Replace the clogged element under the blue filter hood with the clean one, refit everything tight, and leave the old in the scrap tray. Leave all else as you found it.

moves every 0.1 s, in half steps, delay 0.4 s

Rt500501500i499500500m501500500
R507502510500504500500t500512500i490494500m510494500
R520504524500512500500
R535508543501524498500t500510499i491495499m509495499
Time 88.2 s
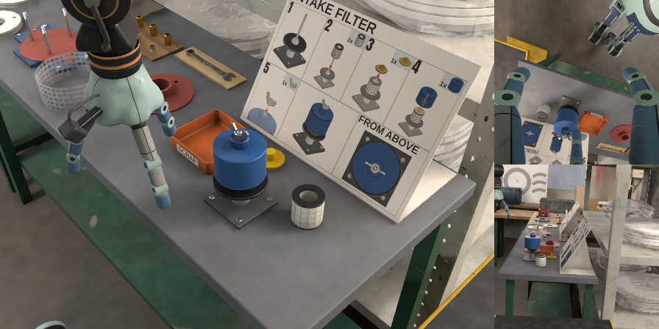C542 R461625393499600500446499584142t500418647i571541647m429541647e378541393

R548512557501536498500t500507499i491495499m509495499
R554512565500544500500t500506500i490495500m510495500
R556512568500552500500t500505500i490494500m510494500
R556514568502558499500t500506500i489494500m511494500
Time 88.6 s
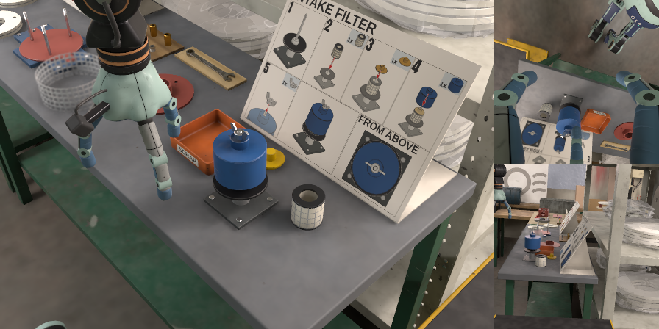C542 R465625397500600500452500588125t500429647i561535647m439535647e380541393

R556514568502560499500t500507500i490494500m510494500
R554512565502558499500t500508500i490494500m510494500
R554512565502556499500t500509500i490494500m510494500
R554512565502552499500t500509500i490494500m510494500
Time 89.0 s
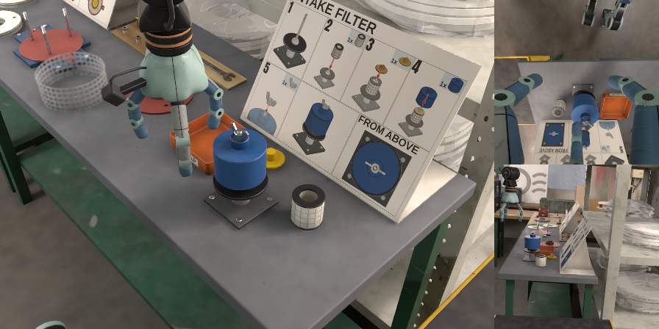C542 R476628411499600499486501599102t500437647i550529647m450529647e392544395

R554514565501548498500t500509500i490494500m510494500
R548512557501538498500t500511500i490494500m510494500
R535510543502524499500t500512500i489494500m511494500
R520504524502512499500t500512500i489494500m511494500
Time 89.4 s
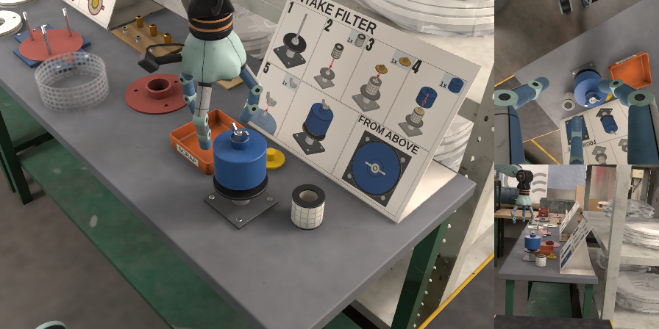C542 R489630425499600500529500596076t500448646i537522647m463522647e406550400

R507502510t500512500i490494500m510494500
R501500502t500512500i495497500m505497500
R500500500500500500500t500512500i496498500m504498500
Rt500501500i497498499m503498499
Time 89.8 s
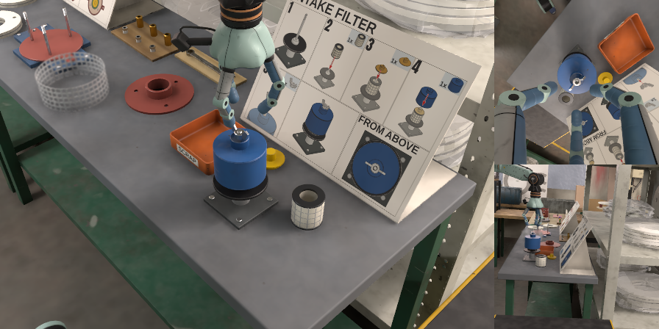C542 R498633436500600500551500586048t500461647i525515647m475515647e417557406

Rt500507497i487492494m513492494
Rt500503499i499499499m501499499
R499508496500508500500t500512496i489494494m511494494
R498520491500520500500t500518492i482490488m518489488
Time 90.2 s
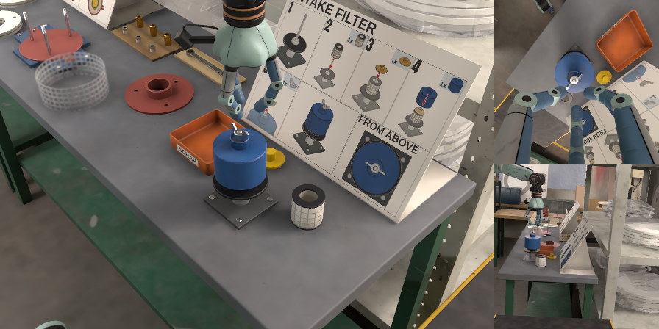C542 R498633437500600500552500585027t500476647i518510647m482510647e418558407

R496534491500526500500t500497502i506503503m494503503
R498544493501526498500t500493505i511507506
R499540496501518498500
R501528498500506500500
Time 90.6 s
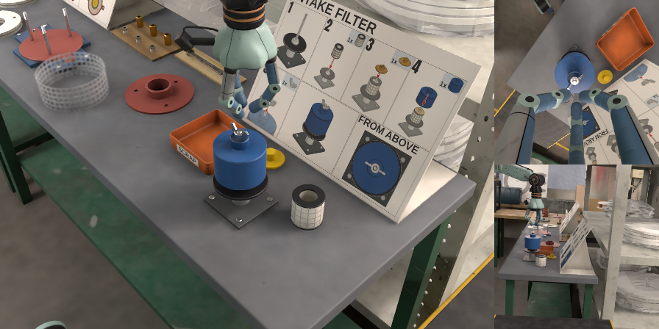C542 R498634437500600500556500583006t500484643i508505642m492505642e419558406

R499514502500474500500
R501506504500438500500
R500500506500420500500m500501500
R500500508500420500500
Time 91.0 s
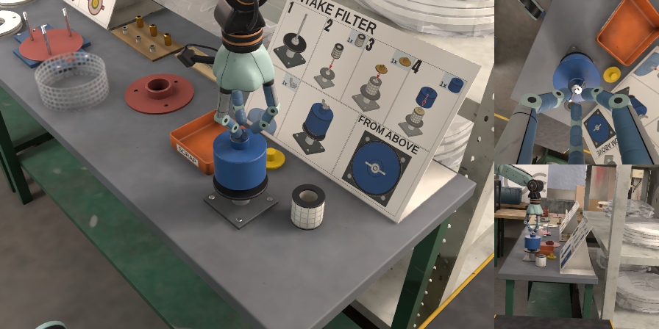C542 R498642435500600500568500573020t500481647i516509646m484508646e419558406

R500500508498430499500
R500500508498442499500
R500500506500448500500
R503500505500450500500t500505498i505497501
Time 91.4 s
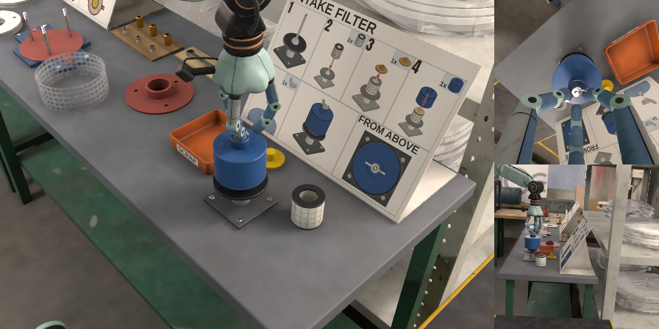C542 R498644436500600500529500596022t500481647i516510647m484509646e419559407

R501502504500450500500t500506497i506497501
R499502504500448500500t500505497i508498501m498501500
R498500506500448500500t500494498i517502501m490505500
R496500505500452500500t500491498i518504500
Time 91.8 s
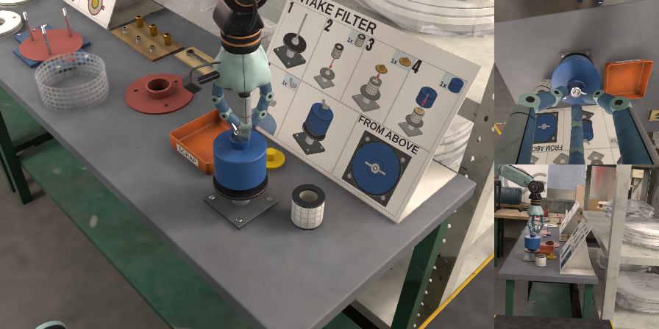C542 R497643437500600500486500599024t500477648i512513646m484510646e419559407

R493500509500456500500t500491499i515504500m493504500
R492502512500462500500t500496500i510502499
R489502518500466500500t500499501i499501500
R483502524500470500500t500501501i494500500
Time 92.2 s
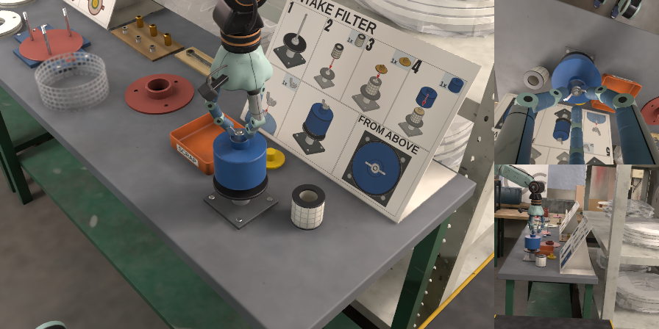C542 R497643438500600500450500586034t500475646i522513647m479512646e419559407

R474502524500480500500t500502501i493499500
R465500521t500504500
R461500506t500505500
R462500487
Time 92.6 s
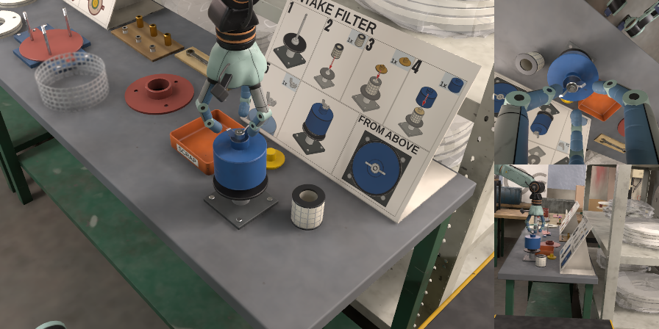C542 R495644441500600500427500569050t500467646i532516646m474515647e418559408

R473500465t500506499
R492498456500502500500t500502499
R513500462
R530500473
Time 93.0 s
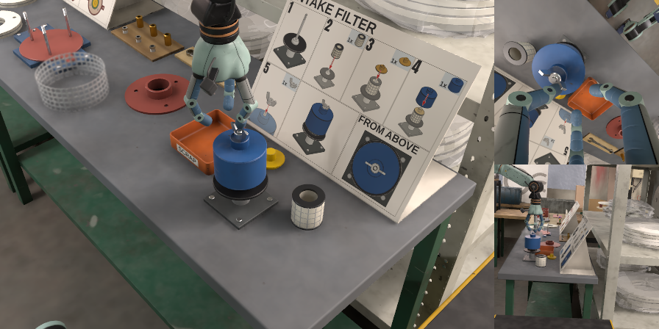C542 R488644445501600500423500563045t500469647i527515646m474515647e414556408

R538502492t500495501
R538502513t500494502
R525502528500500500500t500493502
R510502538t500493502
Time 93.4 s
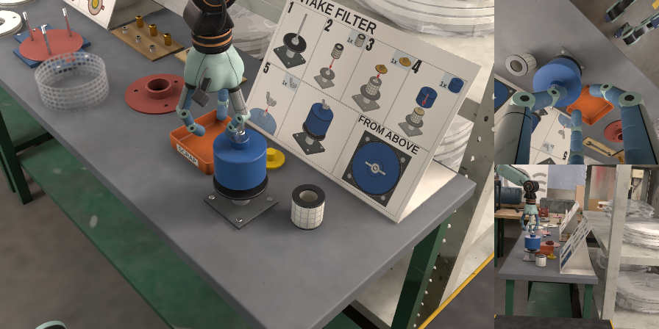C542 R487643437500600500423500564041t500475645i527515646m474515647e411553405

R490502537t500496501
R473500528
R464500509t500503500
R463500490t500506499
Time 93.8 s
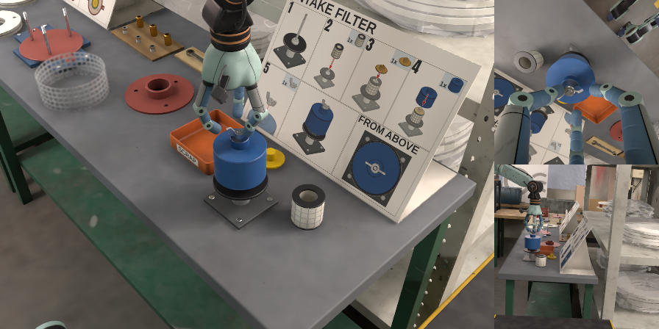C542 R494643440500600500423500564045t500468647i527515646m474515647e417557407

R469502468t500507499
R479502450t500507498
R504498455t500502499
R527502470
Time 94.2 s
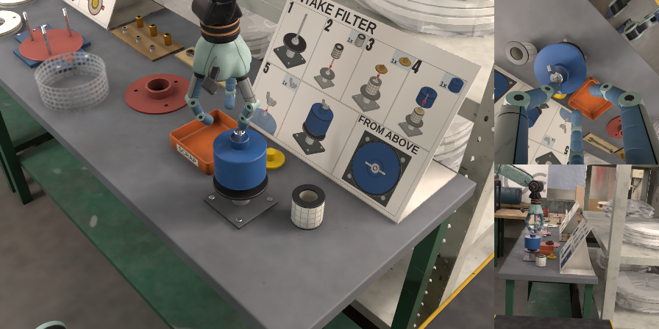C542 R489643445502600500422501563049t500463648i527515646m474515647e414556408

R538502490t500498501
R539502509t500495502
R528500525500500500500t500494502
R512502539t500493502
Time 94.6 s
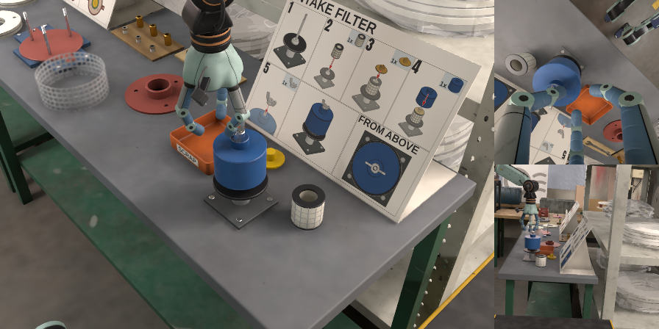C542 R487643437501600500423500563041t500474645i527515646m474515647e411553405

R493502540t500495501
R475500530
R474500518t500502500
Rt500505499
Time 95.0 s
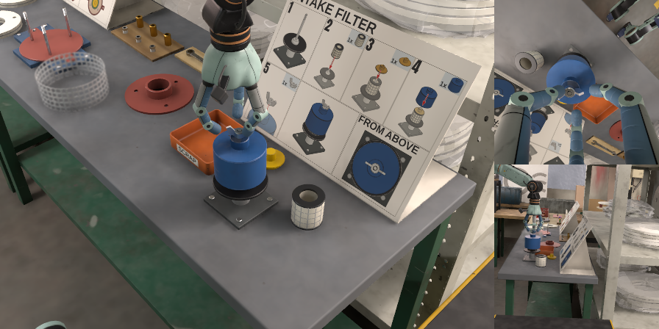C542 R494643440500600500423500564044t500470647i527515646m474515647e416557407

Rt500507499
Rt500507499
Rt500507499
Rt500507498
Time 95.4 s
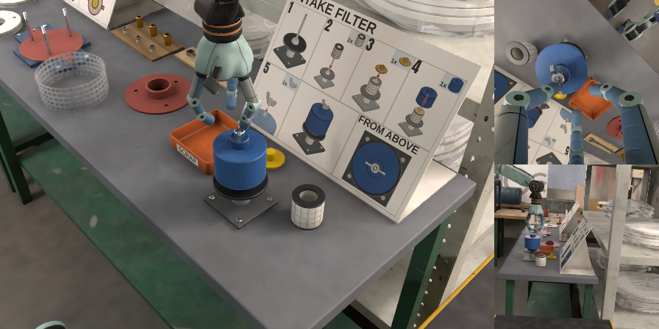C542 R490643445501600500423501563049t500463648i527515646m474515647e415557409

hold
Rt500505498
hold
Rt500504499
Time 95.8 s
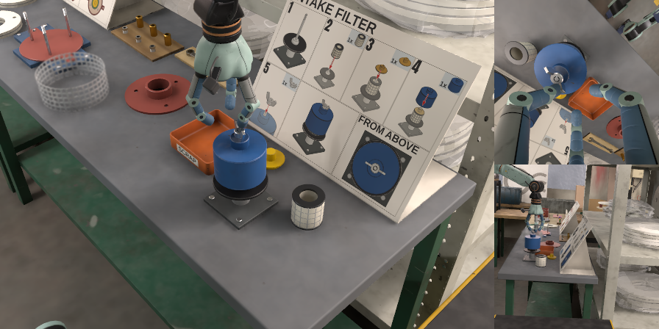C542 R490643445500600500423500563046t500468647i527515646m474515647e415557409

hold
R494498498t500503500
R480498490t500502500
R473498480t500501500
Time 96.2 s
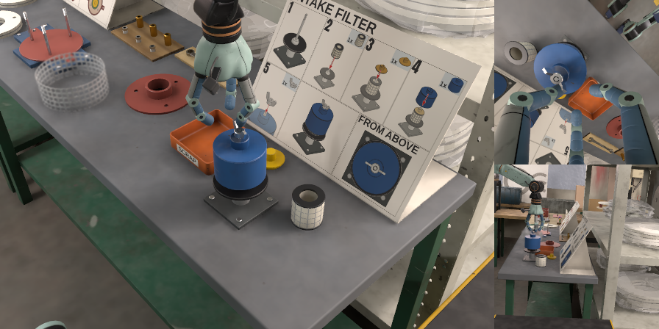C542 R490643445500600500423500563044t500471646i527515646m474515647e415557409

R480500467
R496500462
R516500465t500499500
R530500475t500496500
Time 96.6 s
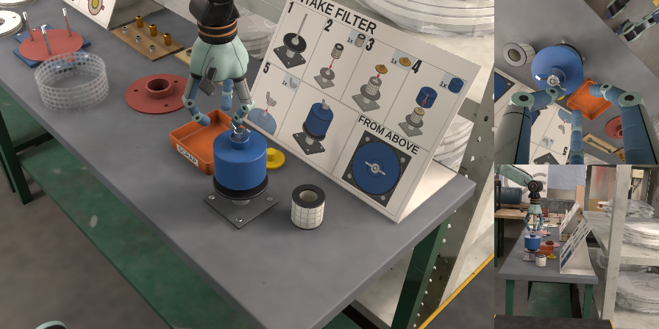C542 R488643444500600500423500563043t500472647i527515646m474515647e413555408

R539502494t500494501
R535502514t500493502
R525502530t500492502
R507502540t500492502
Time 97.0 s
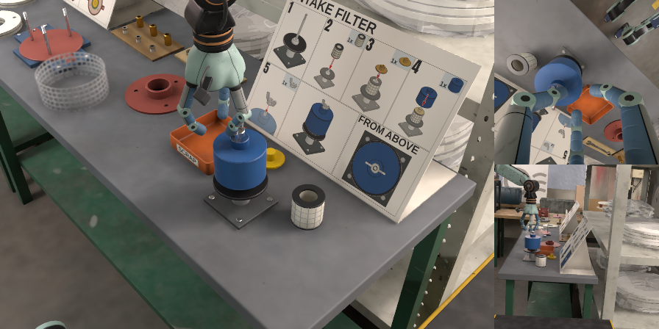C542 R488643437500600500423500563040t500476645i527515646m474515647e411553405

R486500535500498500500
R471500523
R463500506t500504500
R465500486t500507499
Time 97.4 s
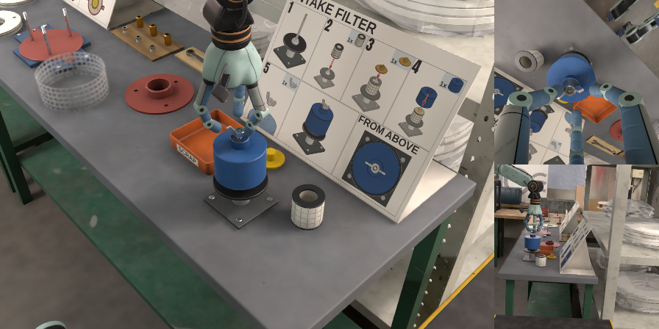C542 R494643440500600500423500564046t500468647i527515646m474515647e417557407

R471502465t500509499
R481502449t500510498
R505500452
R527502470
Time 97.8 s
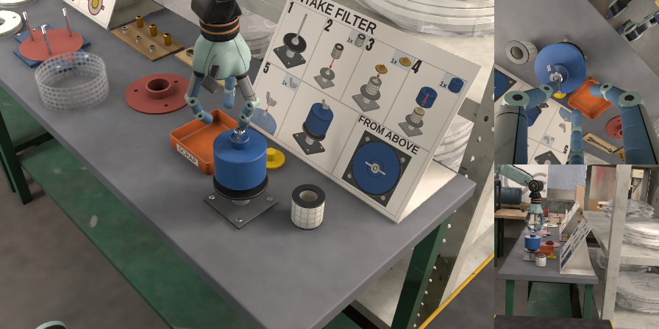C542 R489643445502600500422501562050t500461648i527515646m474515647e414556408

R539502494t500497501
R538502505t500495502
R534504499t500493502
R524506490
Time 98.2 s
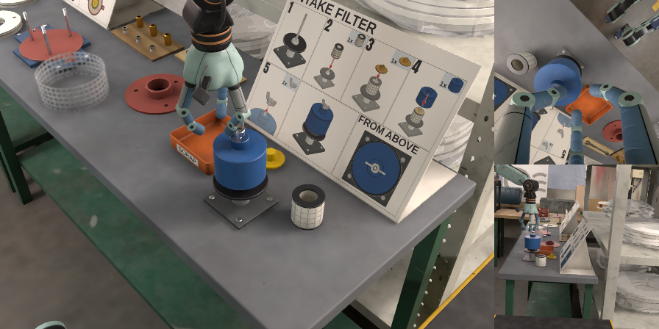C542 R487643437500600500422500562041t500475645i527515646m474515647e411553405

R511506491
hold
Rt500501500
R500502500
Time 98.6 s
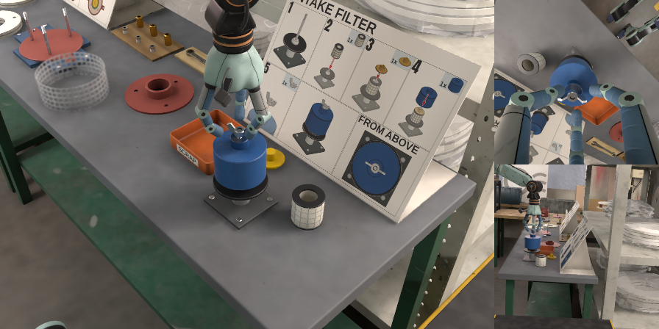C542 R495643436500600500422500563044t500470647i527515646m474515647e417557406

hold
hold
Rt500505500i496498500m504498500
hold
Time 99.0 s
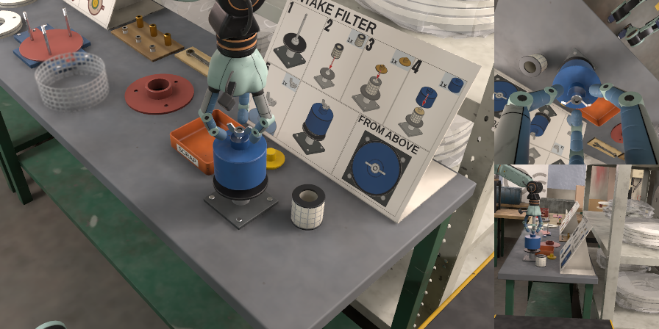C542 R496644436500600500422500563044t500470647i527515646m474515647e418558406

Rt500506500m504498500
Rt500505500i496498500m504498500
Rt500505500m504498500
Rt500505500i496498500m504497500
Rt500505500i496498500m504497500
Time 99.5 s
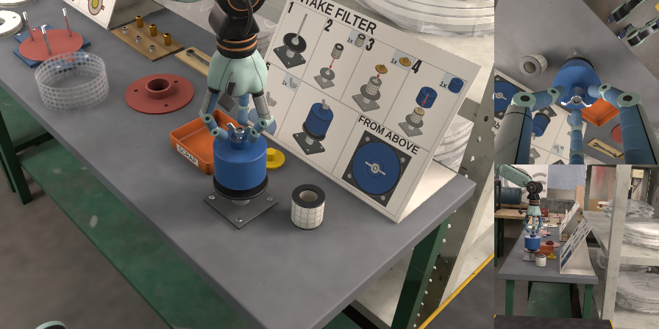C542 R496644436500600500422500563038t500474647i524513646m476514647e418557406

Rt500505500m504497500
Rt500505500i496498500m504498500
Rt500506500i496498500m505498500
Rt500503500m505498500
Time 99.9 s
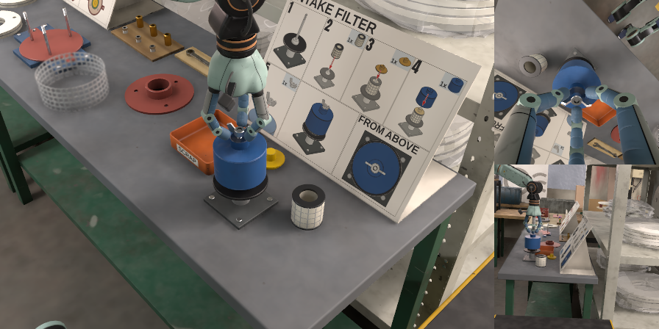C542 R496644436500600500422500563027t500480647i520511646m481511647e418557406

Rt500500499i496498500m500500499
R499500502i496498500m500500499
Ri496498500
Ri495497500
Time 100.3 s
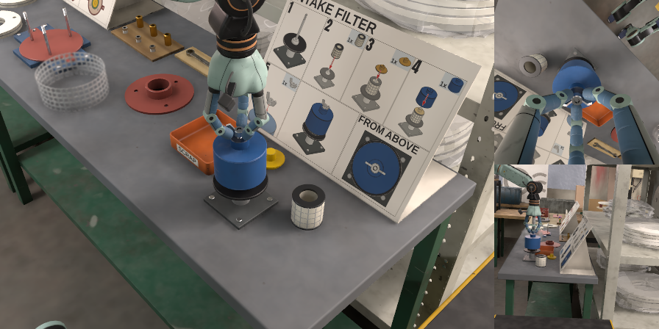C542 R496644436500600500422500563017t500486647i516509646m485509647e418557406

Ri498499499
Rt500505498i494498497m506497498
Rt500507497i492497495m508495496
R500496500
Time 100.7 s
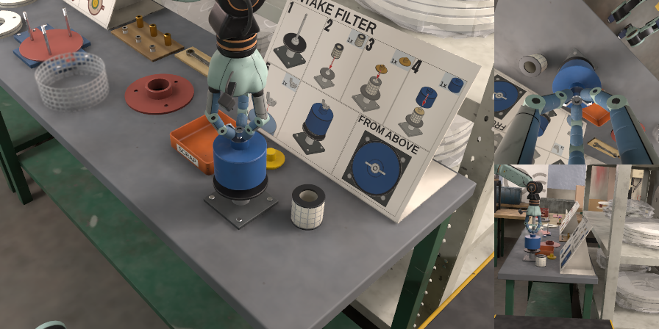C542 R496644436500600500422500563016t500485647i513507647m485509647e418558406

R500486500t500504498i494497497m505497498
R500476500i495498498m504498498
R500474500
R499476502m505497498
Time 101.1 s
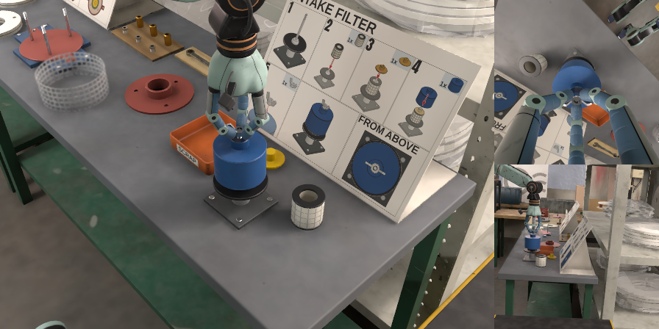C542 R496644436500600500422500563014t500486646i513507647m486508646e418558406

hold
R500496500
hold
hold
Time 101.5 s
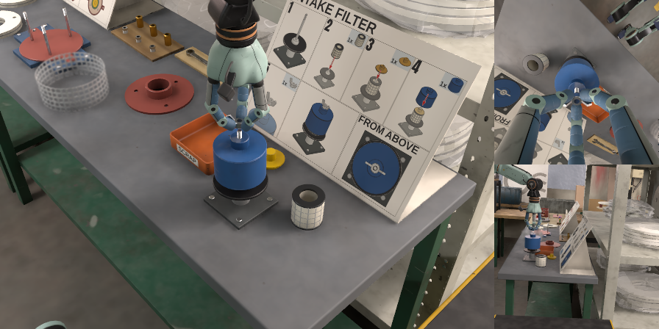C542 R496639436500600500422500563014t500486646i512507647m485508647e417557406

R507500481
R514500458
R522502431
R529506413
R531518405
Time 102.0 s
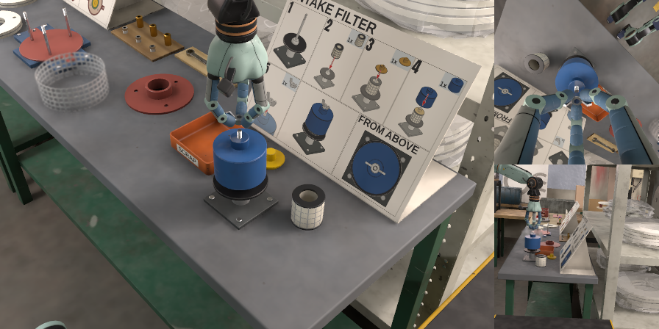C542 R496638436500600500422500563014t500486646i512507647m485508647e417557406

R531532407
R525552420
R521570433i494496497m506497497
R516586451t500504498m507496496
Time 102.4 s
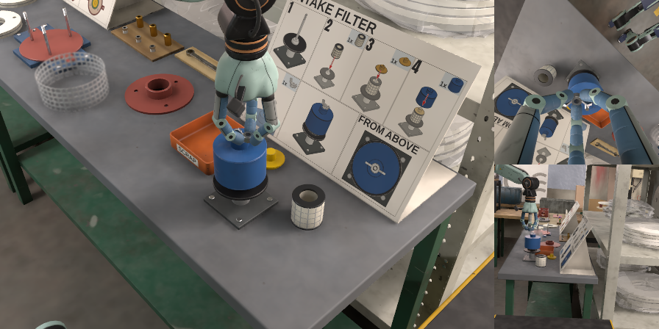C542 R500639422500600500422500563014t500486646i512507647m485508647e418557402

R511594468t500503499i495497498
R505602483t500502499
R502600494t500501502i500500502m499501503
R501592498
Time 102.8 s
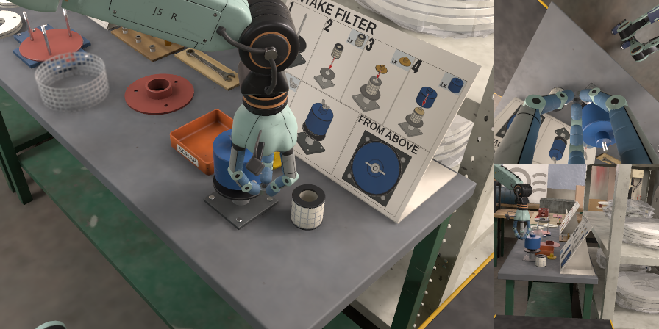C542 R506650404500600501422499563009t500488645i510506646m488507646e424560397

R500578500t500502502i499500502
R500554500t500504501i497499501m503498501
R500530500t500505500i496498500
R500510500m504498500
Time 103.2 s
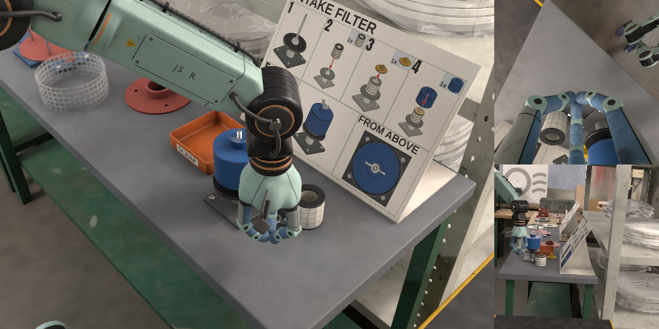C542 R507671400500600500422500563002t500490645i507504645m491505644e432566396

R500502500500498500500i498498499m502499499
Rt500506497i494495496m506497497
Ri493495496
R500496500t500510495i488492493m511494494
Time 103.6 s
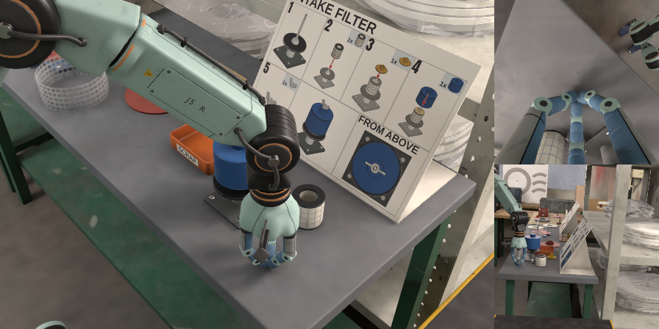C542 R507684399500600500422500563001t500492648i506504648m492505647e437571397

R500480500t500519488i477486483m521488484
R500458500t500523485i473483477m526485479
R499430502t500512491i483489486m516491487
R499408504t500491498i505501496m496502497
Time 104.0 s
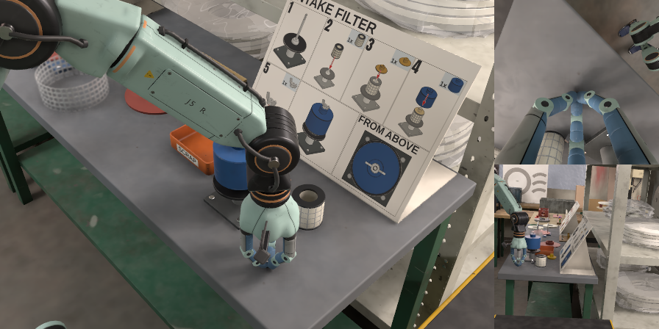C542 R507684399500600500422500562000t500493648i506504648m493504647e437571397

R495400509t500479500i520510499m482511500
R493398517i521512501m481512502
R489402530t500484501
R488406542
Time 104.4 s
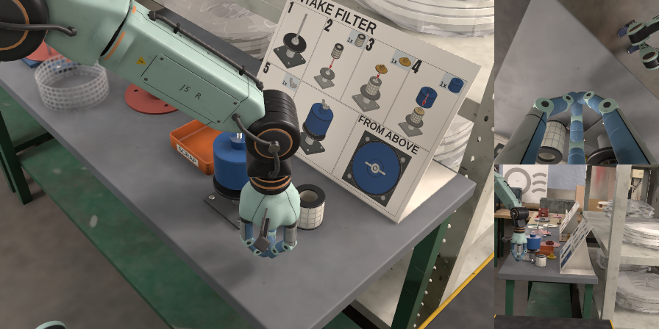C542 R507675400500600500422500562000t500494647i505504647m494504646e433567396

R482420557
R477434573
R474454584
R470474591
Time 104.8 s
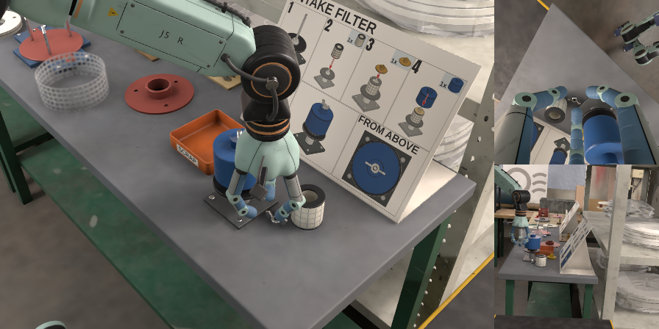C542 R506653404501600500422500562038t500473646i524513646m477514646e425560397

R471494587
R477510574
R484538549
R492558527t500504500i496498500m504497500
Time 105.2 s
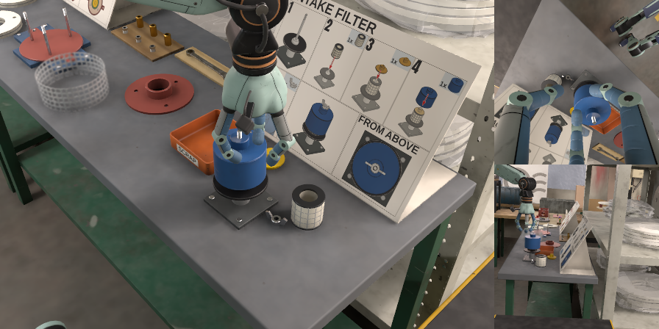C542 R501638419500600500422500562044t500470646i526515647m474515647e419557401

R497552510502502501500
R499538504t500504500i496498500m504497500
R500518500t500504500i496497500m504498500
Rt500504500i496497500m504498500
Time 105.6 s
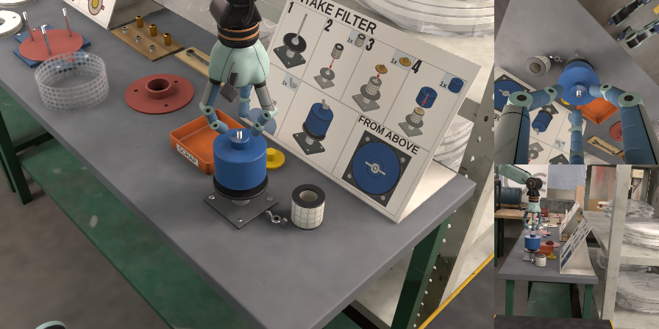C542 R496641435500600499422500562044t500470646i526515647m474515647e417557406

R500500500t500504500i496497500m505498500
Rt500504500i495498500m505497500
Rt500502500i495498500m500500499
Rt500510496i486492493m514492493
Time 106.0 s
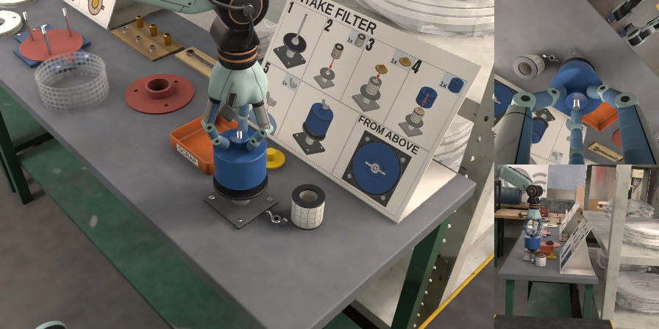C542 R496649436500600500422500563034t500475646i522513647m479512647e419559407

Rt500520489i474485482m527485482
Rt500521489i474485482m528484482
Rm527486483
hold
R500496500
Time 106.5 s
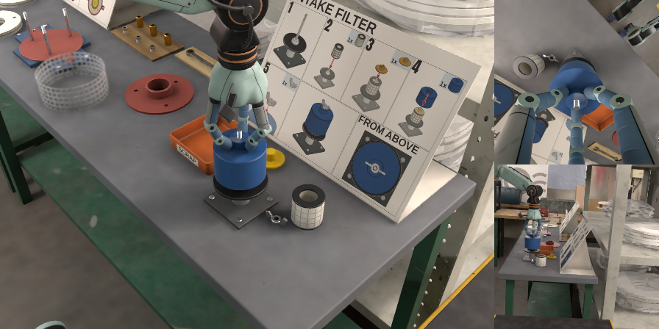C542 R496649436500600500422500563026t500478647i518510647m481510647e419559407

R500480500
R500462500
R498444499
R498430499t500522488i471483479m530485480
R501416498t500525486i468482476m532483477
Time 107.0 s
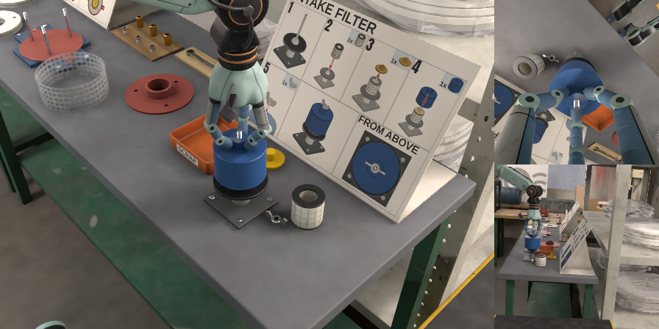C542 R496649436500600500422500563024t500480646i517510646m482509646e419559407

R501408498t500527484i466480472m535481473
R500422500
R500450500m535482473
R500474500
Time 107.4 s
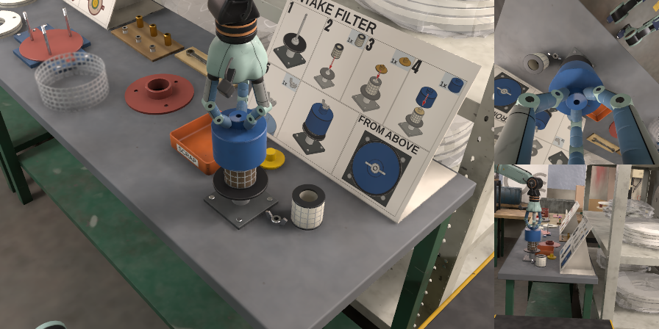C542 R496636436500600500422500563024t500480646i517510646m483509646e417557406

hold
hold
hold
R482498503
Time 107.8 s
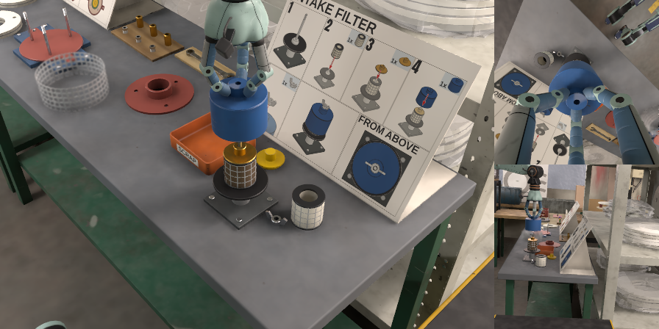C542 R496622436500600500422500563023t500480645i518509646m483509646e415555405

R460498509
R432500514
R414506517
R410518518
R414536517
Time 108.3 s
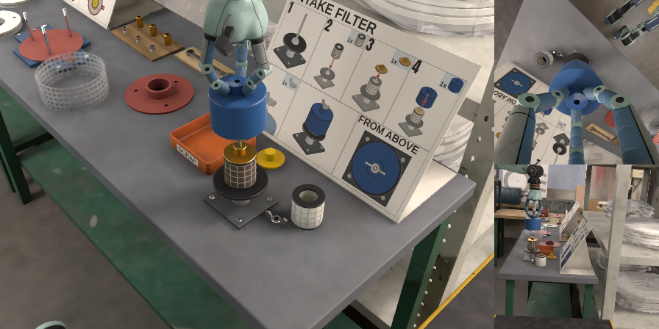C542 R494622436500600500422500563023t500480645i518509646m483509646e414555405

R430556513
R445572511
R462586508
R476594506
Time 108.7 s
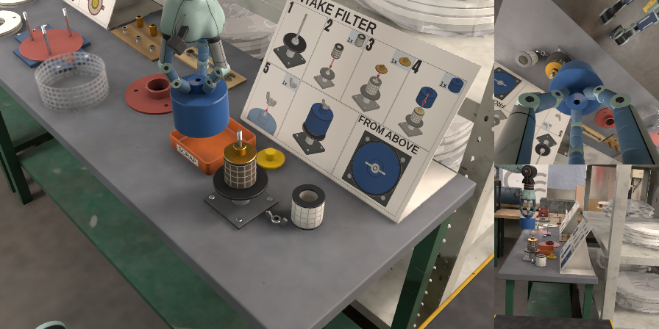C542 R477624440500600500422500563023t500480645i518509646m483509646e401548402

R489594503
R496594501
R498584499
R498570499
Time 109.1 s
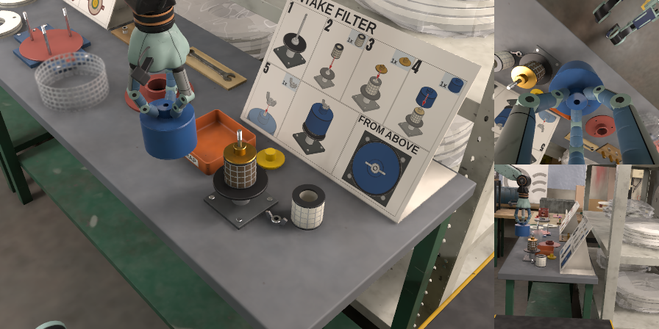C542 R465640442500600500422500563023t500480645i518509646m483509646e396546401

R500546500
R500528500t500521489i472484480m528486482
R498512499t500507497i489494495m510495496
R500504500t500499500i501500500m499500500
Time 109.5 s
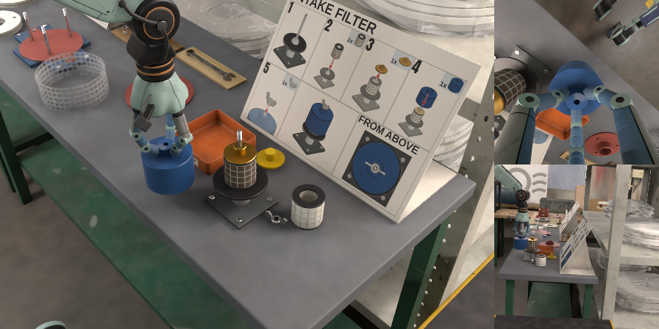C542 R463661443500600500422500563023t500480645i518509646m483509646e402549405

R500502500t500497500i502501500m498501500
Rt500496500i504502500m496502500
Rt500491500i508505500m492505500
Rt500493501i508506500
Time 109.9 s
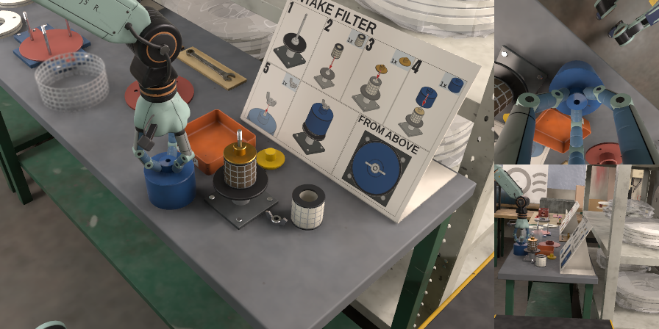C542 R463668443500600500422500563024t500480646i518510646m483510646e406551407

Ri508506500
R500498500i506504500
R500480500
R500458500t500505500i498499500m504498500
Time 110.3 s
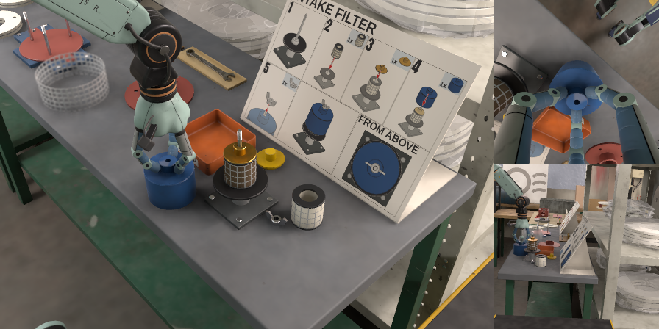C542 R463668443500600500422500563034t500474646i522512646m478512646e406551407

R502430499
R509412496
R526406495i497498500
R544412492i497498500
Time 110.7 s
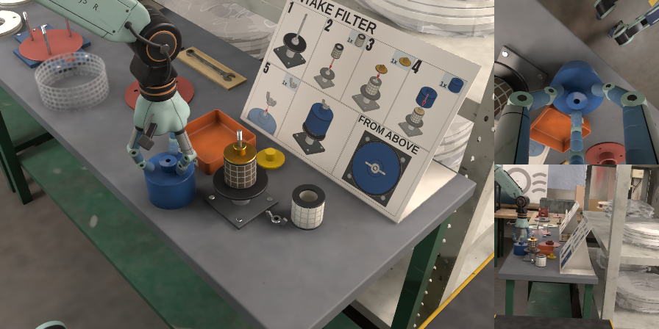C542 R463667443500600500422500563048t500469647i530517646m473515646e405551407

R566430486i497498500
R584450482t500501500i499500500m501500500
R595470481t500504499i496498499m505497499
R595490481t500499500i498499500m500500501
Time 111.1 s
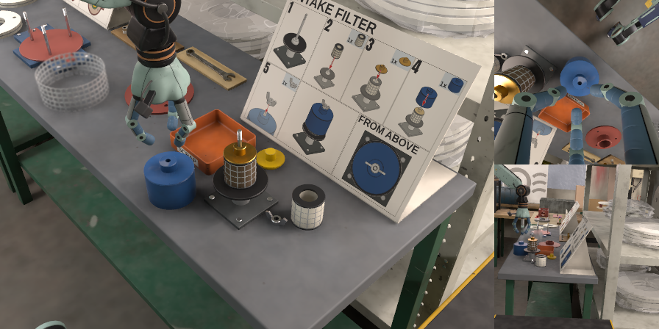C542 R466649442500600500422500563039t500474647i527515646m477513646e399547403

R577514485t500498500m499501500
R558534487499500498500i500500501
R531558492
R513572498t500505500i497498500m504498500
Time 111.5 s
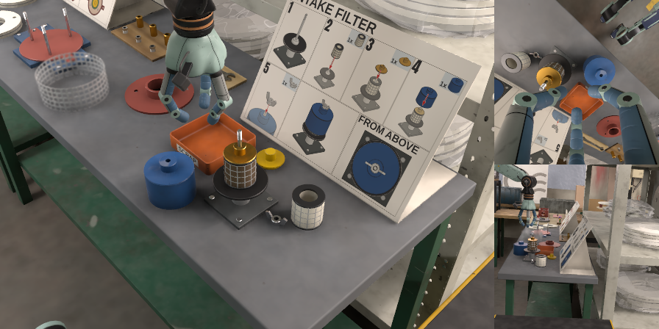C542 R482637439500600500422499563035t500476646i524514646m479512646e407551404

R504562501t500505500i496497500m503498500
R499538502t500505500i496497500m503498500
R498518499t500505500i496498500m504498500
Rt500505500i496498500m503498500
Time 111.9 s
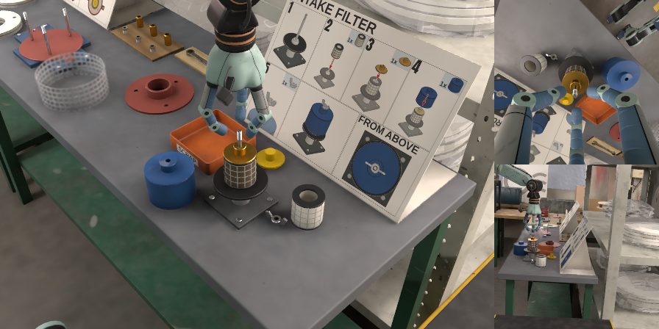C542 R495644436500600500422500563036t500474646i522513647m478513646e418557406

R500500500t500505500i496498500m504498500
Rt500505500i496497500m504498500
Rt500499500i496497500m504497500
Rt500503498i496498498m504497498
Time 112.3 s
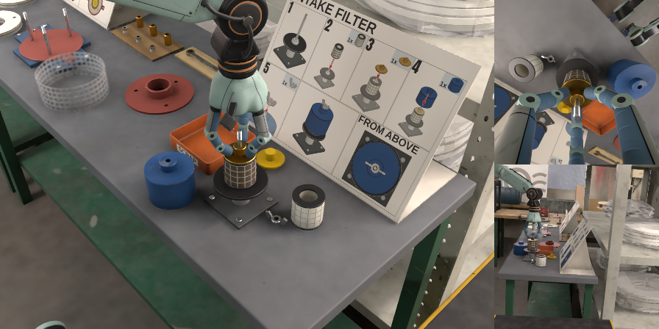C542 R496653436500600500422500563025t500480647i518510647m482511646e420559407

Rt500510495i488494493m511493494
Rt500516492i482490488m518490489
R500496500t500517492i480489488m519490488
R500480500i481489488
R500462500t500515492
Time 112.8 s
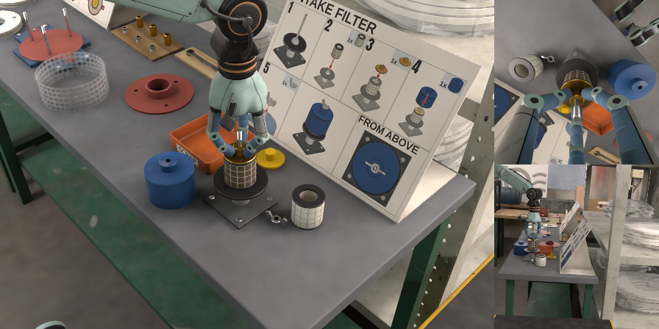C542 R496653436500600500422500563018t500483647i515508647m485509647e420559407

R500448500i481488488
R500438500
R498442499
R498458499
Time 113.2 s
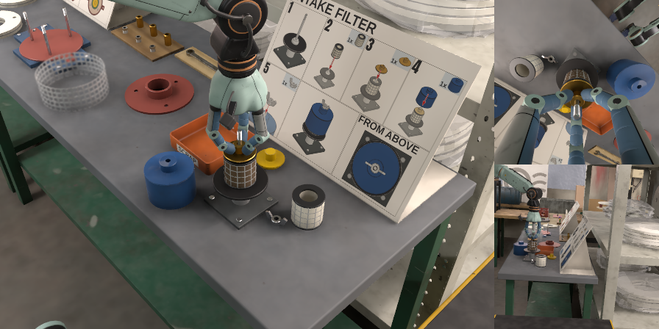C542 R496652436500600500422500563015t500486646i514508646m486508646e420559407

R500476500
hold
hold
hold
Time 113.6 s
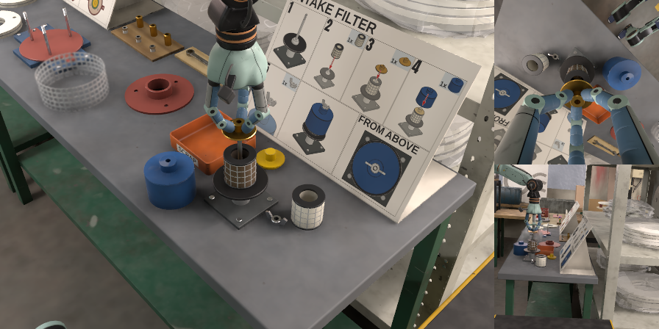C542 R496640436501600500422501563015t500486646i514508646m486508646e417557406

R485500510
R464500523
R440498537
R425498545
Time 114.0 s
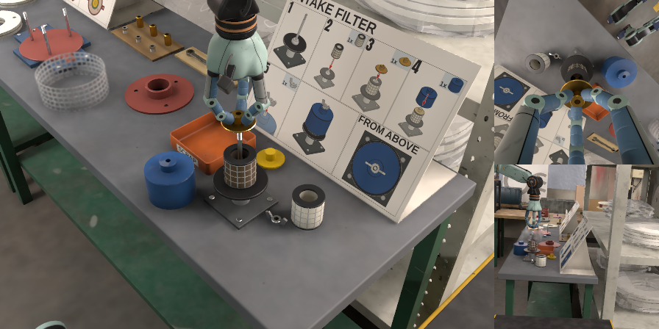C542 R496637436500600500422500563015t500486646i514508646m486508646e416556406

R417502549
R414504553
R412510554501500502500i482487488m519491489
R414516553
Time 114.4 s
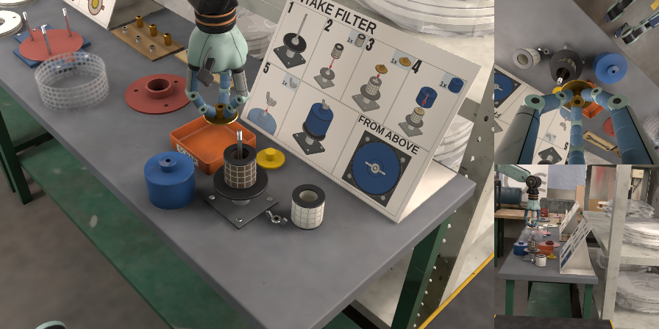C542 R486637442501600500422501563015t500486646i514508646m486508646e411554406

R417526551
R420536548
R427548544
R437564540
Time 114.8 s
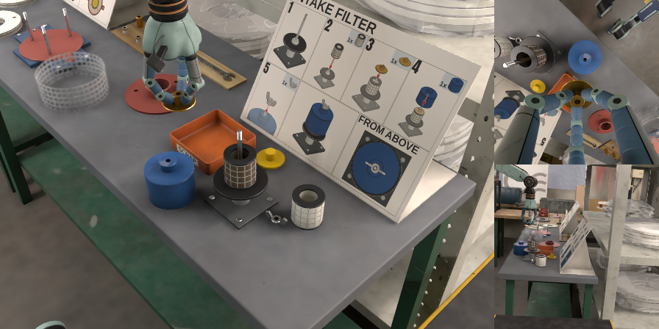C542 R467639453500600500422501563015t500486646i514508646m486508646e401549406

R451580532
R465590521
R480596511
R493596504
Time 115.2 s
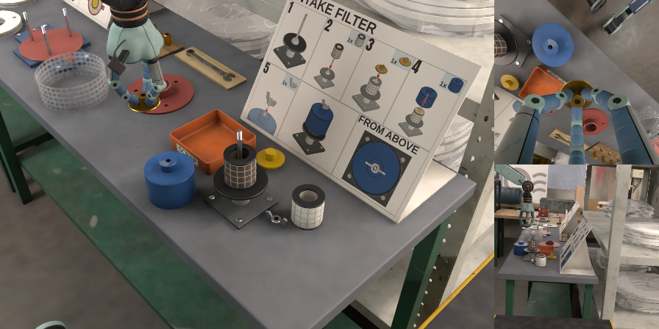C542 R451648463500600499422501563015t500486646i514508646m487508646e397548407

R498588501
R500574500
R501552498
R500530500t500511495i485491491m514493492
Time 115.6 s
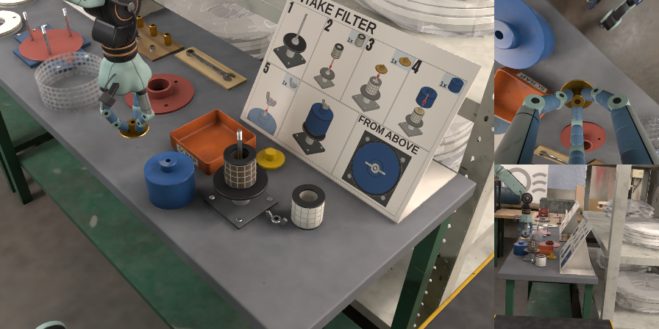C542 R444668467500600499422500563015t500486646i514508646m487508646e400551414

R500514500t500504499i495497498m505497498
Rt500499500i501500500m499500500
R500500500t500497500i502501500m497502500
Rt500495500i504502500m496502500
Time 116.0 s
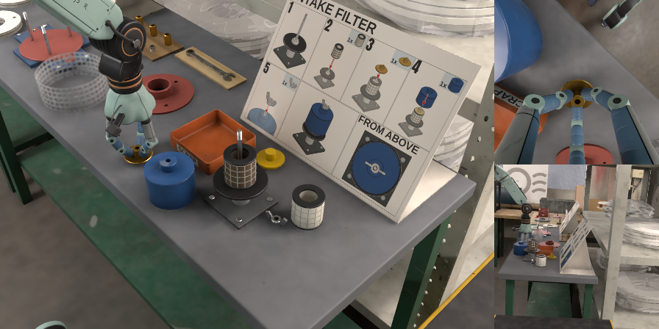C542 R444682467500600499422500563015t500486646i514508646m487508646e406557421

Rt500490500i507504500m492504500
Rt500492500i506504500m494503500
Ri503503500
R500494500t500499500i501501500
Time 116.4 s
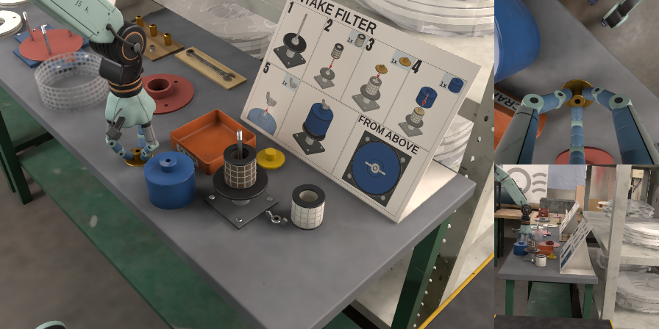C542 R444683467500600500422500563020t500483646i517509647m484510646e407557422

R500476500
R500454500t500492500i507504500m492504500
R501428498t500482500i515509500m484509500
R505408495i514508500
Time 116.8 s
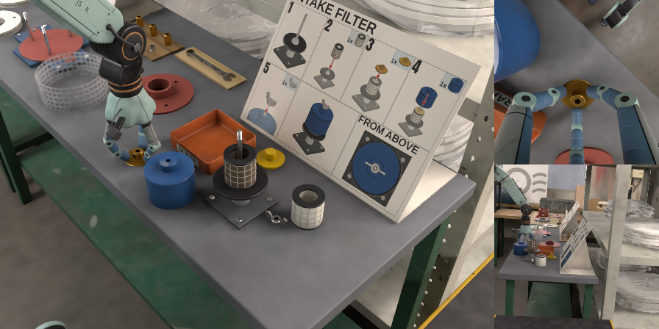C542 R444683467500600500422500563035t500474647i522513647m478513646e407557422

R515402490m491505500
R525406484
R538410477
R548420470
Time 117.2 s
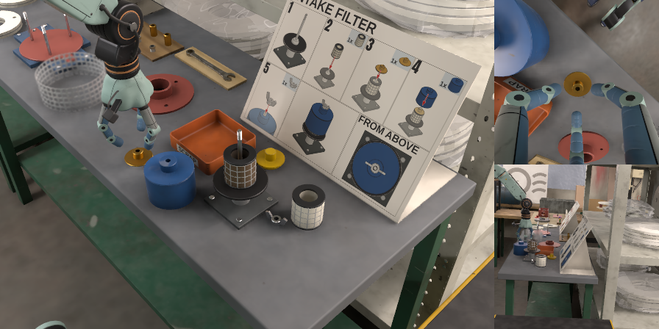C542 R444671467500600500422500563058t500462647i532518647m468519646e403554417

R560430463
R570446458
R578458454
R583468451
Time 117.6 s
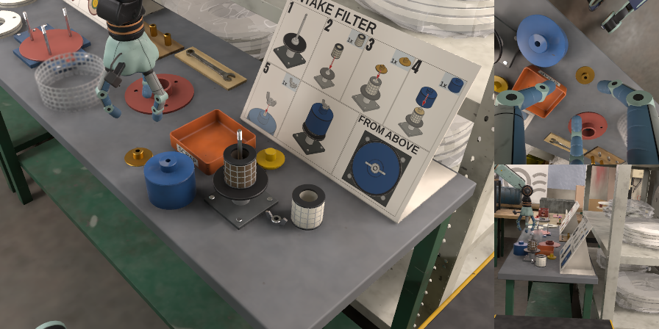C542 R451651463500600500422500563071t500456647i537522647m463522646e398548409

R583480449
R585488449
R588494448
R583502449
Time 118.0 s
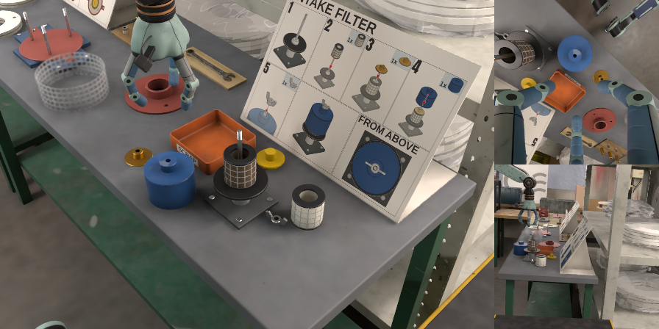C542 R466639454499600500422499563071t500456647i538522647m463522646e400548406

R573510456
R555526466
R533554480
R515576490
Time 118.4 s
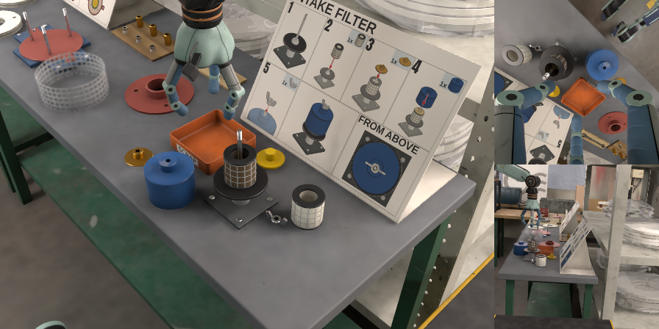C542 R485637442499600500422499563071t500456647i538522647m463522646e408552406

R505586497
R500580500t500505500i495497500m504498500
R499556502
R499534502t500505500m504498500
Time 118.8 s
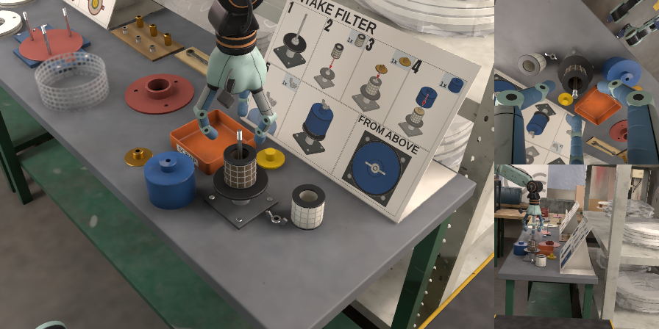C542 R495645436499600500422499563071t500456647i538522647m463522646e418557406

Rt500505500i495497500m504498500
R500504500t500505500i495497500m504498500
Rt500505500i495497500m504498500
Rt500505500i499500500m504498500
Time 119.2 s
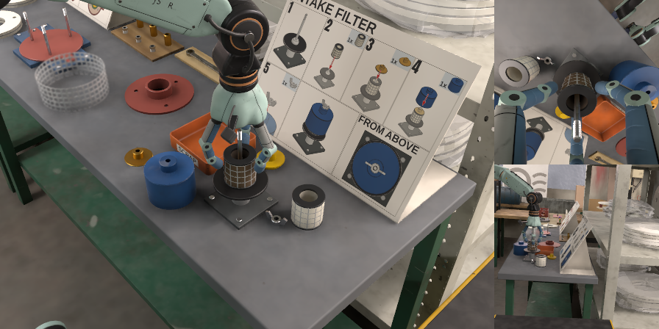C542 R496660436500600500422500563063t500460647i534519647m465520646e422561408

Rt500500499m504497500
Rt500505499i493495498m505497499
Rt500511496i484490494m513492495
Rt500518494i477487490m520488491
R500494500t500518494i478487491
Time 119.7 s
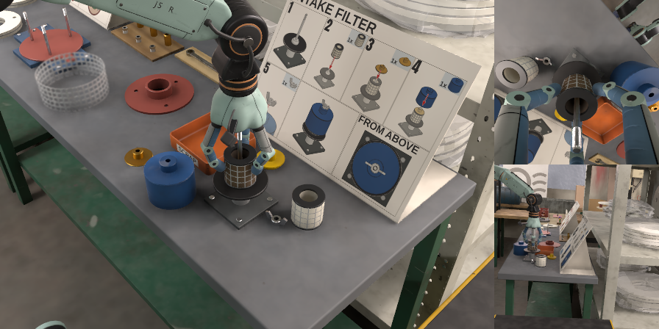C542 R496661436500600500422500563054t500465647i531518647m470518647e423562408

R500478500m520489492
R500456500
R498428499
R498408499
R501400498
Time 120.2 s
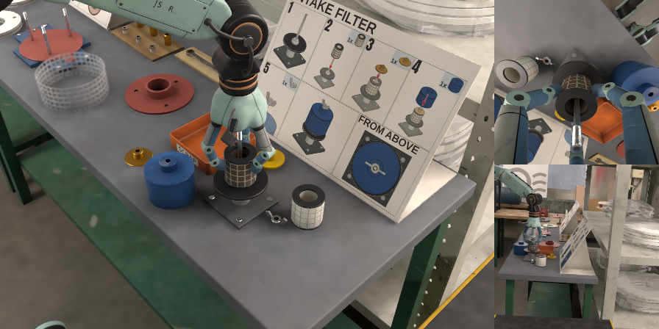C542 R496660436500600500422500563050t500467646i528517646m471517646e422561408

R500406500
R500428500
R500454500
R500480500
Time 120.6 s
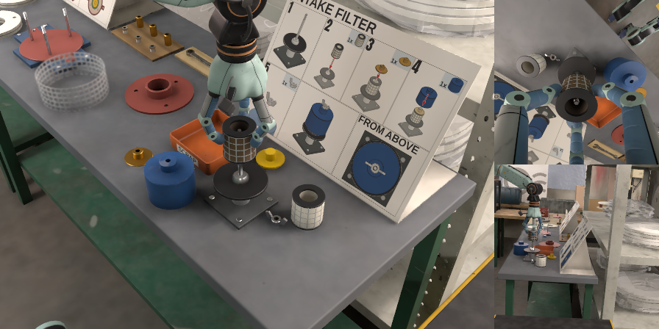C542 R496643436500600500422500563050t500467646i528517646m471517646e418558407

R500494500
hold
hold
R492500521i480486491
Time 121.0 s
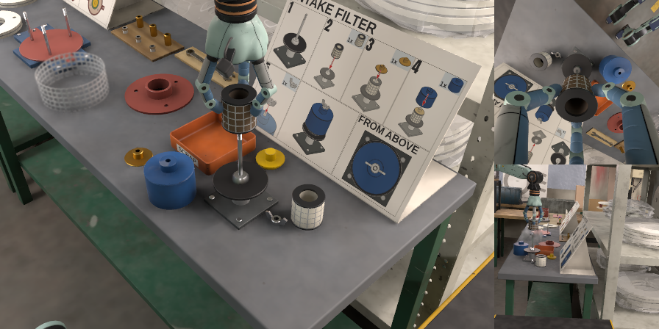C542 R496630436500600500422500563050t500467646i528517646m471517646e416556405

R483500545
R473502571
R468504589
R464514598
R464526596
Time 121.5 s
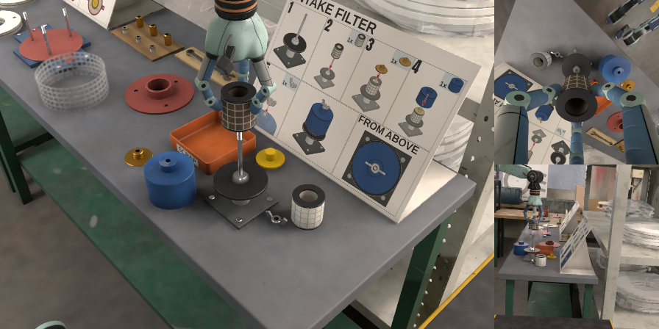C542 R495629437500600500422500563050t500467646i528517646m471517646e415556406

R467544588
R472562577
R479582559
R486592542
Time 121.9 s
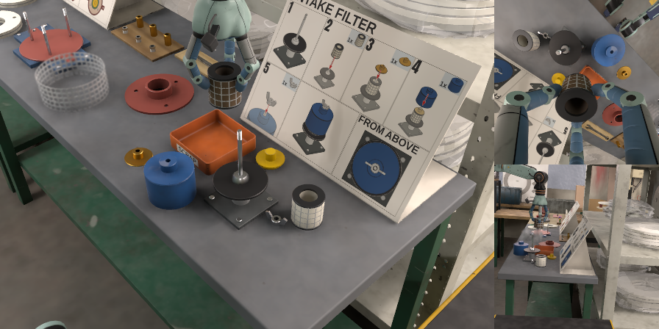C542 R489631456500600499422500563050t500467646i529516646m471517646e415558412

R491600523
R495602511
R497596503
R500584500
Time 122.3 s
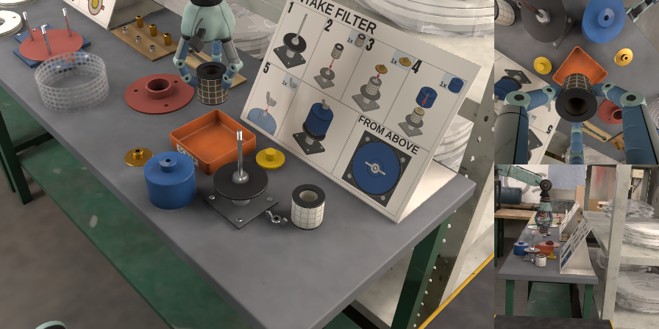C542 R483644472500600499422500563050t500467646i529516646m471517646e417562420

R501556498
R500534500t500513496i485489494m516492494
R500514500t500504499i495496499m505497499
R500506500t500499500i501501500m499500500
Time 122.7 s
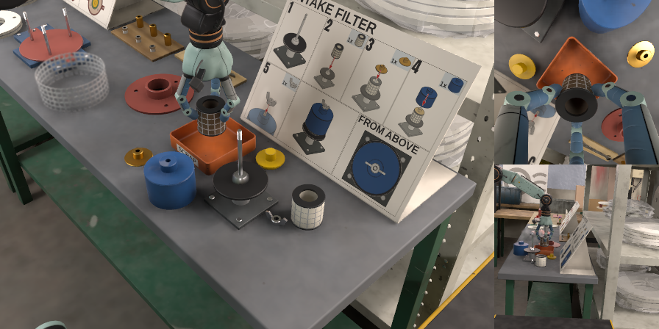C542 R481666476500600499422500563050t500467646i529516646m471517646e421568425

Rt500497500i502502500m497501500
Rt500495500i504502500m496502500
Rt500491500i508505500m492505500
Rt500493500i506504500m494504500
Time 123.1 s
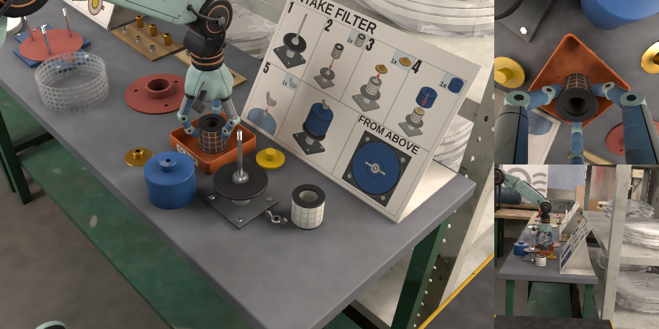C542 R481675476500600500422500563051t500466646i529517647m471517646e423571427

Rm496502500
R500496500t500499500
R500482500
R500462500
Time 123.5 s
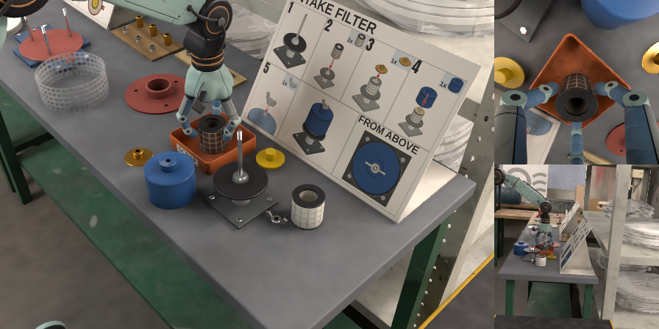C542 R481675476500600500422500563063t500460646i534519647m466519646e423571427

R501436498
R502414494t500507500i494496500m506497500
R508406486500502500500t500512500i490494500m510494500
R514408473500504500500t500512500i490494500m510494500
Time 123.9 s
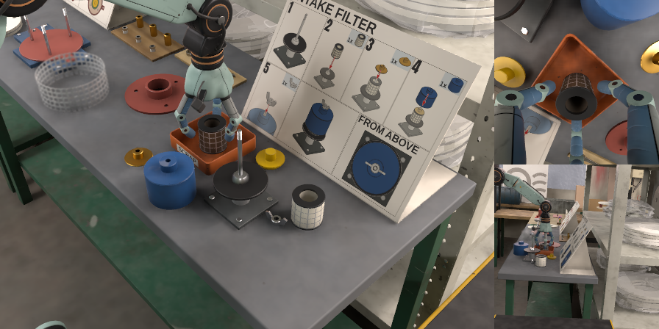C542 R481674476500600500422500563071t500456646i537522647m463521646e422571427

R524414459500506500500t500511500i490494500m510494500
R532426445498506499500t500504499i494496498m506497499
R540442432498506501500t500503500i496498500m504498500
R543460423499506502500t500505499i494496498m506497498
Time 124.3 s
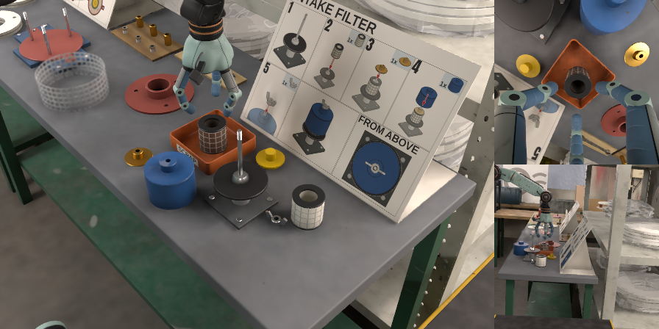C542 R482657474500600500423500563059t500463647i533519647m467519646e419565423

R547478416500508500500t500511497i487492495m513493495
R549488414500508500500t500502499i497498499m503498499
R552494413498506499500t500496501i505503502m495502502
R549500414498506499500t500494502
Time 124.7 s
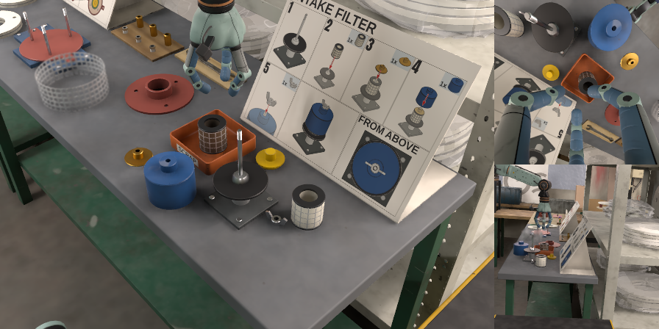C542 R489640463500600500426500567039t500472646i524514646m476514646e417561416

R547510414498508499500
R546522419498508499500t500499501
R538546434500506500500
R529572450500504500500
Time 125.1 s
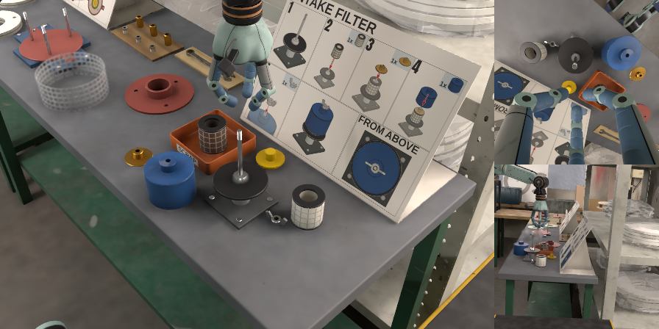C542 R499636444500600500429500571028t500476645i518510645m482511644e421561410

R516588471498504499500
R508594486499506498500
R504596495
R501592498
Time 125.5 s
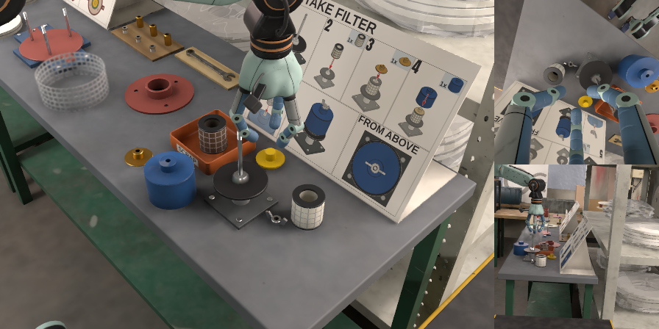C542 R509642427500600500433499574037t500473647i523513646m477513646e427564404

R500570500
R500544500
R500522500
hold
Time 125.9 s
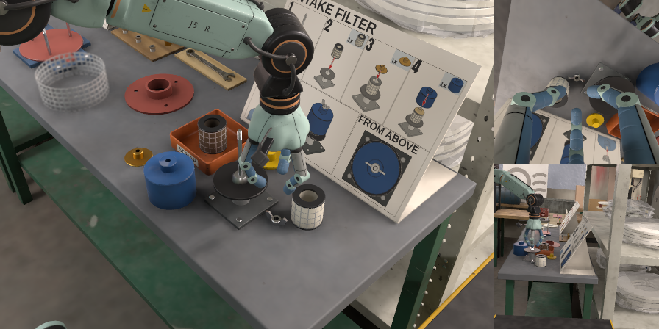C542 R511662422500600500436500577037t500473647i523513646m477513646e432569404

hold
R499502502500502500500
R499512502
R500526500500502500500
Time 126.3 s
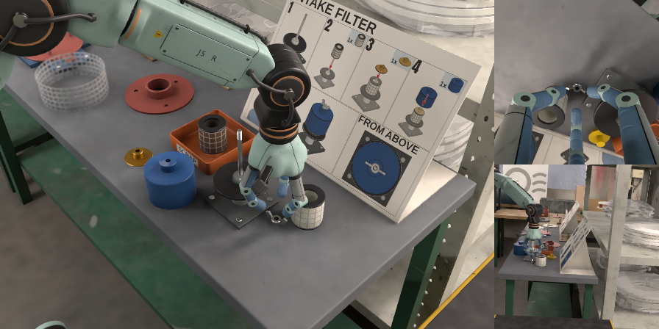C542 R511673422500600500436500576037t500473647i523513646m477513646e436572405

R500538500
R501544502500502500500t500505500i496498501m504498501
R501538502
R500524500t500505500i496498500m504498500
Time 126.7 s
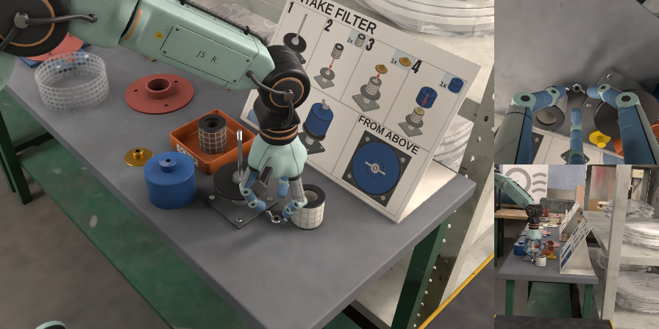C542 R511674422500600500436500577037t500473647i523513646m477513646e436573405

R500510500t500505500i495497500m505497500
R500502500t500505500i495497500m505497500
Rt500505500i495497500m505497500
Rt500505500i495497500m505497500
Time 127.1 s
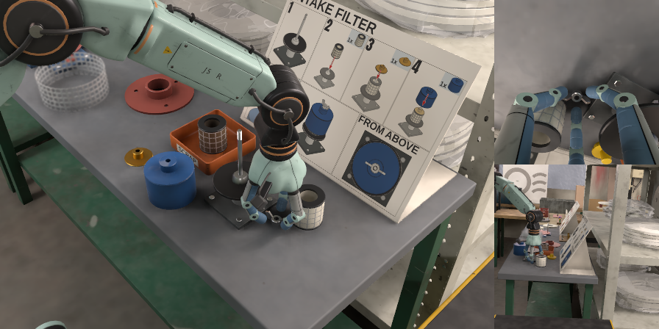C542 R511683423500600500437500578031t500477647i521512647m479512647e439576406

Rt500505500i495497500m506497500
Rt500500499i495497499m501500499
Ri494497499
Rt500504498i496498498m506497497
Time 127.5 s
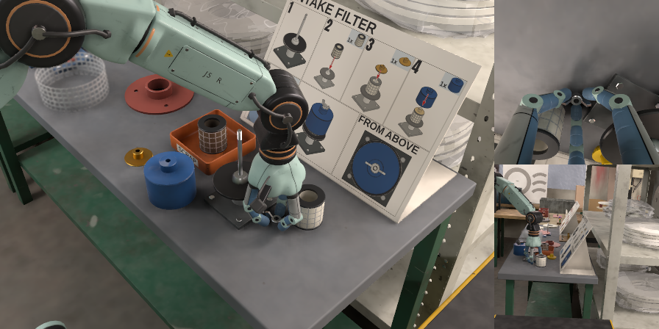C542 R511684423500600500437500578020t500483647i516509647m484509647e439577406

Rt500508498i492496496m511494496
Rt500509498
Rt500508497i493496496
Rm509493496
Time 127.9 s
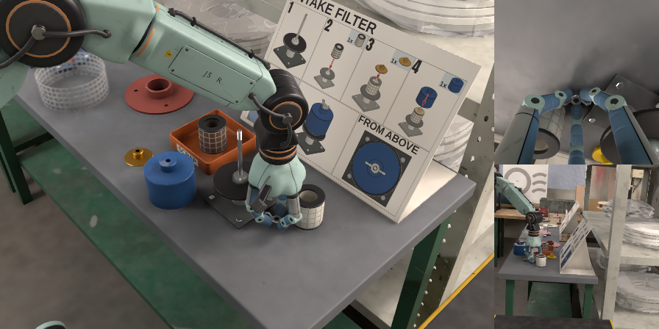C542 R511684423500600500437500578016t500484647i512507647m485509647e439577406

R500500500
R500490500m509493495
R500480500
R500472500
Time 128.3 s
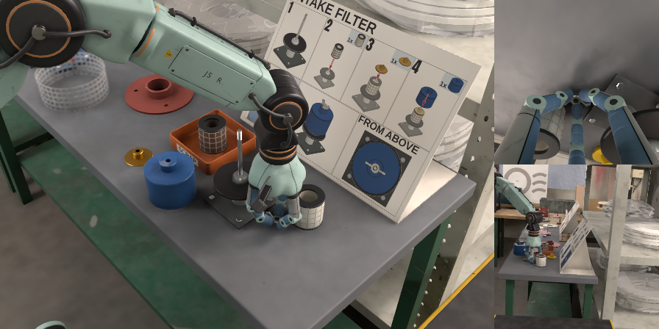C542 R511684423500600500437500578013t500485647i511506647m487509647e439577406

R500474500
R500484500
hold
hold
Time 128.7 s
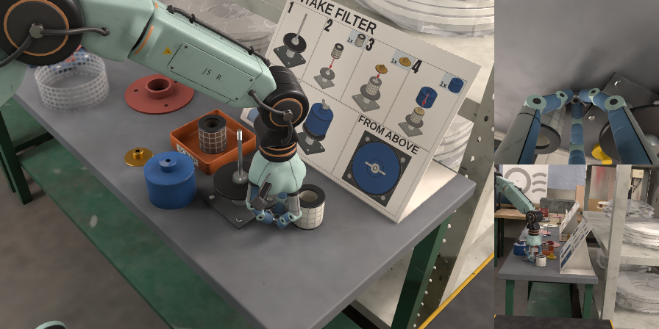C542 R511682423500600500437500578013t500485647i511506647m487509648e438576406

hold
R501500482
R501500461
R502500436
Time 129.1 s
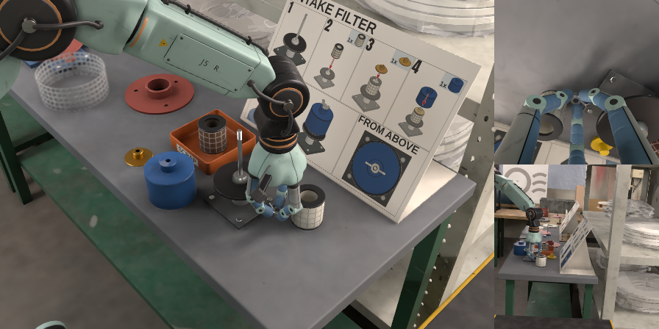C542 R511678423500600500437500578013t500485647i511506647m487509648e437574406

R505504418
R503514424499500502500
R501524444
R502526471
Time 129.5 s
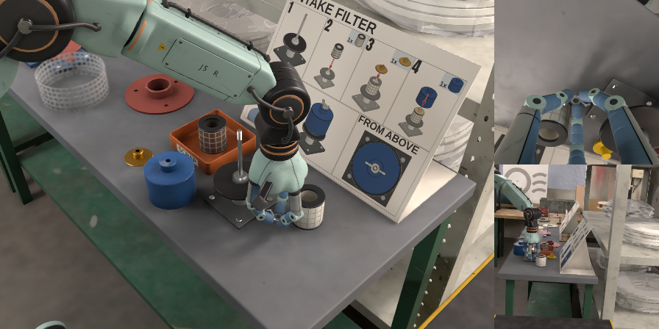C542 R512678417500600500437500578013t500485647i511506647m487509648e437574404

R500522492t500506497i495497497m506494496
R500514500t500502499i498499499m502498499
Rt500499500i501501500m499501500
R500504500t500497500i503502500m497502500
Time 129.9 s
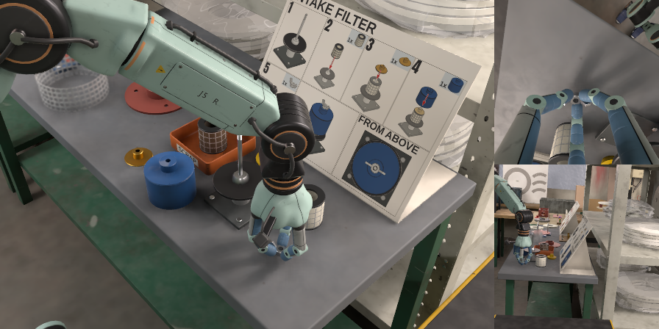C542 R512682402499600500437500578013t500485647i511506647m487508648e439573398

Rt500495500i504503500m495503500
Rt500487500i512507500m488506500
Rt500486500i513508500m488506500
Rt500488499i512507499m489505499
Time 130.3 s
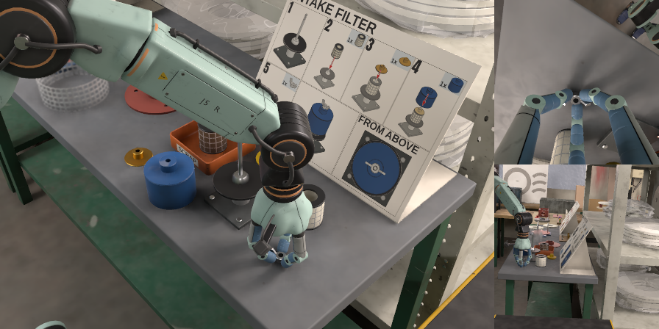C542 R512684402500600500437500578015t500484647i513507647m486509647e440575398

Rm493503500
R500498500t500489499i512507499m488506499
R500484500t500487500i517510499m480511499
R499464502t500490501i510506501m486508500
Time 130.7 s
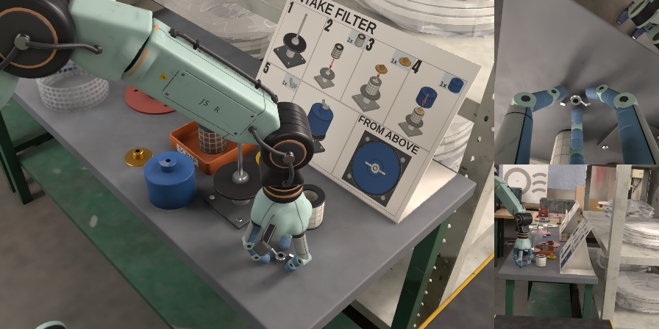C542 R512684402500600500437500578038t500472647i523513646m477514646e440575398

R501438502t500496501i503502501m496503501
R504420507500496500500m503499501
R512420522500490500500m504498501
R522428540500484500500
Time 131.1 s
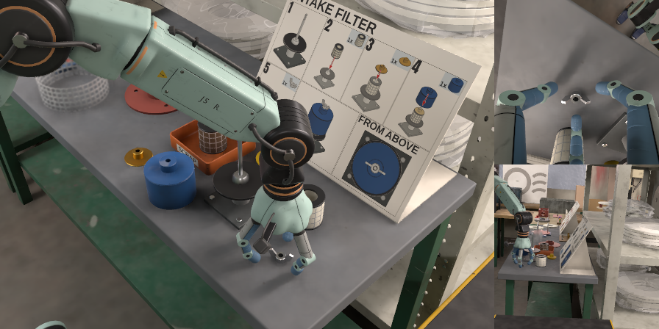C542 R512682402500600500437500578071t500458646i538522645m461522646e439574398

R533452559500480500500
R542478572500480500500
R543496577499482502500
R537506569502488501500
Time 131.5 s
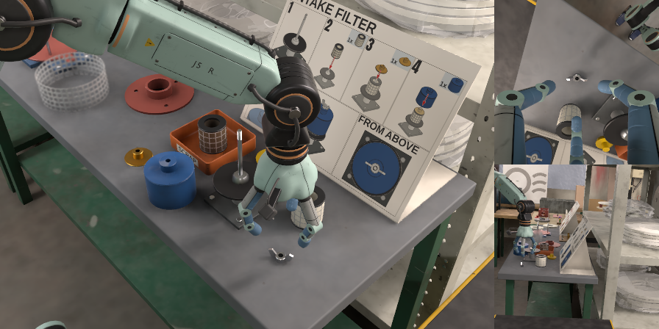C542 R514666406500600500433500575072t500456647i538522646m461522647e435569398

R525514544502494499500
R512518522
R504512507
R501504502500500500500
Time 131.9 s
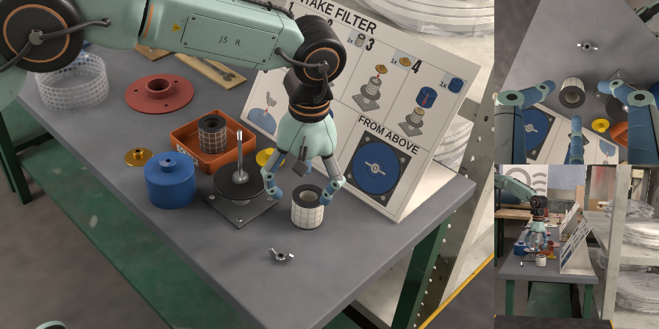C542 R523661421499600499424500564072t500456647i538522646m462522647e440576403

hold
hold
R500514500
R500530500
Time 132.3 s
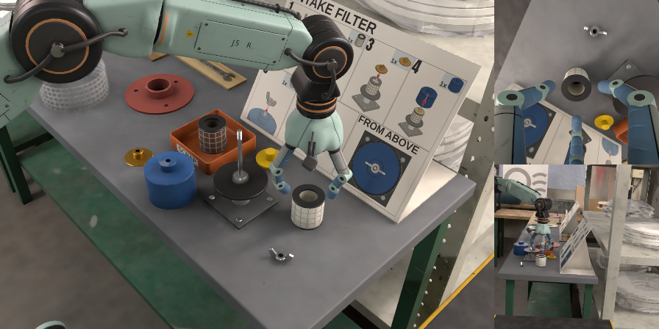C542 R525664425500600500422500563072t500456647i538522646m462522647e443582406

R500544500
R500548500t500505500i496498500m505497500
R502540501
R502526501t500505500i496498500
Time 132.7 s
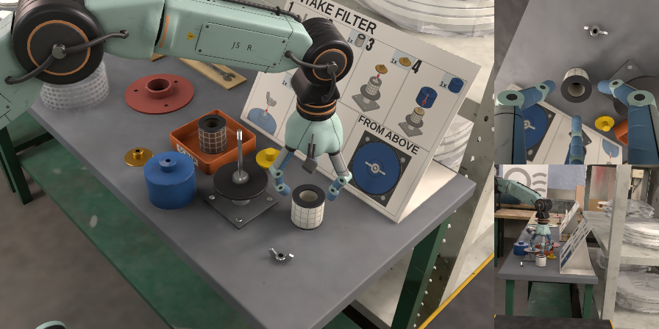C542 R525666425500600500422500563072t500456647i538522646m462522647e443583406

R500512500t500506500i496497500m505497500
Rt500506500i496497500m505497500
R500500500t500506500i496498500m505497500
R500500500t500506500i496498500m505497500
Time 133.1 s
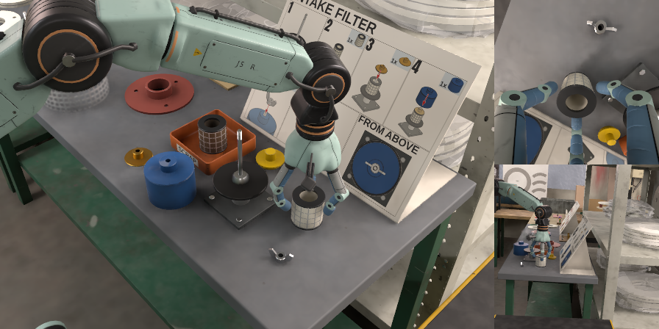C542 R526675425500600500422500563064t500460647i535520646m466520647e445586407

Rt500500499i499500500m500500499
Rt500507498i492496498m509495497
Rt500514495i485491494m517490493
Rt500519494i479487492m522487491
R500496500
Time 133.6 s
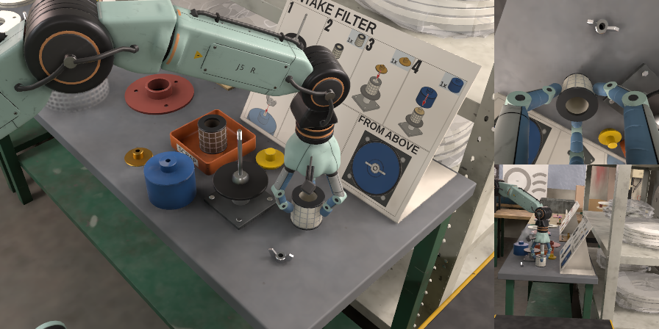C542 R526676425500600500422500563053t500466647i531518647m470517647e446586407

R500480500t500517494i480488492m521487491
R500458500
R498428499
R496406501
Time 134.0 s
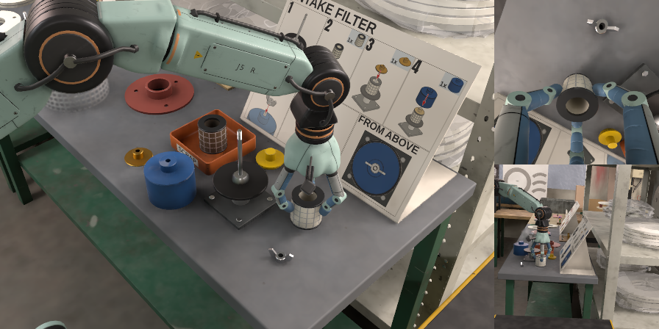C542 R525676425500600500422500563050t500468646i530517646m472517646e446586407

R491396504
R484394506
R473396509
R459402513
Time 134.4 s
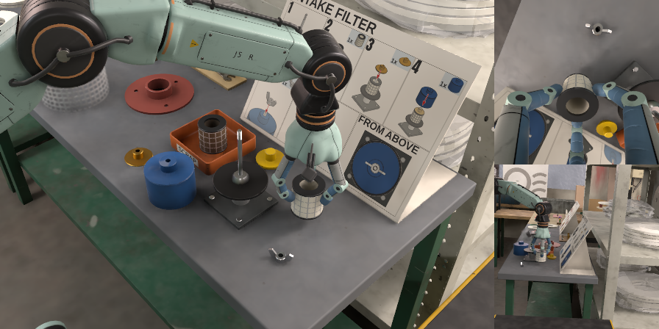C542 R525667425500600500422500563050t500468646i530517646m472517646e444583406

R440416520
R422436526
R413462529
R412482531
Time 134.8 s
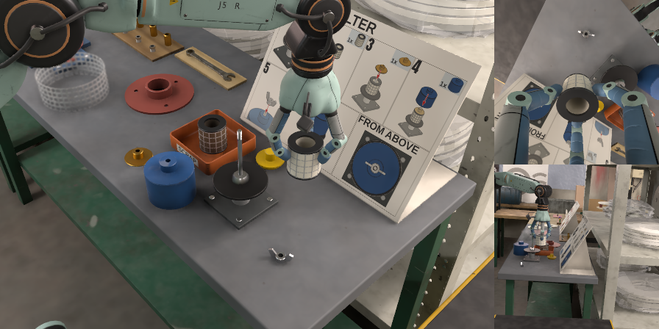C542 R522644427500600500422500563050t500468646i530517646m472517646e438575406

R435500523
R461510514
R481510507
hold
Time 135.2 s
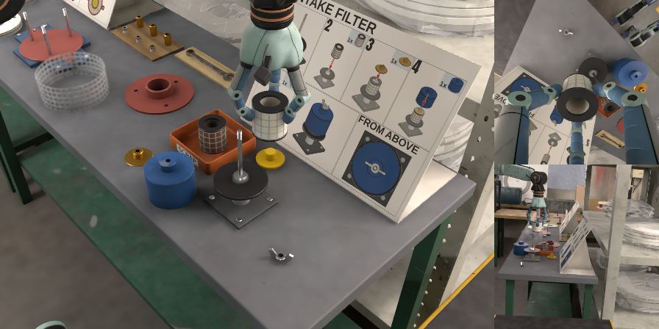C542 R506630432500600500422500563050t500468646i530517646m472517646e423561406

hold
hold
R502518499
R502538499
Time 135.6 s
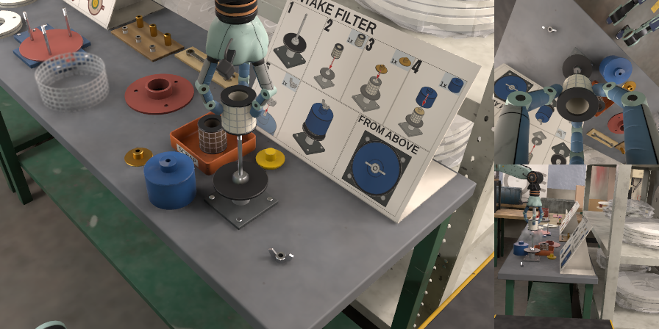C542 R496631436500600500422500563050t500468646i530517646m472517646e416556405

R502562499500498500500
R502580501
R500586500
R500580500
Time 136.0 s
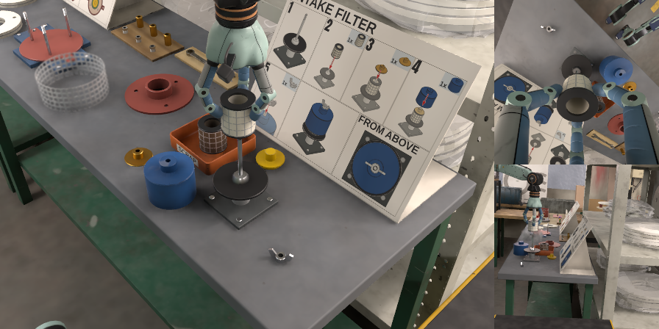C542 R496634436500600500422500563050t500468646i530517646m472517646e416556405

R500560500
R500542500
R500530500
R500524500t500513496i484491495m516489494
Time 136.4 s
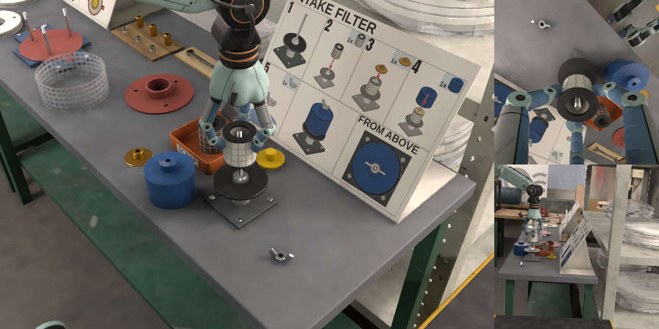C542 R496651436499600500422500563050t500468646i530517646m472517646e419559407

R500514500t500504499i495497499m505496499
R500506500t500499500i501500500m499501500
Rt500497500i503501500m498502500
Rt500495500i504502500m496502500
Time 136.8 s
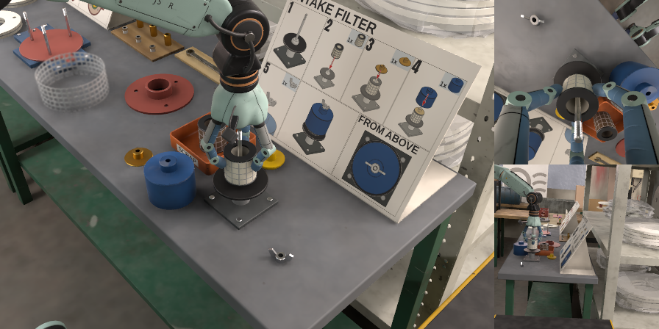C542 R496660436500600500422500563050t500468646i530517646m472517646e422561408

Rt500489500i509505500m492504500
Rt500492500i506503500
Ri503502500m496502500
R500496500
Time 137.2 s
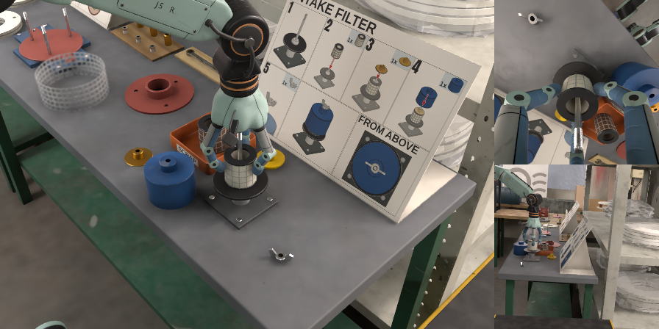C542 R496661436500600500422500563056t500465647i532518646m469518647e423562408

R500480500
R500458500t500507500i494497500m506496500
R498432499t500512500i490494500m510494500
R498414501t500512500i490494500m510494500
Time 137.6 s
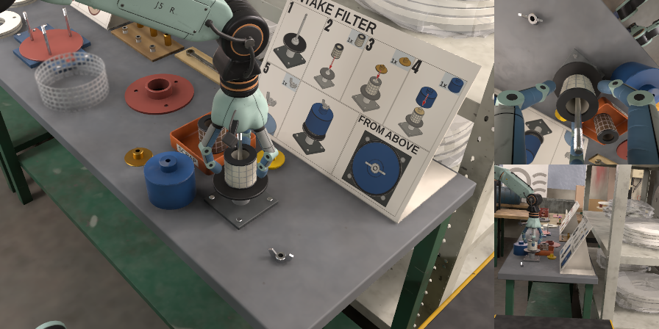C542 R496661436500600500422500563071t500457647i538522646m463522647e423562408

R490412505t500511500i490494500m510494500
R477428514t500505500i496498500m505497500
R452456528t500504500i496498500m504498500
R432482541t500503499i497498499m503498499
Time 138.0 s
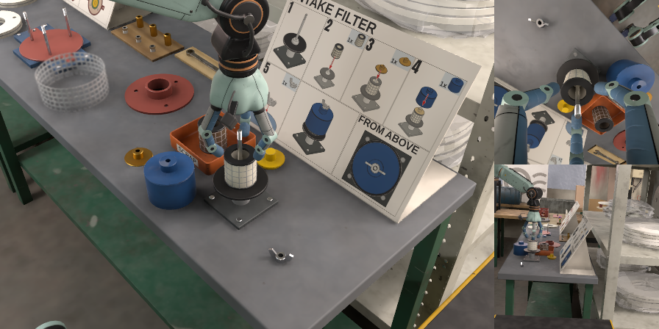C542 R496650436500600500422500563055t500465647i531518646m469518647e420559407

R419496550t500508497i490494496m510494496
R412502554t500504499i496498499m504498499
R412506554t500507498i492496497m508495497
R412512554502500501500t500496502i504502502m495503502
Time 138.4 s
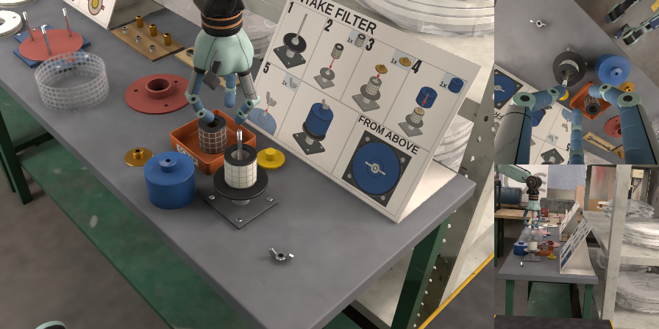C542 R489637440500600500422500562039t500473647i524514646m476514647e413554406

R414520553m495503502
R414528553
R419542550i502501501
R427558546
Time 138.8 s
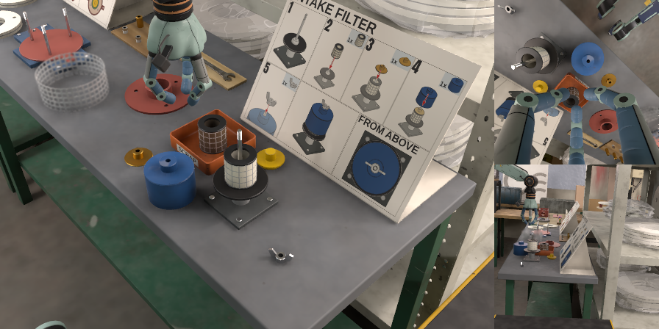C542 R469638452501600500422501563023t500480645i517510644m484509644e402549406

R445574534
R462588524
R480598513
R495596505
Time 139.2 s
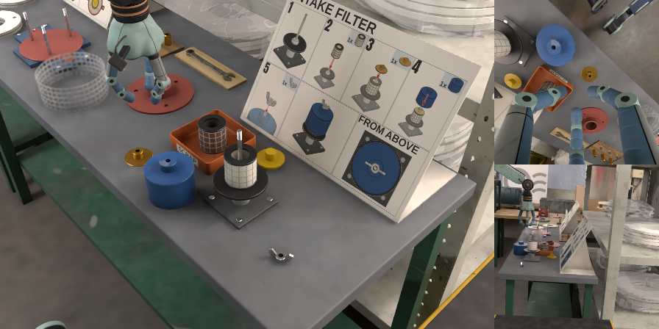C542 R451645463501600500422501563035t500475647i522513646m478512646e396547406

R500576500
R501548498
R501524498
hold
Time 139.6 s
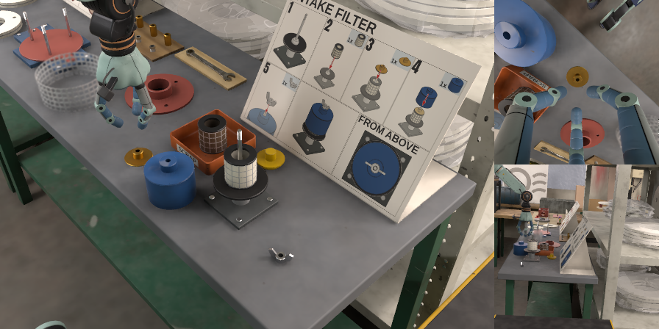C542 R444665467500600499422501562035t500475647i522513646m478513646e399550412

hold
R499502502
R498520501
R498538501t500505500i496498500m504498500
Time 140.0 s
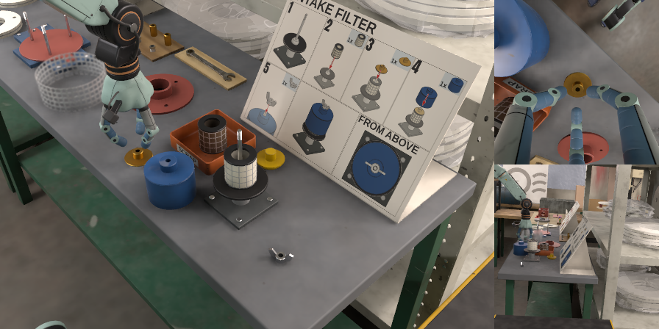C542 R444674467500600500422500563035t500475647i522513646m478513646e403554417

R498542501
R499534502t500506500i496498500m504498500
R500518500t500506500i496498500m504498500
Rt500505500i496498500m504498500
Rt500506500i496498500m504497500
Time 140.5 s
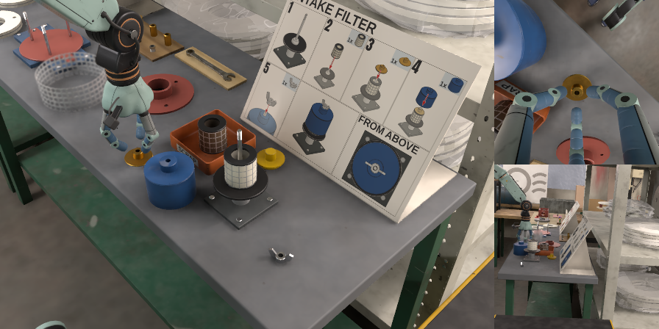C542 R444678467500600500422500563033t500476647i522512646m479512646e405555419

Rt500499500i496497500m504497500
Rt500502499i499499499m501499499
R500502500t500508496i492495495m508496495
R500500500t500515493i485491491m515492491
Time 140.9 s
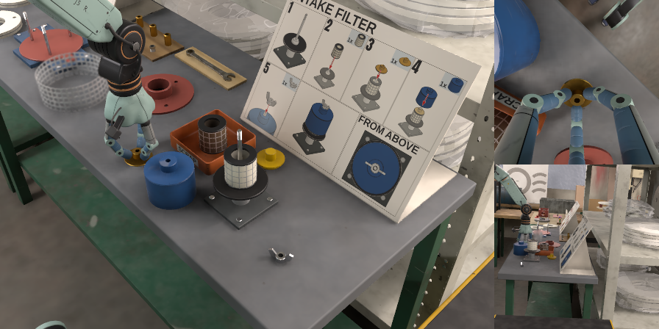C542 R444683468500600500422500563021t500483647i517510646m484510647e407557421

R500484500t500517491i480488488m520489488
R500464500
R501438498m518490489
R503416497
R510406495
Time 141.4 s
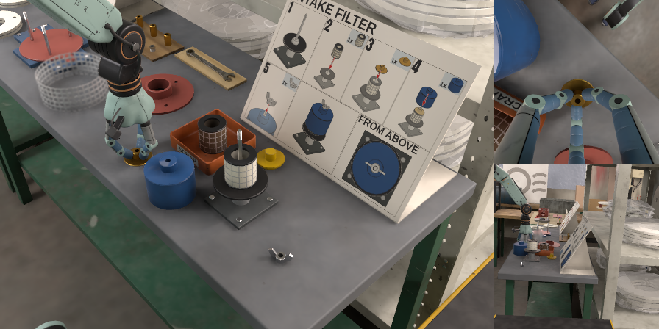C542 R444683468500600500422500563016t500486646i515509646m486508646e407557421

R520404489
R532408482
R541414474
R553426467
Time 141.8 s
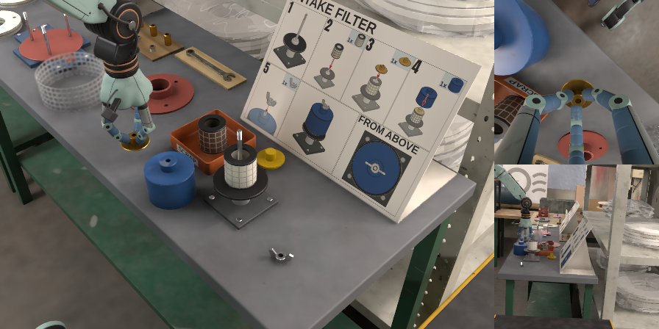C542 R444670467500600500422500563015t500487646i515509646m487507645e402552415

R565436462
R573452456
R576464453
R580474452
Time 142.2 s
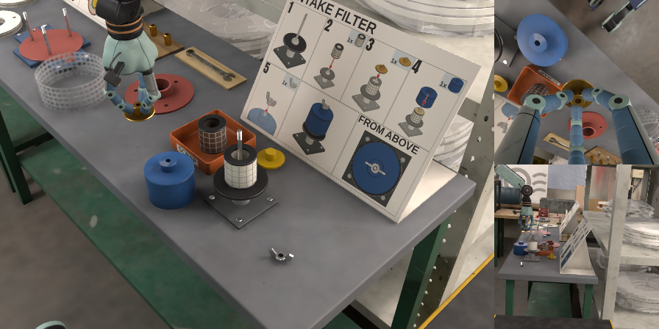C542 R450650464500600500422500563015t500487646i515509646m487507645e397548408

R583482449
R585492449t500515492m518491489
R585496449
R580500452
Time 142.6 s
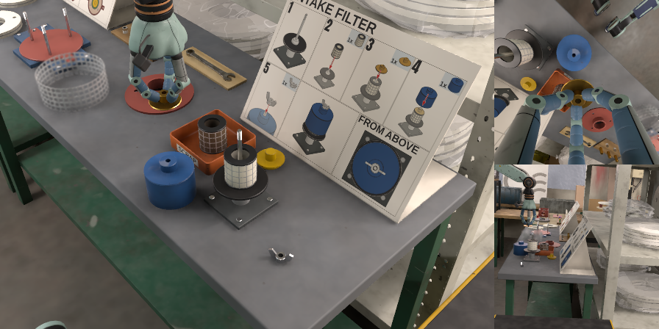C542 R466639454500600501422499563015t500487646i515509646m487507645e400548405

R573504456
R551512469
R525516484
R510512495
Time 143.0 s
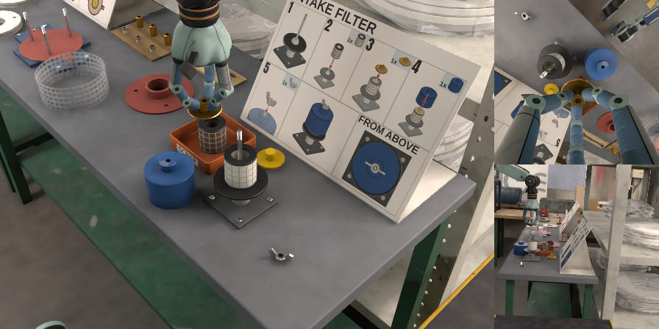C542 R484636443499600501422499562015t500487646i515509646m487508645e409552406

hold
hold
Ri480487487m519492489
hold
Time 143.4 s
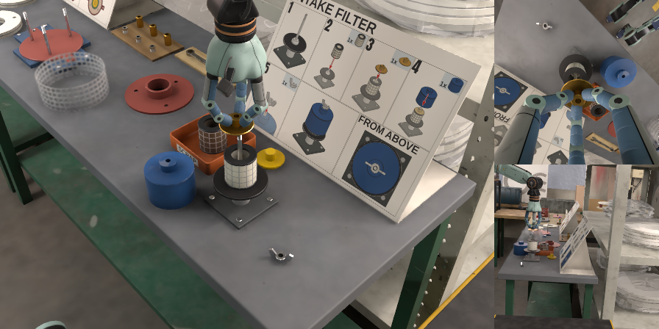C542 R495638436500600501422499563015t500487646i515509646m487508645e417557406

R500502500498502499500
R501504498
R501508498
R501508498
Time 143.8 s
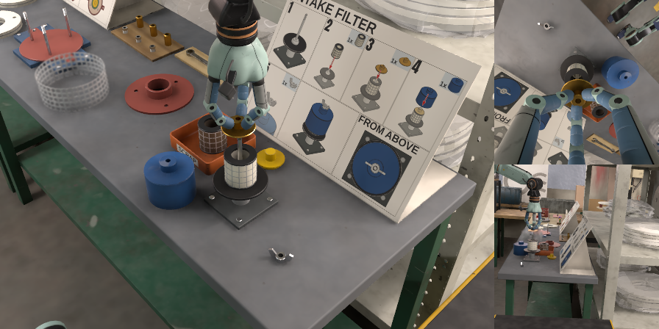C542 R496639436500600500422500563015t500487646i515509646m487508645e417557406

R500508500
R500508500
hold
hold
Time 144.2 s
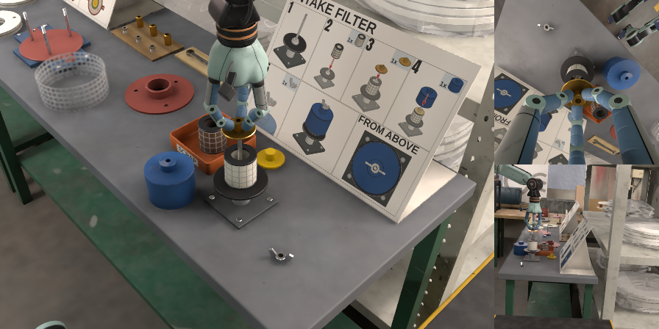C542 R496640436500600500422501563015t500487646i515509646m487508645e417557406

hold
R500514500
R500530500
R500540500
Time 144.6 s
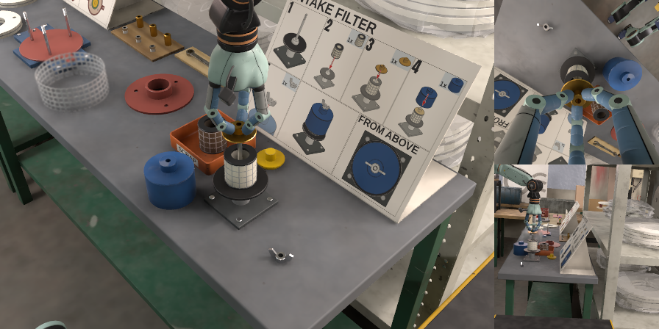C542 R496642436500600500422501563015t500487646i515509646m487508645e417557406

R500544500
R498536499i479489488m518491490
R498524499t501511495i484491491m514493493
R500512500t500504499i494497498m505498498
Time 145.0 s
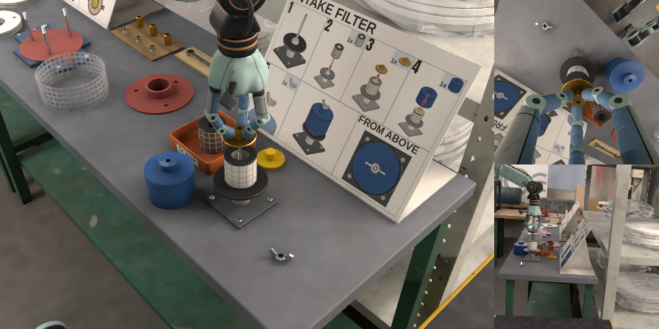C542 R496645436500600500423500563015t500487646i515509646m487508645e418558406

R500506500t500499500i501500500m500501500
Rt500497500i503501500m498502500
Rt500495499i504502499m496503499
Rt500489500i508504500m492505500
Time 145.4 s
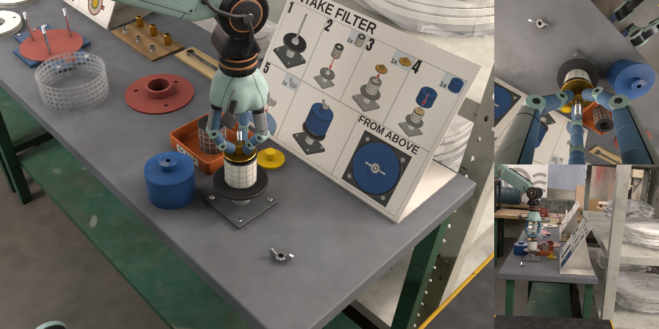C542 R496653436500600500423501563015t500487646i515509646m487508646e420559407

Rt500491500i506503500m493504500
Ri503502501m496502501
R500496500t500499500
R500478500i499500500
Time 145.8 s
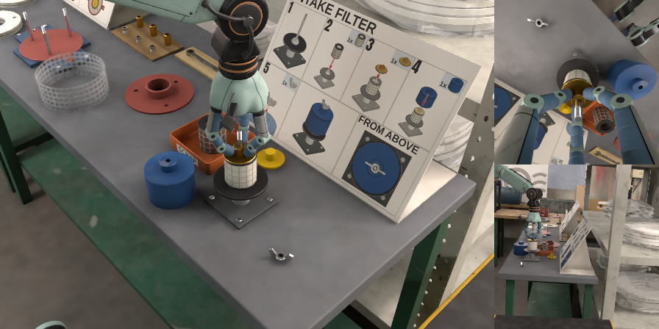C542 R496653436500600500423501563021t500483646i518510646m484510646e420560407

R498458499t500496500i503502500m496502500
R494436500
R484424504
R460442509
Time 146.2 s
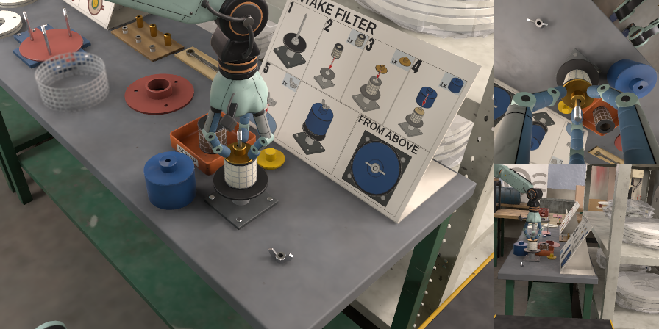C542 R496653436500600500423501563036t500474646i523513647m478513646e420560407

R436470513
R414494517
R403510520
R405528521
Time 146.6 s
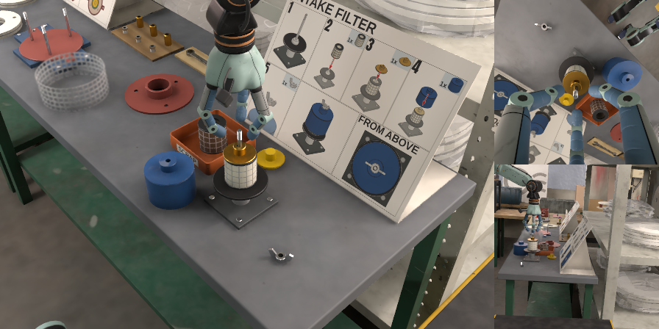C542 R494640436501600500423501563043t500470646i526515647m475515646e416556406

R416546518
R442568513
R467580507
R489570503501500502500
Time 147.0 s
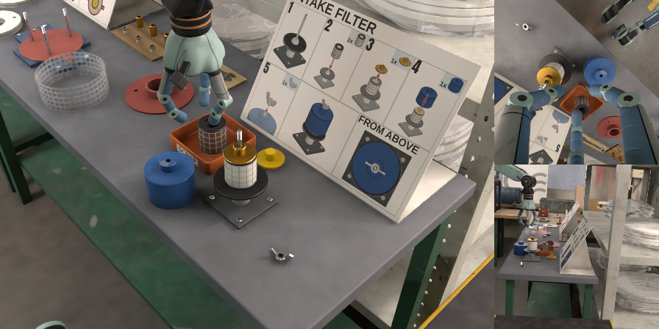C542 R477638440501600499423501563044t500470646i526515647m474515646e403549403

R498550501
R500524500
R500506500
hold
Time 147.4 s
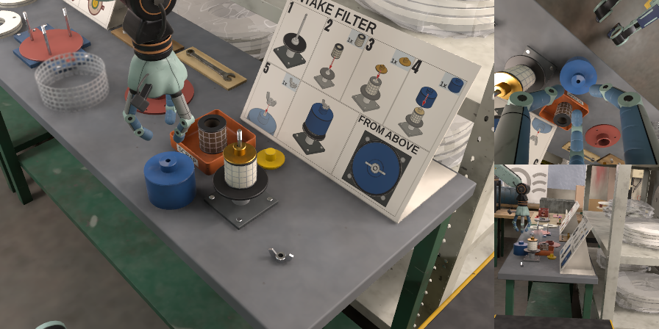C542 R463652442501600499423501563044t500470646i526515647m474515646e399547403

R500500500
R500502500
R500512500
R500526500
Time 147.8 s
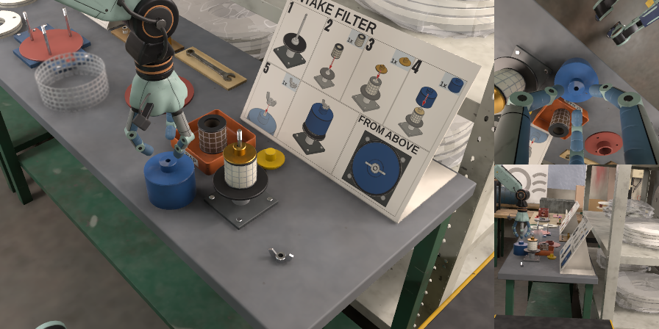C542 R463658443500600500423500563044t500470646i526515647m474515646e401549404

R501536498
R502540499t500504500i495497500m504497500
R500532500
R500520500t500504500
Rt500504500i495497500m504498500
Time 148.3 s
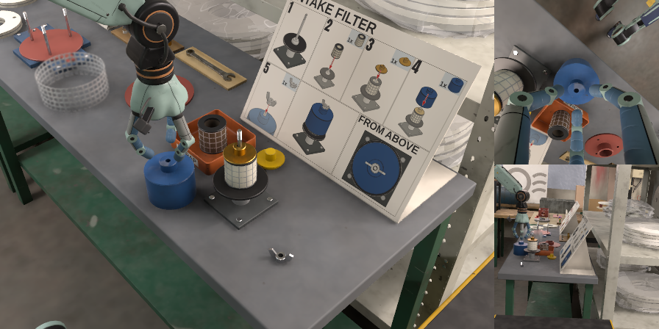C542 R463661443500600500423500563044t500470646i526515647m474515646e402549405

R500502500t500504500i495497500m504498500
Rt500504500i495497500m504498500
Rt500504500i499499499m504498500
Rt500506498i491495496m507496497
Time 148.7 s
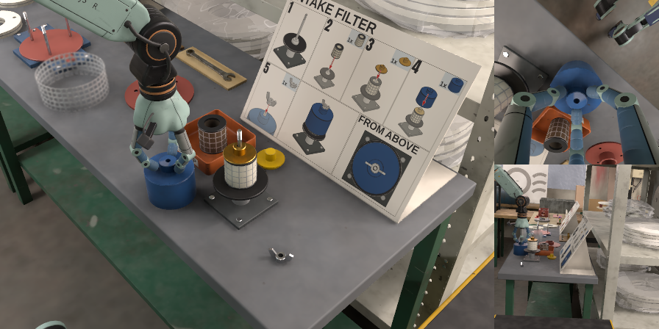C542 R463668442500600500423500563035t500474646i522513647m478513646e406551407

Rt500517491i477487486m521488487
Rt500521489i472484482m526485483
hold
Rt500519490
hold
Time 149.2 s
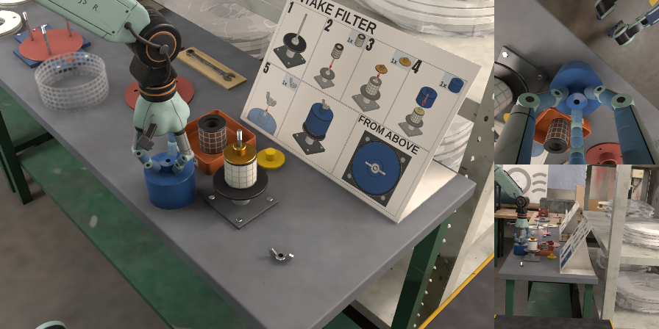C542 R463668442500600500423500563027t500478647i518511647m481511647e406551407

R500494500
R500478500
R500456500
R501426498
R504402499t500522488i470482479m528486481
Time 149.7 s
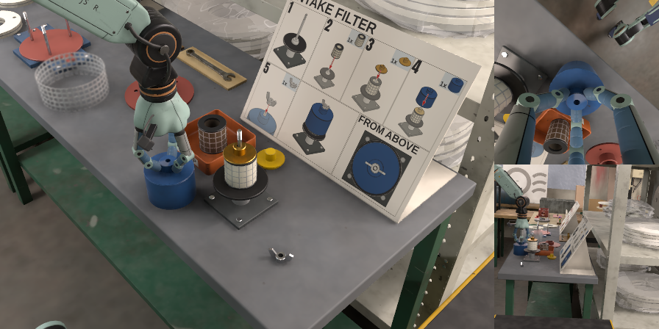C542 R463668442500600500423500563024t500480646i517510646m482510646e406551407

R509392498t500524486i468480475m531484478
R518394497t500527484i465479472m534482474
R529398494
R542404491m534483475
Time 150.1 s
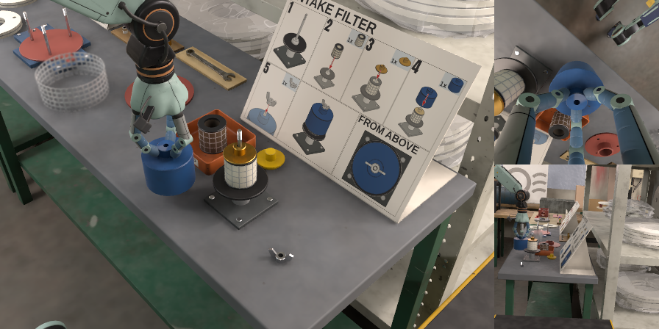C542 R463656442500600500423500563024t500480646i517510646m482510646e402549405

R562416488
R577436485
R590460482
R593484481
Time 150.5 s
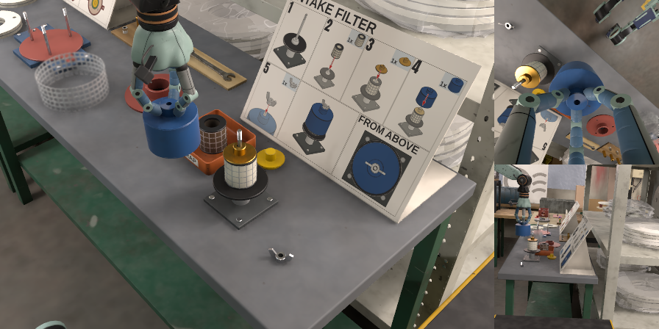C542 R468634441500600500422500563023t500481645i517510646m483510645e396546401

R577510485
R553534490
R528562496
R509578498
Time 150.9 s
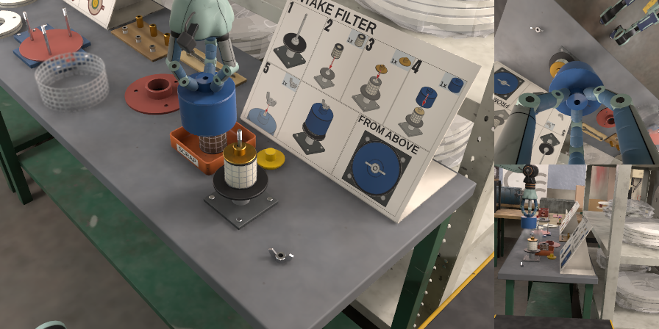C542 R486622438499600500422499563023t500481645i517510646m483510645e405550403

R500564500
R498540499
R498518499
hold
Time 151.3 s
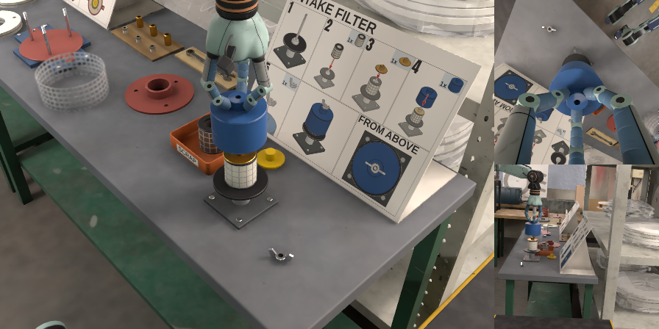C542 R496632436499600500422499563023t500481645i517510646m483510645e416556405

hold
hold
hold
R499500502
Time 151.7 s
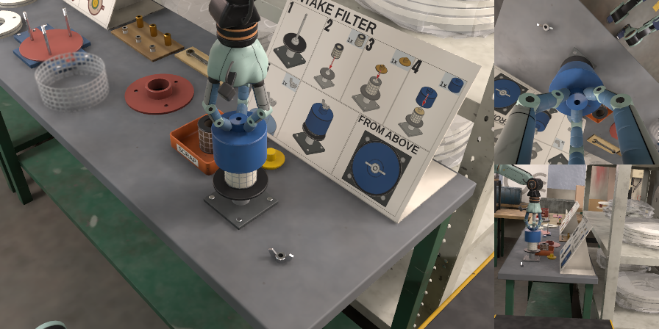C542 R496640436500600500422500563023t500481645i517510646m483510645e417557406

R499504502
R500506500
R500506500
R500508500
R500508500i464479471m534484475
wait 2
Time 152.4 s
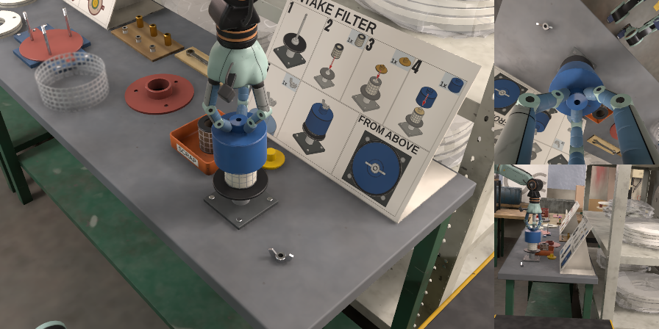C542 R496641436500600500422500563023t500481645i517510646m483510645e417557406

hold
R500512500
R500528500
R500530500500498500500
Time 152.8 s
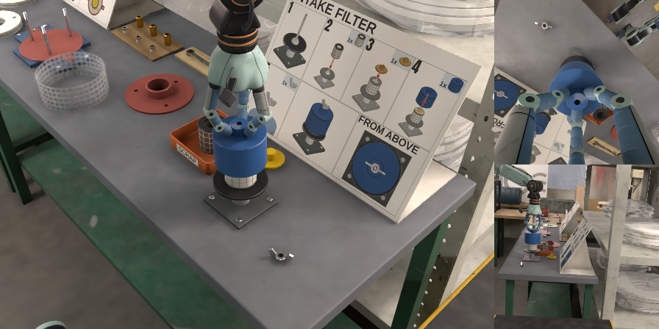C542 R496642436500600500422500563023t500481645i517510646m483510645e418557406

R500524500t500520489i471483480m527487483
R498512499t500507497i489494495m510495496
R498504499t500499500i501500500m499500500
Rt500497500i502501500m498501500
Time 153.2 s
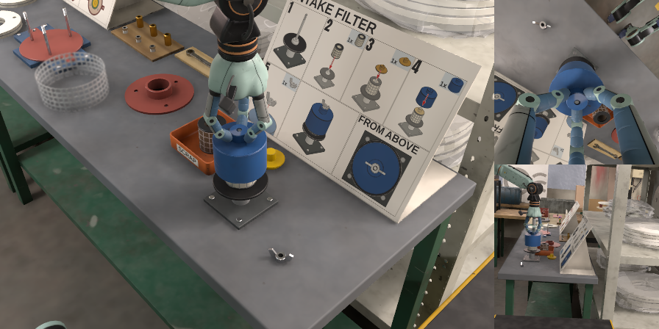C542 R496647436500600500422500563023t500481645i517510646m483510645e418558407

R500500500t500496500i504502500m496502500
Rt500492500i508505500m493504500
hold
Rt500496501i504502500
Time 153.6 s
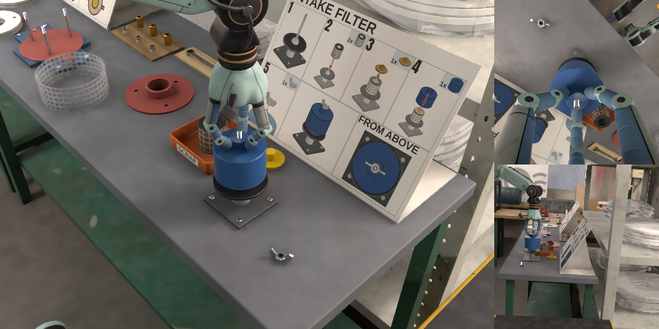C542 R496649436500600500422500563027t500478646i519511647m481511646e419559407

R500496500
R500480500
R501462498t500501500i499500500
R505446489500502500500t500509497i489494496m510494497
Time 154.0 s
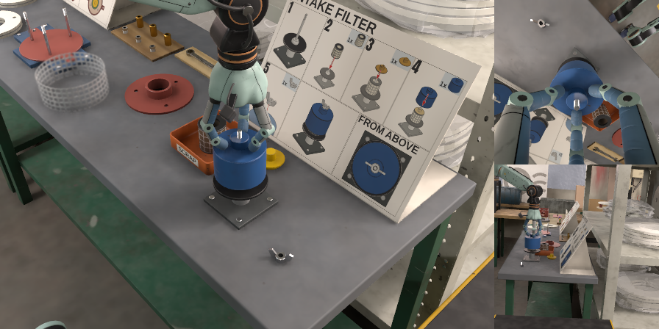C542 R496649436500600500422500563043t500471646i526515647m475514646e419559407

R514442473t500503500i497498500m503498500
R526462447500506500500t500510497i487493495m512493496
R538488426500510500500t500499501i501500501m499501501
R546508413498512499500t500497502i503502502m497502502
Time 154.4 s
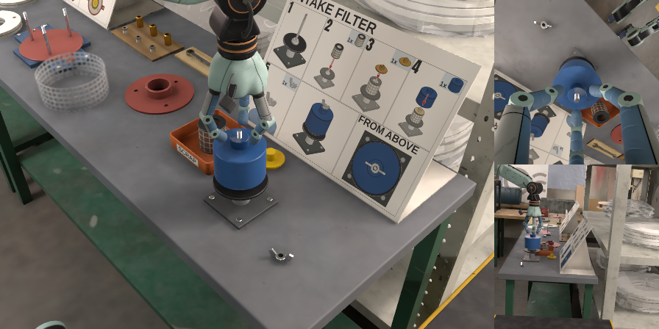C542 R496643436500600500422500563043t500471647i526515647m474515646e418558406

R546522411498514499500t500495502i506504503
R543540416500514500500m497502501
R537560427500514500500t500499500
R528580446498514499500
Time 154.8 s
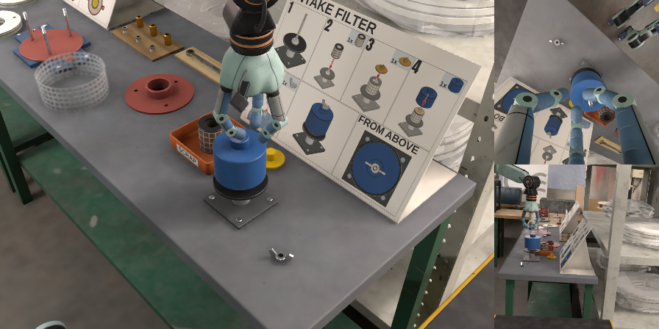C542 R502637423500600500426500567027t500477645i518510645m482511645e419557403

R518594466498514499500
R509600484501512498500
R504596495501508498500
R500576500
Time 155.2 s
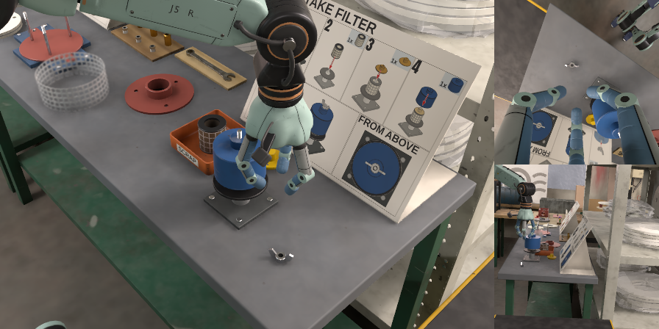C542 R511647406500600500433500574036t500474647i522513647m477513647e427562398

R499550502
R500524500
hold
hold
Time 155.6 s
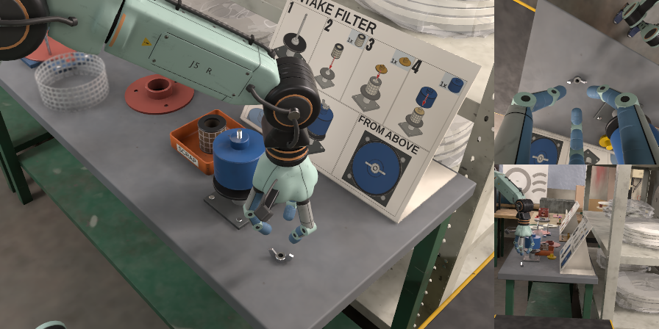C542 R513669402500600500439500579037t500474647i522513647m477513646e434568397

R500500500
R500512500
R498526499
R498540501500498500500
R498546499t500506500i496497500m504498500
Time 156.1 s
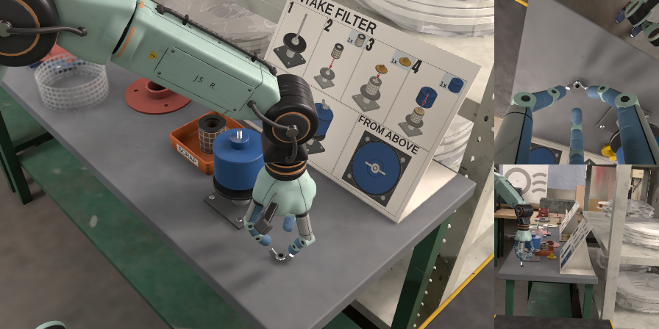C542 R513673402500600500439500579037t500474647i522513647m477513646e436571397

R498538499
R500524500t500506500i495497500m504497500
R500510500t500506500i495497500m504497500
R500504500t500505500i495497500m504497500
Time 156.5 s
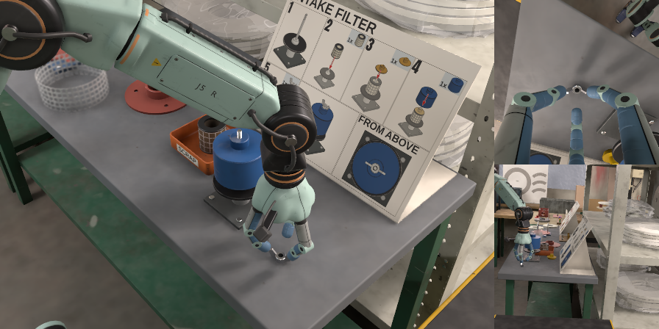C542 R513678402500600500439500579037t500474647i522513647m477513646e438572397

Rt500506500i495497500m504498500
Rt500506500i495497500m505498500
Rt500506500i495497500m505498500
Rt500502499i499499499m501499499
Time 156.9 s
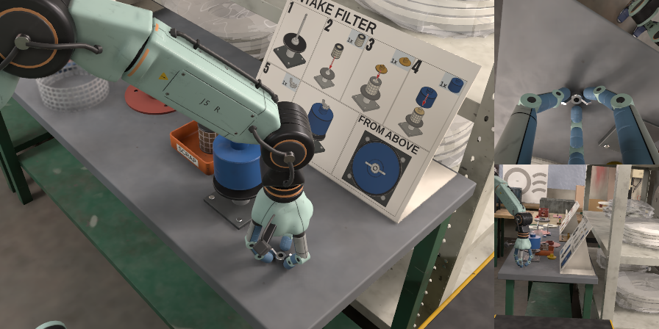C542 R512684402500600500438500579024t500481647i517510647m482510647e440575398

Rt500504498i494497497m505496497
Rt500506496i492495495m508495495
hold
hold
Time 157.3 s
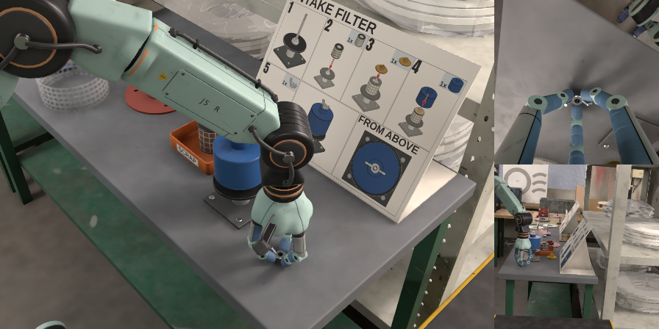C542 R512684402500600500438500579015t500487648i513508648m485509648e440575398

R500498500i493496497
R500484500m507496497
R500462500
R499434502
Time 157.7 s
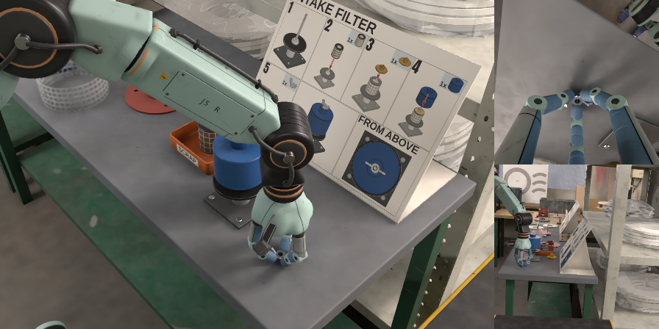C542 R512684402500600500438500579013t500487647i513507647m486509646e440575398

R499414504
R496404507
R492402512
R487402523i492496496
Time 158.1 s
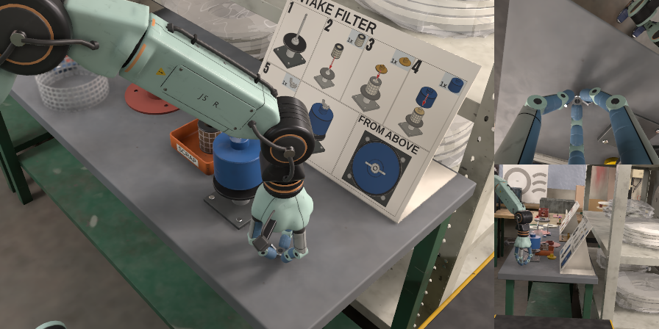C542 R513680402500600500438500579013t500487646i513507647m486509646e438573397

R482408534
R476418549
R468430562
R462450574
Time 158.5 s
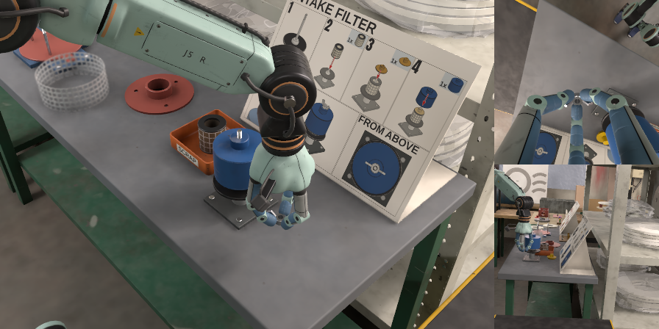C542 R512660404501600500438500579013t500487646i513507647m486509646e431565397

R457468584
R457486584
R461498578
R474510555
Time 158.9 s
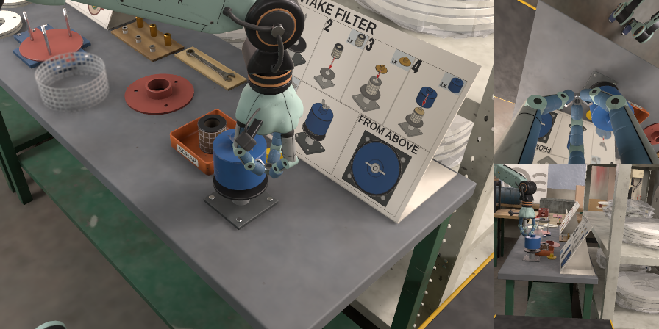C542 R506642414501600500438501579013t500487646i513507647m486509646e423559400

R485516529
R495512511
hold
hold
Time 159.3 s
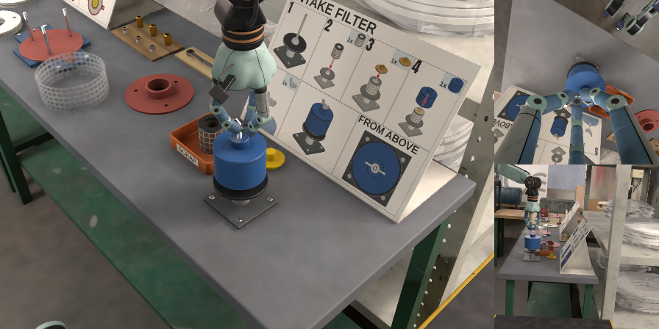C542 R497638432501600499438501579013t500487646i513507647m486509646e417557405

hold
R501504496
R502506494
R501508496
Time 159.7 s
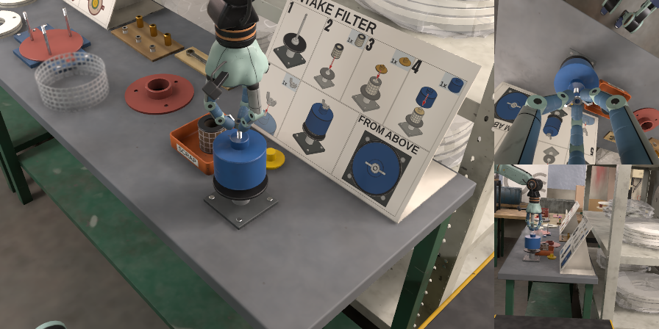C542 R495640436500600500438500579013t500487646i513507647m486509647e417557406

R500510500
R500510500
R500508500t500505498i491497496m507495497
R500508500
R500510500
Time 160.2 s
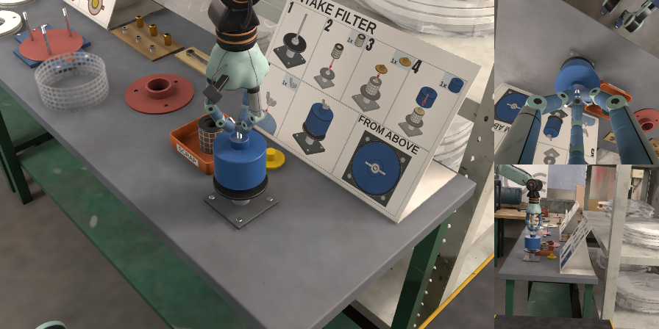C542 R496641435500600500438500579013t500487646i513507647m486509647e417557406

hold
hold
Rt500504498i494497497m506497497
Rt500501499i498499499m502499499
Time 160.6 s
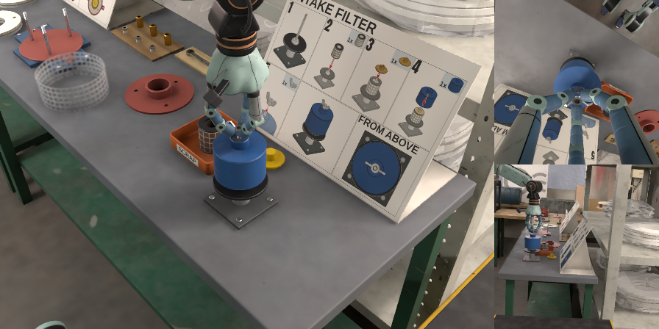C542 R496643435500600500438500579013t500487647i512508647m485508647e417557406

Rt500499500i501501500m499501500
Rt500497500i503502500m497502500
Rt500495500i504503500m496502500
Rt500483500i514508500m487508500
Rt500486500i512506500m491505500
hold
Ri503501500
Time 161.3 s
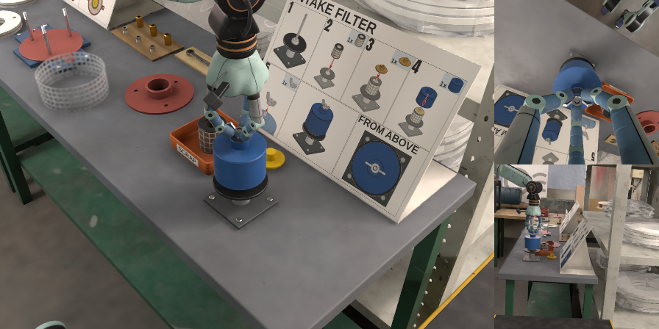C542 R496644435500600500438500579018t500485647i514509647m483509647e418557406

hold
R498500501
R481496509
R462492516500502500500
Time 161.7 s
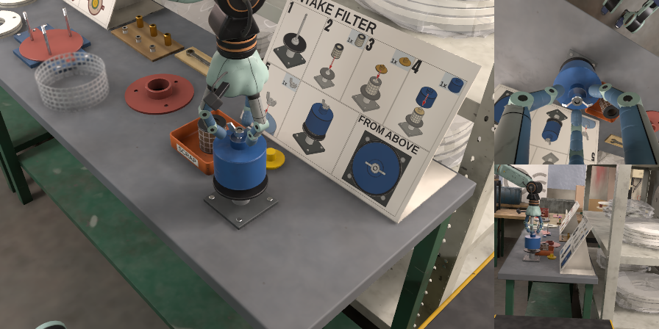C542 R496644435500600500438500579044t500470647i526515647m474515647e418557406

R459494521500506500500
R468498524500512500500
R486500534500516500500
R504500538500516500500
R522502533501516502500
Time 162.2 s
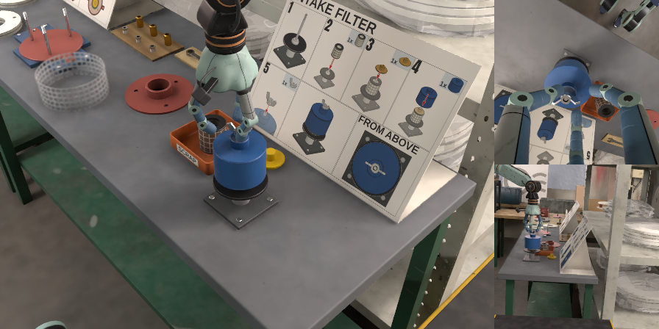C542 R490643438501600500439500579044t500470647i526515647m473515647e415555406

R540502526502514501500
R546504505500514500500
R540502484500514500500
R524500467502514499500
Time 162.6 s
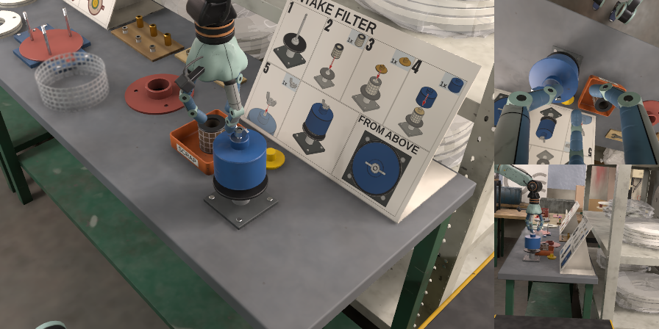C542 R488643444500600499449501586045t500469647i526515647m473515647e413555408

R507502460501514498500
R487502465500514500500t500495502
R471502477499516502500t500493502
R465502498499516502500
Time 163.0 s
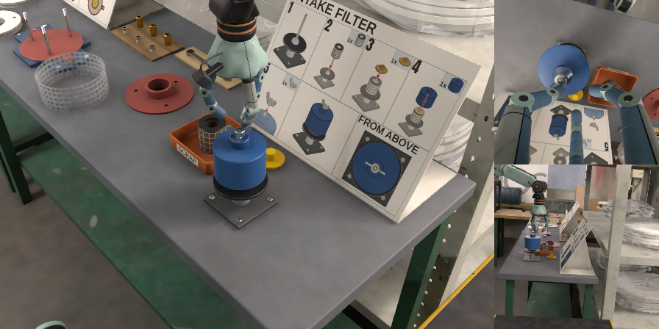C542 R496643445500600500460500591042t500473646i526515647m473515647e419560410

R468502518500516500500t500497500
R482500532500516500500
R502500538500516500500t500503500
R522502533502516501500t500505499
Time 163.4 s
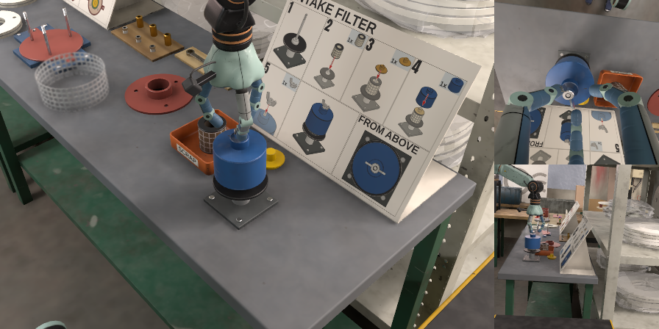C542 R493643439500600500470500595046t500468647i526515647m473515647e417557407

R537500523502516501500t500507499
R551500504501514498500t500507499
R555502482501512498500t500504499
R530502467500512500500
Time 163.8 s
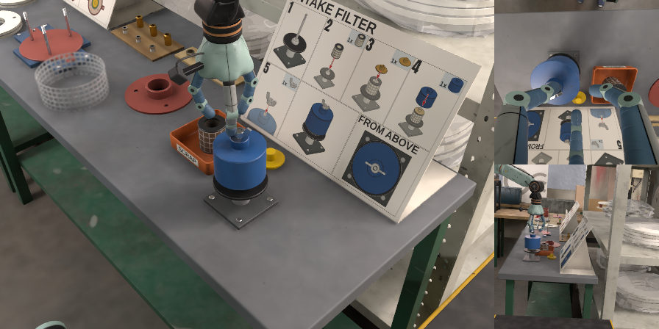C542 R491643445500600499482501598049t500464648i526515647m473515647e415557409

R507500460501514498500t500498500
R487500465501514498500t500496501
R472502473500514500500t500493502
R464504496499514502500t500491503
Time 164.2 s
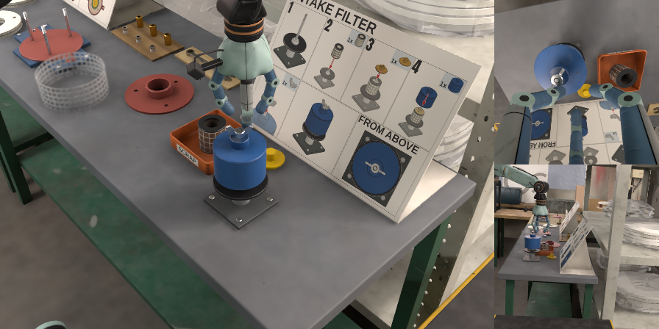C542 R499644445500600500494500600041t500474646i526515647m473515647e422562411

R465504513500514500500t500491503
R479502515500510500500t500495501
Rt500499500
Rt500502500
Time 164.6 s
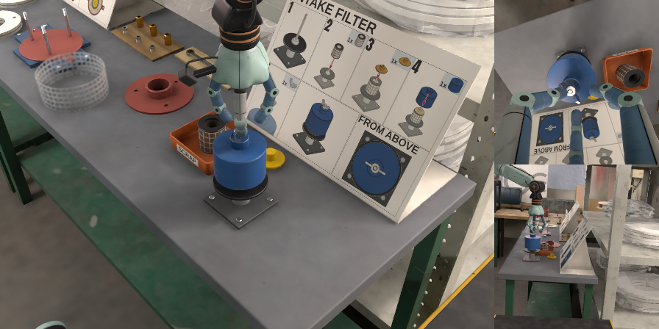C542 R496643439501600500505500600042t500474645i526515647m473515647e419559408

hold
R499500502t500504499
R503500518500506500500t500505499
R509500534500514500500
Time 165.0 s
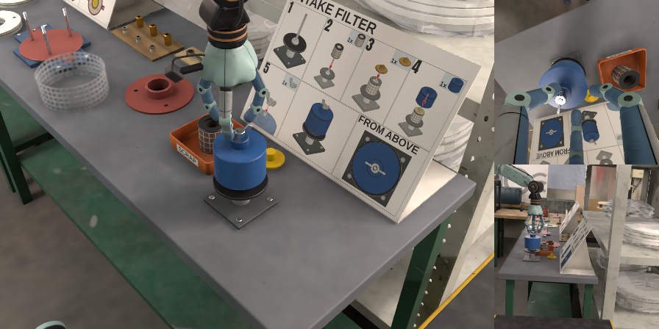C542 R492644441500600499511501599048t500465648i526515647m473515647e416557408

R524502534502516501500t500506499
R538502521502516501500t500507498
R544500500501516498500
R545500480501514498500t500504499
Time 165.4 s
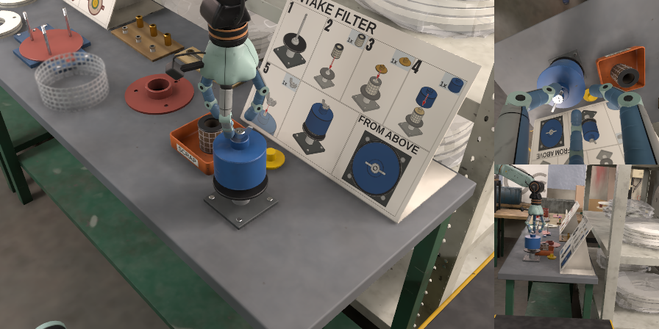C542 R493644444500600499514501599047t500466648i526515647m473515647e417557409

R526502466500514500500t500501500
R508502459500514500500t500498501
R488502463501514498500t500496501
R474502476500514500500t500494502
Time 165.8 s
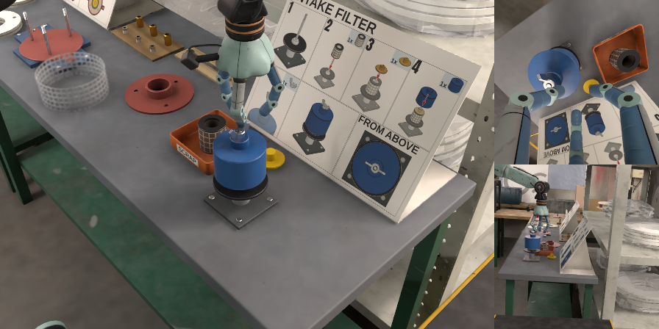C542 R500644446500600500527500596043t500472646i526515647m473515647e422562411

R464502496500516500500t500492502
R466502515500516500500t500492502
R481502530500516500500t500495501
R500500537500516500500
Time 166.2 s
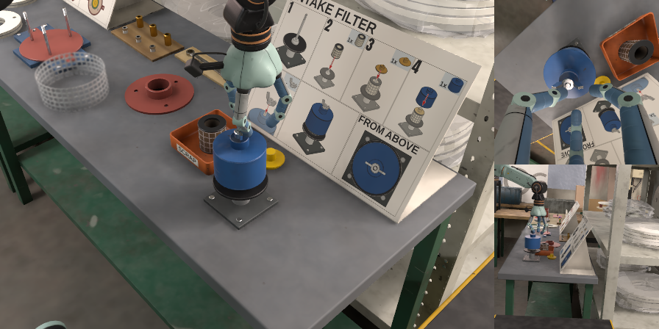C542 R501644439501600500537500593040t500476645i526515647m473515647e422561409

R520500531502516501500t500501500
R534502520502516501500t500504499
R542502499500516500500t500506499
R543502479500514500500t500507499
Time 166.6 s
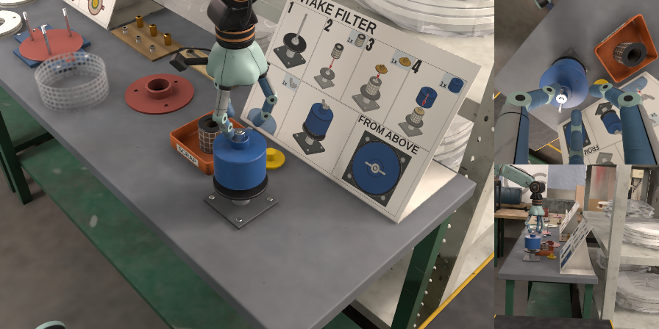C542 R495644443501600499548500588048t500465648i526515647m473515647e418559409

R535502458501512498500t500506499
R512502451501514498500
R486500461501514498500t500499500
R472500473500514500500t500497501
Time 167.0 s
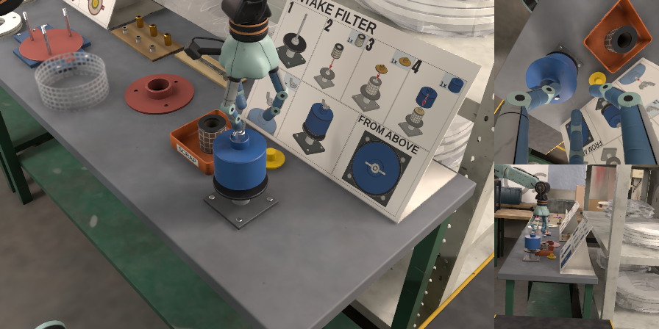C542 R501644447500600500559501581045t500468647i526515647m473515647e424564412

R467502493500514500500t500495501
R465502513500514500500t500493502
R479502531500514500500t500494501
R496498536500514500500t500496501
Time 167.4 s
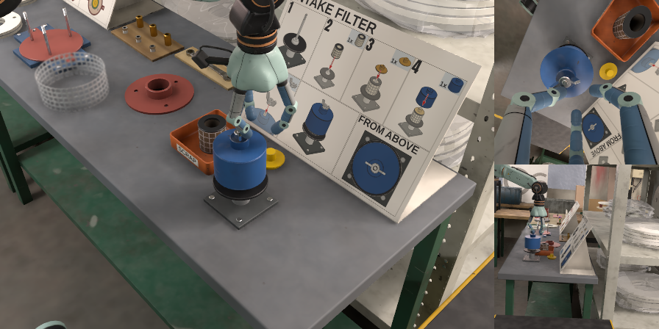C542 R503644438501600500568499574041t500475645i526515647m473515647e424563408

R498484522499510502500
R493470504i495497500m506497500
R488472482t500505498i496498498m505498498
R488484468t500516495i484491493m517491493
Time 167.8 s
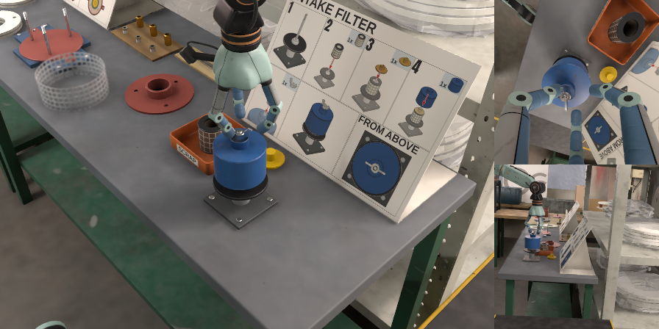C542 R498644441501600500575500566046t500467647i526515647m473515647e420560408

R493494475t500526490i473484484m527485484
Rt500507501i500500502m500500502
Rt500496505i506504507m493504507
R500500500t500495505
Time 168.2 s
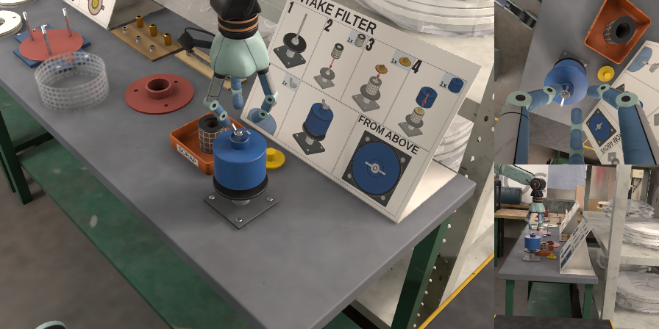C542 R496639440500600500577500564038t500469646i522513646m478512646e418559408

R501500498500498500500t500507497i492495496m509495496
R499498498500482500500t500501500i501500500m499500500
R498498499500468500500
R498500499500476500500
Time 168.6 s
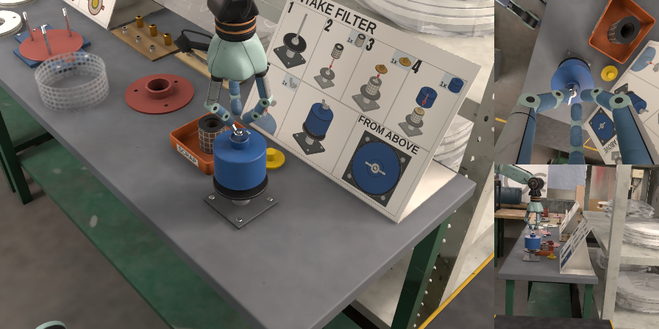C542 R495639438500600500577500564020t500480646i515509645m485509646e417557407

R498504499
R500506500500498500500i501501501m499501501
R500506500
R500510500
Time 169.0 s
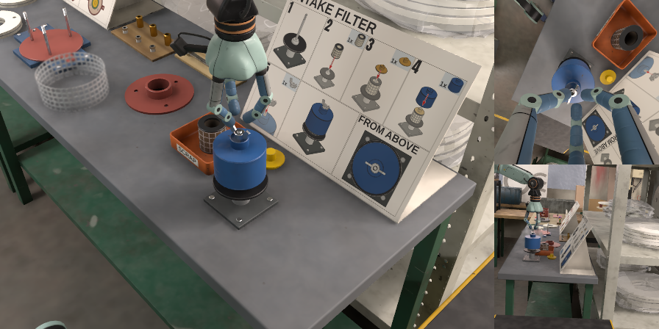C542 R495639438500600500567500575019t500481646i515508646m485508646e417557407

R500514500
R500518500
R502518501500506500500
R504512501500542500500
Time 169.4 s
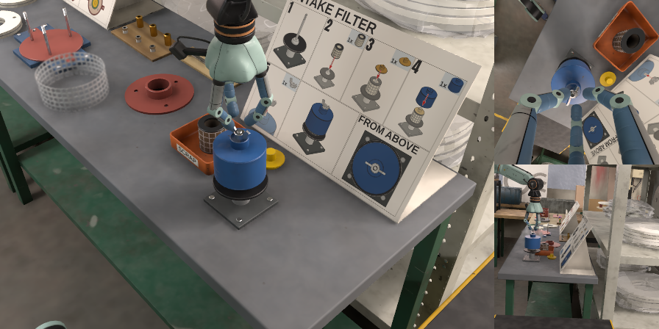C542 R495640438500600500565500576022t500481646i517510647m483509647e417557407

R506504502500580500500
R508500500501596498500
R509500498501600498500
R507500496502602501500
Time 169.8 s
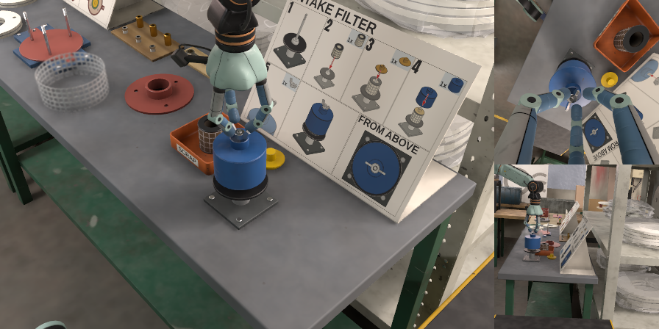C542 R495643438500600500570500572023t500481646i517510647m483510647e418558407

R507500496502600501500t500501500
R508500494500600500500t500502500m498498500
R506500493501600498500
R504500493501600498500t500504499m497497500
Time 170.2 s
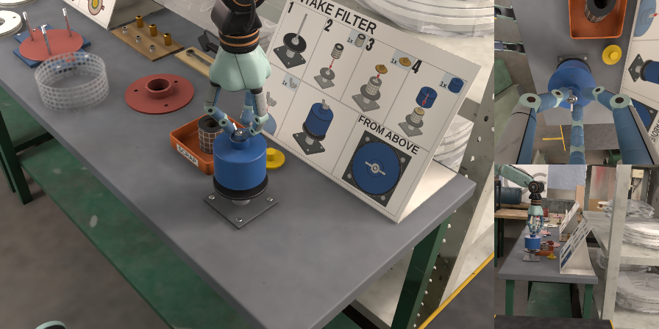C542 R497644438500600499600500508023t500480647i517510647m485511647e419559407

R502502492502598501500
R502502494502582501500t500505498m496496500
R504500495501566498500t500506498
R504500495499558498500t500507497
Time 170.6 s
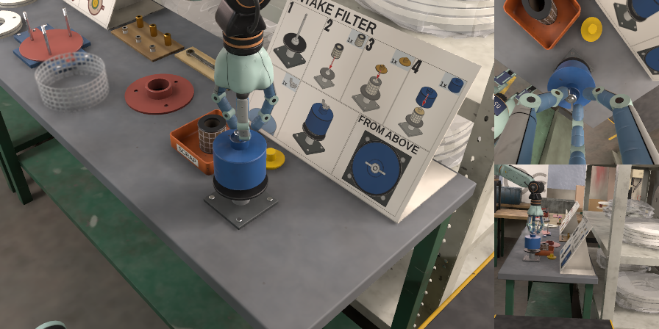C542 R498643436500600500578500437024t500478648i517510647m485511647e420559407

R504502495500556500500t500508497m494495501
R504502495500556500500t500509496m493495501
R504500495501558498500m492494502
R504500495501558498500t500511496m489492502
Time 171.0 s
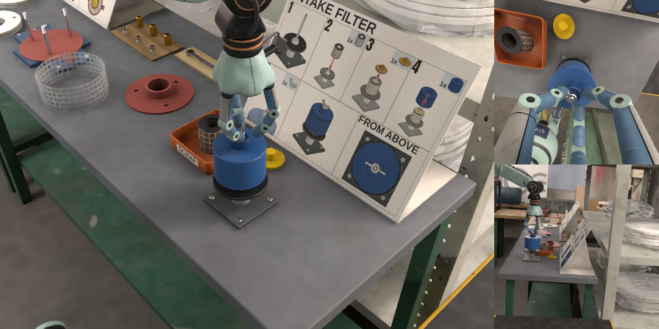C542 R498643435500600500531500405024t500477648i517510647m487513646e420559406

R504500493498554499500m487490502
R506500493498536499500t500512496m485489502
Rt500513495m484489502
Rt500514495m483488503
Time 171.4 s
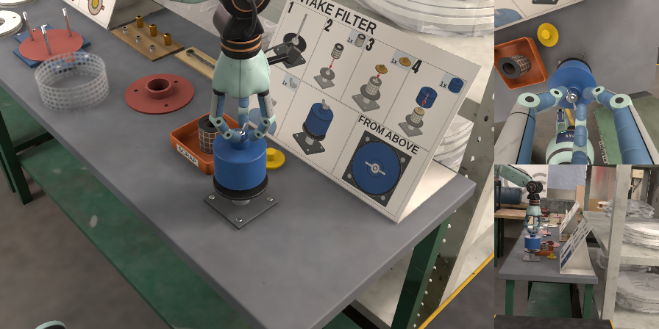C542 R497644434500600500491500400024t500477648i517510647m490515645e419558406

Rt500515494m482488502
R507500496501500498500t500516494m481487503
R509500498501474498500t500517493m480486502
R508500500498446499500t500517493m479486502
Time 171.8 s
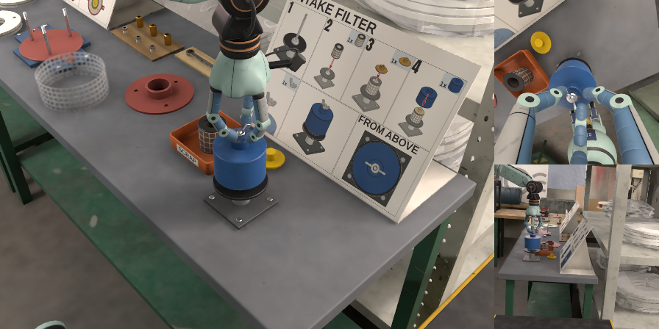C542 R497644434500600500472500404024t500476648i517510647m490514645e419558406

R507502504498432499500t500517493m481488502
R505498504498434499500t500516493m483488501
R501478502500458500500m486489500
R496454499t500507494i505503500m484494499
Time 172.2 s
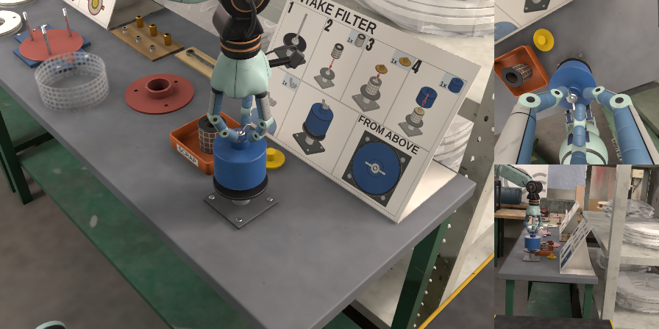C542 R497643434500600500487500401024t500478648i517510647m486513646e419558406

R487426494t500492496i515509500m475500497
R474414490t500469503i525514500m476514497
R449426481t500465505i524513500m488521500
R425448472t500473503m498517500
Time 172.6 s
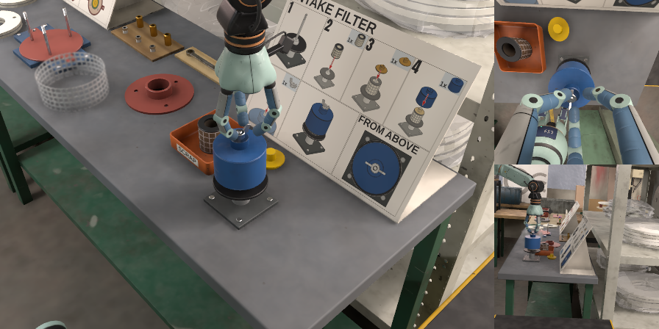C542 R498641435500600500526500403024t500486645i517510647m474509648e420559406

R409472468m503509500
R407490467
R427498473
R449500481
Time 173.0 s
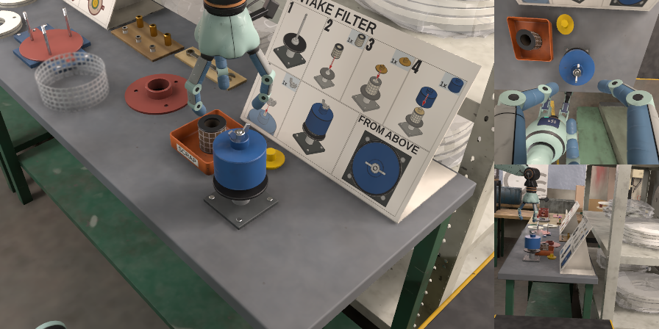C542 R490625432500600500525500403079t500457646i541523647m451520646e411553403

R476500491
hold
R500502500
hold
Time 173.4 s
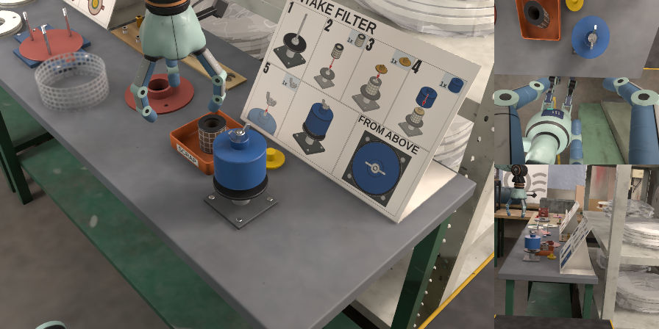C542 R472622426501600500525500403089t500448646i545526647m454526646e393544397

hold
hold
hold
hold
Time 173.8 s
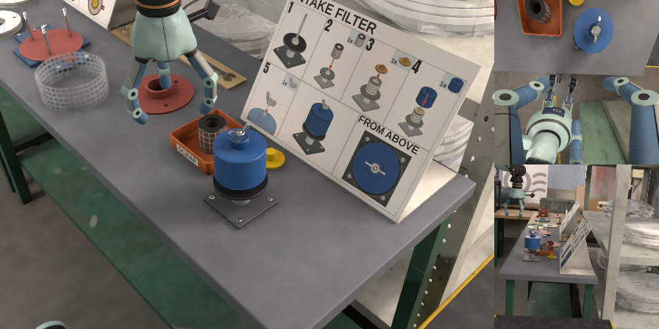C542 R470623425500600500525500403089t500448646i545526647m454526646e391544396

hold
hold
hold
hold
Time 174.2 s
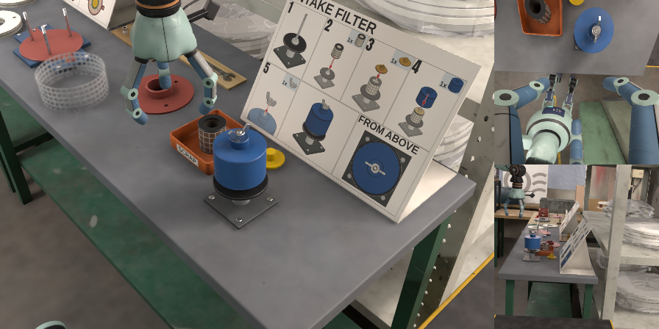C542 R470623425500600500525500403089t500448646i545526647m454526646e391544396

hold
hold
hold
hold
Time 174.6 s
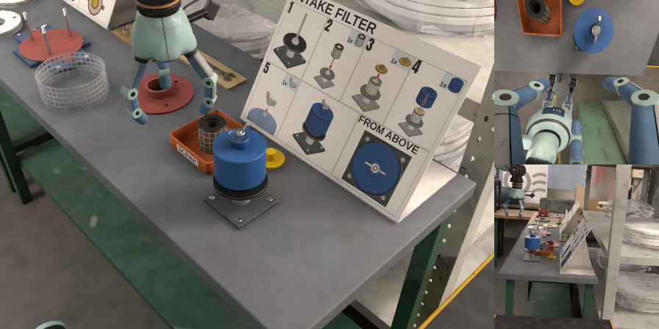C542 R470623425500600500525500403089t500448646i545526647m454526646e391544396

done
